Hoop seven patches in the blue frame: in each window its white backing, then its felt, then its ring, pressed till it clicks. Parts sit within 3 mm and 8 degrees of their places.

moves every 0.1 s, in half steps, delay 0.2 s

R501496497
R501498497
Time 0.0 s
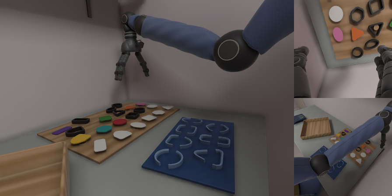C513 R483516463500600500424500435152t500408677i515590678m485590678e566497373

Re500490504
Re502484503
Re504480502
Re506476501
Re507472500
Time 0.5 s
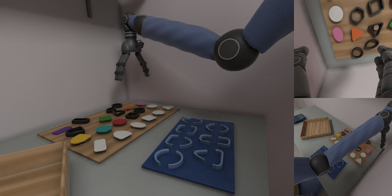C513 R483516463500600500424500435152t500408677i515590678m485590678e567495373

R501498497e507468500
Re506466499
Re507464500
Re507462500
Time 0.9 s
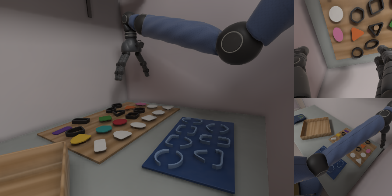C513 R483517463500600500424500435152t500408677i515590678m485590678e569489372

Re507462500
Re507464500
R500498496e506466501
Re504468502
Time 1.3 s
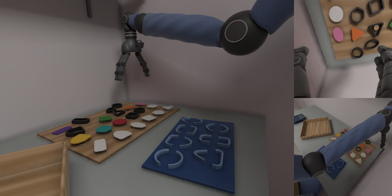C513 R483516463500600500424500435152t500408677i515590678m485590678e571482371

Re502472503
R501494497e502476503
Re500482504
hold
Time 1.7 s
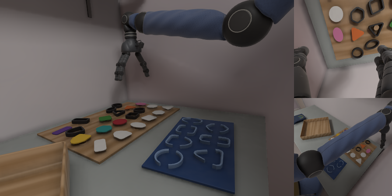C513 R483517463500600500424500435152t500408677i515590678m485590678e572478370

hold
hold
hold
hold
R504496500 B500500501
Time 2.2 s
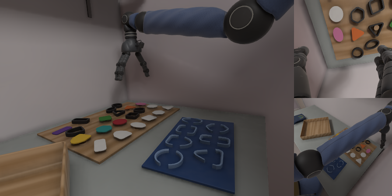C513 R483516463500600500424500435152t500408677i515590678m485590678e572477370

R512496504500502500500 B500500504
R520496509 B500500507
R526496512500504500500 B500500509
R533498515502504499500 B500500510
R540498520502506499500 B500500512
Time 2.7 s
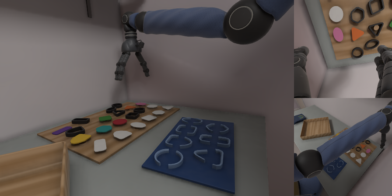C513 R483516463500600500424500435152t500408677i515590678m485590678e572478370

R545496524500506500500 B500500515
R552496527500508500500 B500500517
R554496528500508500500 B500500518
R559496532500508500500 B500500520
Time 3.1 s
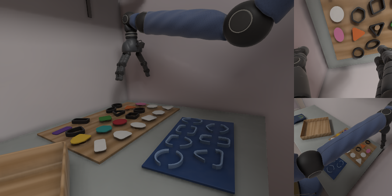C513 R483516463500600500424500435152t500408677i515590678m485590678e571480370

R563496534500508500500 B500500522
R569498535502508499500 B500500522
R570496537502510499500 B500500523
R572496538499510498500 B500500524
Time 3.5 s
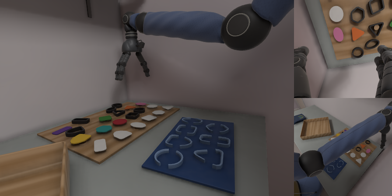C513 R483516463499600500424500435152t500408677i515590678m485590678e570483369

R572496538499510498500 B500500525
R574498537502510499500 B500500524
R572498538502510499500 B500500524
R573496539500510500500 B500500524
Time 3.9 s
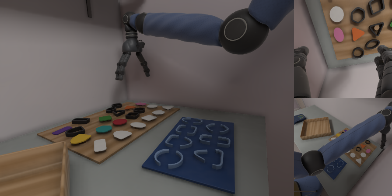C513 R483516463500600500424500435152t500408677i515590678m485590678e568485369

R570496537500508500500 B500500524
R569496535502508499500 B500500523
R566496535501508497500 B500500522
R562496532499508498500 B500500520
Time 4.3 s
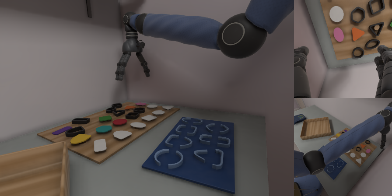C513 R483516463499600500424500435152t500408677i515590678m485590678e567488368

R558496530500508500500 B500500519
R552498527502508499500 B500500518
R547496523502506499500 B500500516
R540496520500506500500 B500500514
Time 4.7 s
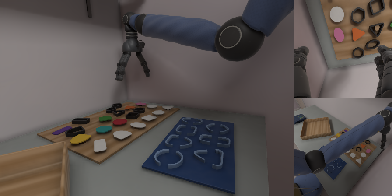C513 R483517463500600500424500435152t500408677i515590678m485590678e565490368

R534496517 B500500512
R527496514500504500500 B500500510
R522496510 B500500507
R515496505502502499500 B500500505
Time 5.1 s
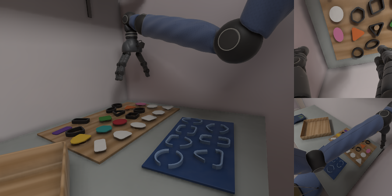C513 R483516463499600500424500435152t500408677i515590678m485590678e564491368

R510496501
hold
hold
hold
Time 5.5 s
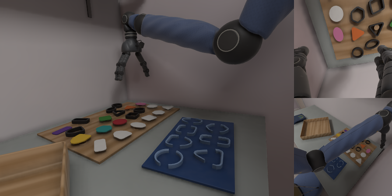C513 R483516463500600501424500435152t500408677i515590678m485590678e564491368

R499502479500498500500t500505500i500495500m500495500
R498506459t500512500i500488500m500488500
R497512438500496500500t500511500i500489500m500489500
R497512429500496500500t500510499i500490499m500490499
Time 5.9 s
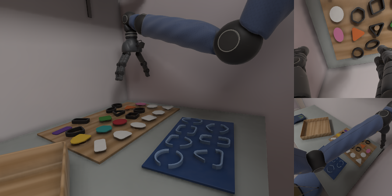C513 R483517460500600500425500434152t500412677i515587679m485587679e565493365

R498516424500496500500t500507499i500490499m500490499
R497516427500496500500t500506500i500489500m500489500
R496518425t500506500i500488500m500488500
R496516425500496500500t500507500i500488500m500488500
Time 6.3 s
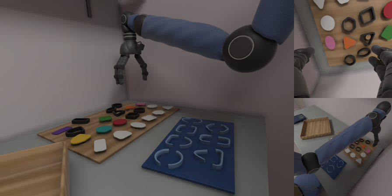C513 R482520446500600501426500432124t500425676i515571678m485571678e568498355

R496516425t500508500i500488500m500488500
R496516425499496498500t500508500i500488500m500488500
R496516425t500508500i500488500m500488500
R498518424498496501500t500509500i500488500m500488500
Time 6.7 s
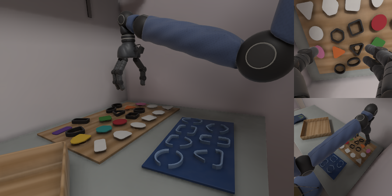C513 R481525429500600501428501430098t500435677i515555678m485555678e572503345

R498518424498496501500t500509500i500488500m500488500
R497516427t500510500i500488500m500488500
R496516425500496500500t500510500i500488500m500488500
R496518425t500511500i500495500m500495500
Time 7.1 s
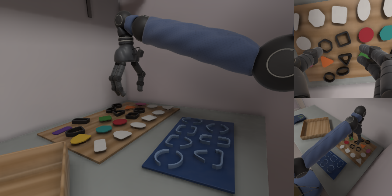C513 R481529413500600501430500429072t500446677i515540678m485540678e577507335

R496516425497496499500t500512500i500495500m500495500
R496516425497496499500t500512500
R496516425500496500500t500503499i500497499m500497499
R499518426500496500500t500515496i500487497m500487497
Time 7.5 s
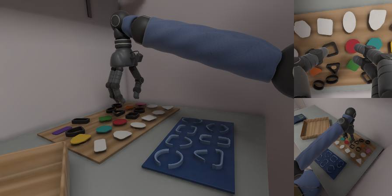C513 R480533400500600500432500427053t500458677i515534678m485534678e581510327

R499516426t500502500i500499500m500499500
R496518425498496501500t500515497i500491498m500491498
R496516425t500498502i500506502m500506502
R496516425500496500500
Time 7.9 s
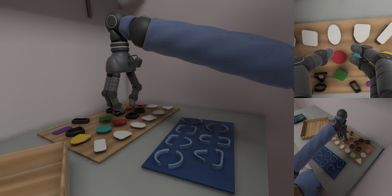C513 R479537385500600501434500425037t500468675i515527677m485527677e587512320

R497516441
R498516462497498499500i500503500m500503500
R500510481497498499500
hold
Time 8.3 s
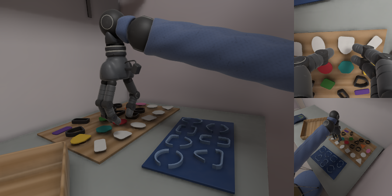C513 R478542371500600501436500423042t500467677i515532678m485532678e590513316

R501496497
R501496497
hold
hold
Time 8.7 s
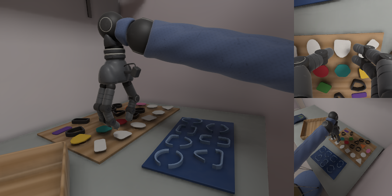C513 R478542370500600500436500423043t500467677i515532678m485532678e590513315

R502496496
hold
hold
R501496497
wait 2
R494520501501502502500t500505500i500495500m500495500
R491540505
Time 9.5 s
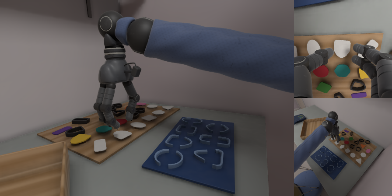C513 R478542369500600500436500423043t500467677i515532678m485532678e590513315

R495542503t500505500i500495500m500495500
R497528499t500505500i500495500m500495500
R501512497t500505500i500495500m500495500
R501502497t500505500i500495500m500495500
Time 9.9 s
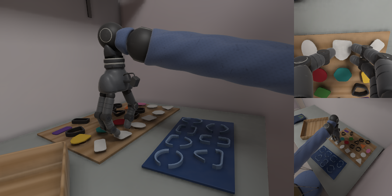C513 R477550371500600500436500424031t500473677i515526678m485526678e592514316

Rt500505500i500495500m500495500
Rt500500499i500495500m500495500
Rt500498500i500495500m500495500
R501494497t500498500i500495500m500495500
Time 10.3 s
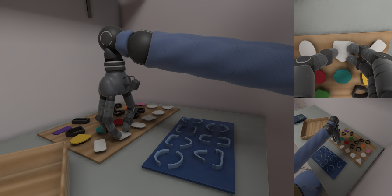C513 R477551371500600500436500424020t500478676i515520678m485520678e592514316

R501476497i500495500m500495500
R501458497500504500500i500495500m500495500
R505460497502516499500i500495500m500495500
R511476495502530499500i500495500m500495500e511502521
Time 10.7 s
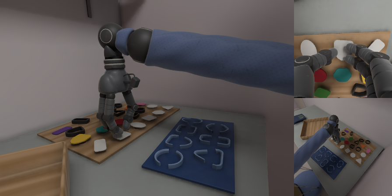C513 R477546370499600500435500424016t500476676i515514678m485514678e591513316

R517486494502540499500i500495500m500495500
R519488493502542499500i500495500m500495500
R521490492502540499500t500503499i500498499m500498499
R523492491502540499500t500503500i500498500m500498500
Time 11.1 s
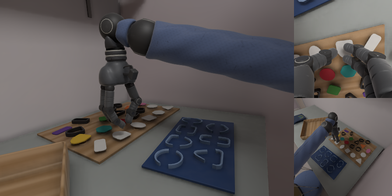C513 R480543370500600501418501443010t500476676i515509678m485509678e595514320

R523494491502540499500t500504500
R523494491502540499500t500503500
R521494489503540501500t500504500
R523494491503540501500t500504501
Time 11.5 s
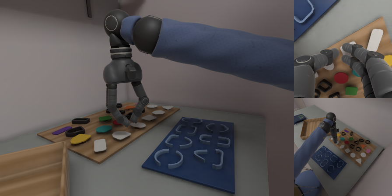C513 R485542368501600503404502473004t500481676i515507678m485507678e601515323

R523496491500540500500t500504501
R523496491500540500500t500505500
R523496491502540499500t500506500
R523496491503540501500t500506500
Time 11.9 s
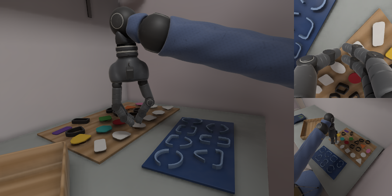C513 R489541367501600503400501499000t500485677i515507678m485507678e606515327

R524496493503540501500t500501500i500499500m500499500
R523496491503540501500t500503499i500497499m500497499
R523496491503540501500t500504498i500496498m500496498
R523496491503540501500
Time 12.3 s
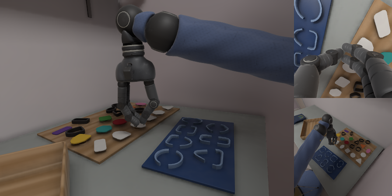C513 R494541365502600505404501528000t500490677i515506678m485506678e612515331

R523498491501540502500
R523498491501540502500t500501499i500499500m500499500
R524498490503540501500
R523496491503540501500
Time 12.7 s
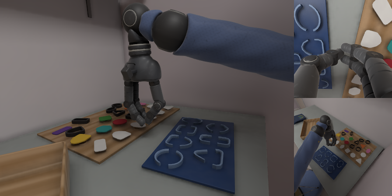C513 R499541364502600506419499558000t500491676i515505677m485505677e618515335

R523498491503540501500i500499500m500499500
R523498491503540501500
R523500491503538501500
R523500491501540502500
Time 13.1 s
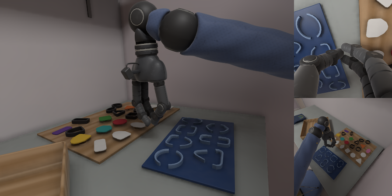C513 R503541363503600507436497577000t500491676i515505678m485505678e623514341

R523500491501540502500
R523498491503540501500
R523498491504540502500
R523500491504540502500
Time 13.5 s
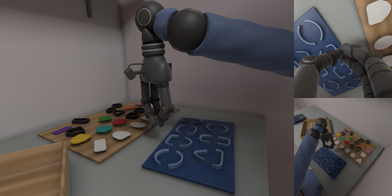C513 R508541361504600507465495594000t500491676i515505678m485505678e627513345

R523500491503538501500
R523500491503538501500
R523502491504540502500
R523502491502540503500
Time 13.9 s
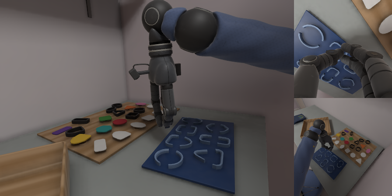C513 R513542360505600508490492599000t500491676i515505678m485505678e632511350

R523502491502540503500
R523504491504540502500e519490523
R520506490504540502500e518488526
R519508493504538502500e517490520
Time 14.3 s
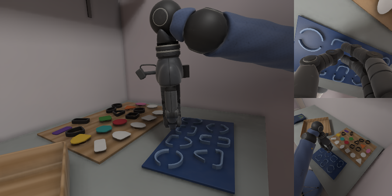C513 R517543358505599509519490598000t500491676i515505678m485505678e637509355

R515508493504534502500
R510506494503528501500
R504502495501518502500
hold
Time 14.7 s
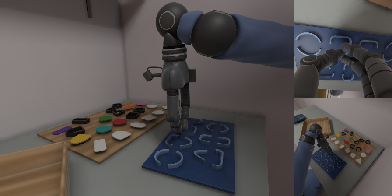C513 R520545358506599510543488589000t500491676i515505678m485505678e639507359

hold
hold
R477486505498504501500t500499500i500502500m500502500
R452476513495510503500t500492501i500510501m500510501e453516473
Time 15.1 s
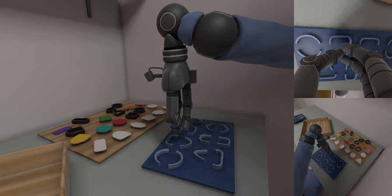C513 R520545357506599510546489588000t500490676i515505678m485505678e639507359

R425476523495512503500t500484501i500519501m500519501e428524448
R409484528496512505500t500483500i500520500m500520500e413522446
R398490530496512505500t500488500e400512463
R397496531496512505500
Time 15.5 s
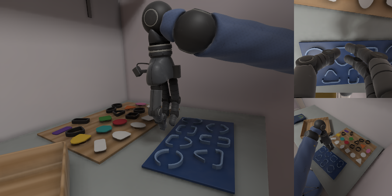C513 R506542362504600506553493584021t500477677i515521678m485521678e625511351

R395502532496512505500
R401508530496512505500
R424514521496512505500
R448518515499510506500
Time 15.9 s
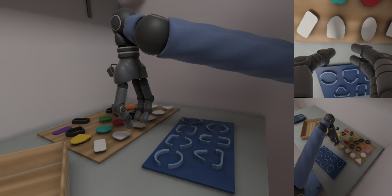C513 R484543369502600501561498580034t500471677i515527678m485527678e603511346

R476512507
R494502501
R502498499501500502500
hold
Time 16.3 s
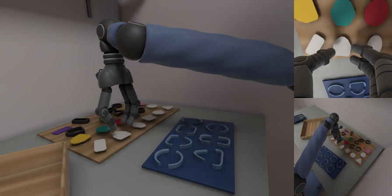C513 R477545371500600500564500577034t500471677i515527678m485527678e597511343

R501500497
R501512497
R501524497
R501526497
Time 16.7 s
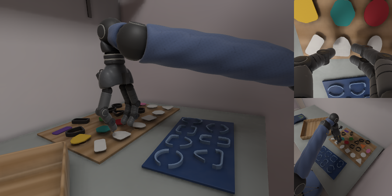C513 R477547371500600500564500577034t500471677i515527678m485527678e597511342

R500518496
R501508494
hold
hold
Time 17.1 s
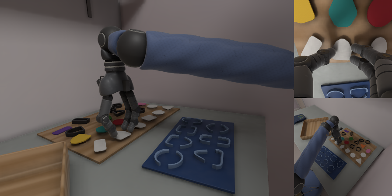C513 R477551371500600500564500577034t500471677i515527678m485527678e597512340

hold
Rt500504500i500496500m500496500
Rt500505500i500495500m500495500
R500496500t500505500
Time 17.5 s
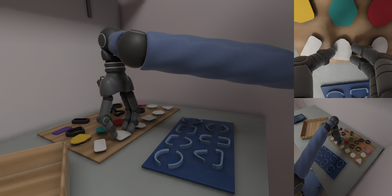C513 R477551371500600500564500577032t500472677i515527678m485527678e598512340

Rt500505500i500495500m500495500
R501496497t500501500i500495500m500500499
Rt500503499i500499499m500498499
Rt500506498i500497499m500496499
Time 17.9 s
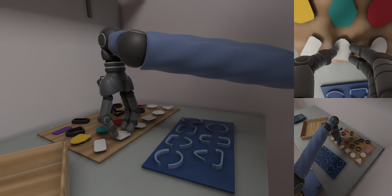C513 R477551371500600500564500577025t500475677i515522679m485523678e597512340

Ri500497498
R501494497t500506498
R501476497
R501460497
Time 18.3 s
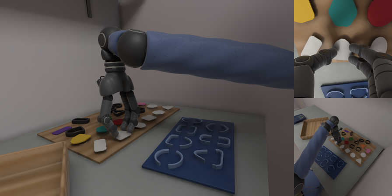C513 R477550371500600500564500577025t500475677i515523678m485524678e598512340

R500466500
R500486500500502500500
hold
hold
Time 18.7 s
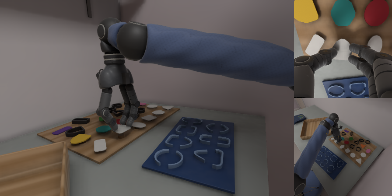C513 R477545371500600500565500576025t500475677i515523678m485524678e597511343

R503492498500484500500
R507490496500468500500
R510488494500462500500
R515488493499462503500
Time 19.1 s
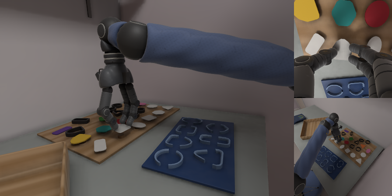C513 R478545371500600500556500583025t500475677i515523678m485524678e598511341

R518490491499462503500
R520492490498460501500
R518492491500460500500
R517494494500462500500
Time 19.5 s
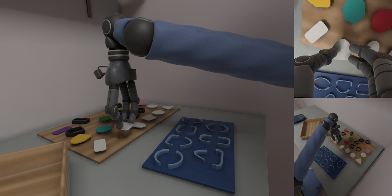C513 R481543369499600498526502596025t500475677i515523678m485524678e600513337

R519496493498462501500
R519494493499462503500
R517494490501462502500
R518494491501462502500
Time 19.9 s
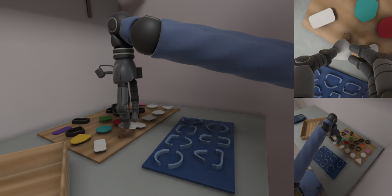C513 R485542368498600498498502600025t500475677i515523678m485524678e603514331

R519496493498462501500
R519496493498462501500
R518496491501462502500
R520496490501462502500
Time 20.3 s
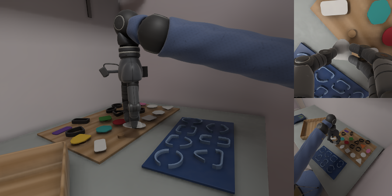C513 R489542367498600497470503595025t500475677i515523678m485524678e606515326

R519496493499462503500
R518496491499462503500
R518496491501462502500
R518496491501462502500
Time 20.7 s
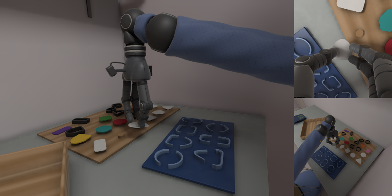C513 R492541366497600496448502585025t500475677i515523678m485524678e608516320

R519496493500462500500
R518498491498462501500
R518498491499460503500
R520498490499462503500
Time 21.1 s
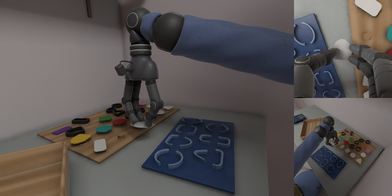C513 R496541365497600495426501567025t500475677i515523678m485524678e609516314

R520496490501462502500
R519498493501462502500
R519498493501462502500
R518498491499462503500
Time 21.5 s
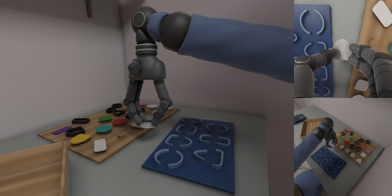C513 R500541363497600494410500544025t500475677i515523678m485524678e611517308

R518498491500462504500
R518498491500462504500
R519498493501462502500
R518500491501462502500
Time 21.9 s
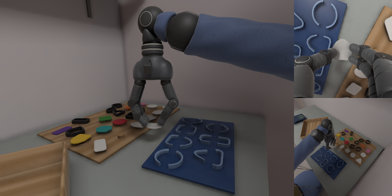C513 R504541362496600493401497517025t500475677i515523678m485524678e612516300

R519500493501462502500
R518498491500462504500e507500481
R518498491500462504500e515500493
R521500492501462502500e515500493
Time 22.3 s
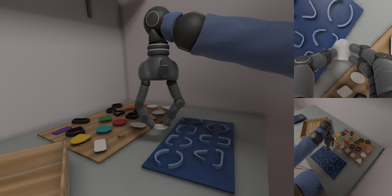C513 R508541361496600492401494485025t500475677i515523678m485524678e613516295

R521500492501462502500e518500498
R518500491500462504500e517502497
R516500492500462504500e510500487
R518500491500462504500e512498488
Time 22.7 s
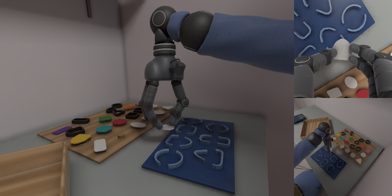C513 R512542360496600491408493461025t500475677i515523678m485524678e617516294

R518502491500462504500e520500497
R519504493502462503500
R519502493502462503500e510498487
R518502491500462504500e515498493
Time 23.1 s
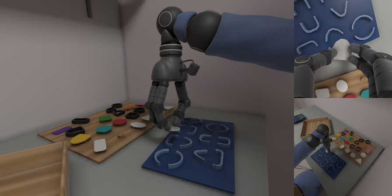C513 R516543358495599491425490434025t500475677i515523678m485524678e620516292

R518504491500462504500e515500493
R516506492500464504500e515500498
R510506494500468504500e514500503
R505506497502472503500e509500504
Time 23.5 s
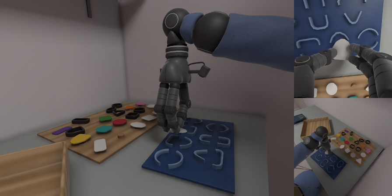C513 R519544357495599489446488417025t500475677i515523678m485524678e623516290

R503504498501484502500
hold
R501496497500500500500
R501496497
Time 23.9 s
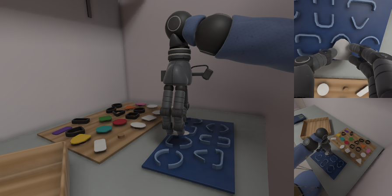C513 R520545357495599489455488412025t500475677i515523678m485524678e625516290

R501500497
R503514498500498500500
R504528500
R502528499
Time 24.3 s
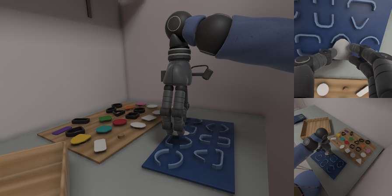C513 R520547357495599489455488411025t500475677i515523678m485524678e625516290

R501520497
R501508497
hold
hold
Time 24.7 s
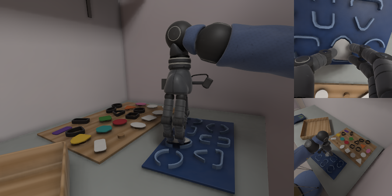C513 R520551357495599489456488411025t500475677i515523678m485524678e626516289

hold
R501496497t500502499i500500499m500499499
Rt500494499i500507500m500506499
R501492497t500489500i500511501m500510500
R501474497i500510501m500510500
R499456503
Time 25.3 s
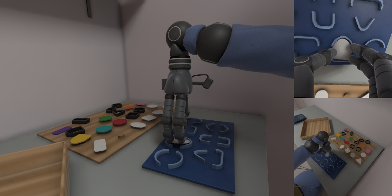C513 R520551357495599489456488411035t500470676i515528678m485528678e626516289

R496458531502500499500
R489468563503502498500
R483478588503502498500
R484484599503504498500
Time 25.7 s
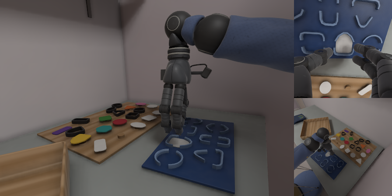C513 R518543366495599490455489411047t500465677i515534678m485534678e621516294

R484490604503504498500
R483492602505504497500
R483492602
R484494604506504499500e462494580
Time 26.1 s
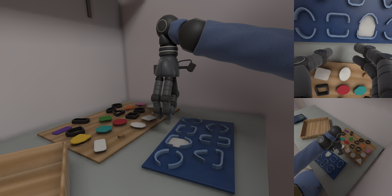C513 R515541389497600492453492412047t500465677i515534678m485534678e609517307

R482496605506504499500e465492580
R482496605506504499500e465488580
R483498602506502499500
R484500604506502499500
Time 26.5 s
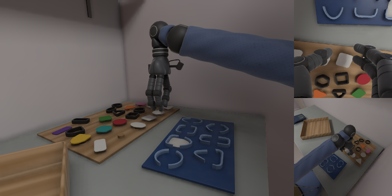C513 R511541409498600494450494413047t500465677i515534678m485534678e600515324

R483502602504504500500
R484502604504504500500
R483506602506504499500
R485508598506504499500
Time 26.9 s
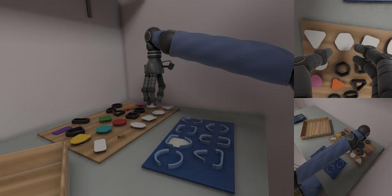C513 R507542431499600497448497414047t500465677i515534678m485534678e592511339

R487512578507502500500
R490514553506502501500
R497510523
hold
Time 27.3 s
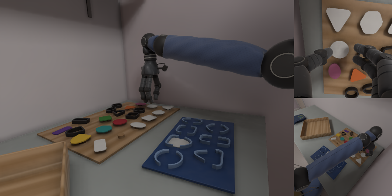C513 R504546450500600499446500416047t500465677i515534678m485534678e587506351

hold
hold
R499510494502500499500t500505500i500495500m500496500
R498522492
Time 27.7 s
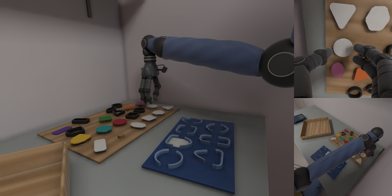C513 R504546450500600500446500416047t500465677i515534678m485534678e587506351

R499522494t500505500i500495500m500496500
R500512496t500505500i500494500m500496500
R501504497t500505500i500495500m500496500
Rt500505500i500494500m500496500
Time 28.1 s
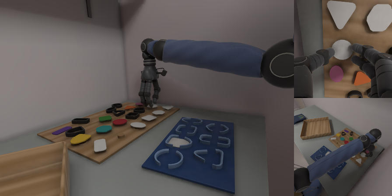C513 R504550449500600501446501416034t500472677i515527678m485529678e588507351

Rt500505500i500494500m500496500
Rt500500499i500499499m500496500
Rt500500499i500499499m500496500
R501494497t500505498i500495498m500499499
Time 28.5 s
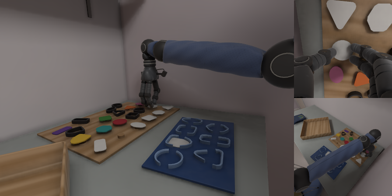C513 R504550449500600501446501416030t500473677i515526679m485526678e588507351

R501476497t500509498i500493498m500497499
R502458492t500508498i500494498m500499499
R503456463498500501500m500499500
R504468427i500492498
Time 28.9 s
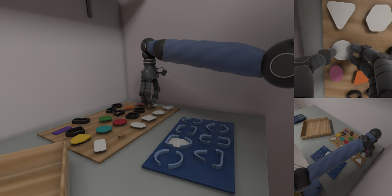C513 R504546449500600501446501416028t500474677i515527679m485523677e588507351

R505480401498498501500e525520449
R506486388496496500500m500499500
R508492383496496500500
R508494383
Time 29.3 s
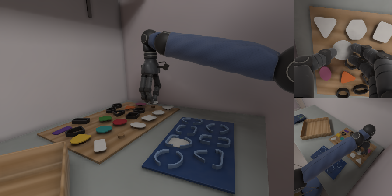C513 R505541428499600499448499415028t500475677i515527679m485523677e593511340

R508496383496498500500
R507498385496496500500
R506500384497496502500
R506500384497498502500e538510439
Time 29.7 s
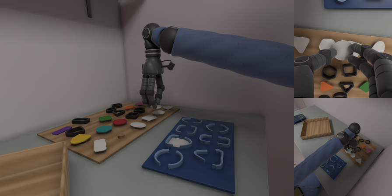C513 R507541406498600497449497414027t500475677i515527679m485522677e601515325

R507500381494498501500e538508439
R508500383496498500500e537506442
R507502385496496500500e536504440
R507504385e537502442
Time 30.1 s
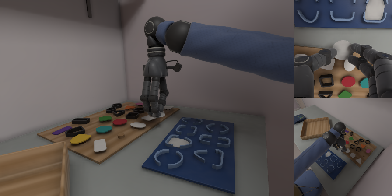C513 R508542379497600496451495413027t500475677i515527679m485522677e611517313

R507506385497498502500e539502445
R506508384495498503500e541500449
R507510385495496503500e541498452
R506512391e540494454
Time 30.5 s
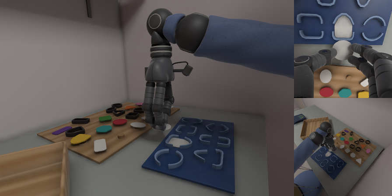C513 R509543358496600494453493412027t500475676i515527679m485522677e621517302

R505516412496498500500e531496462
R503516437496498500500e521496469
R501510467
R502502487
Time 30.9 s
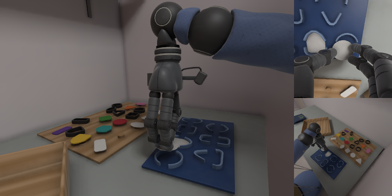C513 R510547339496600492454491412027t500475676i515527679m485522677e629516296

hold
hold
R501508502
R502518503
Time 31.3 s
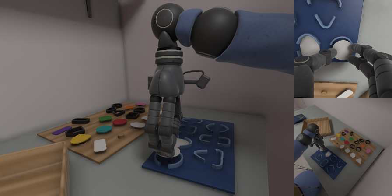C513 R510547338496599491454490412027t500475676i515527679m485522677e629516294

R503520501
R501512497
R499504498
hold
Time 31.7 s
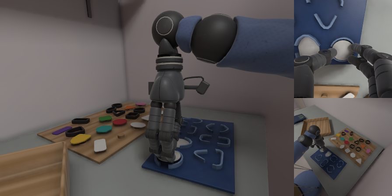C513 R511551338496599491454490412027t500475676i515527679m485522677e630516294

hold
R501498497
hold
Rt500503499i500495498m500503500
R501496497t500496500i500501499m500507501
R501494497t500492500i500505499m500509501
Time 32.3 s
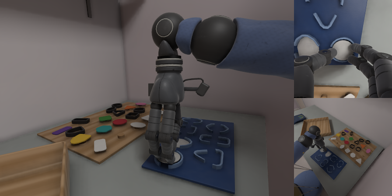C513 R511551338496599491454490412028t500475676i515527679m485523677e630516294

R502490499t500491500
R502474499m500504500
R499458503t500498500m500502500
R493456528502504499500
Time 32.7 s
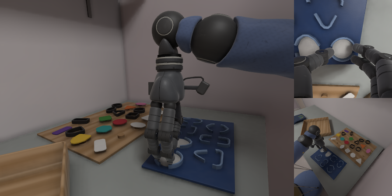C513 R511549339496599491454490412043t500466676i515532678m485531678e629516294

R489466558503510498500
R486478584503514498500
R484484597503514498500
R484488599505512497500
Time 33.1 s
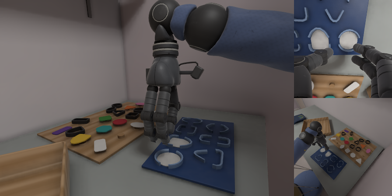C513 R509542350496600493449492414044t500466676i515532678m485532678e623517300

R483490602505512497500
R485496601505514497500
R483498602505514497500
R483500602505514497500
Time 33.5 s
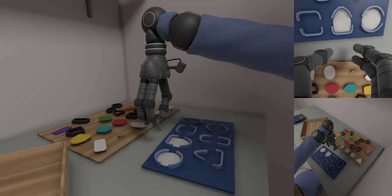C513 R504541374498600495440495420044t500466676i515532678m485532678e612517311

R483502602506512499500e465492569
R484506599506512499500e468492567
R486510596506514499500e468490562
R488514576504512500500e475490548
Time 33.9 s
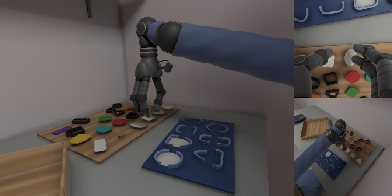C513 R500542397499600498433498426044t500466676i515532678m485532678e604515324

R491514550504508500500
R497510523504506500500
R500502504503502501500
R501496497
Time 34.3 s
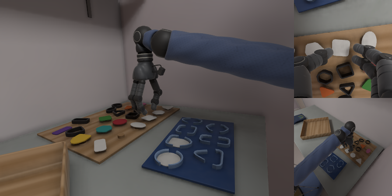C513 R499545406500600500429500430044t500466676i515532678m485532678e601514332

hold
hold
hold
R502512496t500505500i500495500m500495500
R504524495500502500500
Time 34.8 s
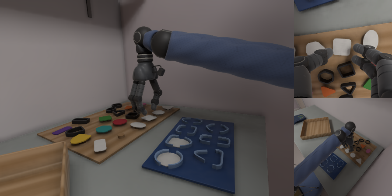C513 R499545406500600500429500430044t500466676i515532678m485532678e601514332

R504524495t500505500i500495500m500495500
R501516497t500505500i500495500m500495500
Rt500505500i500495500m500495500
R501500497t500505500i500495500m500495500
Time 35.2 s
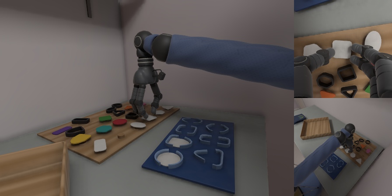C513 R499550406500600500428500431033t500471676i515527678m485527678e602514331

Rt500505500i500495500m500495500
Rt500501500i500499500m500499500
Rt500504499i500497499m500497499
R501494497t500506498i500496498m500496498
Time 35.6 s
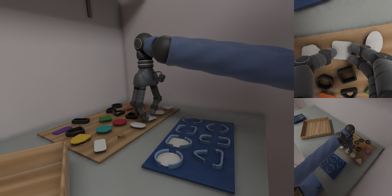C513 R499551406500600500428500431026t500475677i515524679m485523679e602514330

R501476497
R504458495500498500500
R521456477498492501500
R542468458495486503500
R559482440495482503500
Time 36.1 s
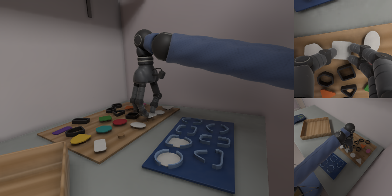C513 R500545406500600500429500430026t500475677i515524678m485524678e602514330

R566490431495480503500
R571498428494480501500
R571504428494482501500e546506422
R570510431495482503500e550502420
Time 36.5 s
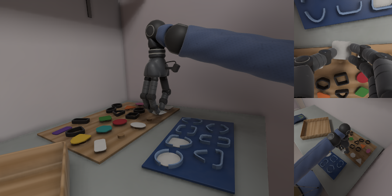C513 R512542393497600496439495421026t500475677i515524678m485524678e611517313

R567516433495482503500e546498418
R554520446495484503500e530496427
R535520462497486502500e517496447
R518512480e505496474
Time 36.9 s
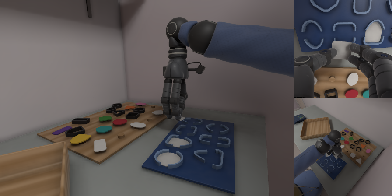C513 R528545378495599492451490413026t500475677i515524678m485524678e621516296

R505504492497496499500e500498496
Re498500504
hold
R501498497
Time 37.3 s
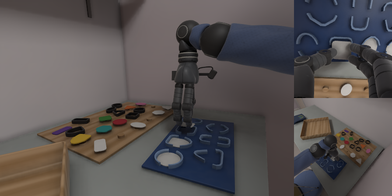C513 R530547376495599490455488411026t500475677i515524678m485524678e622516293

R503506498
R503516498
R502518499
R499512498
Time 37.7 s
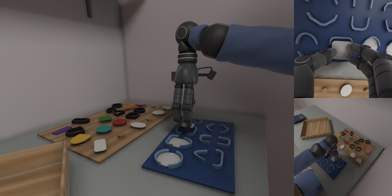C513 R530549376495599489455488412026t500475677i515524678m485524678e622516292

R499504498
R501500497
hold
hold
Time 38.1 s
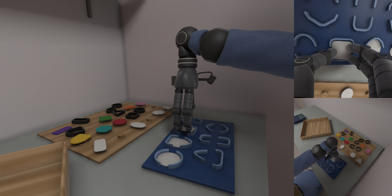C513 R530551376495599489455488412026t500475677i515524678m485524678e622516292

Rt500505498
R501496497t500503498i500498499m500498499
R501494497t500499499i500502500m500502500
R501490497t500496500i500504500m500504500
R501474497t500495500i500505500m500505500
R496458500i500503500m500503500
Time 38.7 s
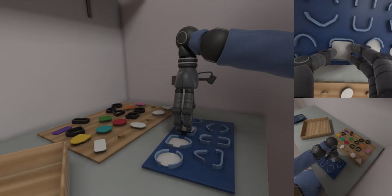C513 R530551376495599489455488412029t500474676i515525678m485525678e622516292

R474456507503502498500
R447466514505506497500
R424476521507508496500
R413486523505508497500
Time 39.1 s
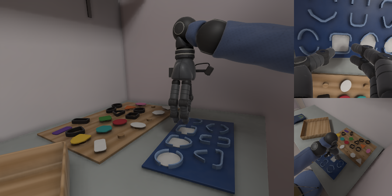C513 R524543378496600492453491412036t500470676i515528678m485528678e619517299

R407492524505508497500
R406496523506508499500
R409502523506508499500
R414508520506508499500
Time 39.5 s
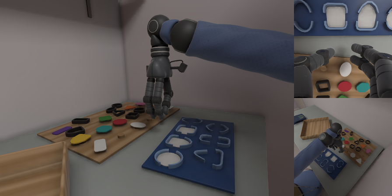C513 R505542383499600496448496415036t500470676i515528678m485528678e609516315

R431512517506506499500
R452514510504504500500
R479510504
R494502499502502503500
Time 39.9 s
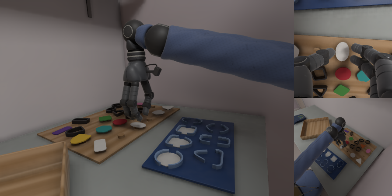C513 R490545388501600500444501417036t500470676i515528678m485528678e599514326

hold
hold
R499512503498500501500t500504500i500496500m500496500
R498526504497498499500i500495500m500495500
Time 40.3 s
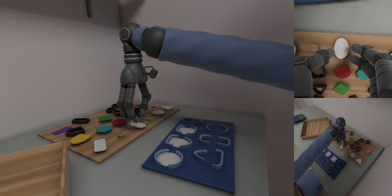C513 R490545388500600501443501418036t500470676i515528678m485528678e600514326

R499526503t500504500m500495500
R500516500t500504500i500495500m500495500
Rt500504500i500495500m500495500
Rt500504500i500495500m500495500
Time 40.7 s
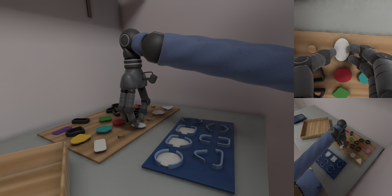C513 R489551389500600499444500417026t500475676i515523678m485523678e599514325

Rt500504500i500495500m500495500
Rt500504500i500495500m500495500
Rt500501500i500499500m500499500
R501494497t500503499i500498499m500497499
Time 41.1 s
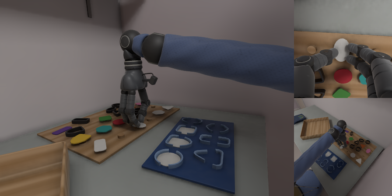C513 R489551389500600500444500417018t500478677i515518679m485518679e599514325

R501476497t500505498i500496498m500496498
R504458500
R527456502498498501500
R555466506495496503500e519506477
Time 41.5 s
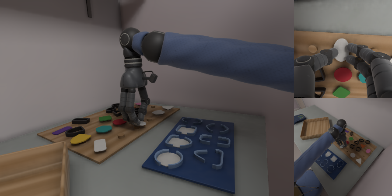C513 R489547389500600500444500417018t500477677i515518678m485518678e598514325

R579478506495494503500
R590486508495494503500
R595494510495494503500
R593498511494494501500
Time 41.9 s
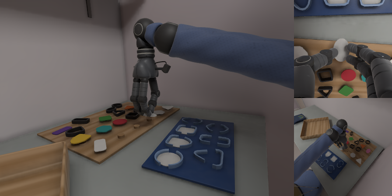C513 R504542391497600496447495415018t500477677i515518678m485518678e605516317

R595504510496494500500
R596508511496494500500
R595512510495494503500
R591514510495494503500
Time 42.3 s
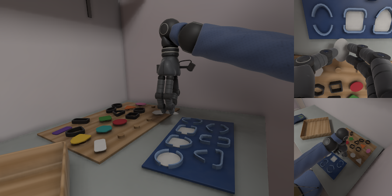C513 R524542393495600491451490413018t500477677i515518678m485518678e610517306

R570520506496494500500
R547520504497496499500
R523514503
hold
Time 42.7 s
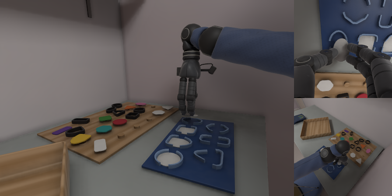C513 R539547395493599487454486412018t500477677i515518678m485518678e612516297

hold
hold
R501506497500498500500
R500516496501496502500
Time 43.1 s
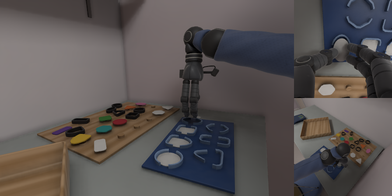C513 R540548395494599487455486412018t500477677i515518678m485518678e612516297

R500518496
R501512497
hold
hold
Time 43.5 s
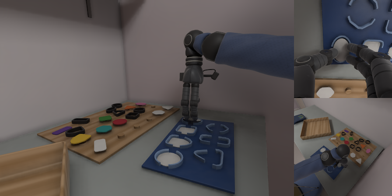C513 R540551395493599488456486411018t500477677i515518678m485518678e612516296

hold
Rt500504498i500498499m500498499
R501496497t500497499i500505499m500505499
R501494497t500490500i500513500m500513500
R501490497t500487500i500515500m500515500
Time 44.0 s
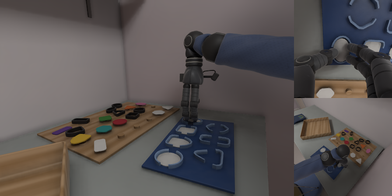C513 R540551395493599488456486411018t500478676i515518678m485518678e612516295

R501474497
R496458500500498500500e497502523
R479458515503488498500e490502541
R462466533506478499500e477502559
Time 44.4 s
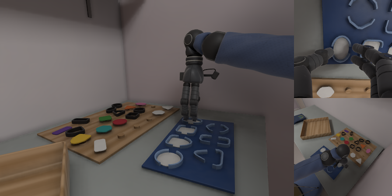C513 R540548395493599488456486411044t500465676i515533678m485532678e612516297

R445478548509474499500e466500568
R437486555509472499500
R434492557509472499500
R434496557509472499500
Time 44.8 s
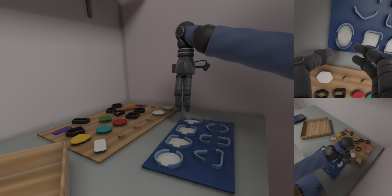C513 R529542405497600492473492404046t500465676i515534678m485534678e607516311

R432502558509472499500
R436506556509474499500
R451512542506476499500
R467514527506480499500
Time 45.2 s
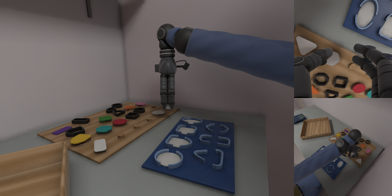C513 R517543416499600497491497400046t500465676i515534678m485534678e598514325

R483510510
R496502500503496501500
hold
R503496498501500502500
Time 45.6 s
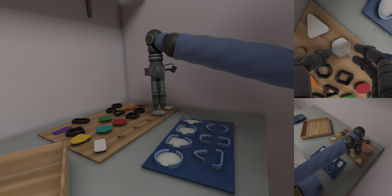C513 R510545422501600500502500400046t500465676i515534678m485534678e596513330

hold
Re510500513
Re519500523
Re521500527
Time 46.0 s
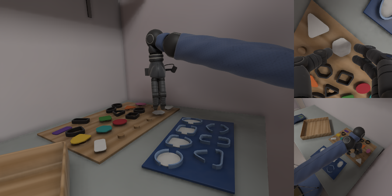C513 R510545422500600500502500400046t500465676i515534678m485534678e597513330

Re517498525
Re518498526
R501502497t500504500i500496500m500496500e515498521
R502516499501500502500e506500506
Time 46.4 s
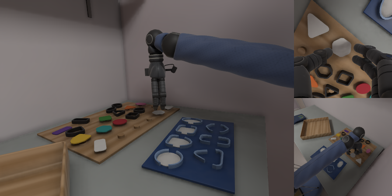C513 R511545422501600500502500400046t500465676i515534678m485534678e602513335

R503522501t500504500i500496500m500496500e500502493
R501520497t500504500i500496500m500496500e496502490
R501512497t500504500i500496500m500496500e497500495
Rt500504500i500496500m500496500e497500499
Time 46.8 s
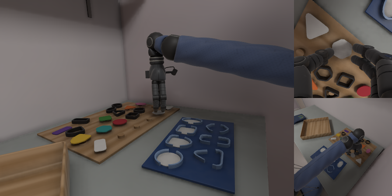C513 R511550422500600500502500400037t500470676i515529678m485529678e604514335

Rt500504500i500496500m500496500
Rt500504500i500496500m500496500
Rt500500501i500496500m500496500
R501498497t500502500i500499500m500499500
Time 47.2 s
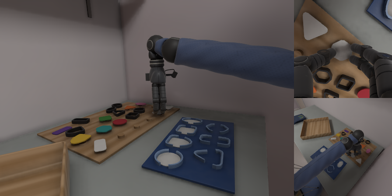C513 R511550422500600501502501400029t500473677i515525678m485525678e604514334

R501490497t500505498i500497499m500497499
R501470497
R508456490498504501500
R527458472497512502500e517504490
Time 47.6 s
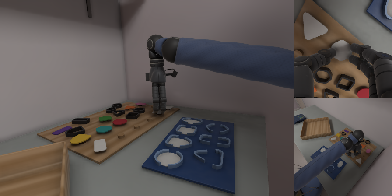C513 R511547422500600501502501400029t500473676i515525678m485525678e604514335

R547470450497518502500
R562480436497520502500
R568488428496520500500
R567494426496520500500
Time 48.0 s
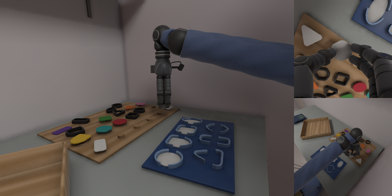C513 R519542413498600499491498400029t500473676i515525678m485525678e611516329

R567498426494520499500
R570500427494520499500e563502442
R570502427494520501500e566500439
R570504427494520501500e562498433
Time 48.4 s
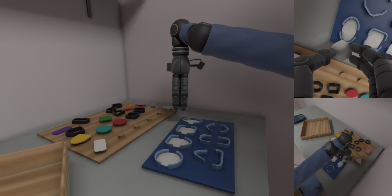C513 R534541398497600496477495403029t500473676i515525678m485525678e625517316

R570508427494520499500e560494430
R566512429494520499500e569490441
R561516435494520499500e578486459
R547518450494516499500e563488476
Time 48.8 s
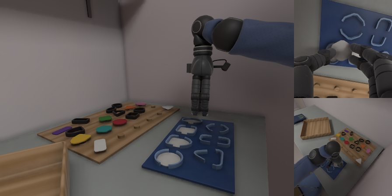C513 R548543383495600493463492408029t500473676i515525678m485525678e641516301

R531518467497512499500e540492485
Re517496494
R503502493499502498500
hold
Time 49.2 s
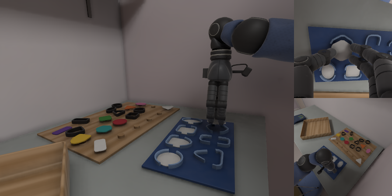C513 R555547376494599491454490412029t500473676i515525678m485525678e651514297

hold
R501508497500498500500
R501518497500496500500
R500518496
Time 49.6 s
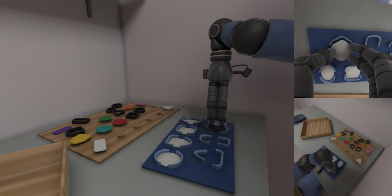C513 R555548376495599491455490412029t500473676i515525678m485525678e651514297

R501512497501498502500
R501506497
hold
hold
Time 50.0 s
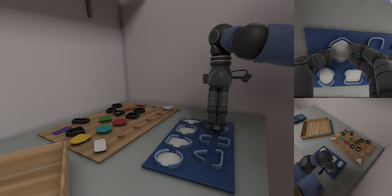C513 R555551375494599491456489411029t500473676i515525678m485525678e650513294

hold
R502496499
hold
R502498499
R502498499
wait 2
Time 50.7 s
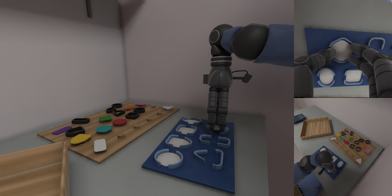C513 R555551376494599491456489411029t500473676i515525678m485525678e650513294

Rt500503499i500498499m500497499
R501496497t500499499i500502499m500502499
R501494497t500493500i500507500m500507500
R501490497t500492500i500508500m500508500
R501474497t500493501
R498458504500502500500
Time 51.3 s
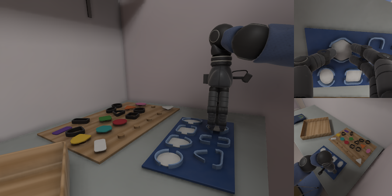C513 R555551376494599491456489411037t500470676i515529678m485529678e650513295

R485456528501512497500e488508557
R471464556502522496500e473510582
R462476580502526496500
R453484592502526496500e421512567
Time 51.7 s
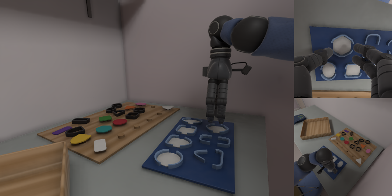C513 R553543380495600492451491413046t500465677i515533678m485533678e648515306

R451490596502526496500e406510553
R450492594502526496500e415506560
R453494595505526497500e433498574
R454496597505526497500e444494584
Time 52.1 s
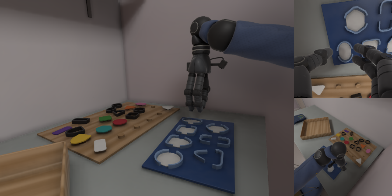C513 R544541399497600494435493424046t500465677i515533678m485533678e631517319

R455498598505526497500
R453502595505526497500
R453504595506526499500
R456508588506526499500
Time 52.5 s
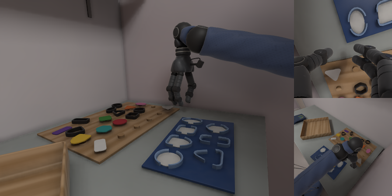C513 R533541421499600496421497438046t500465677i515533678m485533678e619515337

R464514571506524499500
R475516548504520500500
R490510522
hold
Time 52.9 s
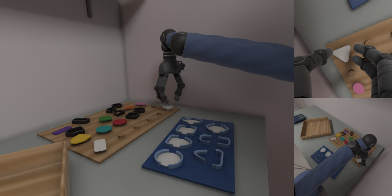C513 R525544438500600499411500454046t500465677i515533678m485533678e610511349

R501498494503500501500
hold
hold
R499512498t500504500i500496500m500496500
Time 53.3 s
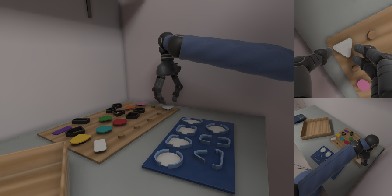C513 R524545440500600500410500456046t500465677i515533678m485533678e610511349

R498524497t500505500m500495500
R500524496500498500500t500505500i500496500m500495500
R501516497t500505500i500496500m500495500
Rt500505500i500496500m500495500
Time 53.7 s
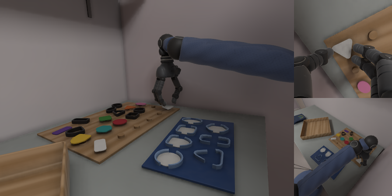C513 R523549440500600500410500456037t500469677i515530678m485529678e609512347

R501500497t500505500i500496500m500495500
Rt500505500i500496500m500495500
Rt500501500i500496500m500499500
Rt500502499i500499500m500498499
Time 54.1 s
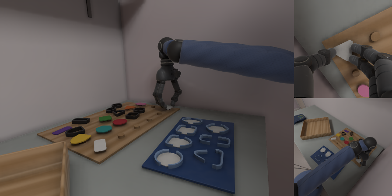C513 R524551440500600500410500456029t500474677i515526678m485525678e609512346

R501494497t500505498i500498499m500496498
R501476497t500507498i500497499m500495499
R502456492m500495499e507494519
R505456466
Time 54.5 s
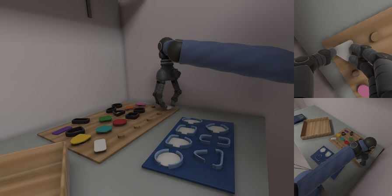C513 R524549440500600500410500456029t500474677i515526678m485525678e609512347

R510468435500498500500
R512480408500496500500
R512486397
R511492392499498498500
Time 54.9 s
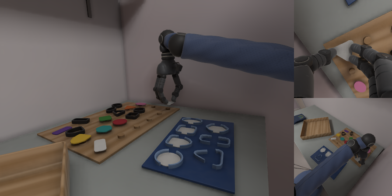C513 R525542428500600501411500454029t500474677i515526678m485525679e617513344

R513494391497496499500e549508461
R513496391
R513498391498496501500
R511498392
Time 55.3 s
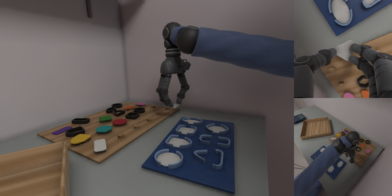C513 R527541409500600501412500452029t500474677i515526678m485525679e629514336

R513500391
R512500394497496499500
R513502391e547498473
R511502392498496501500e548496480
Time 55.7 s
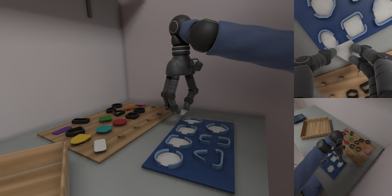C513 R530541386500600501413500451029t500474677i515526678m485525679e640515329

R513504391e547496478
R514506393499496498500e542494477
R511506392e540494480
R511510392498496501500e539492483
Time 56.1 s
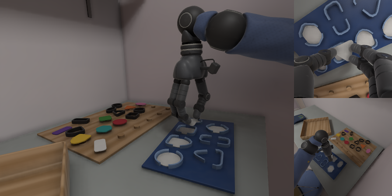C513 R533543361500600501415501448029t500474677i515526678m485525679e651513326

R510512398
R510516417498498501500
R506516440498498501500
R503510470497498499500
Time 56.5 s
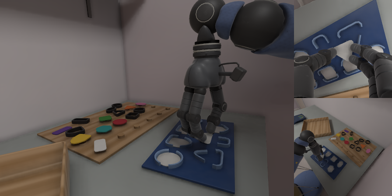C513 R535546341500600501416500446029t500474677i515526678m485525679e659511326

hold
R499498498
R501498497
R501500497
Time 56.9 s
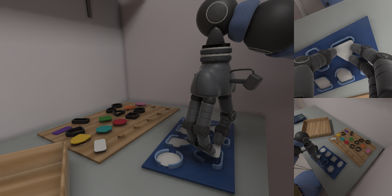C513 R536547337500600500416500446029t500474677i515526678m485525679e660511325

R499506498
R500514500500498500500
R500514500
R501510497
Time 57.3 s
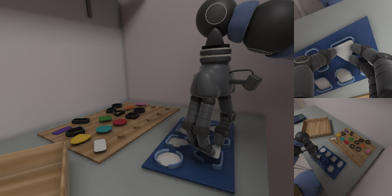C513 R536549337500600500416500445029t500474677i515526678m485525679e660511323

R501504497
hold
hold
hold
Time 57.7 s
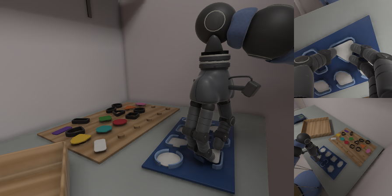C513 R536551337500600500417500445029t500474677i515526678m485525679e660511322

Rt500504498i500498499m500496498
R501496497t500496499i500505499m500504499
Rt500487500i500512500m500512500
R501492497t500484500i500514500m500515500
R501474497
R497458499501502502500i500505500
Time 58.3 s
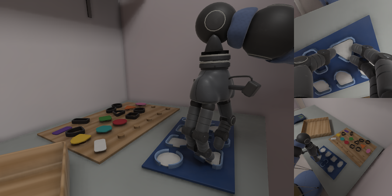C513 R536550337500600500417500445049t500464676i515535678m485535678e660511323

R483460503500516500500
R468472505500530500500
R456482508500538500500
R448486511502540499500
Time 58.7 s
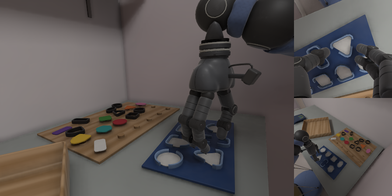C513 R533543338500600500413500451059t500458676i515540678m485540678e655512327

R444488511500540500500
R445490513500540500500
R446492512500538500500
R446494512500538500500e442502524
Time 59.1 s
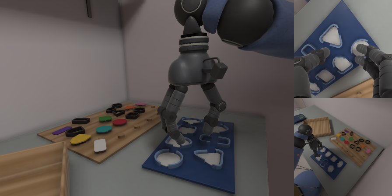C513 R522541341500600500402500479060t500458676i515540678m485541678e643514333

R446494512500538500500
R445496513500540500500
R445496513501540502500
R444496511501538502500
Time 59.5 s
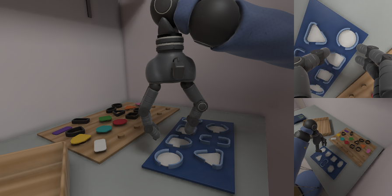C513 R509540344501600500401501511060t500458676i515540678m485541678e630514338

R446496512500538500500
R445498513500538500500
R445498513501538502500
R445498513501540502500
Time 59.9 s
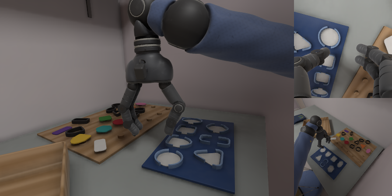C513 R497540347501600500408501538060t500458676i515540678m485541678e618513341

R446498512501540502500
R445500510500538500500
R445502510500538500500
R444502511501538502500
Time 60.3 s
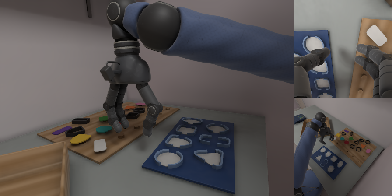C513 R487541350501600500421501561060t500458676i515540678m485541678e606512344

R445502513501538502500
R447504514501538502500e446488512
R446506512501540502500
R448508511501538502500
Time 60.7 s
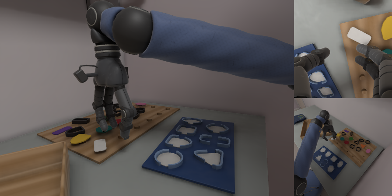C513 R473542353501600500444501583060t500458676i515540678m485541678e594510346

R459510506500534500500
R474510504502528499500
R489506502501516502500
hold
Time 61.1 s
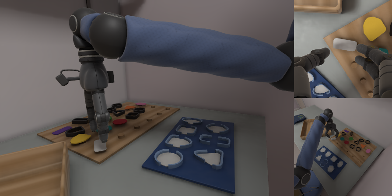C513 R464545355501600500466501594060t500458676i515540678m485541678e585507346

R503498498501500502500
R501496497
hold
hold
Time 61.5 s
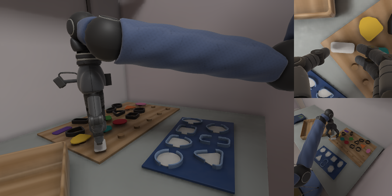C513 R464545356500600500468500595060t500458676i515540678m485541678e585507346

hold
R500512500t500505500i500495500m500495500
R498526501500502500500
R500526500m500495500
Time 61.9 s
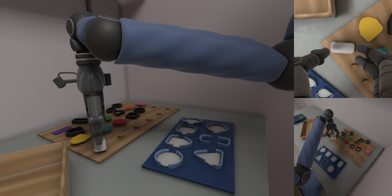C513 R464547356500600500468500595055t500460676i515538678m485539678e585507345

R501516497t500504500i500495500m500495500
R502508499t500504500m500495500
Rt500504500i500495500m500495500
Rt500504500i500496500m500495500
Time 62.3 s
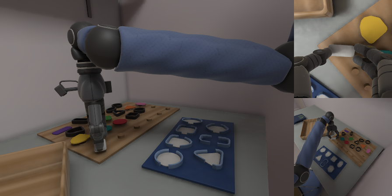C513 R464551356500600500469500595046t500465676i515533678m485533678e585508342

Rt500504500i500496500m500495500
Rt500501500i500499500m500499500
R501494497t500504499i500497499m500497499
R501476497t500506499i500496499m500496499
R505458497500498500500
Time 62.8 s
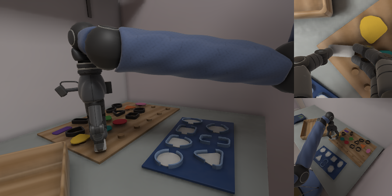C513 R464550356500600500469500595042t500466677i515531678m485531678e585508343

R532458499500488500500
R563468496500478500500
R591478498500474500500
R601486497500472500500e592514512
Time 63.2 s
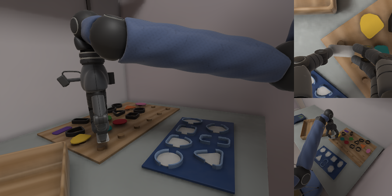C513 R470543356500600500462500592042t500466677i515531678m485531678e591509347

R607494498499472498500
R608496497499472498500
R606498496499474498500
R607502498501472497500
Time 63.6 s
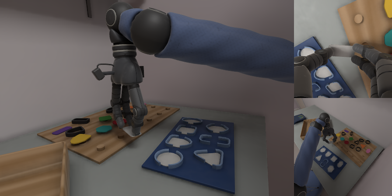C513 R492541356499600500444500583042t500466677i515531678m485531678e613511349

R607504498501472497500
R608504500500472500500
R607504498500472500500
R608508497501472497500
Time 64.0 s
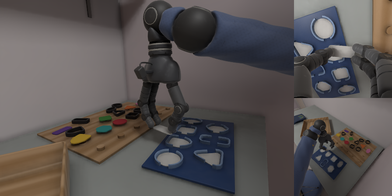C513 R514542356499600500428499570042t500466677i515530678m485531679e635512346

R606512496501474497500
R601516497501474497500
R581516497502476499500
R555516497502480499500
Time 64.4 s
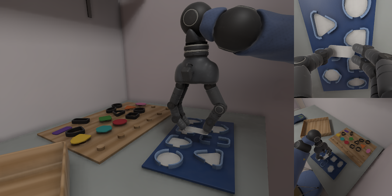C513 R539545356500600500414500552042t500466677i515530678m485531679e658510338

R528512497
hold
hold
R499498498
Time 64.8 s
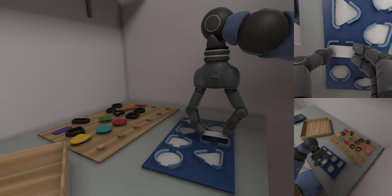C513 R544547356500600500411500546042t500466677i515530678m485531679e665508334

R501500497500498500500
R500506496
R499512494500496500500
R498514497
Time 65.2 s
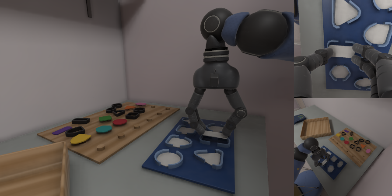C513 R544548356500600500411500545042t500466677i515530678m485531679e665509333

R499510498
hold
R501498497
hold
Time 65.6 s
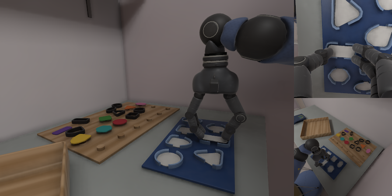C513 R544551356500600500410500544042t500466677i515530678m485531679e665509331

hold
R502498496
hold
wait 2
R501496497t500504498i500498499
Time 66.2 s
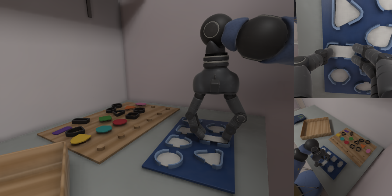C513 R544551356500600500410500544042t500466677i515530678m485531679e665509331

Rt500502499i500500499m500499499
R501494497t500498500i500504500m500503500
R501492497t500497500i500505500m500504499
R502474499e499496517
R494458499m500502500e493496530
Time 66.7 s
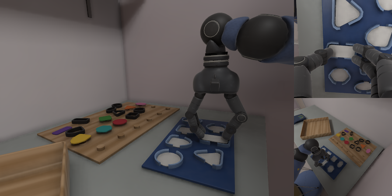C513 R544550356500600500410500544046t500465677i515533678m485533678e665509332

R466458502e462506533
R430468505500498500500e425516530
R402478509500496500500e398520525
R389484510500496500500e385520519
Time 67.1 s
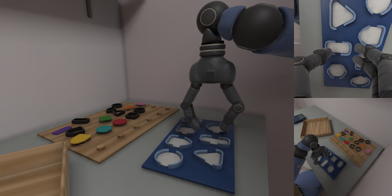C513 R537543357500600500410500544050t500463677i515535678m485536678e657510339

R387488511498496501500e382516511
R387490511e383512504
R389492510501496502500
R386494509
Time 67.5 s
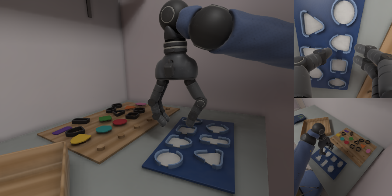C513 R513541360501600500409501541050t500463677i515535678m485536678e633513343

R384496510501498502500
R384498510499496503500
R386498509
R387500511501498502500
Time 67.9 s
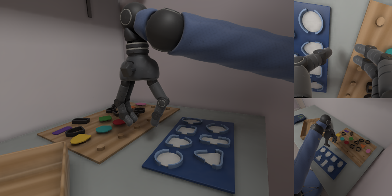C513 R489540362501600500408501539050t500463677i515536678m485536678e608512343

R387502511501496502500
R387504511
R389506510
R393508509502498503500
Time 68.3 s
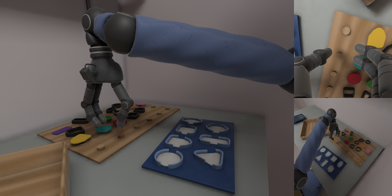C513 R462542365501600499407501537050t500463677i515536678m485536678e585509341

R415514507502496503500
R439514504
R472510501501498502500
R494502499
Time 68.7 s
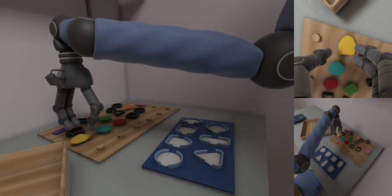C513 R446544367501600500406501535050t500463677i515536678m485536678e568503337

hold
hold
R502512499501500502500t500504500i500496500m500496500
R500526500t500505500m500495500
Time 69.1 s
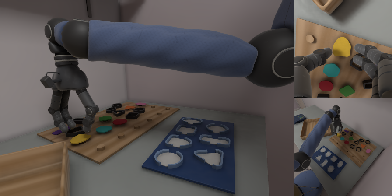C513 R445545367500600500406500534050t500463677i515535678m485535678e567503337

R501528497501502502500t500505500i500496500m500495500
R501518497t500505500i500496500m500495500
Rt500505500i500496500m500495500
R503500498t500505500i500496500m500495500
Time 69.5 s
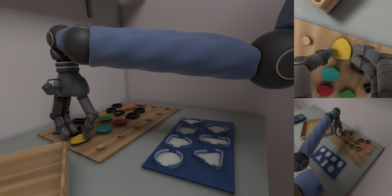C513 R445550367499600500406499535039t500469677i515531678m485530678e568504335

Rt500505500i500496500m500495500
R501498497t500505500i500496500m500495500
Rt500505500i500496500m500495500
Rt500501500i500496500m500499500
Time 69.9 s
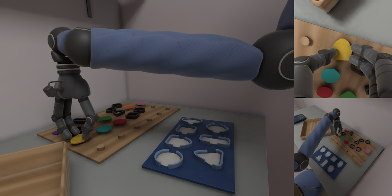C513 R445551367499600500406499535027t500475677i515526678m485524678e568504335

Rt500500499i500496501
Ri500496500m500500499
Rt500503499i500500499m500498499
R501494497t500506499i500498499m500495499
R501476497t500509497i500496498m500493498
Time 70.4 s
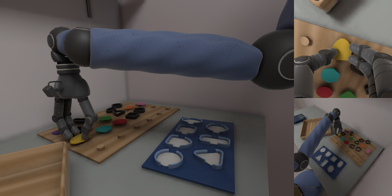C513 R445551367499600500406499535026t500474676i515523678m485524678e568504335

R503458498500496500500t500510497
R521458496498484501500i500495498e511502514
R542468493498472501500e532512502
R559480489498464501500e548520490
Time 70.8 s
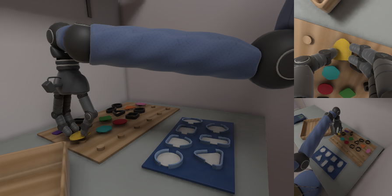C513 R445545367499600500406499533026t500475677i515523678m485524678e569504337

R566486490498462501500e555522483
R570492488498462501500e557524479
R570494488498464501500e555522475
R570496488498464501500e556520473
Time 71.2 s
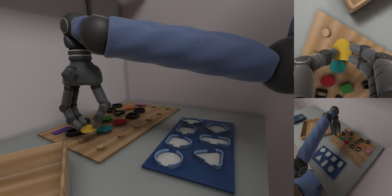C513 R460542365498600499400498504026t500476677i515524678m485524678e582509334

R571498489498464501500e555518471
R572498487498462501500e555518466
R570498488498464501500e552516466
R570498488498464501500e551512464
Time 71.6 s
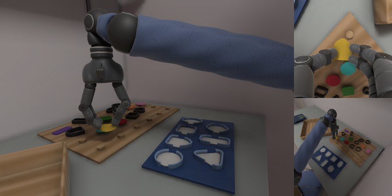C513 R474541363497600496403496478026t500476677i515524678m485524678e595513327

R570500488498464501500
R570502488498464501500
R570504488499464503500
R571504489499464503500
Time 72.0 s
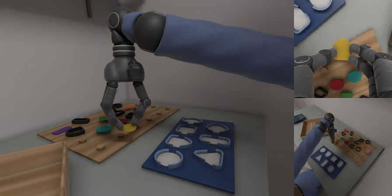C513 R487541361496600494411494456026t500476677i515524678m485524678e607516318

R571504489499464503500
R570504488501464502500
R570508488501462502500
R570510488499462503500
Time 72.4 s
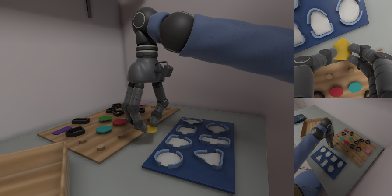C513 R502543359495600493426491434026t500476677i515524678m485524678e618517307

R565512488499464503500e542498450
R552514489501470502500
R535514492501474502500
R517508497500484500500
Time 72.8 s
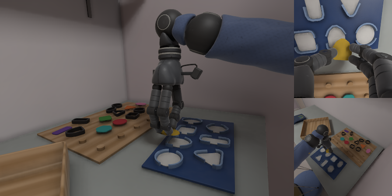C513 R516545357495599491446490416026t500476677i515524678m485524678e627516297

hold
R501498497
hold
R501498497
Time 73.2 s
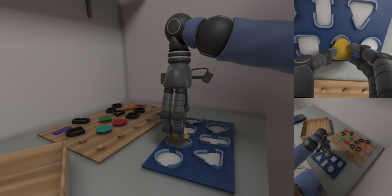C513 R519547357496599491455490411026t500476677i515524678m485524678e628516295

hold
R502504499
R503514501
R503518501
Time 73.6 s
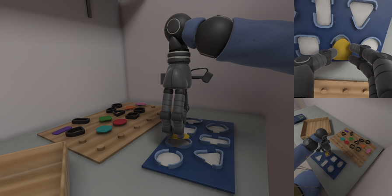C513 R520548357496599491455490412026t500476677i515524678m485524678e628516295

R502516499
R502508499
R501502497
R501498497
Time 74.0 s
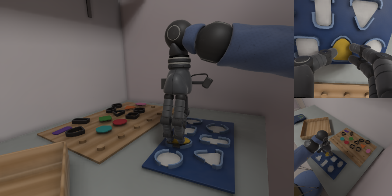C513 R520551357496599491454490412026t500476677i515524678m485524678e629516294

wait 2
Rt500507498i500496499m500494498
R501496497t500500499i500502499m500500499
R501494497t500492500i500508500m500507500
R501490497t500489500i500510500m500510500
R501474497
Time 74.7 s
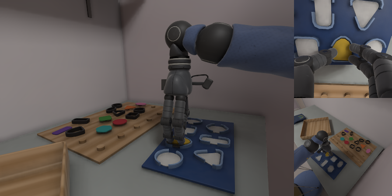C513 R520551357496599491454490412027t500475676i515524677m485525678e629516294

R497458502t500495500
R478456518502502499500
R456466536502504499500i500501500
R437476550503504498500
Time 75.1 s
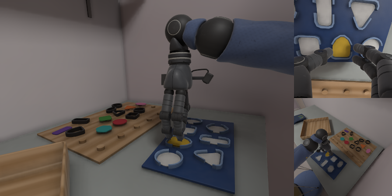C513 R519545358495599491454490412046t500465676i515533678m485534678e626516297

R427484557503504498500
R424488560503506498500
R426492562503506498500
R427494561504504500500
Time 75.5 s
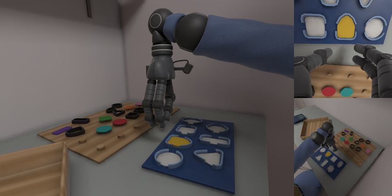C513 R506541369497600493451492413047t500464676i515534678m485534678e611517310

R426496559504504500500e436486568
R424500560506506499500e436484568
R426502562506506499500e434482561
R426506562504504500500e433478555
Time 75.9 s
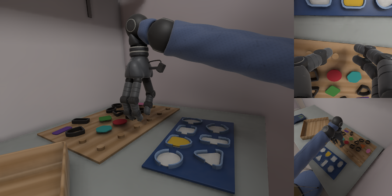C513 R488541384499600496447496415047t500464676i515534678m485534678e596514324

R430510557506504501500
R444514546506504501500
R464516529506504501500
R482510513
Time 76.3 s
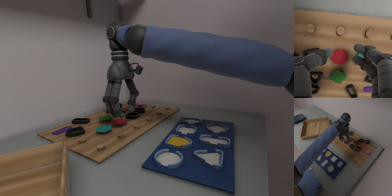C513 R473544397500600499445499417047t500464676i515534678m485534678e583509335

hold
hold
hold
R502512496500500500500t500504500i500496500m500496500
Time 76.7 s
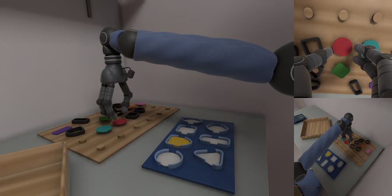C513 R471545399500600500444500417047t500464676i515534678m485534678e582509336

R502524496t500505500m500495500
R501524494t500505500i500496500m500495500
R501514497t500505500i500496500m500495500
Rt500505500i500496500m500495500
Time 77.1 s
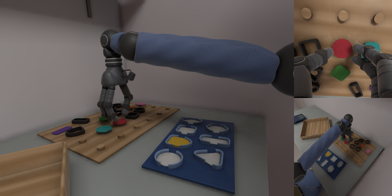C513 R471549399500600500444500417040t500468676i515531678m485531678e583509335

Rt500505500i500496500m500495500
R501496497t500505500i500496500m500495500
Rt500499500i500496500m500499500
R501498497t500501499i500500501m500498499
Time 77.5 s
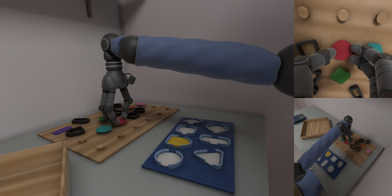C513 R471550399500600500444500417030t500473677i515526678m485526679e583509335

R501496497t500504498i500498499m500496498
R501476497t500508498i500496498m500494498
R503458493t500509498i500495498m500493498
R519454470498498501500
R537466442496496500500
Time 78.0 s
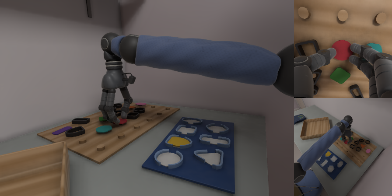C513 R471546398500600500444500417030t500473677i515526678m485526678e583509335

R553478418496496500500
R558486408498496501500e561522451
R561494404497496502500e566520447
R562498406496494500500e564518444
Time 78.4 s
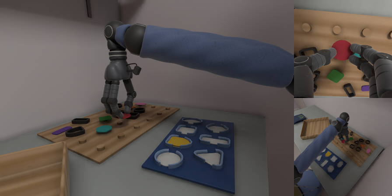C513 R479542386498600498446498416030t500473677i515526678m485526678e593513326

R562502403496494500500e564514440
R562504403496494500500
R561504404496496500500
R561506404496496500500
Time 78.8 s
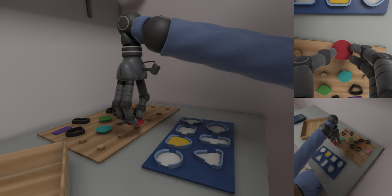C513 R492542366497600496449495414030t500473677i515526678m485526678e608516314

R559512405496494500500
R558516411496494500500
R547518427496496500500
R532520450
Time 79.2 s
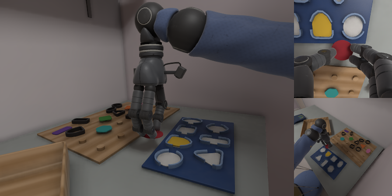C513 R505544347496600494453493412030t500473677i515526678m485526678e624517302

R515514472498498501500
hold
hold
hold
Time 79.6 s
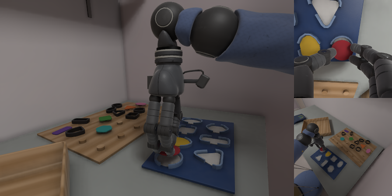C513 R510547338495600492455491411030t500473677i515526678m485526678e631516297

R500508500
R500518500
R500518500
R499510498
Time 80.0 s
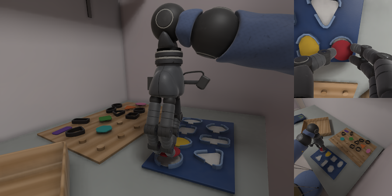C513 R510549338496600492454491411030t500473677i515526678m485526678e631516297

R501504497
hold
hold
hold
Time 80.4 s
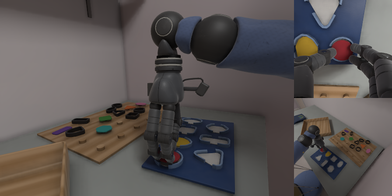C513 R510551338496600492454491411030t500473677i515526678m485526678e631516297

Rt500507498i500496499m500494499
R499496498t500502498i500500499m500499499
R499494498t500495500i500505500m500505500
R501490497t500493500i500506500m500507500
R502474499e496502509
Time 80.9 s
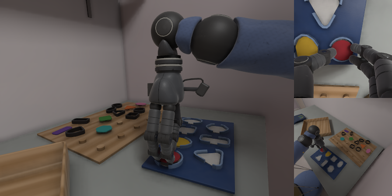C513 R510551338496600492454491411031t500473676i515527677m485526678e631516297

R499458503500502500500
R480458524501508497500
R461468547501518497500
R443478568501522497500
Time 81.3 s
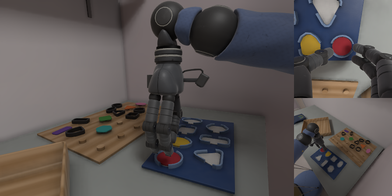C513 R509544340496600492452491412043t500467677i515532678m485532678e628517300

R437484576502522496500
R434490580502522496500
R437490581503522498500
R437492581503522498500
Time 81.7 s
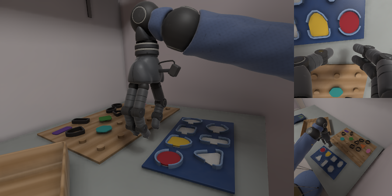C513 R496542356497600493439493421043t500466677i515532678m485532678e611517311

R438494583503522498500
R437496581503522498500
R435496582504524500500
R435498582504524500500e434476564
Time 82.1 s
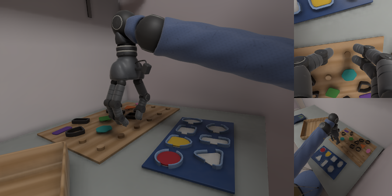C513 R482541374499600495427496432043t500466677i515532678m485532678e595514323

R435500582504522500500e434472564
R436500579504522500500e433470560
R436502579504522500500
R436506579504522500500
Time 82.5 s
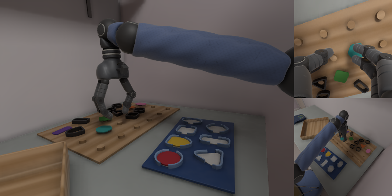C513 R468541392500600497416498446043t500466677i515532678m485532678e581508336

R438508578504522500500
R451512561504520500500
R469514540504516502500
R485510518
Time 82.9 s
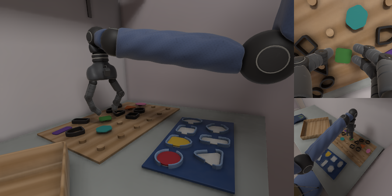C513 R455544408501600499408501460043t500466677i515532678m485532678e567501346

hold
R502496496503500501500
hold
R501498497
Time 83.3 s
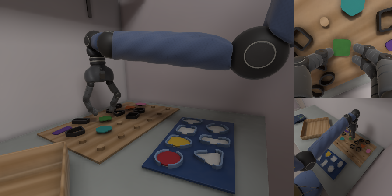C513 R453545411500600500407500463043t500466677i515532678m485532678e565500347

hold
hold
R501510497t500505500i500496500m500495500
R501524497
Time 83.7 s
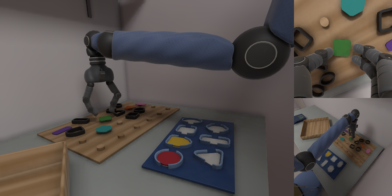C513 R453545411500600500407500463043t500466677i515532678m485532678e566500348

R501524497t500505500i500496500m500495500
R502514499t500505500i500496500m500495500
R501506497t500505500i500496500m500495500
Rt500505500i500496500m500495500
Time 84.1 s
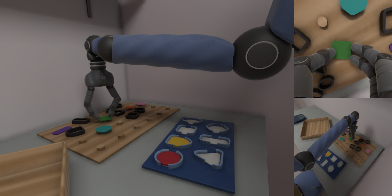C513 R453551411500600500407500463030t500473677i515527678m485526678e566500347

Rt500501500i500496500m500495500
Rt500499500i500496500m500499500
Rt500503499i500499500m500498499
R502496499t500507498i500497499m500496498
R502478499t500510497i500495498m500494498
R507458496498498501500i500495498
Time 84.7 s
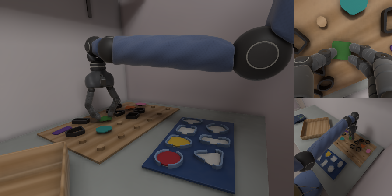C513 R453550411500600500407500463027t500475677i515524678m485523678e566500346

R532454483498490501500
R561466470498480501500
R585478459498476501500
R597486455496474500500e574536459
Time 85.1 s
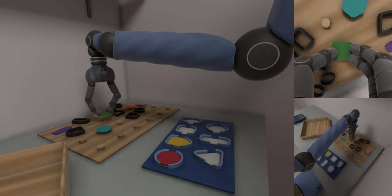C513 R457544409499600499409499459026t500475677i515524678m485524678e571503344

R603494451496474500500
R603496451496474500500
R603500451496474500500
R602500452498474501500
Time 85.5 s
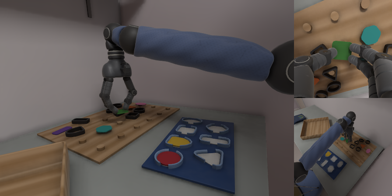C513 R477541400498600497418497442026t500475677i515524678m485524678e588511334

R603504451498474501500
R603504451497474499500e575518435
R603506451496476500500e573514432
R602508452497474502500
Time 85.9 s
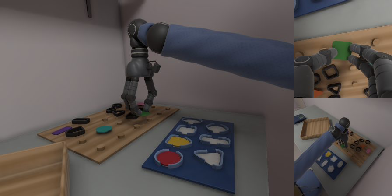C513 R499542390497600495431494428026t500475677i515524678m485524678e605516319

R602512452497474502500
R599516451498474501500
R579518461498478501500
R554518474498482501500
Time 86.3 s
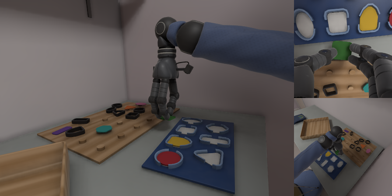C513 R520544380495600492445491417026t500475677i515524678m485524678e619517301

R527512486499490498500
hold
hold
R501498497500500500500
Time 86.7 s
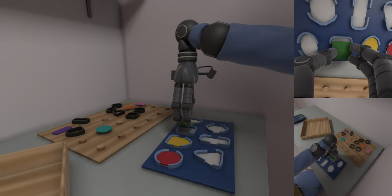C513 R530547376496600491455490411026t500475677i515524678m485524678e624516295

hold
hold
R502506499500496500500
R502516499500494500500
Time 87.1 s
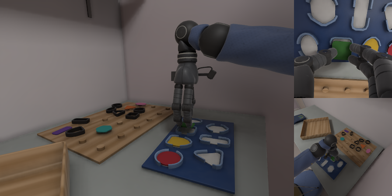C513 R530547376496600491455490411026t500475677i515524678m485524678e624516295

R502518499
R502512499
hold
R501498497501500502500
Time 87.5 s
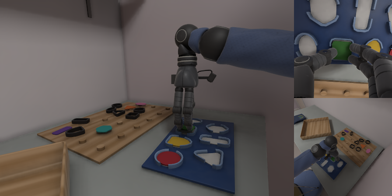C513 R530551376496600491457490410026t500475677i515524678m485524678e624516294

hold
hold
Rt500508497i500496498m500494498
R501496497t500503499i500499499m500498499
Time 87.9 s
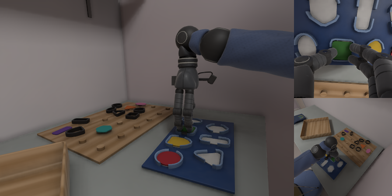C513 R530551376496600491457490410026t500475677i515524678m485524678e624516293

R501494497t500497500i500503500m500503500
R501490497t500495500i500504500m500504500
R501474497t500494500m500505500
R498458504t500497500m500503500
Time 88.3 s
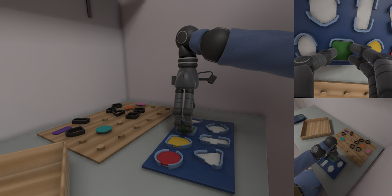C513 R530551376496600491457490410029t500474677i515526678m485525678e624516293

R486458530502500499500m500501500
R472468557
R460478581503502498500e446502580
R455484591e444500588
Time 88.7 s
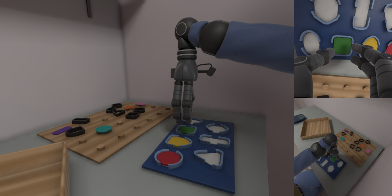C513 R527543382496600492457491410036t500470677i515529678m485529678e618517300

R454488597503502498500e441496588
R453490595e438492583
R455490595504502500500e443488582
R455492595504502500500
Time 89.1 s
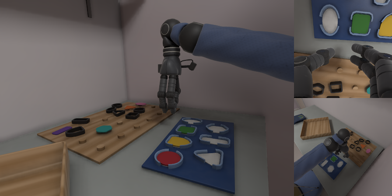C513 R518541400497600493456493411036t500470677i515529678m485529678e606516318

R454494597506502499500
R453496595
R454498597504502500500
R453498595504502500500
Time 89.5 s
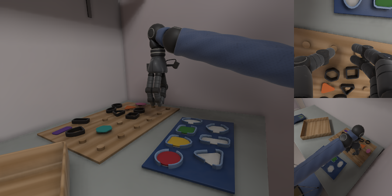C513 R508541421499600495454495411036t500470677i515529678m485529678e594512335

R454500597
R454502594506500501500
R455506595507502500500
R455508591
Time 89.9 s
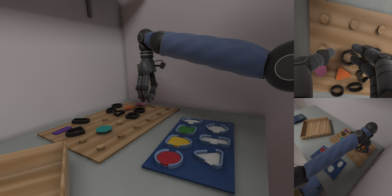C513 R498541442500600496454497412036t500470677i515529678m485529678e582505351

R465512573506502501500
R475512548
R490508522
R498500504503500501500
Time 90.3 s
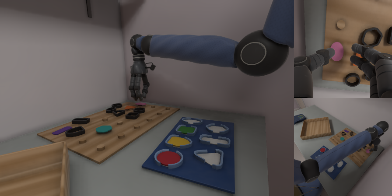C513 R490544460500600499452499412036t500470677i515529678m485528678e575498363

hold
hold
R502512499t500504500i500497500m500495500
R502524499t500505500i500496500
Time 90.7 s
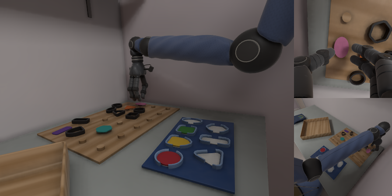C513 R489545462500600500452500412036t500470677i515529678m485529678e575497364

R502526499t500505500i500496500m500495500
R501516497t500505500i500496500m500495500
R501506497t500505500i500496500m500495500
Rt500505500i500496500m500495500
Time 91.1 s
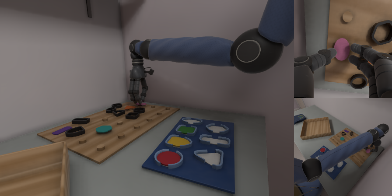C513 R489550462500600500452500412025t500476677i515524678m485523678e575498364

Rt500505500i500496500m500495500
Rt500500499i500496501m500500499
Rt500499499i500496500m500501499
Ri500495500
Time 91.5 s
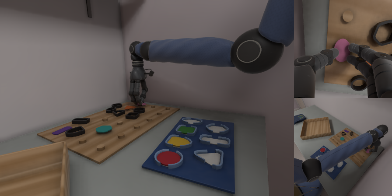C513 R489550462500600500452500412018t500479677i515520678m485520679e575498364

Rt500503500i500498499m500498500
R502492499t500506499i500497498m500495499
R502476499t500509497i500495497m500493498
R505458492i500494498
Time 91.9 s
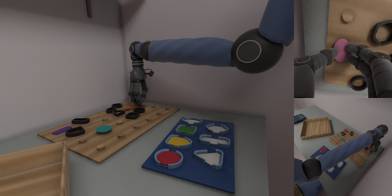C513 R489550462500600500452500412018t500478677i515519678m485519678e575498364

R522454470
R541466444498500501500
R556478423497500502500e541536444
R564486414497500502500
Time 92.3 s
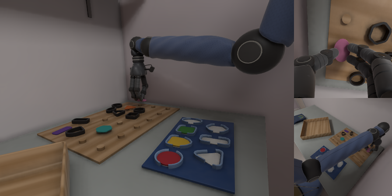C513 R492543459500600500452500412018t500479677i515519678m485519678e578501359

R568494409496498500500
R568496409496498500500
R567498410496500500500
R568500409493500500500
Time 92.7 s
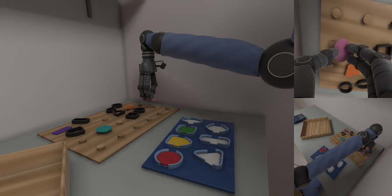C513 R505541441498600498453497412018t500479676i515519678m485519678e590509343

R568502409
R568504409496498500500e553520423
R568506409496498500500e557516420
R569508406494498501500e551512415
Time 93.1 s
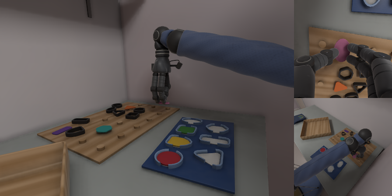C513 R519541422496600495453494412018t500479676i515519678m485519678e601515325

R567510410e550508413
R564516414496500500500e548504414
R551518431496500500500
R536518452
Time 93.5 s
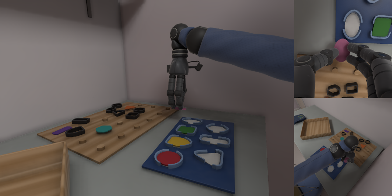C513 R533544404495600493454491411018t500479676i515519678m485519678e613517306

R518512475497498499500
R506504491
hold
R501496497
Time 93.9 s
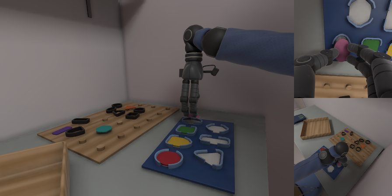C513 R540547395494599491455489411018t500479676i515519678m485519678e616516298

hold
hold
hold
hold
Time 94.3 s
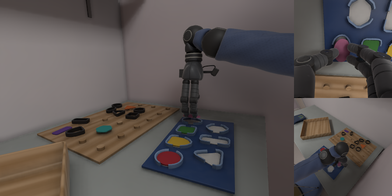C513 R540547395495599490455489411018t500479676i515519678m485519678e616516298

hold
R502506496500496500500
R502516496500492500500
R502518496
R501512497501498502500
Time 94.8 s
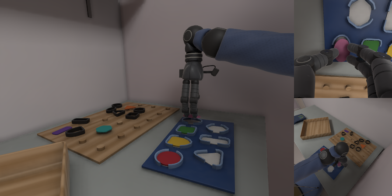C513 R540549395495599490458489410018t500479676i515519678m485519678e616516298

hold
hold
hold
hold
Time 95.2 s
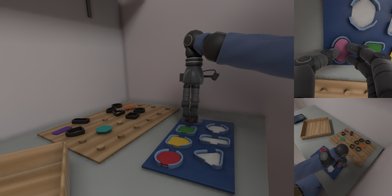C513 R540551395495599490458489410018t500479676i515519678m485519678e616516297

hold
R500498500
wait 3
Rt500506497i500496498m500495498
R501496497t500498499i500503499m500503499
R501494497t500489500i500512500m500512500
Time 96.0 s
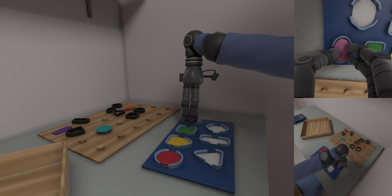C513 R540551395495599490458489410018t500479676i515519678m485519678e616516297

R501490497t500486501i500514501m500514501
R501474497
R496458498
R468456494502496499500i500502500
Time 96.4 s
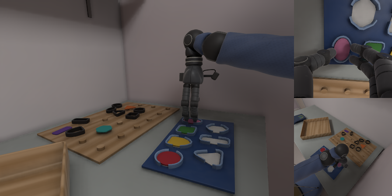C513 R540550395495599490458489410040t500468677i515530678m485530678e616516297

R436466488503492498500
R411478484503490498500
R401484484504490500500
R395488482503490501500
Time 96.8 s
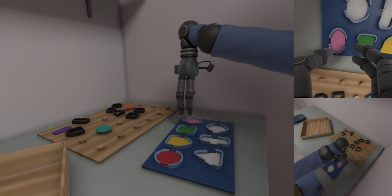C513 R531542394496600492462491408046t500465677i515533679m485533678e612517304

R394490481503490501500
R392492482503490501500
R394494481504490500500
R392496482506490501500e445490543
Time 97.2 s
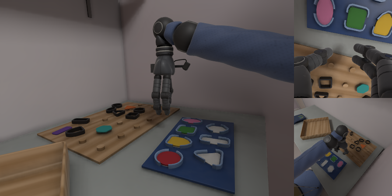C513 R506541390498600494469494405046t500465677i515534678m485533678e603516313

R394498481504490502500e442486540
R394500481503490501500e435484535
R394504481503490501500e430480531
R394508481503490501500
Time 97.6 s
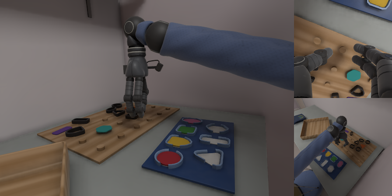C513 R487541387499600497475497403046t500465677i515534678m485533678e591513323

R397508481503490501500
R418512485503490501500
R443514488504492502500
R473510491
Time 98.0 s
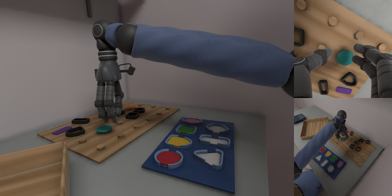C513 R465543384501600499482500402046t500465677i515534678m485533678e577508329

hold
hold
hold
hold
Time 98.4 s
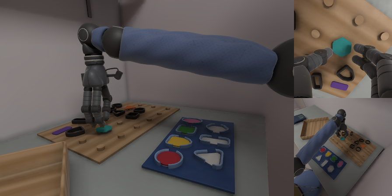C513 R460545383500600501485501401046t500465677i515534678m485533678e576508330

R499498498
Re499498514
hold
R502500499t500505500i500494500m500494500e503498517
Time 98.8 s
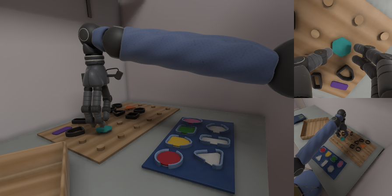C513 R459545383500600500485500401046t500465677i515534678m485533678e576508330

R503514498498498501500e502500508
R503524498t500506500i500494500m500494500e502500499
R502522496t500505500i500494500m500494500
R501514497t500505500i500494500m500494500
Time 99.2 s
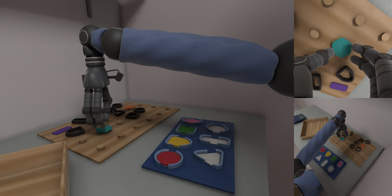C513 R460548383500600499486499401035t500470677i515528678m485528678e577508332

Rt500505500i500494500m500494500
Rt500505500i500494500m500494500
Rt500505500i500494500m500500499
Rt500505500i500500499
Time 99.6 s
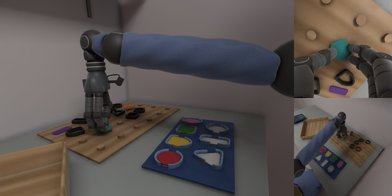C513 R460550383500600500486500401021t500477677i515521679m485521679e578508331

Rt500505500
R502494499t500505500m500501500
R502474496t500505500
R511456495t500505500
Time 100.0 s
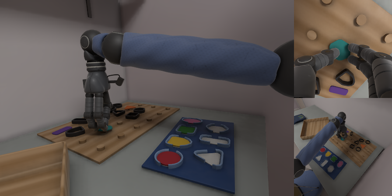C513 R460550383500600500486500401016t500483677i515521678m485523678e578508331

R541458494500504500500t500505500
R574472494497508499500t500505500
R598482491496512500500t500505500
R609486490497512502500t500502499i500498500m500498500
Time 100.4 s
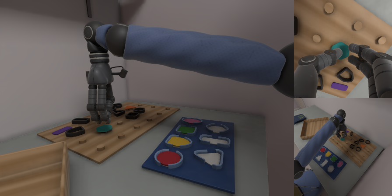C513 R470542382499600499482498402010t500489677i515522678m485523678e583510330

R612492487497510499500t500501500i500500501m500500501
R610496489497510499500t500501500i500496500m500496500e582518473
R610498489497510499500i500495500m500495500e583516470
R611500490497510499500i500495500m500494500
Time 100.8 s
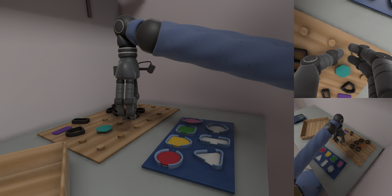C513 R493541380497600497475496403006t500491676i515520678m485521678e601515322

R613500489496512498500i500495500m500495500
R610502489496512498500i500495500m500495500
R612504487499510498500i500495500m500495500
R610504489499510498500i500495500m500495500
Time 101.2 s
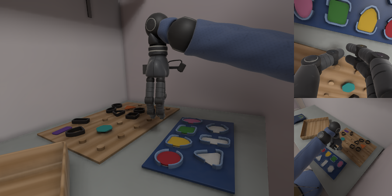C513 R514541379497600495468494406000t500492676i515514678m485515678e618517312

R613506489497510499500i500495500m500495500
R611508490497510499500i500495500m500495500e574492452
R610512489496510498500t500503499i500498499m500498499e593490480
R604516490496510498500t500506498i500497498m500497498e594488489
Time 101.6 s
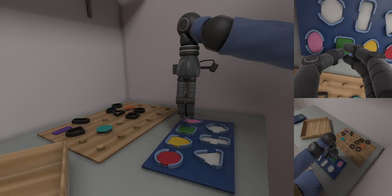C513 R537543377495600493461492408000t500492676i515508678m485509678e634516299

R579518491497510499500t500508497i500495498m500495498e569488486
R552516494499508498500t500506497i500496498m500496498
R523508495t500501500i500499500m500499500
Rt500499500
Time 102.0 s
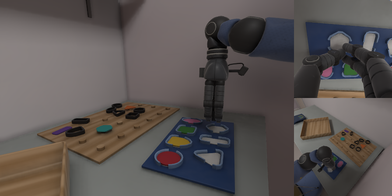C513 R554547376495600491455490411000t500495675i515507677m485507677e649514296

Rt500501500
Rt500501500
hold
hold
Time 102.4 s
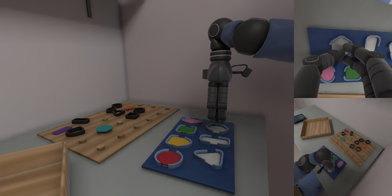C513 R555547375496600492454491411000t500494676i515508678m485508678e650514296

Rt500500499
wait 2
Rt500502499
R493494500500498500500t500501500i500500499m500501500
R468484501503494501500t500492501i500507501m500507501
R438478503503490501500t500481501i500517501m500517501
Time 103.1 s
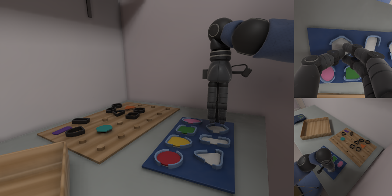C513 R555547375496600491455490411000t500493676i515507678m485508678e649514296

R412478505503488501500t500478500i500520500m500519500
R395482508504488500500t500484500i500515500m500515500
R388486508504488500500m500508500e424510570
R388488508503488501500e416506561
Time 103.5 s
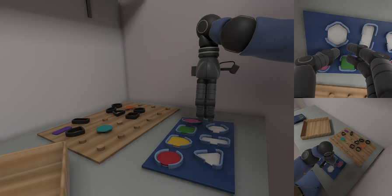C513 R541544377496600493461492408027t500474676i515524678m485524678e640516308

R388488508501488502500e409502551
R387490506503488501500e407500543
R387492506503488501500e407496540
R387494506503488501500
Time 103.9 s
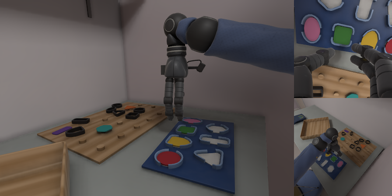C513 R517542379498600495469495405037t500470677i515529678m485529678e622517321

R389496507503490501500
R389498507503490501500
R387498506504488502500
R388500505504488502500
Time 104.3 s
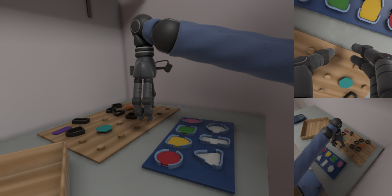C513 R490542381500600497478497402037t500470677i515529678m485529678e602514330

R389504507503488501500
R401508507503488501500
R420512504501490502500
R449512501502494503500
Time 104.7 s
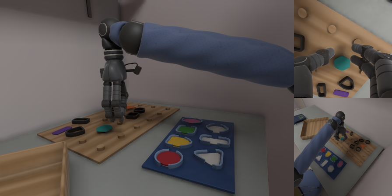C513 R469543383501600499486499401037t500470677i515529678m485529678e582509335

R478506499502496503500
hold
hold
R502498496
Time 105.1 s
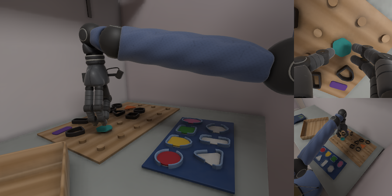C513 R460545384501600500490500400037t500470677i515529678m485529678e577507335

hold
hold
hold
R501498497
hold
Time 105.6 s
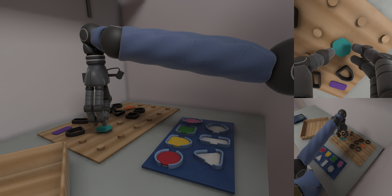C513 R460545384500600500490500400037t500470677i515529678m485529678e578507334

hold
R501512497500502500500
R501526497500504500500
R501526497
R501514497
R501506497
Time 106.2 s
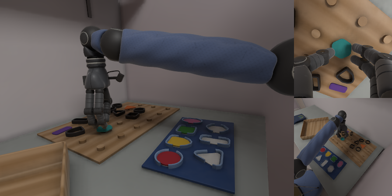C513 R460549384500600500489500401037t500470677i515529678m485529678e578508334

hold
hold
hold
Rt500505500i500495500m500494500
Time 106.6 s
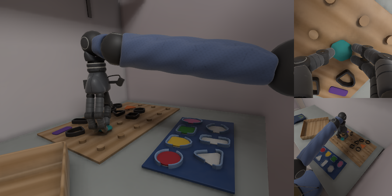C513 R460551384500600500489500401037t500470677i515529678m485529678e578508333

R501496497
Rt500505500i500495500m500494500
Rt500499500i500495500m500494500
Rt500501499i500499499m500498499
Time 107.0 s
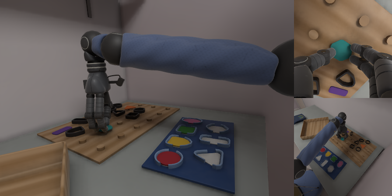C513 R460551384500600500489500401029t500473677i515525678m485525678e578508333

Rt500505499i500497499m500496499
Rt500509498i500496498m500495498
Rt500510497i500494498m500494498
R501486497
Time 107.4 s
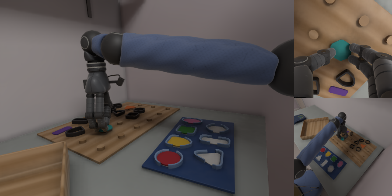C513 R460551384500600500489500401029t500472677i515524678m485524679e578508333

R501466497e493496516
R501460497e492494517
R502474499e492496510
hold
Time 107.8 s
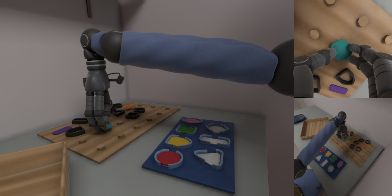C513 R460546384500600500489500401029t500473677i515524678m485524679e578507335

R501498497
hold
R514492496500502500500
R539484495500506500500
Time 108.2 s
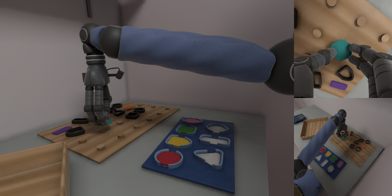C513 R460545383500600500489500401029t500473677i515524678m485524679e578507336

R569480493498510501500
R594484489497512502500
R609488487496512500500
R615492488497512499500
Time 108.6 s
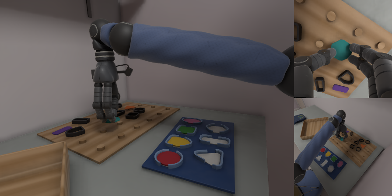C513 R472542383499600499482499402029t500473677i515524678m485524679e588511333

R615496488497512499500e591518479
R615500488497510499500e591516477
R613500489497510499500
R612500487496512498500
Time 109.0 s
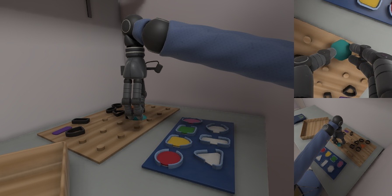C513 R497541380497600497475496403029t500473677i515524678m485524679e609516327

R614502486496512498500
R614504486497512499500
R614506486499510498500e588498455
R614506486498510497500e585494455
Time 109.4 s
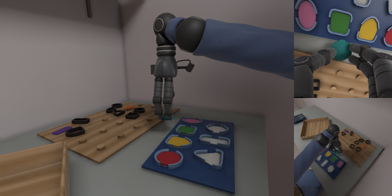C513 R520542378496600495466494406029t500473677i515524678m485524679e627517316

R615510488496512498500e580492446
R612512487497512499500e572490437
R599516489497510499500e560488442
R574518490499508498500e543488452
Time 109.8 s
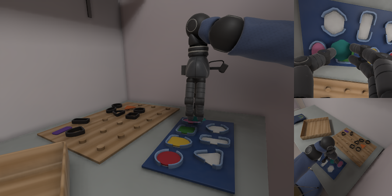C513 R547544376496600493458492410029t500473677i515524678m485524679e644515304

R545516493499506498500e524492471
Re511498491
R503500498
hold
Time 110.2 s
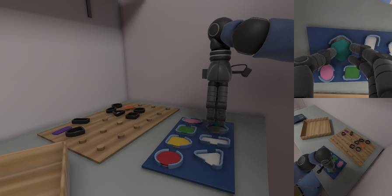C513 R555547375496600492455491411029t500473677i515524678m485524679e650514296

hold
R501508497
R499518498500502500500
R498518497
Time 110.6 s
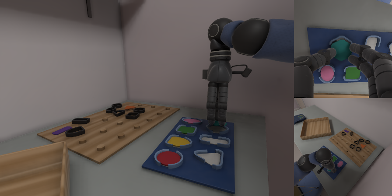C513 R555548375496600492455491411029t500473677i515524678m485524679e651514297

R499512498
hold
hold
hold
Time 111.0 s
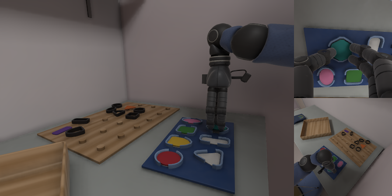C513 R555551375496600492454491412029t500473677i515524678m485524679e650514295

hold
R501496497i500494498
Rt500505498i500498499m500497498
R501494497t500498499i500504500m500504499
R501492497t500493500i500509500m500509500
R501474497t500491500i500509500m500509500
R497458502502502499500t500494500
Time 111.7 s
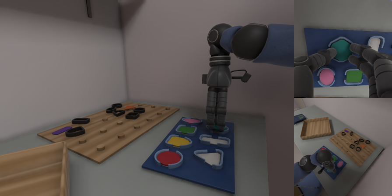C513 R555551375496600492454491412031t500472676i515526678m485526678e650514295

R476458522501514497500
R452468544501526497500
R432480561501532497500
R423486569501534497500
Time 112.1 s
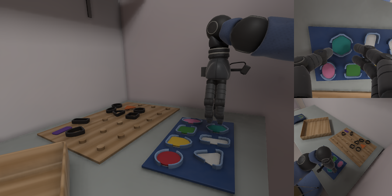C513 R552544378497600493448492415046t500465676i515534678m485534678e647515305

R417488572501534497500
R417490572502534496500e413502572
R422492571502534496500e415498568
R420492573503534498500e420492573
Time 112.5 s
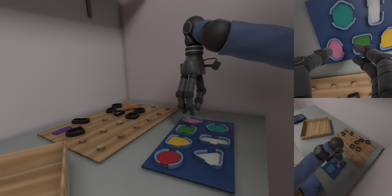C513 R533541395498600494427494432046t500465676i515534678m485534678e630516323

R420494573503534498500e424488575
R420494573503534498500e423484573
R421496570502534499500e423480569
R420496573503534501500
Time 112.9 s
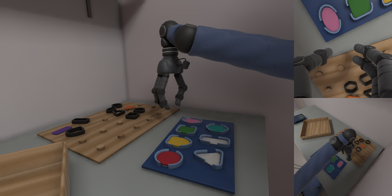C513 R518541409500600495413497450046t500465676i515534678m485534678e613514339

R419498571504534500500
R419500571504534500500
R420502573504534500500
R422504571504534500500
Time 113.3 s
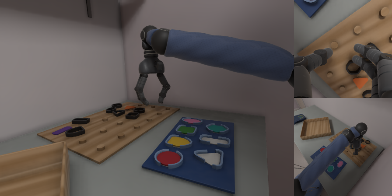C513 R501541425500600497404499473046t500465676i515534678m485534678e597508353

R421506570504534500500
R424508568504532500500
R438510552504528500500
R456512536506524501500
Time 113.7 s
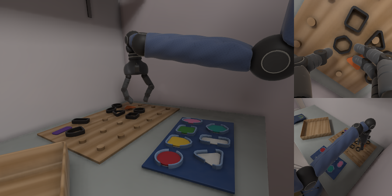C513 R484543441501600498400501498046t500465676i515534678m485534678e578499363

R479508515504514502500
hold
hold
hold
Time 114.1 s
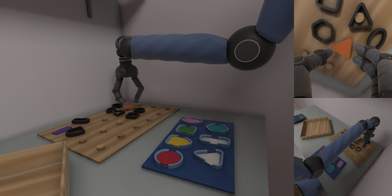C513 R476545448501600499401501513046t500465676i515534678m485534678e572495365

R503510498501500502500t500503500i500496500m500496500
R503522498t500504500i500495500m500495500
R502524496m500495500
R500514496503500501500t500504500i500495500m500495500
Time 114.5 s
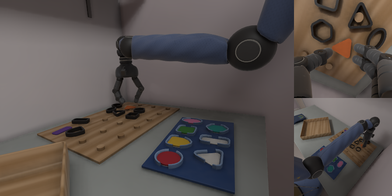C513 R476547448500600500401500513043t500466676i515532678m485532678e572496364

Rt500504500i500495500m500495500
R501498497t500504500i500495500m500495500
Rt500504500i500495500m500495500
Rt500504500i500495500m500495500
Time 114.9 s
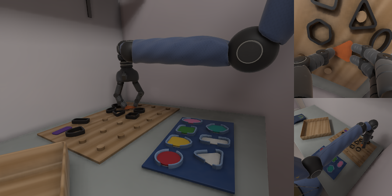C513 R476550448500600501401500513031t500472676i515525678m485525678e572497363

Rt500499500i500499500m500501500
R501494497t500502499i500498499m500498499
R501476497t500505498i500496498m500496498
R505456492500498500500t500508498i500494498m500494498
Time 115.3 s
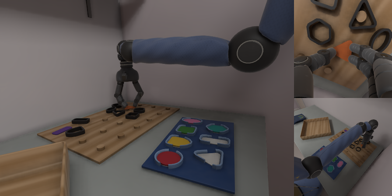C513 R476550448500600501401500513029t500472676i515524678m485524678e572497363

R520456467500492500500
R536468436500486500500e549524488
R549482411500484500500e569534474
R553486399500482500500e575536466
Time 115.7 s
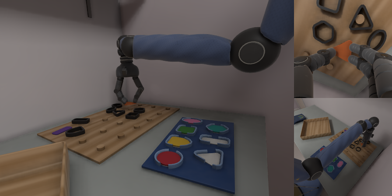C513 R478544444500600501400500509029t500472677i515524678m485524678e579500363

R556492393497482499500e575536458
R556494393497482499500e574532459
R556498393497482499500
R555498395499482498500
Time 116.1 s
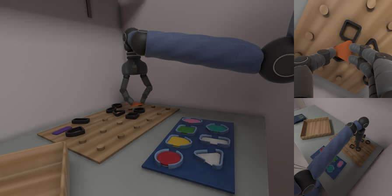C513 R491541420499600501400499495029t500472677i515524678m485524678e597507355

R557498394499482498500
R557500394499482498500
R559502393497482499500e572516460
R556502393497482499500
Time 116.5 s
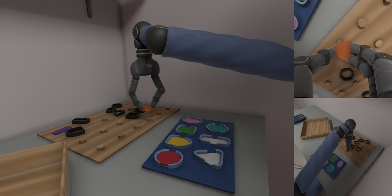C513 R501541401499600502401499483029t500472677i515524678m485524678e614512346

R556502393499482498500
R556502393499480498500
R556504393497480499500
R556506393497482499500
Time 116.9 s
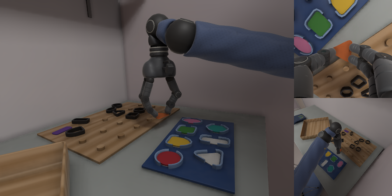C513 R513542380499600502404499471029t500472677i515524678m485524678e631514339

R555506395499484498500e573494474
R555506395499482498500e573490481
R555510395499482498500e572490477
R553514399497482499500e569490474
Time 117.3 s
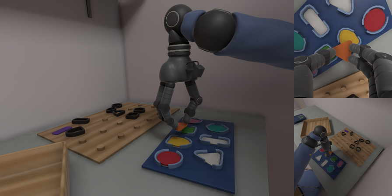C513 R525543358499600501409500458029t500472677i515524678m485524678e648513334

R543514417497484499500e555490478
R530514442498486501500
R516510469
hold
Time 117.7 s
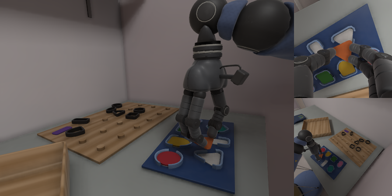C513 R535546339499600501415500447029t500472677i515524678m485524678e660510332

hold
R499498498
R500500496
R500506496
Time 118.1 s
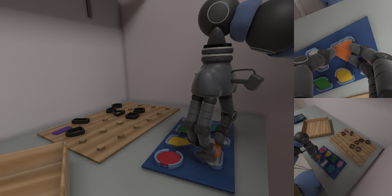C513 R536547337499600500416499446029t500472677i515524678m485524678e661510330

R500514496
R500514496
R500510496
R501506497
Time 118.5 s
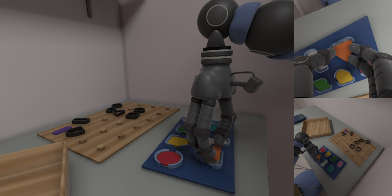C513 R536550337499600500416499446029t500472677i515524678m485524678e661510329

hold
hold
hold
R501496497t500507498i500496499m500495499
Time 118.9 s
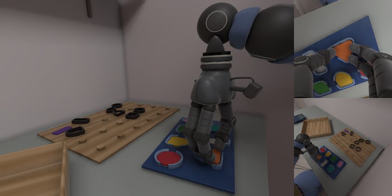C513 R535551336499600500416499446029t500472677i515524678m485524678e661510328

R501494497t500503499i500499499m500499499
Rt500499500i500503500m500503500
R501492497t500498500i500505500m500505500
R501476497
R496458500500502500500
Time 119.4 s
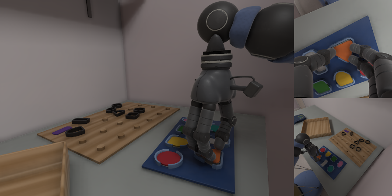C513 R536550336499600500416499446033t500471676i515527678m485527678e661510329

R470460512499510498500
R439470526499518498500
R414482536500522500500
R406488541500524500500e397514523
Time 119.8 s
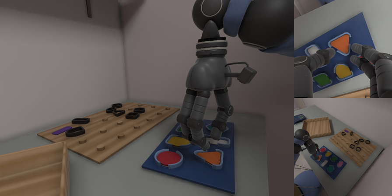C513 R527543340499600500412499453036t500470676i515529678m485529678e652512333

R402492544500524500500
R402492544500524500500
R402494544502524499500
R404496543503522501500
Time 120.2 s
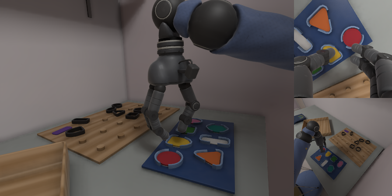C513 R509542349500600499405500467036t500470676i515529678m485529678e630514337

R402496544501522502500
R404496543501524502500
R401498542501524502500e400486517
R402498544501522502500
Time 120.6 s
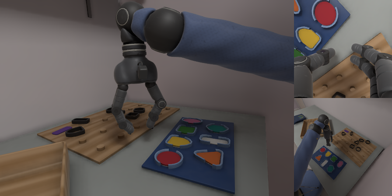C513 R488542358501600500401501484036t500470676i515529678m485529678e608513340

R402500544501522502500
R404500543501524502500
R403500541501524502500
R404500543501522502500
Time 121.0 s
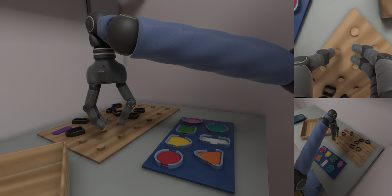C513 R464542369501600499400501503036t500470676i515529678m485529678e587509342

R404502543503522501500
R404504543504524502500
R403504541502524503500
R404506543502522503500
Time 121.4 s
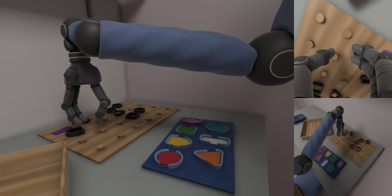C513 R446543377501600499402502518036t500470676i515529678m485529678e566501343

R404508543503522501500
R407510540503522501500
R425512534502520503500
R450514521502518503500
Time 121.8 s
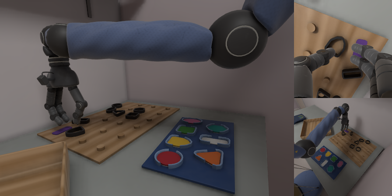C513 R425546387502600499406502534036t500470676i515529678m485529678e543488342

R477508509
hold
hold
hold
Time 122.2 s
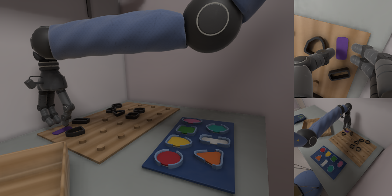C513 R418548390501600499409501542036t500470676i515529678m485529678e536483341

hold
hold
R499510498t500505500i500495500m500495500
R502522499503502501500
R502522499t500505500m500495500e487492490
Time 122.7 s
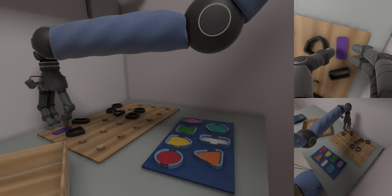C513 R418548390500600499409501542035t500471676i515529678m485529678e536483341

R503516498t500505500i500495500m500495500
Rt500505500i500495500m500495500
Rt500505500i500495500m500495500
R501496497t500505500i500495500m500495500
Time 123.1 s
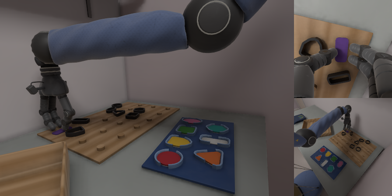C513 R419553391500600500409500542020t500478676i515521678m485521678e535483340

Rt500505500i500495500m500495500
Rt500505500i500495500m500495500
Rt500505500i500495500m500495500
Rt500501500i500499500m500499500
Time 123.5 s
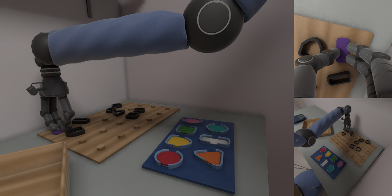C513 R419553390500600500409500542010t500484676i515516678m485516678e535483340

Rt500503498i500498498m500497498
Rt500506497i500495498m500495498
R501494497t500508496i500494497m500494497
R501476497i500494498
R507458496500498500500t500508497
R534456491498486501500
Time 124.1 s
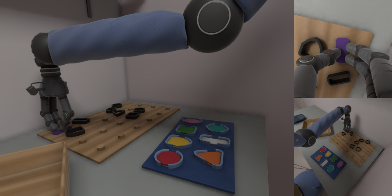C513 R418552390500600500409500542009t500484677i515516678m485516678e535483340

R567468482497472502500
R593480476497466502500
R604486471497464502500
R609492471497464502500
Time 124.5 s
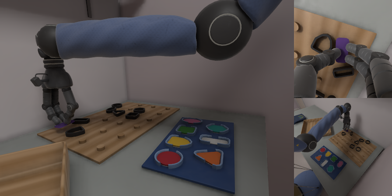C513 R427545388499600499405499530009t500484677i515516678m485516678e550493342

R607494472497464502500
R608494469497464499500
R608496469497464499500e593540483
R609496471497464502500e591536477
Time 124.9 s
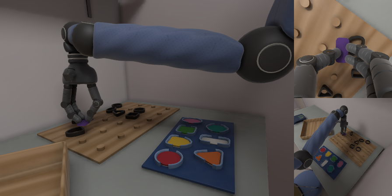C513 R450543382497600497400497504009t500484677i515516678m485516678e572505339

R609498471497464502500e592532467
R610498470498464501500
R609498468498464501500
R609500468498464501500
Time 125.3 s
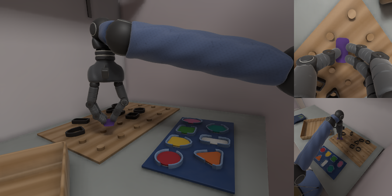C513 R475542375496600495403494475009t500484677i515516678m485516678e593512333

R607500467498464501500
R608502469497464502500e586516445
R609502471497464502500
R609502471499464503500
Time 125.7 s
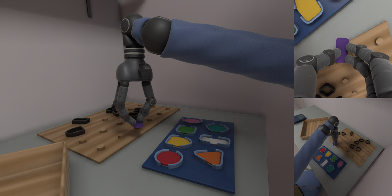C513 R495542369495600493412492454009t500484677i515516678m485516678e613516321

R608504469499464503500
R607506467499464503500
R607506467499464503500e581492429
R608508469499466503500e589488443
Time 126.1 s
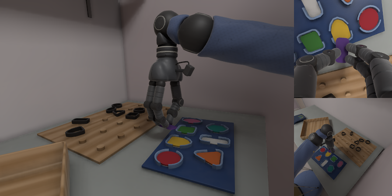C513 R518543363494599490427489433009t500484677i515516678m485516678e631517306

R604510471499466503500e588484453
R584512476499470503500e573484467
R559514482499474503500e555488483
R529510489e529494498
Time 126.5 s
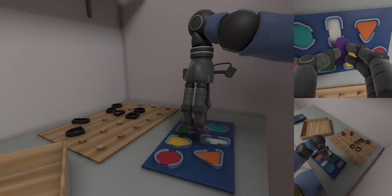C513 R541546357493599488449486415009t500484677i515516678m485516678e649514294

R509502495500494500500e511498503
hold
R499498498
R499500498
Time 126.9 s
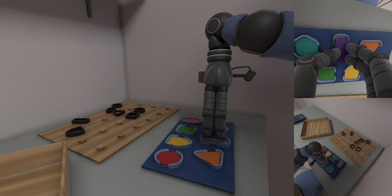C513 R545547356493599487455485412009t500484677i515516678m485516678e653513294

R502508499
R503516498
R503518498
R501512497
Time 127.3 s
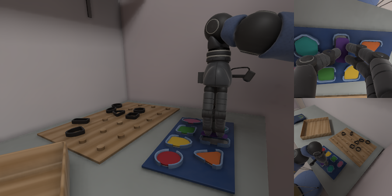C513 R545549356493599487455486412009t500484677i515516678m485516678e652513293

hold
hold
hold
R501498497
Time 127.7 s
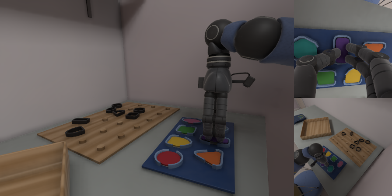C513 R545551356493599487455486412009t500484677i515516678m485516678e652513291

Rm500494498
Rt500502498i500500499m500499499
R501496497t500491500i500509500m500509500
R502494499t500483500i500516500m500516500
R502490499t500483501i500515501m500515501
R499474498m500510500
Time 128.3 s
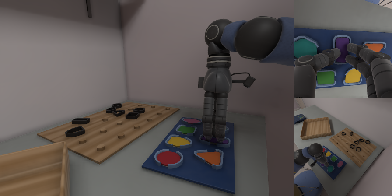C513 R545551356493599487455486412025t500476676i515523678m485523678e652513292

R496458498500502500500i500504500m500504500
R476460503501516497500
R454472509500532496500
R434482515500538493500
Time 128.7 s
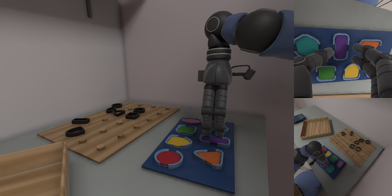C513 R543545356493599488451486414044t500466677i515532678m485532678e652513297

R423486517499538494500
R422488518500540496500e438510571
R421490516500540496500e437508565
R423492517501538494500
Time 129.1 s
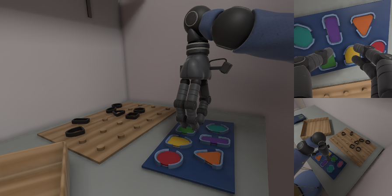C513 R528542360495599489428489432044t500466677i515533678m485532678e641516312

R423492517500538496500
R422492518501540497500
R421494516501540497500
R422494515501540497500
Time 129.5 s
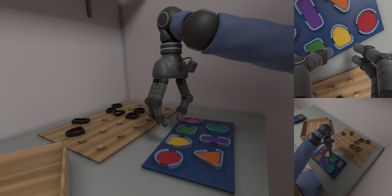C513 R509541365496600492409493459044t500466677i515533678m485532678e627516325

R423494517501540497500
R422496518502538496500e429488546
R421496516502538496500e427486545
R422496518501540497500e426484536
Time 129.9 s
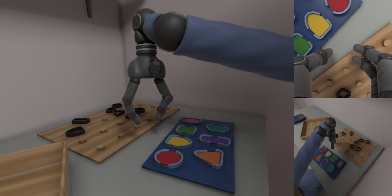C513 R493541369498600494401497486044t500466677i515533678m485532678e612515335

R423496517502540499500
R423496517502538499500
R423498517503538498500
R421498516503540498500
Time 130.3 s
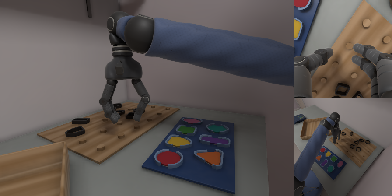C513 R478541373498600495401499512044t500466677i515533678m485532678e596511342

R422498515502540499500
R422498515502540499500
R421500516503540498500
R422502518504538500500
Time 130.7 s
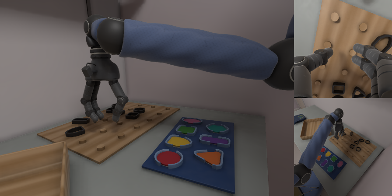C513 R461541377499600496408501540044t500466677i515533678m485532678e579505346

R423502517503540501500
R425504516503540501500
R425506516504538500500
R441510511504534500500
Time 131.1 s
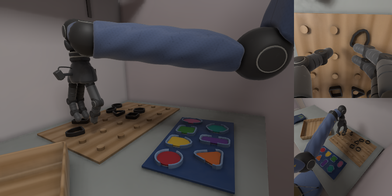C513 R442543381500600498427501568044t500466677i515533678m485532678e563498347

R459510506503528501500
R482506502503516501500
hold
hold
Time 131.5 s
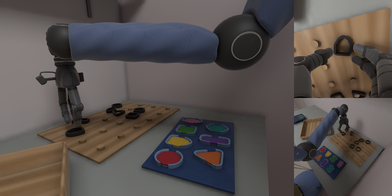C513 R435545383501600499439501579044t500466677i515533678m485532678e552493346

hold
R501512497t500505500i500496500m500496500
R498524497501500502500i500495500m500495500
R500524496t500506500i500495500m500495500
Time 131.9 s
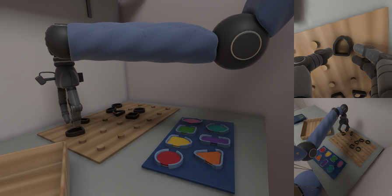C513 R435546383500600500439500579043t500467677i515532678m485532678e552493345

R500514496t500506500i500495500m500495500
Rt500505500i500495500m500495500
Rt500505500i500495500m500495500
R502498499t500505500i500495500m500495500
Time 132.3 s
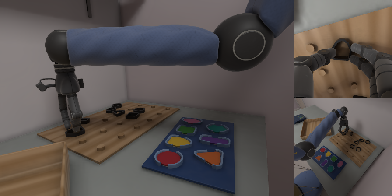C513 R435550383500600500439500579029t500474677i515526678m485525678e552494342

Rt500501500i500495500m500499500
Rt500503499i500498499m500498499
R502496499t500507497i500496498m500495498
R502478499t500511496i500493497m500492497
R503458498500498500500t500512496i500492497m500491497
R518456491500484500500e513502525
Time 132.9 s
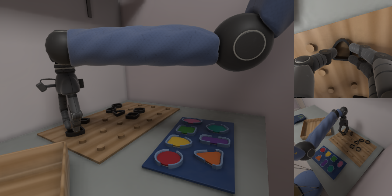C513 R435549383500600500439500579026t500475677i515523678m485525678e552494343

R536468485498468501500e532514518
R551480483498460501500
R558486481500460500500
R562490478500460500500
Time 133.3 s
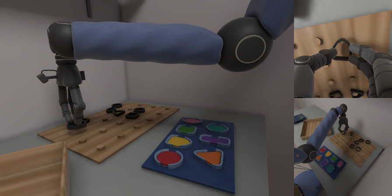C513 R440543381499600500428499569026t500475677i515523678m485525678e560497348

R562492478499460498500
R562492478499460498500
R560492479499460498500
R560494479499460498500
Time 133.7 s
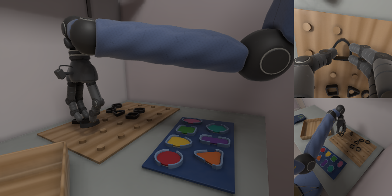C513 R454541377499600500409499541026t500475677i515523678m485525678e574503348

R560494479500462500500
R562496478500462500500e558518490
R562496478499460498500
R562496478499460498500
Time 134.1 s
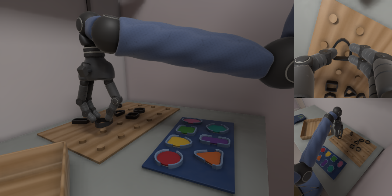C513 R465540373499600500401499517026t500475677i515523678m485525678e587508346

R562498478499460498500
R562498478500462500500
R562498478500460500500
R562498478500460500500
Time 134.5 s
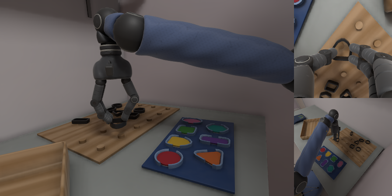C513 R478540369499600499401499488026t500475677i515523678m485525678e599511342

R560498479502460499500e553510484
R560500479501462497500e553510484
R562502478499462498500e554508476
R561502477499460498500
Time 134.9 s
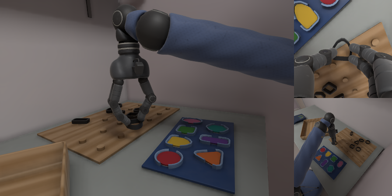C513 R491540365499600500409499459026t500475677i515523678m485525678e612514338

R561500477500460500500
R559502478500460500500
R561504477500460500500
R562508478502460499500
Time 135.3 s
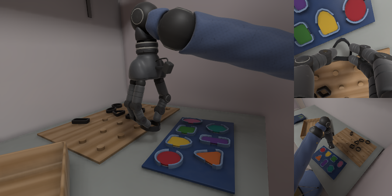C513 R504540361499600499424499435026t500475677i515523678m485525678e624515331

R558510481502462499500
R546510483500466500500
R532510487499472498500
R515506493499484498500
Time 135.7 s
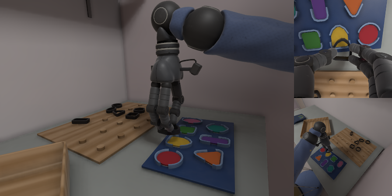C513 R517543357499600500448499414026t500475677i515523678m485525678e636516323

R505502497
R501500497502500499500e502500508
Re502500511
hold
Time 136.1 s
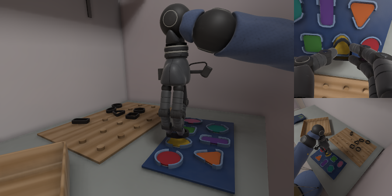C513 R519544356500600499455500411026t500475677i515523678m485525678e638516321

R501498497
R503508498
R504520500
R503522498500498500500
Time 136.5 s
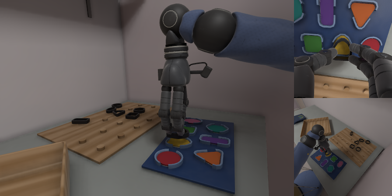C513 R519544356500600500454500411026t500475677i515523678m485525678e638516322

R501514497
R501506497
hold
hold
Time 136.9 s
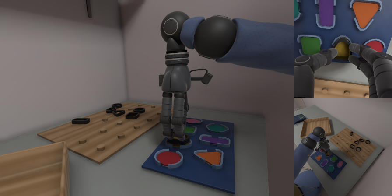C513 R520548356501600499455500411026t500475677i515523678m485525678e639516320

R501504497
R501510497
R501514497
R502516499
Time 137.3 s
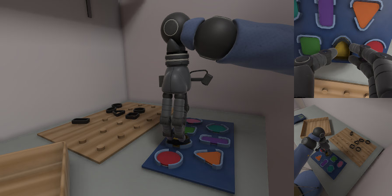C513 R520549356500600500455500411026t500475677i515523678m485525678e639516320

R502516499
hold
R501516497
hold
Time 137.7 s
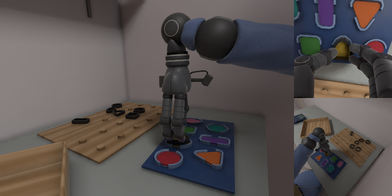C513 R520549357500600500455500411026t500476677i515524678m485525678e639516320

hold
R501518497
R501522497
R501522497
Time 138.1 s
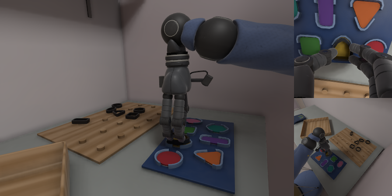C513 R520549357500600500455500411026t500475677i515524678m485525678e639516320

R501524497
hold
hold
R501508497
R501496497e497500499
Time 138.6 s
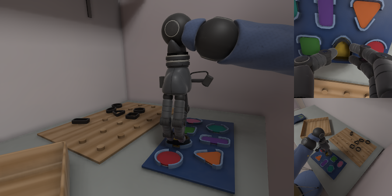C513 R520549356500600500455500411026t500475676i515524678m485525677e639516320

R499494498e497500499
Re498500497
R501494497
hold
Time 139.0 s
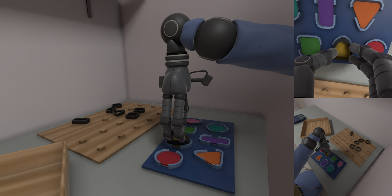C513 R520549357501600500455500411026t500476677i515524678m485525678e639516321

hold
Rt500509497i500493498m500492498
R501494497t500501498i500500499m500499499
R501492497t500492500i500508500m500506500
R499488498t500489500i500510500m500509500
R499474498i500509500
R497460502500502500500
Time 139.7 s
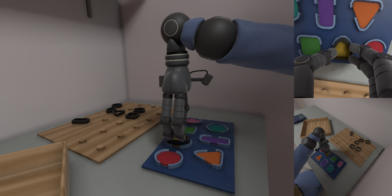C513 R520548357501600500455500411037t500469677i515529678m485529678e639516321

R482460525500508500500i500502500
R463470551500514500500e447502532
R449480569500518500500e430500538
R439486580500520500500e421498539
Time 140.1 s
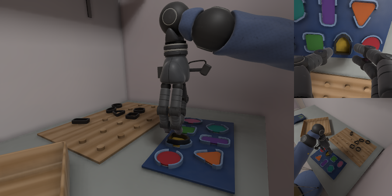C513 R516541362500600500451500413047t500465677i515534678m485534678e633516325

R438492583500518500500e418496539
R438494583503518501500
R438496583503518501500
R439496584503518501500
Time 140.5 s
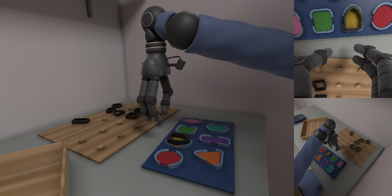C513 R504539377500600499441499420047t500465677i515534678m485534678e616515333

R438498583501518502500
R436500584501520502500
R437502581503518501500
R438502583503518501500
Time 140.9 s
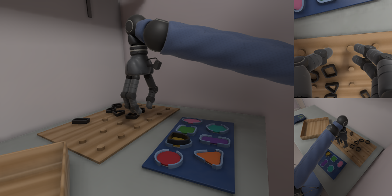C513 R489539398500600499429499430047t500465677i515534678m485534678e599512341

R438504583503518501500
R438506583504518502500
R440508582504518502500
R442512578502518503500
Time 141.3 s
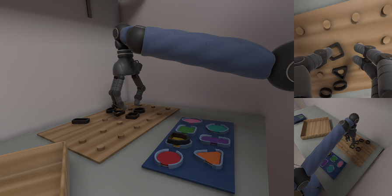C513 R477541414501600499421500439047t500465677i515534678m485534678e582505350

R453514562501516502500
R467516542503514501500
R486508520
R499500506
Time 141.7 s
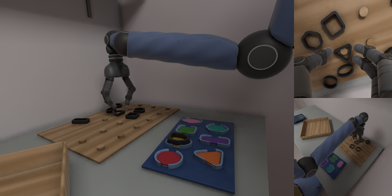C513 R466544429500600498414500449047t500465677i515534678m485534678e569499356

hold
R501498497
R500500496t500504500i500496500m500495500
R500512496t500505500i500495500
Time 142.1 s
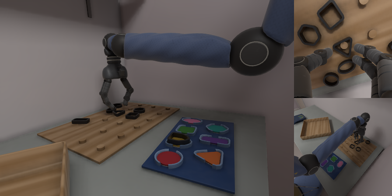C513 R465545431500600500413500451047t500465677i515534678m485534678e569498356

R503524493t500505500m500495500
R503522493t500505500i500495500m500494500
R501514494t500505500i500495500m500495500
R501504497t500505500i500495500m500494500
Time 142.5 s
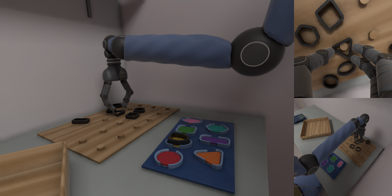C513 R465549430500600500413500451037t500470677i515529678m485529678e569499355

Rt500505500i500495500m500494500
Rt500500499i500495500m500494500
Rt500503499i500499500m500497499
Rt500508498i500496499m500495498
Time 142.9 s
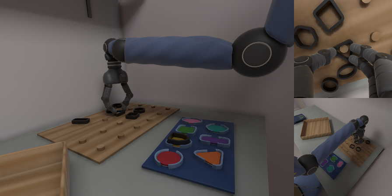C513 R465550430500600500413500451029t500473677i515525678m485525679e569499354

R501496497t500512497i500494498m500493497
R501478497t500512496m500492497
R503458493i500493497
R520454471501498502500e523506507
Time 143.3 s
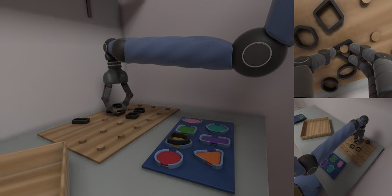C513 R465550430500600500413500451029t500473677i515525678m485525679e570499355

R540466447e548520494
R558478427e566530481
R564484416e572534472
R565490411499498498500
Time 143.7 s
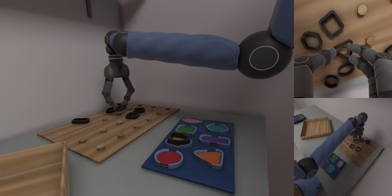C513 R471542423499600501413499450029t500473677i515525678m485525679e580503353

R567492410
R568492411
R566494413
R567496410
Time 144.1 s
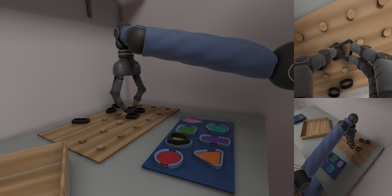C513 R484540405499600501414500449029t500473677i515525678m485525679e597510347

R567496410499498498500e577514476
R568496411e578512478
R568498411e577510476
R567500410497498499500e576508474
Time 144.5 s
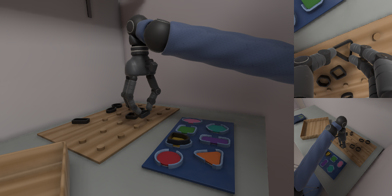C513 R498539387499600501414500448029t500473677i515525678m485525679e615513342

R567500410e577504476
R568500411e577500476
R567502410499498498500e577498476
R565502411
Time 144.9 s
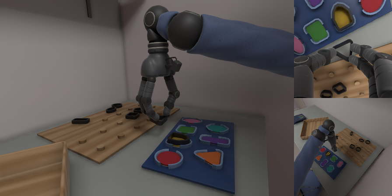C513 R514540366499600501415499448029t500473677i515525678m485525679e633514338

R568504411
R566506413
R563510415499498498500
R550512429
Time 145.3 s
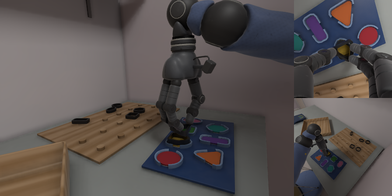C513 R526541350499600501415500447029t500473677i515525678m485525679e650512335

R535512450
R518508475e523494491
R505502490e507498493
Re500502493
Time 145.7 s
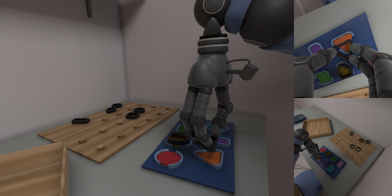C513 R536543337500600501416500446029t500473677i515525678m485525679e660510334

hold
R501500497
R501512497
R502522496
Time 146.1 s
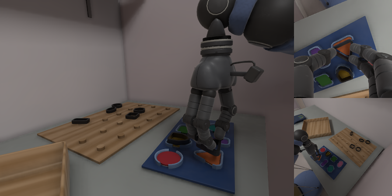C513 R536544337500600501416500446029t500473677i515525678m485525679e659510333

R502522496
R501516497
hold
hold
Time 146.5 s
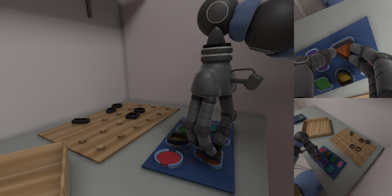C513 R536548337500600500416500446029t500473677i515525678m485525679e660510331

hold
R501510497
R501520497
R501526497
R502530499
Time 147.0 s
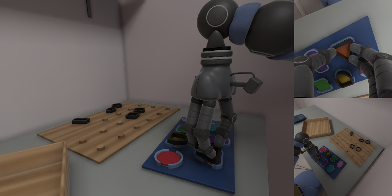C513 R536549337499600501416500446030t500472677i515525677m485524678e661510330

hold
R502526499
R502512499
R502498499e502500503
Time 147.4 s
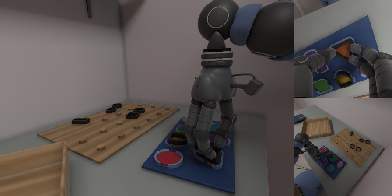C513 R536549337499600501416500446030t500472676i515525677m485525677e661510330

R501496497e500498504
R501496497e501498502
Re500498500
hold
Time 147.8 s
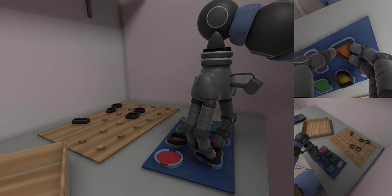C513 R536549337500600500416500446030t500473676i515525678m485525678e661510331

R501496497
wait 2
Rt500510497i500494498m500492498
R501494497t500503499i500499499m500499499
Rt500495500i500505500m500505500
R501490497t500493500i500508500m500508500
R501474497t500492500
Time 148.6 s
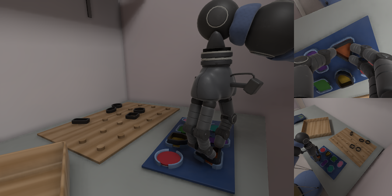C513 R536549337500600501416500446030t500473676i515526677m485526678e661510331

R497458502t500496500
R482458528500492500500
R464470555500484500500
R447482575500480500500
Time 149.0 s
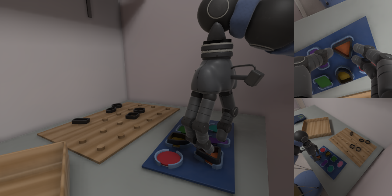C513 R535543338499600501416500445045t500466676i515533678m485533678e658511334

R439488584500480500500e422516503
R440492589500480500500
R439494592502482499500
R441496591502482499500
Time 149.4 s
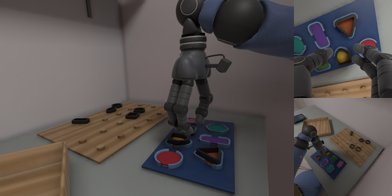C513 R522540357499600499426499433045t500466676i515533678m485533678e642514333

R441496591503480501500
R441498591503480501500
R439500592503480501500e418496522
R439502592503480501500e417492525
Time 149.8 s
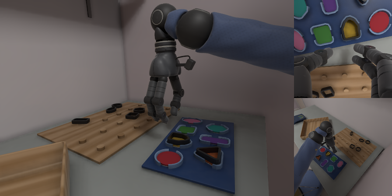C513 R509539376500600499436500423045t500466676i515533678m485533678e624515335

R441504591503480501500e419490524
R440504589503480501500e419486524
R441506591503480501500e418484527
R441508591501480502500e417480530
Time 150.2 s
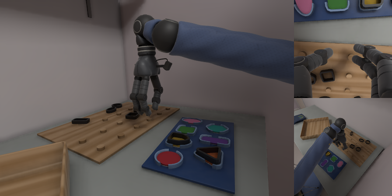C513 R498541394501600499447500415045t500466676i515533678m485533678e605513340

R442512585501482502500
R451514570504484502500
R468516548504486502500
R486510523504490502500
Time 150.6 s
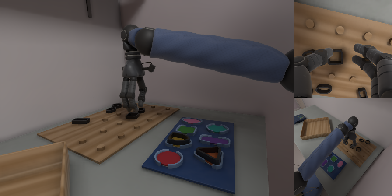C513 R485543413501600498459499409045t500466676i515533678m485533678e589508345

hold
R501498497503500501500
hold
R501500497t500504500i500496500m500496500
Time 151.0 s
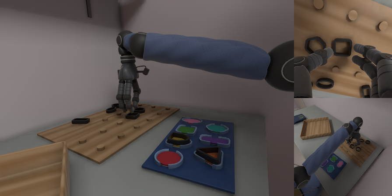C513 R482545417500600500464500407045t500466676i515533678m485533678e587508346

R501510497t500505500m500495500
R501520494t500505500i500496500m500495500
R501520494t500505500i500496500m500495500
R501514494t500505500i500496500m500495500
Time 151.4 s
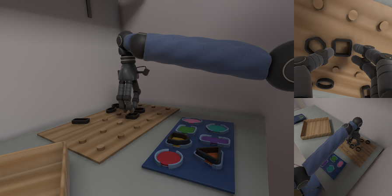C513 R482548417500600500464500407037t500470676i515530678m485529678e587508345

R501506497t500505500i500496500m500495500
R501500497t500505500i500496500m500495500
Rt500499500i500496500m500495500
Rt500499500i500496501m500499500
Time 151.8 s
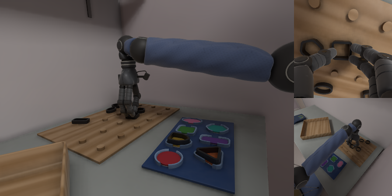C513 R482550417500600500464500407028t500475677i515526678m485525678e587508344

Rt500503499i500499500m500497499
R501494497t500508498i500498499m500495498
R501476497t500512497i500495498m500493498
R504458495t500512496m500491497
R526454477m500491497
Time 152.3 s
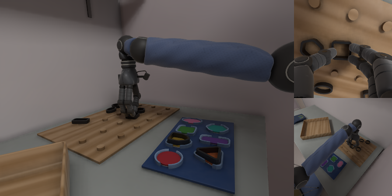C513 R482549417500600500464500407027t500475677i515524678m485524679e587508345

R553460453502504499500i500493497
R574472433502506499500e576522479
R585482424500506500500e588522472
R590490421497506499500
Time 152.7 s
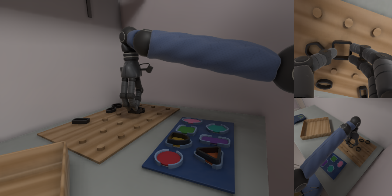C513 R491541409500600501462501407027t500475677i515525678m485524679e598511343

R589494419499506498500
R587498421499506498500
R589502419499506498500e596510457
R589506419499506498500e599504458
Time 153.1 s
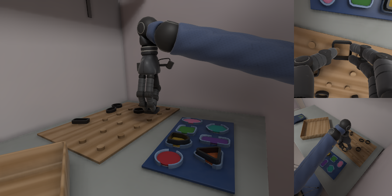C513 R510539393500600501458501409027t500475677i515525678m485524679e618515334

R585512424499506498500e596500457
R568518439e575498458
R548520456499504498500e553498468
R523512476e525500483
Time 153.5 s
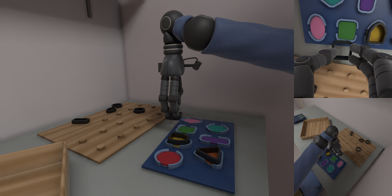C513 R525541379500600501455501411027t500475677i515525678m485524679e639515326

Re505500492
hold
R502498499
hold
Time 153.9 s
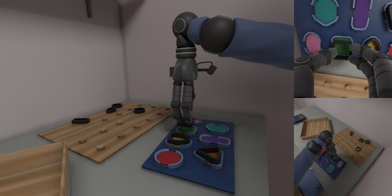C513 R529544375500600501454501411027t500475677i515525678m485524679e642515324

hold
hold
hold
R501496497
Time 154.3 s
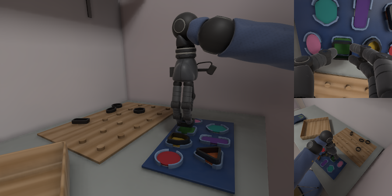C513 R530544375500600501454501411027t500475677i515525678m485524679e642515324

hold
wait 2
R503510498
R504522500
R503522498
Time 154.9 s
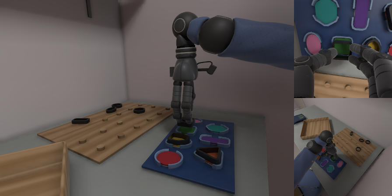C513 R530545375500600501454501411027t500475677i515525678m485524679e642515323

R502512496
R501506497
hold
hold
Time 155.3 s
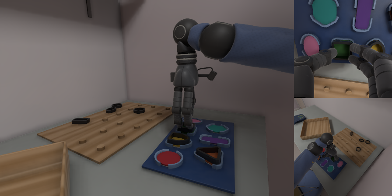C513 R530548375500600501454501411027t500475677i515525678m485525679e643515321

R501508497
R501518497
R502524499
R502528499e502502492
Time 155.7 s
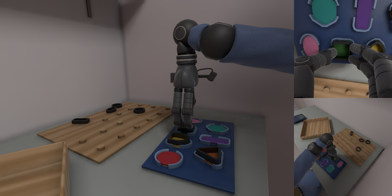C513 R530549375500600501454501411027t500475677i515525678m485524678e643515321

Re502502492
R502524499
R502510499
R502496499
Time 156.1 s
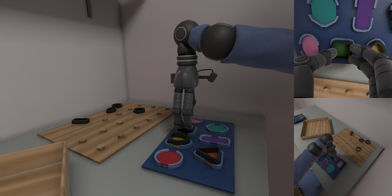C513 R530549375500600501454501411027t500475676i515525677m485525678e643515320

R502494499
R501494497
hold
hold
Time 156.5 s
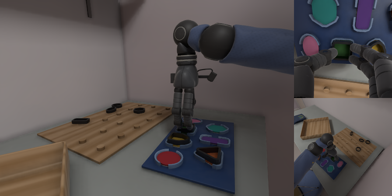C513 R530549375500600500454500411027t500476676i515525678m485525678e643515320

hold
R501494497500500500500t500509497i500494498m500492498
R501492497t500501499i500500499m500499499
Rt500492500i500507500m500507500
R501488497t500489500i500509501m500510500
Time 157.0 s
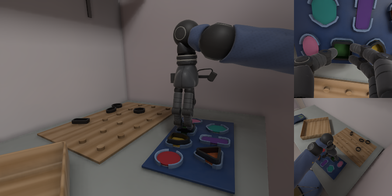C513 R530549375500600500454500411027t500475676i515525678m485525678e643515320

R502474499t500489500e499500517
R498458504t500495500
R476458526500506500500i500502500
R453470553500512500500
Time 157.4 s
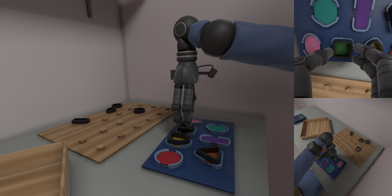C513 R530543376500600501454501411047t500464676i515534678m485535678e642515324

R435482573500514500500
R426486583500514500500
R426490586500514500500e406492558
R427492584500514500500
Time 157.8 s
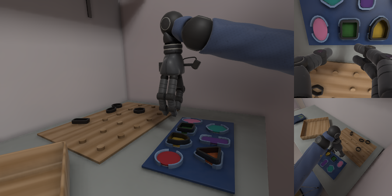C513 R516539392500600500445500417048t500464676i515535678m485535678e625515333

R429494586503514501500
R427494587503514501500
R427496587503514501500
R424496587501514502500
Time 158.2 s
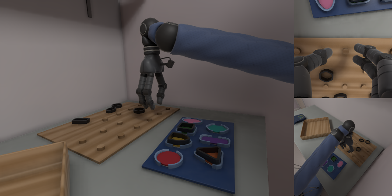C513 R500539411501600500436500423048t500464676i515535678m485535678e606512344

R426498586501516502500
R426500586503516501500e412462552
R427502587504514502500e413456553
R427502587504514502500
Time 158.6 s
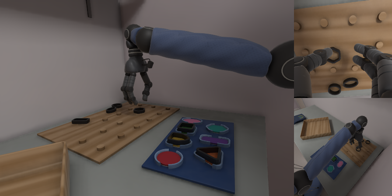C513 R486539428501600499429500430048t500464676i515535678m485535678e587505355

R426502586503514501500
R426504586503514501500
R426508586504514502500
R430510581504514502500
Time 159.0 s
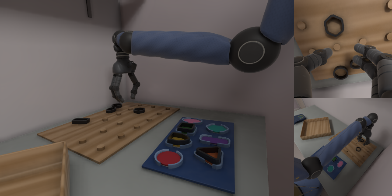C513 R470541447501600499422500437048t500464676i515535678m485535678e567493365

R444512565504512502500
R460512546504510502500
R480508521
R496500505
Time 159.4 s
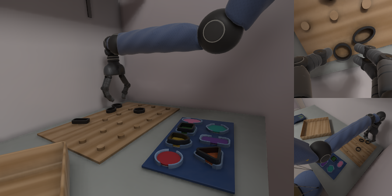C513 R457544462501600499416500445048t500464676i515535678m485535678e552480373

hold
hold
R502512499t500504500i500495500m500495500
R502526499501500502500i500494500m500494500
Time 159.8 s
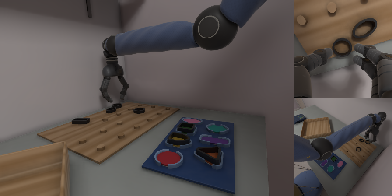C513 R457544462500600500416500445048t500464676i515535678m485535678e551480373

R502524496t500505500
R502516496t500504500i500494500m500494500
Rt500504500i500494500m500494500
Rt500504500i500494500m500494500
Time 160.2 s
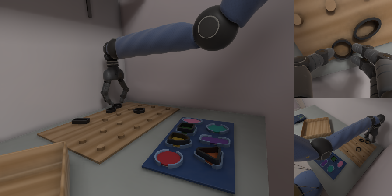C513 R457550463500600500416500445036t500470676i515528678m485529678e551480372

R501496497t500504501i500494500m500494500
Rt500501500i500499499m500499499
Rt500504498i500496498m500496498
Rt500508497i500494498m500494498
Rt500510497i500492498m500492498
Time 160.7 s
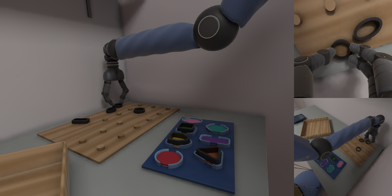C513 R457550463500600501416500445031t500471677i515524678m485524678e551480372

R502494499
R502476499
R505456492
R516456465
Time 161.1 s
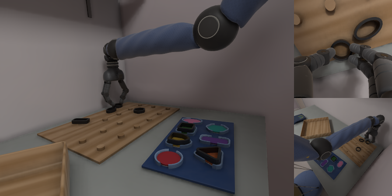C513 R457550463500600500416500445031t500471677i515524678m485524678e551481372

R529468433
R539478408
R543482398
R546490395e562548464
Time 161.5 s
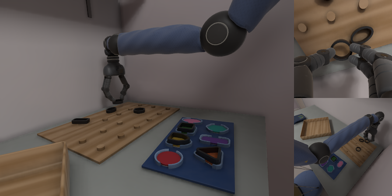C513 R462541451499600501416500445031t500471677i515524678m485524678e561490366

R546492392
R546494392
R544494393
R544496393
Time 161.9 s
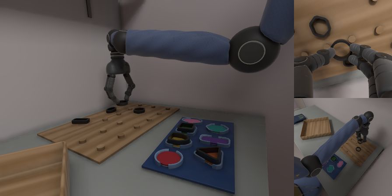C513 R470540432499600502416500445031t500471677i515524678m485524678e577501358

R546496392
R545496390497502499500e564526475
R545496390
R546498392
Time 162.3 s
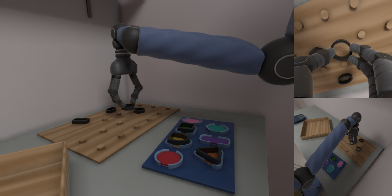C513 R480539409499600502416500445031t500471677i515524678m485524678e593507352

R546500392
R545500390
R545500390e557510482
R545500390
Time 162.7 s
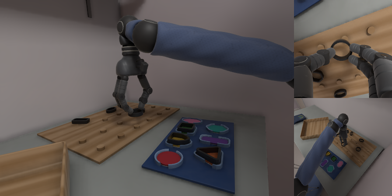C513 R490539384499600501416500446031t500471677i515524678m485524678e607511347

R544502393
R546504392
R544504393
R544506393e548502490
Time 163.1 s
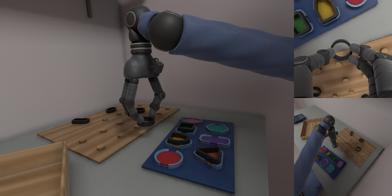C513 R499540365499600501416500446031t500471677i515524678m485524678e620513344

R542510397
R535512415
R525512438
R512508467
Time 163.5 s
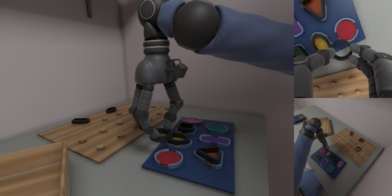C513 R508542343499600501416500446031t500471677i515524678m485524678e631513344

hold
hold
hold
hold
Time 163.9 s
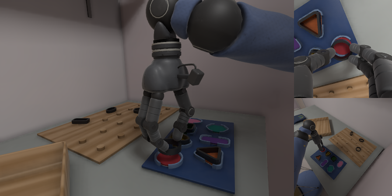C513 R510544338499600500416500446031t500471677i515524678m485524678e632513342

hold
R500512496
R498524497
R498524497
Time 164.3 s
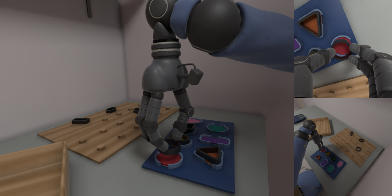C513 R510545337499600500416500446031t500471677i515524678m485524678e632513341

R501514497
R502506496
hold
hold
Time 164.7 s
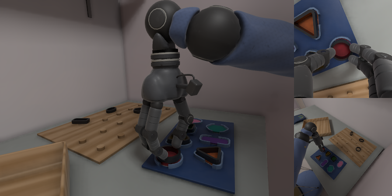C513 R510549337499600500416500446031t500471677i515524679m485525678e633514339

R501508497
R501518497
R502524499
R502528499
R502528499
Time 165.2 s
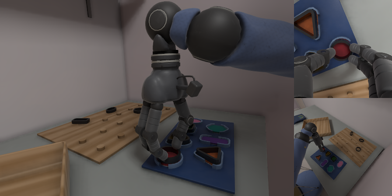C513 R510549337499600500416500446031t500471676i515524678m485524678e633514339

R502524499
R502510499
R502496499e501500506
R502494499e501500506
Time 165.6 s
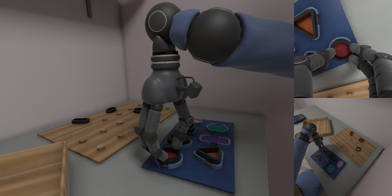C513 R510549337500600501416500446031t500471676i515524678m485525678e633514339

Re500498500
hold
hold
hold
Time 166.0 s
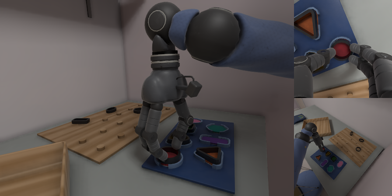C513 R510549337500600500416500446031t500472676i515525679m485525679e633514340

R501494497
Rt500507498i500495498m500495498
R501492497t500502499i500500499m500500499
R501488497t500498500i500504499m500504499
R501472497t500497500i500505500m500505500
R498458504500502500500m500504500
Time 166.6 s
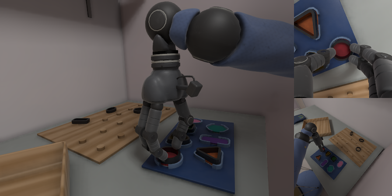C513 R510548337499600500416500446031t500472676i515525678m485526678e633513340

R483458529500510500500i500502500
R468470559499520498500
R458484580499524498500e448502504
R451488591502524499500e444504492
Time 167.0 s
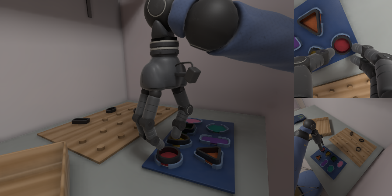C513 R508541342499600500414499450038t500469676i515529678m485529678e627513344

R450492594502524499500e439502493
R449492597503524501500e437494508
R449494597501526502500e437490520
R449494597501526502500
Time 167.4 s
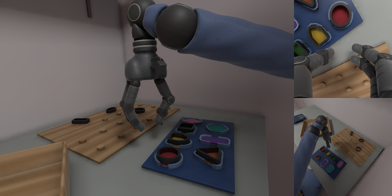C513 R497539361500600499406500466038t500469676i515529678m485529678e615513343

R448496598503524501500
R449498597503524501500
R448498595503524501500
R448498595503524501500
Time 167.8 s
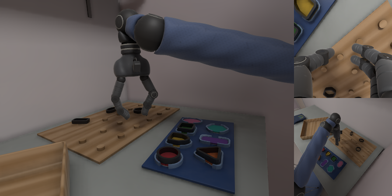C513 R485539385500600499401500486038t500469676i515529678m485529678e600510348

R449498597503524501500
R448500598503524501500
R448502595503524501500
R448502595503524501500
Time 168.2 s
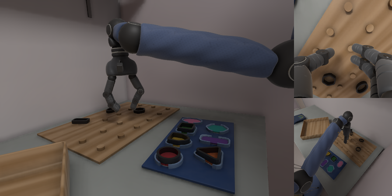C513 R475539403500600499400500501038t500469676i515529678m485529678e585505354

R451502596503524501500
R449504597503526501500
R448506595503526501500
R449508592503524501500
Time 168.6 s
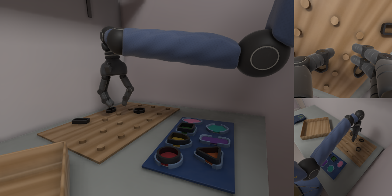C513 R464541424501600499402501519038t500469676i515529678m485529678e568496360

R459512575504520502500
R474512549504516502500
R489508523504510500500
hold
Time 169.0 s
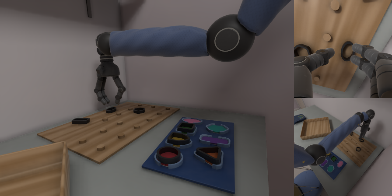C513 R454544442501600498406501535038t500469676i515529678m485529678e554486365

hold
R501494497501500502500
R501496497
hold
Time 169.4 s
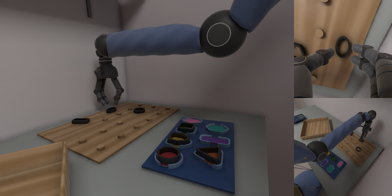C513 R453545444501600500407501538038t500469676i515529678m485529678e553485365

R502500499t500504500i500496500m500496500
R501512497501500502500t500505500i500495500m500495500
R499522498t500505500
R500524496t500505500i500495500m500495500e480492491
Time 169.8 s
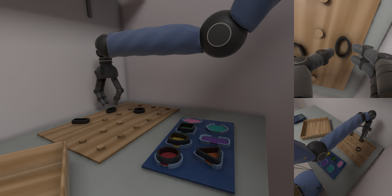C513 R453545444500600500407501538034t500471676i515528678m485528678e553486365

R501516497t500505500i500495500m500495500e482490494
Rt500505500i500495500m500495500e489494497
R501498497t500505500i500495500m500495500
Rt500505500i500495500m500495500
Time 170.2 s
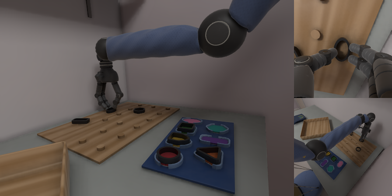C513 R453550444500600500408500538022t500477676i515522678m485522678e551485363

Rt500501500i500499500m500499500
Rt500504498i500497498m500497498
Rt500508497i500494498m500494498
Rt500510496i500492497m500492497
R501494497
R501476497
R505458497503498501500
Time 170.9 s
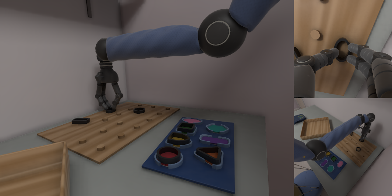C513 R453550444500600500407500538019t500479677i515520678m485520678e551485363

R526454484501484502500
R550466471500470500500
R570478462500464500500
R578484455499462498500
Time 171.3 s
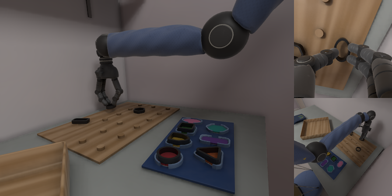C513 R458543441499600501404499528019t500479677i515520678m485520678e560490364

R583490451499462498500
R582490454497462499500e578540478
R583494451497462499500e576538474
R581494452499462498500e573534469
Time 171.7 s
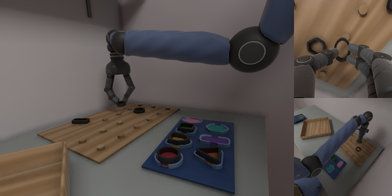C513 R474540432499600501400499500019t500479677i515520678m485520678e578500360

R585496450499462498500e574532464
R585496450499462498500e572530460
R583498451499462498500e569528460
R581498452499462498500e567524456
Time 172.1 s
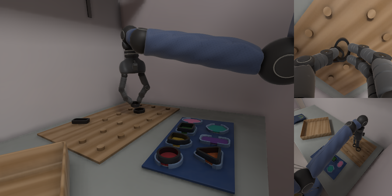C513 R489540423499600501403499476019t500479677i515520678m485520678e595508352

R582498454499462498500e565522453
R581500452499462498500e565520449
R582502450499462498500e565518446
R582502450499462498500e564516444
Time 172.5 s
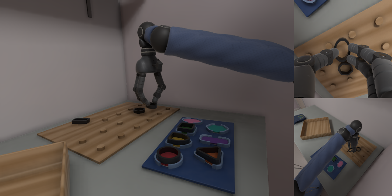C513 R506539414499600501413499450019t500479677i515520678m485520678e611513342

R583502451499464498500e563512442
R581504452499464498500e561510439
R581506452500462500500e561506435
R577510453500462500500e558504434
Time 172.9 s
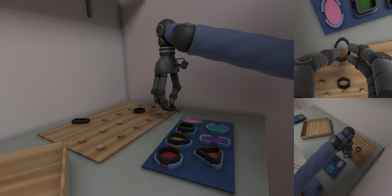C513 R524540404499600500430500429019t500479677i515520678m485520678e625516329

R561512462499468498500
R542514472499474498500
R520508487499484498500
R509502495
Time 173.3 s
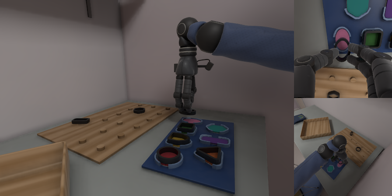C513 R538543395499600500450499413019t500479677i515520678m485520678e635516316

hold
R501498497
hold
hold
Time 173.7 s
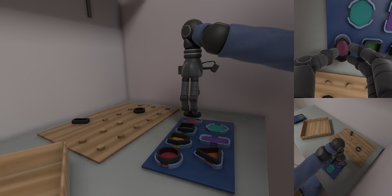C513 R540544395500600499455499411019t500479677i515520678m485520678e636516315

R499496498
hold
R499498498
hold
hold
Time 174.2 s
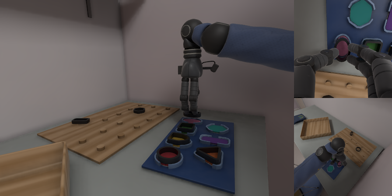C513 R540544395500600499454499411019t500479677i515520678m485520678e635516316

hold
R501508497
R502520496
R502520496
R501512497
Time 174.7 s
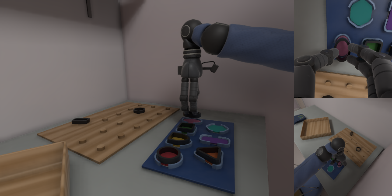C513 R540546395500600499454499411019t500479677i515520678m485520678e635516315

hold
R501500497
hold
hold
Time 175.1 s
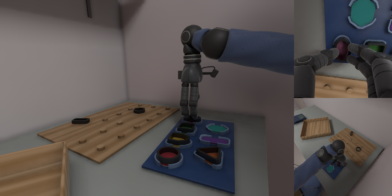C513 R540548395500600499454499411019t500479677i515520678m485520678e636516314

R501508497
R501518497
R501524497
R502528499500500500500
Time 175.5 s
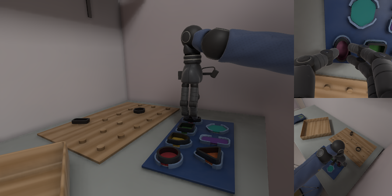C513 R540549395499600500454499411019t500479676i515520678m485520678e636516314

R502528499
R501524497
R501510497
R501496497
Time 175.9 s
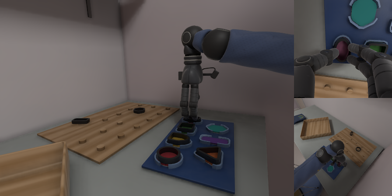C513 R540549395499600500454500411019t500479676i515521678m485521678e636516314

R501494497
R501494497
hold
hold
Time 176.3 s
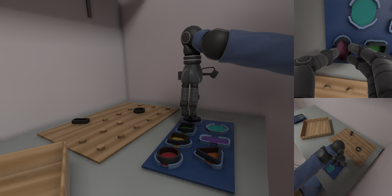C513 R540549395500600499454499411019t500479676i515521678m485521678e636517314

hold
R501494497t500507498i500494498m500494498
R501492497t500498499i500502499m500502499
Rt500489500i500510500m500511500
R501488497t500485500i500514500m500514500
R501474497t500488501
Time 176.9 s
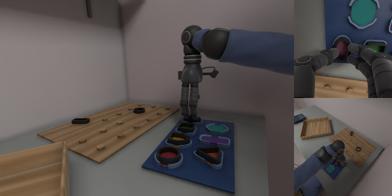C513 R540548395500600500454499411024t500476676i515523678m485523678e636516314

R497458502i500506500e496500524
R475458517500504500500
R454468535500506500500
R434480550500508500500
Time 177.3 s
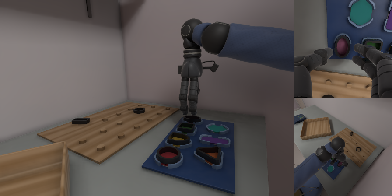C513 R538542396499600500454499411047t500465677i515534678m485534678e634516318

R425486558500508500500
R422492560500508500500
R422494560502506499500
R422498560503508501500
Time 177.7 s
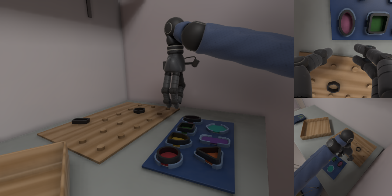C513 R523539408500600499449499414047t500465677i515534678m485534678e618515331

R422500560501508502500e424482556
R422502557501508502500
R421504558501506502500
R422510557501506502500
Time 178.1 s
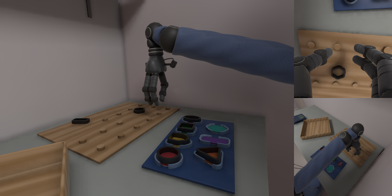C513 R506540421500600499444500417047t500465677i515534678m485534678e602512343

R424514556503508501500
R442516543503508501500
R461516529
R482512513502502503500
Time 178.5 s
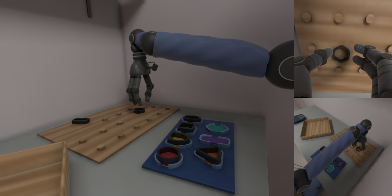C513 R490543433501600499440500420047t500465677i515534678m485534678e587506352

hold
hold
hold
R500510496t500504500i500496500m500496500
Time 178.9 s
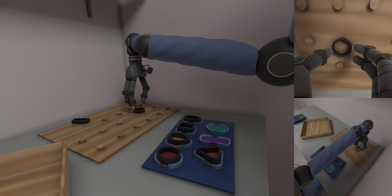C513 R488545435500600500439500421047t500465677i515534678m485534678e585505352

R500524496t500505500i500495500m500495500
R501524494502500499500t500505500i500495500
R502514496t500505500i500495500m500495500
R502506499t500505500i500495500m500495500
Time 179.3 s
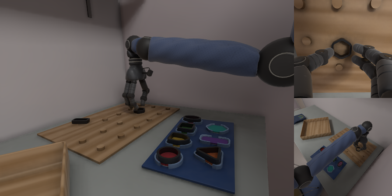C513 R488549435500600500439500421037t500470677i515529678m485530678e585506351

Rt500505500i500495500m500495500
Rt500505500i500495500m500495500
Rt500502500i500501500m500501500
Rt500504499i500497499m500498499
R501494497t500508497i500494498m500495498
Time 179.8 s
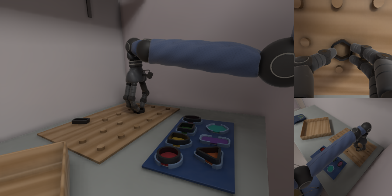C513 R488550435500600501439501421030t500474677i515526678m485526678e586506351

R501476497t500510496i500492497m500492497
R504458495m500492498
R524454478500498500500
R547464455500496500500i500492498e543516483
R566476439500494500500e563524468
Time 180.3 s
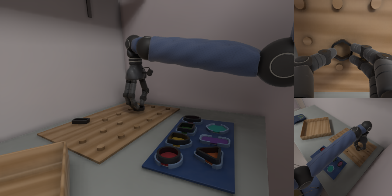C513 R489545435500600501439501421030t500474677i515526678m485526678e587506351

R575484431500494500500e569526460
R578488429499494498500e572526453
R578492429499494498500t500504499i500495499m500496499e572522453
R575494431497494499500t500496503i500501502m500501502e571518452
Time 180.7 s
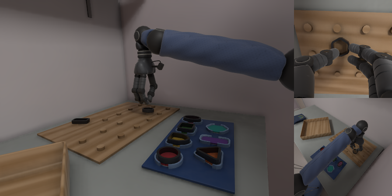C513 R503540422499600501442501418014t500483674i515520676m485520676e603512343

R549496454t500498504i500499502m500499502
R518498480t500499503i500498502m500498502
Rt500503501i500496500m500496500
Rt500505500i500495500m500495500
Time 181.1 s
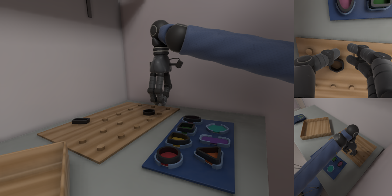C513 R515539411499600501445500417015t500481676i515518678m485519678e613514336

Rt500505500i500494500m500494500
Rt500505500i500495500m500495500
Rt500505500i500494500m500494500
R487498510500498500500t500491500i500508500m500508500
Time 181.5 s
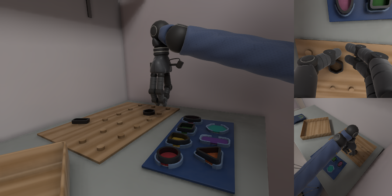C513 R515540411500600500445500417004t500487677i515512678m485513678e613514336

R459500540500494500500t500481500i500518500m500518500
R436508563500492500500t500477500i500523500m500523500
R428524570500492500500
R445528555500494500500
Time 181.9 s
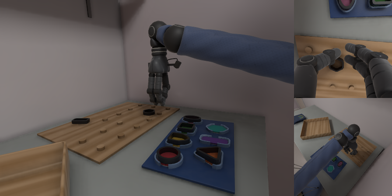C513 R509540417500600500447500415023t500476677i515521678m485522678e604513340

R474512526503496501500
hold
R504496495
hold
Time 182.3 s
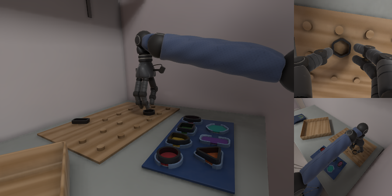C513 R499545426501600500450500413047t500465677i515534678m485534678e596510344

R499504498t500506500i500494500m500494500
R500518500
R502526499t500506500i500494500m500494500
R502522496501502502500t500506500i500494500m500494500
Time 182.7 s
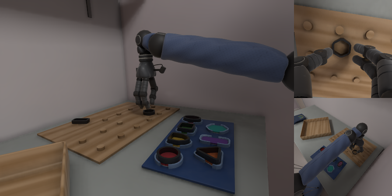C513 R499546426500600500451500413041t500467677i515531678m485532678e596511344

R502510496t500506500i500494500m500494500
Rt500506500i500494500m500494500
Rt500502499i500498499m500499499
Rt500505498i500496498m500496498
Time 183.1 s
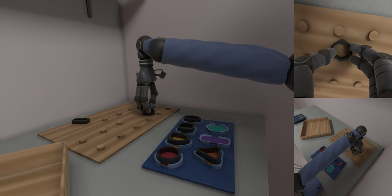C513 R500550426499600500450500414029t500473677i515525679m485525679e597511342

Rt500509496i500493497m500493497
Rt500511496i500491497m500491497
R501488497
R501468497
R512454488
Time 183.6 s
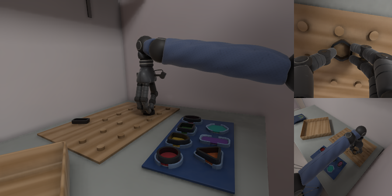C513 R500550426500600500450500414030t500473677i515526678m485526678e597511342

R536456466500498500500e529506494
R560468442e557514474
R577478427e573518458
R583484421499498498500e578518447
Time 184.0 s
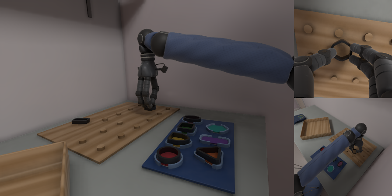C513 R506542420499600501451500413030t500473677i515526678m485526678e604513340

R588490418e582516443
R586494419497498499500e584512441
R588498418497498499500e586508438
R585498417499498498500
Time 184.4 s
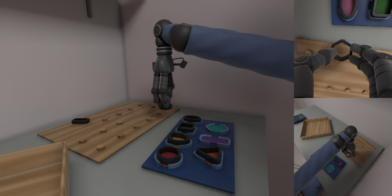C513 R522539406499600501452500412030t500473677i515526678m485526678e622516328

R587502416499498498500
R586504419
R585508420499498498500
R575512428
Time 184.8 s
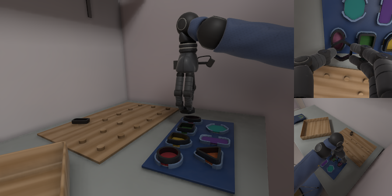C513 R540540389499600501453500412030t500473677i515526678m485526678e642516313

R557518444499498498500e565486449
R536516464e540490466
R516508483e516496483
Re500500493
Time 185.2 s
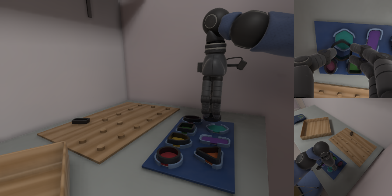C513 R554543376499600501454500411030t500473677i515526678m485526678e656513302

hold
R501498497
R502502496
R502514496
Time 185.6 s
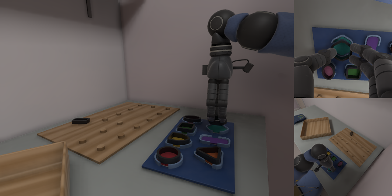C513 R555544375500600500454500411030t500473677i515526678m485526678e657513302

R502522496
R501520497
R501510497
R501504497
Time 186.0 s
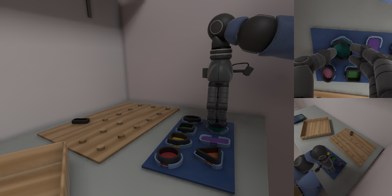C513 R555547375500600500454500411030t500473677i515526678m485526678e657512300

hold
R501498497
hold
R501502497
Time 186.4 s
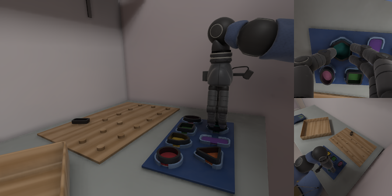C513 R555549375500600500454500411030t500473677i515525678m485526678e657512300

R501512497
R501520497
R501526497
R502528499
hold
R501520497
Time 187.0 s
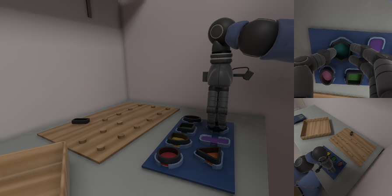C513 R555549375499600501454501411030t500473676i515525678m485525677e657512299

R501504497
R501494497
R501494497
R501494497
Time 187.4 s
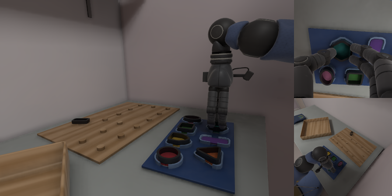C513 R555549375500600501454500411030t500473676i515526678m485526678e657513299

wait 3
R501494497t500510497i500492498m500492498
R501492497t500505499i500496499m500496499
Rt500499500i500501500m500501500
R501488497t500496500i500503500m500503500
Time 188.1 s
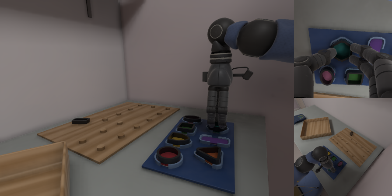C513 R555549375500600500454500411030t500473677i515526678m485526678e657512299

R501472497i500504500m500504500e500500512
R494458499i500503500m500503500e494502520
R468460508500496500500m500501500e468510536
R435472516500492500500e440516548
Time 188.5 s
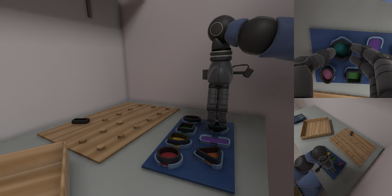C513 R555545375500600500454500411036t500470677i515528678m485529678e657512302

R410482522500492500500e419518559
R398488525500492500500e409516558
R394492525500492500500e401512554
R394492525500490500500e400506547
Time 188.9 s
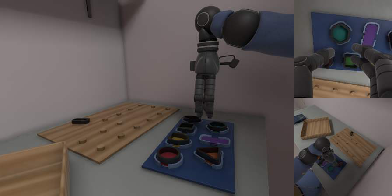C513 R541540379500600500459500409037t500469677i515529678m485529678e642516314

R394494525499492503500e402502544
R394494525499492503500e403498541
R395496524501492502500
R395496524501490502500
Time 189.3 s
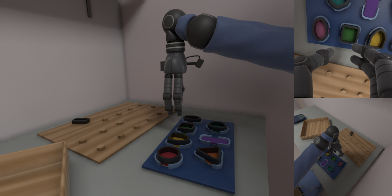C513 R518539385500600500464500407037t500469677i515529678m485529678e622516325

R394498525501490502500
R394498525501492502500
R396498526501492502500
R396498526501492502500
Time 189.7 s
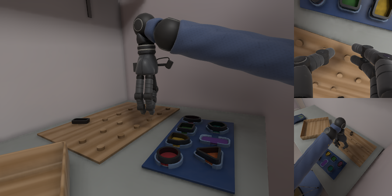C513 R495539391501600500471500404037t500469677i515529678m485529678e601514332

R395500524501492502500
R394500525500492504500
R395502524500490504500
R395504524501490502500
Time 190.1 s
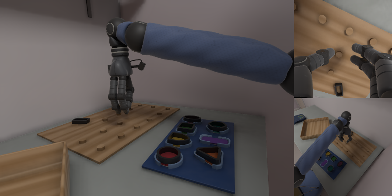C513 R473540397501600500476500403037t500469677i515529678m485529678e581508338

R395504524501492502500
R395504527502492503500
R395508524502492503500
R401510523501492502500
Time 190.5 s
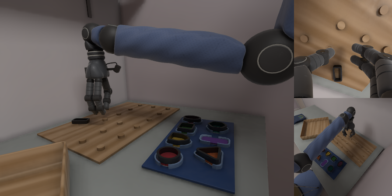C513 R450541403501600499483499402037t500469677i515529678m485529678e561498344

R421512516501492502500
R445512513502494503500
R474508504502496503500
R493500500
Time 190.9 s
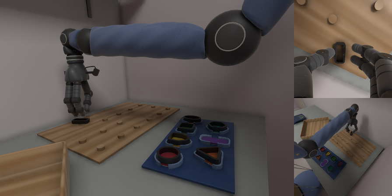C513 R431544408501600499489499401037t500469677i515529678m485529678e546488348

hold
R503498498
hold
hold
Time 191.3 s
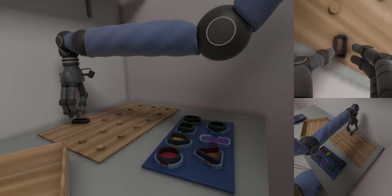C513 R429545408500600500490500401037t500469677i515529678m485529678e545488348

hold
R502498499
hold
hold
hold
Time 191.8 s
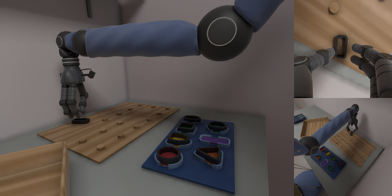C513 R429545408500600500490500401037t500469677i515529678m485529678e546488349

R502510499t500505500i500494500m500495500
R503522501
R503524501t500505500i500494500m500495500
R502514499t500505500i500494500m500495500
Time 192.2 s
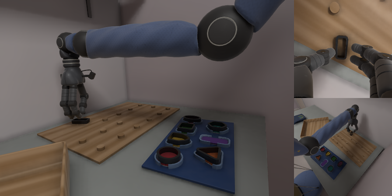C513 R429549409500600500490500401029t500474677i515524678m485525678e546488349

R502506499t500505500i500494500m500495500
Rt500505500i500494500m500495500
R501496497t500505500i500494500m500495500
Rt500505500i500499499m500495500
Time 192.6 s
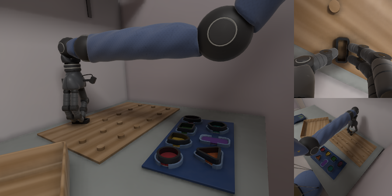C513 R429550409500600500490500401019t500478677i515519679m485520678e546488349

Rt500505500m500495500
Rt500505500m500494500
Rt500505500m500500499
Rt500503498i500498499m500497498
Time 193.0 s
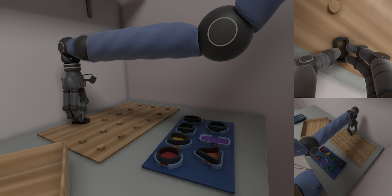C513 R429550409500600500490500401011t500483677i515518678m485516679e546488349

Rt500506496i500495498m500494497
R501496497t500509496i500492498m500490497
R501478497
R507458496500502500500
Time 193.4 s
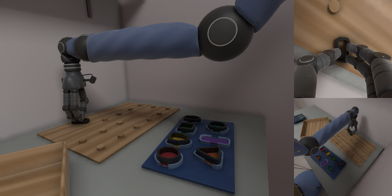C513 R429550409500600500490500401010t500484676i515517677m485517678e546488349

R531454486500504500500
R559466471500508500500
R585480459500508500500e569550479
R595486456499508498500e578550478
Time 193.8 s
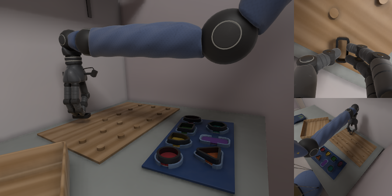C513 R435543406499600500487500401010t500484677i515517678m485516679e551492346

R599490451499508498500
R599492451501508497500
R599494451501508497500
R598494454499510498500
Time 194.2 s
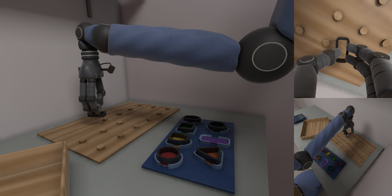C513 R455540397499600500481500402010t500484677i515517678m485516679e570504340

R600496453498510497500
R602496452498508497500e586528475
R599496451499508498500e589526476
R599498451499508498500e589522473
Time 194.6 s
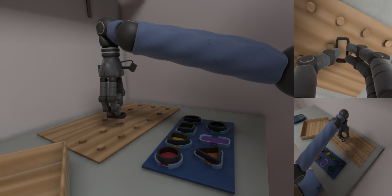C513 R476539387499600500475500403010t500484677i515517678m485516679e590511334

R601500450499508498500e590520471
R599500451499508498500
R600500453499510498500
R600500453499510498500
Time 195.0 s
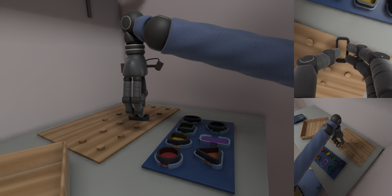C513 R496539378499600500469500405010t500484677i515517678m485516679e610516328

R598502454499508498500
R597502452499508498500e597498471
R599504451499508498500
R600504453501508497500
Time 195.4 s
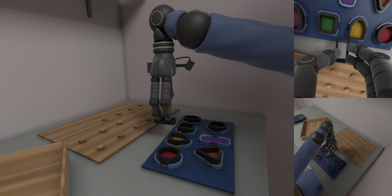C513 R520540367499600500462500408010t500484677i515517678m485516679e631517320

R598506454501510497500
R594508454499508498500
R575512461499508498500
R553514472499506498500
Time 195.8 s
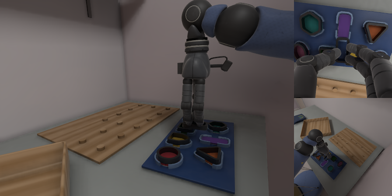C513 R540542358499600500456500410010t500484677i515517678m485516679e653514313

R527510486
R509502495
hold
hold
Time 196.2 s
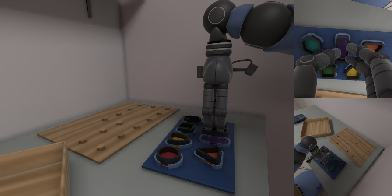C513 R545544355500600500455500411010t500484677i515517678m485516679e661512308

R501510497
R502522499
R501522497
R501516497
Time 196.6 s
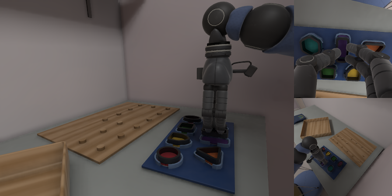C513 R545547356500600500455500411010t500484677i515517678m485516679e661512308

hold
hold
hold
R501508497
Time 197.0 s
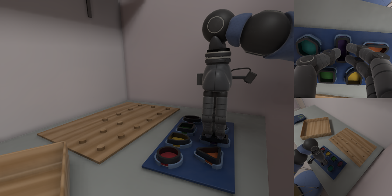C513 R545549356500600500455500411010t500484677i515517678m485516679e661512307

R501520497
R501524497
R502528499
R502528499
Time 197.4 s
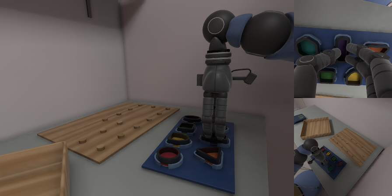C513 R545549356499600500455500411010t500484676i515517678m485517678e662511306

R502526499
R502512499e503502505
R502498499e502502511
R501496497e500500504
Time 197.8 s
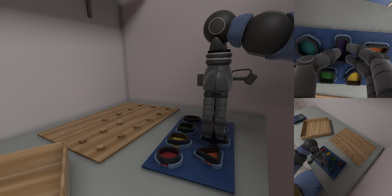C513 R545549356499600500455500411010t500484676i515517678m485517678e662512307

R501496497
hold
hold
hold
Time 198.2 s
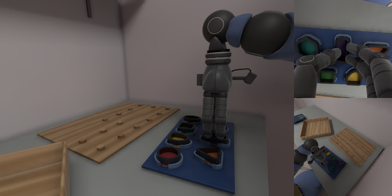C513 R545549356500600500455500411010t500484677i515517678m485517679e662512307

R501494497t500506497i500496498m500494497
Rt500494499i500506499m500505499
Rt500481500i500517500m500517500
R501490497t500477500i500521500m500521500
R501474497
R500454500501502502500t500492500i500508500
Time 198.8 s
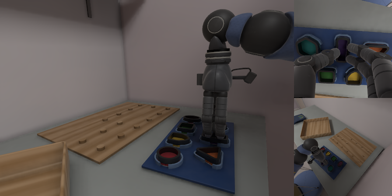C513 R545548356500600500455500411031t500473676i515527678m485526678e662511308

R500432500504502507500
R503418498509500511500
R502410496511500514500
R502416496511500514500
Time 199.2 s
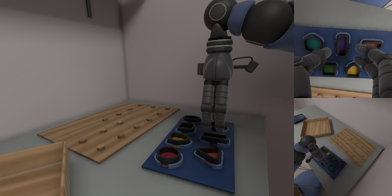C513 R545537356497600502454500411054t500461676i515538678m485538678e663511311

R501446497
R501480497
R499498498500500500500
hold
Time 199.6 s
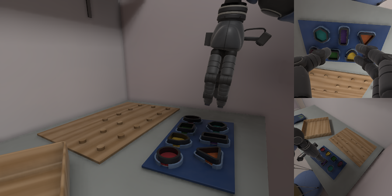C513 R545524356489599508454502411055t500461676i515538678m485538678e665510315

R501498497
hold
hold
hold
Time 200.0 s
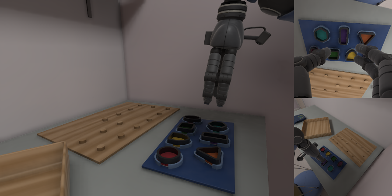C513 R545524356489599508454502411055t500461677i515538678m485538678e666510315

hold
hold
hold
hold
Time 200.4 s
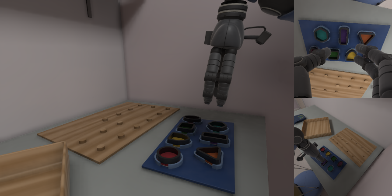C513 R545524356489599508454502411055t500461676i515538678m485538678e666510315

hold
hold
hold
hold
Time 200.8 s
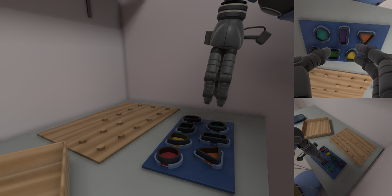C513 R545524356489599508454502411055t500461677i515538678m485538678e666510315

done
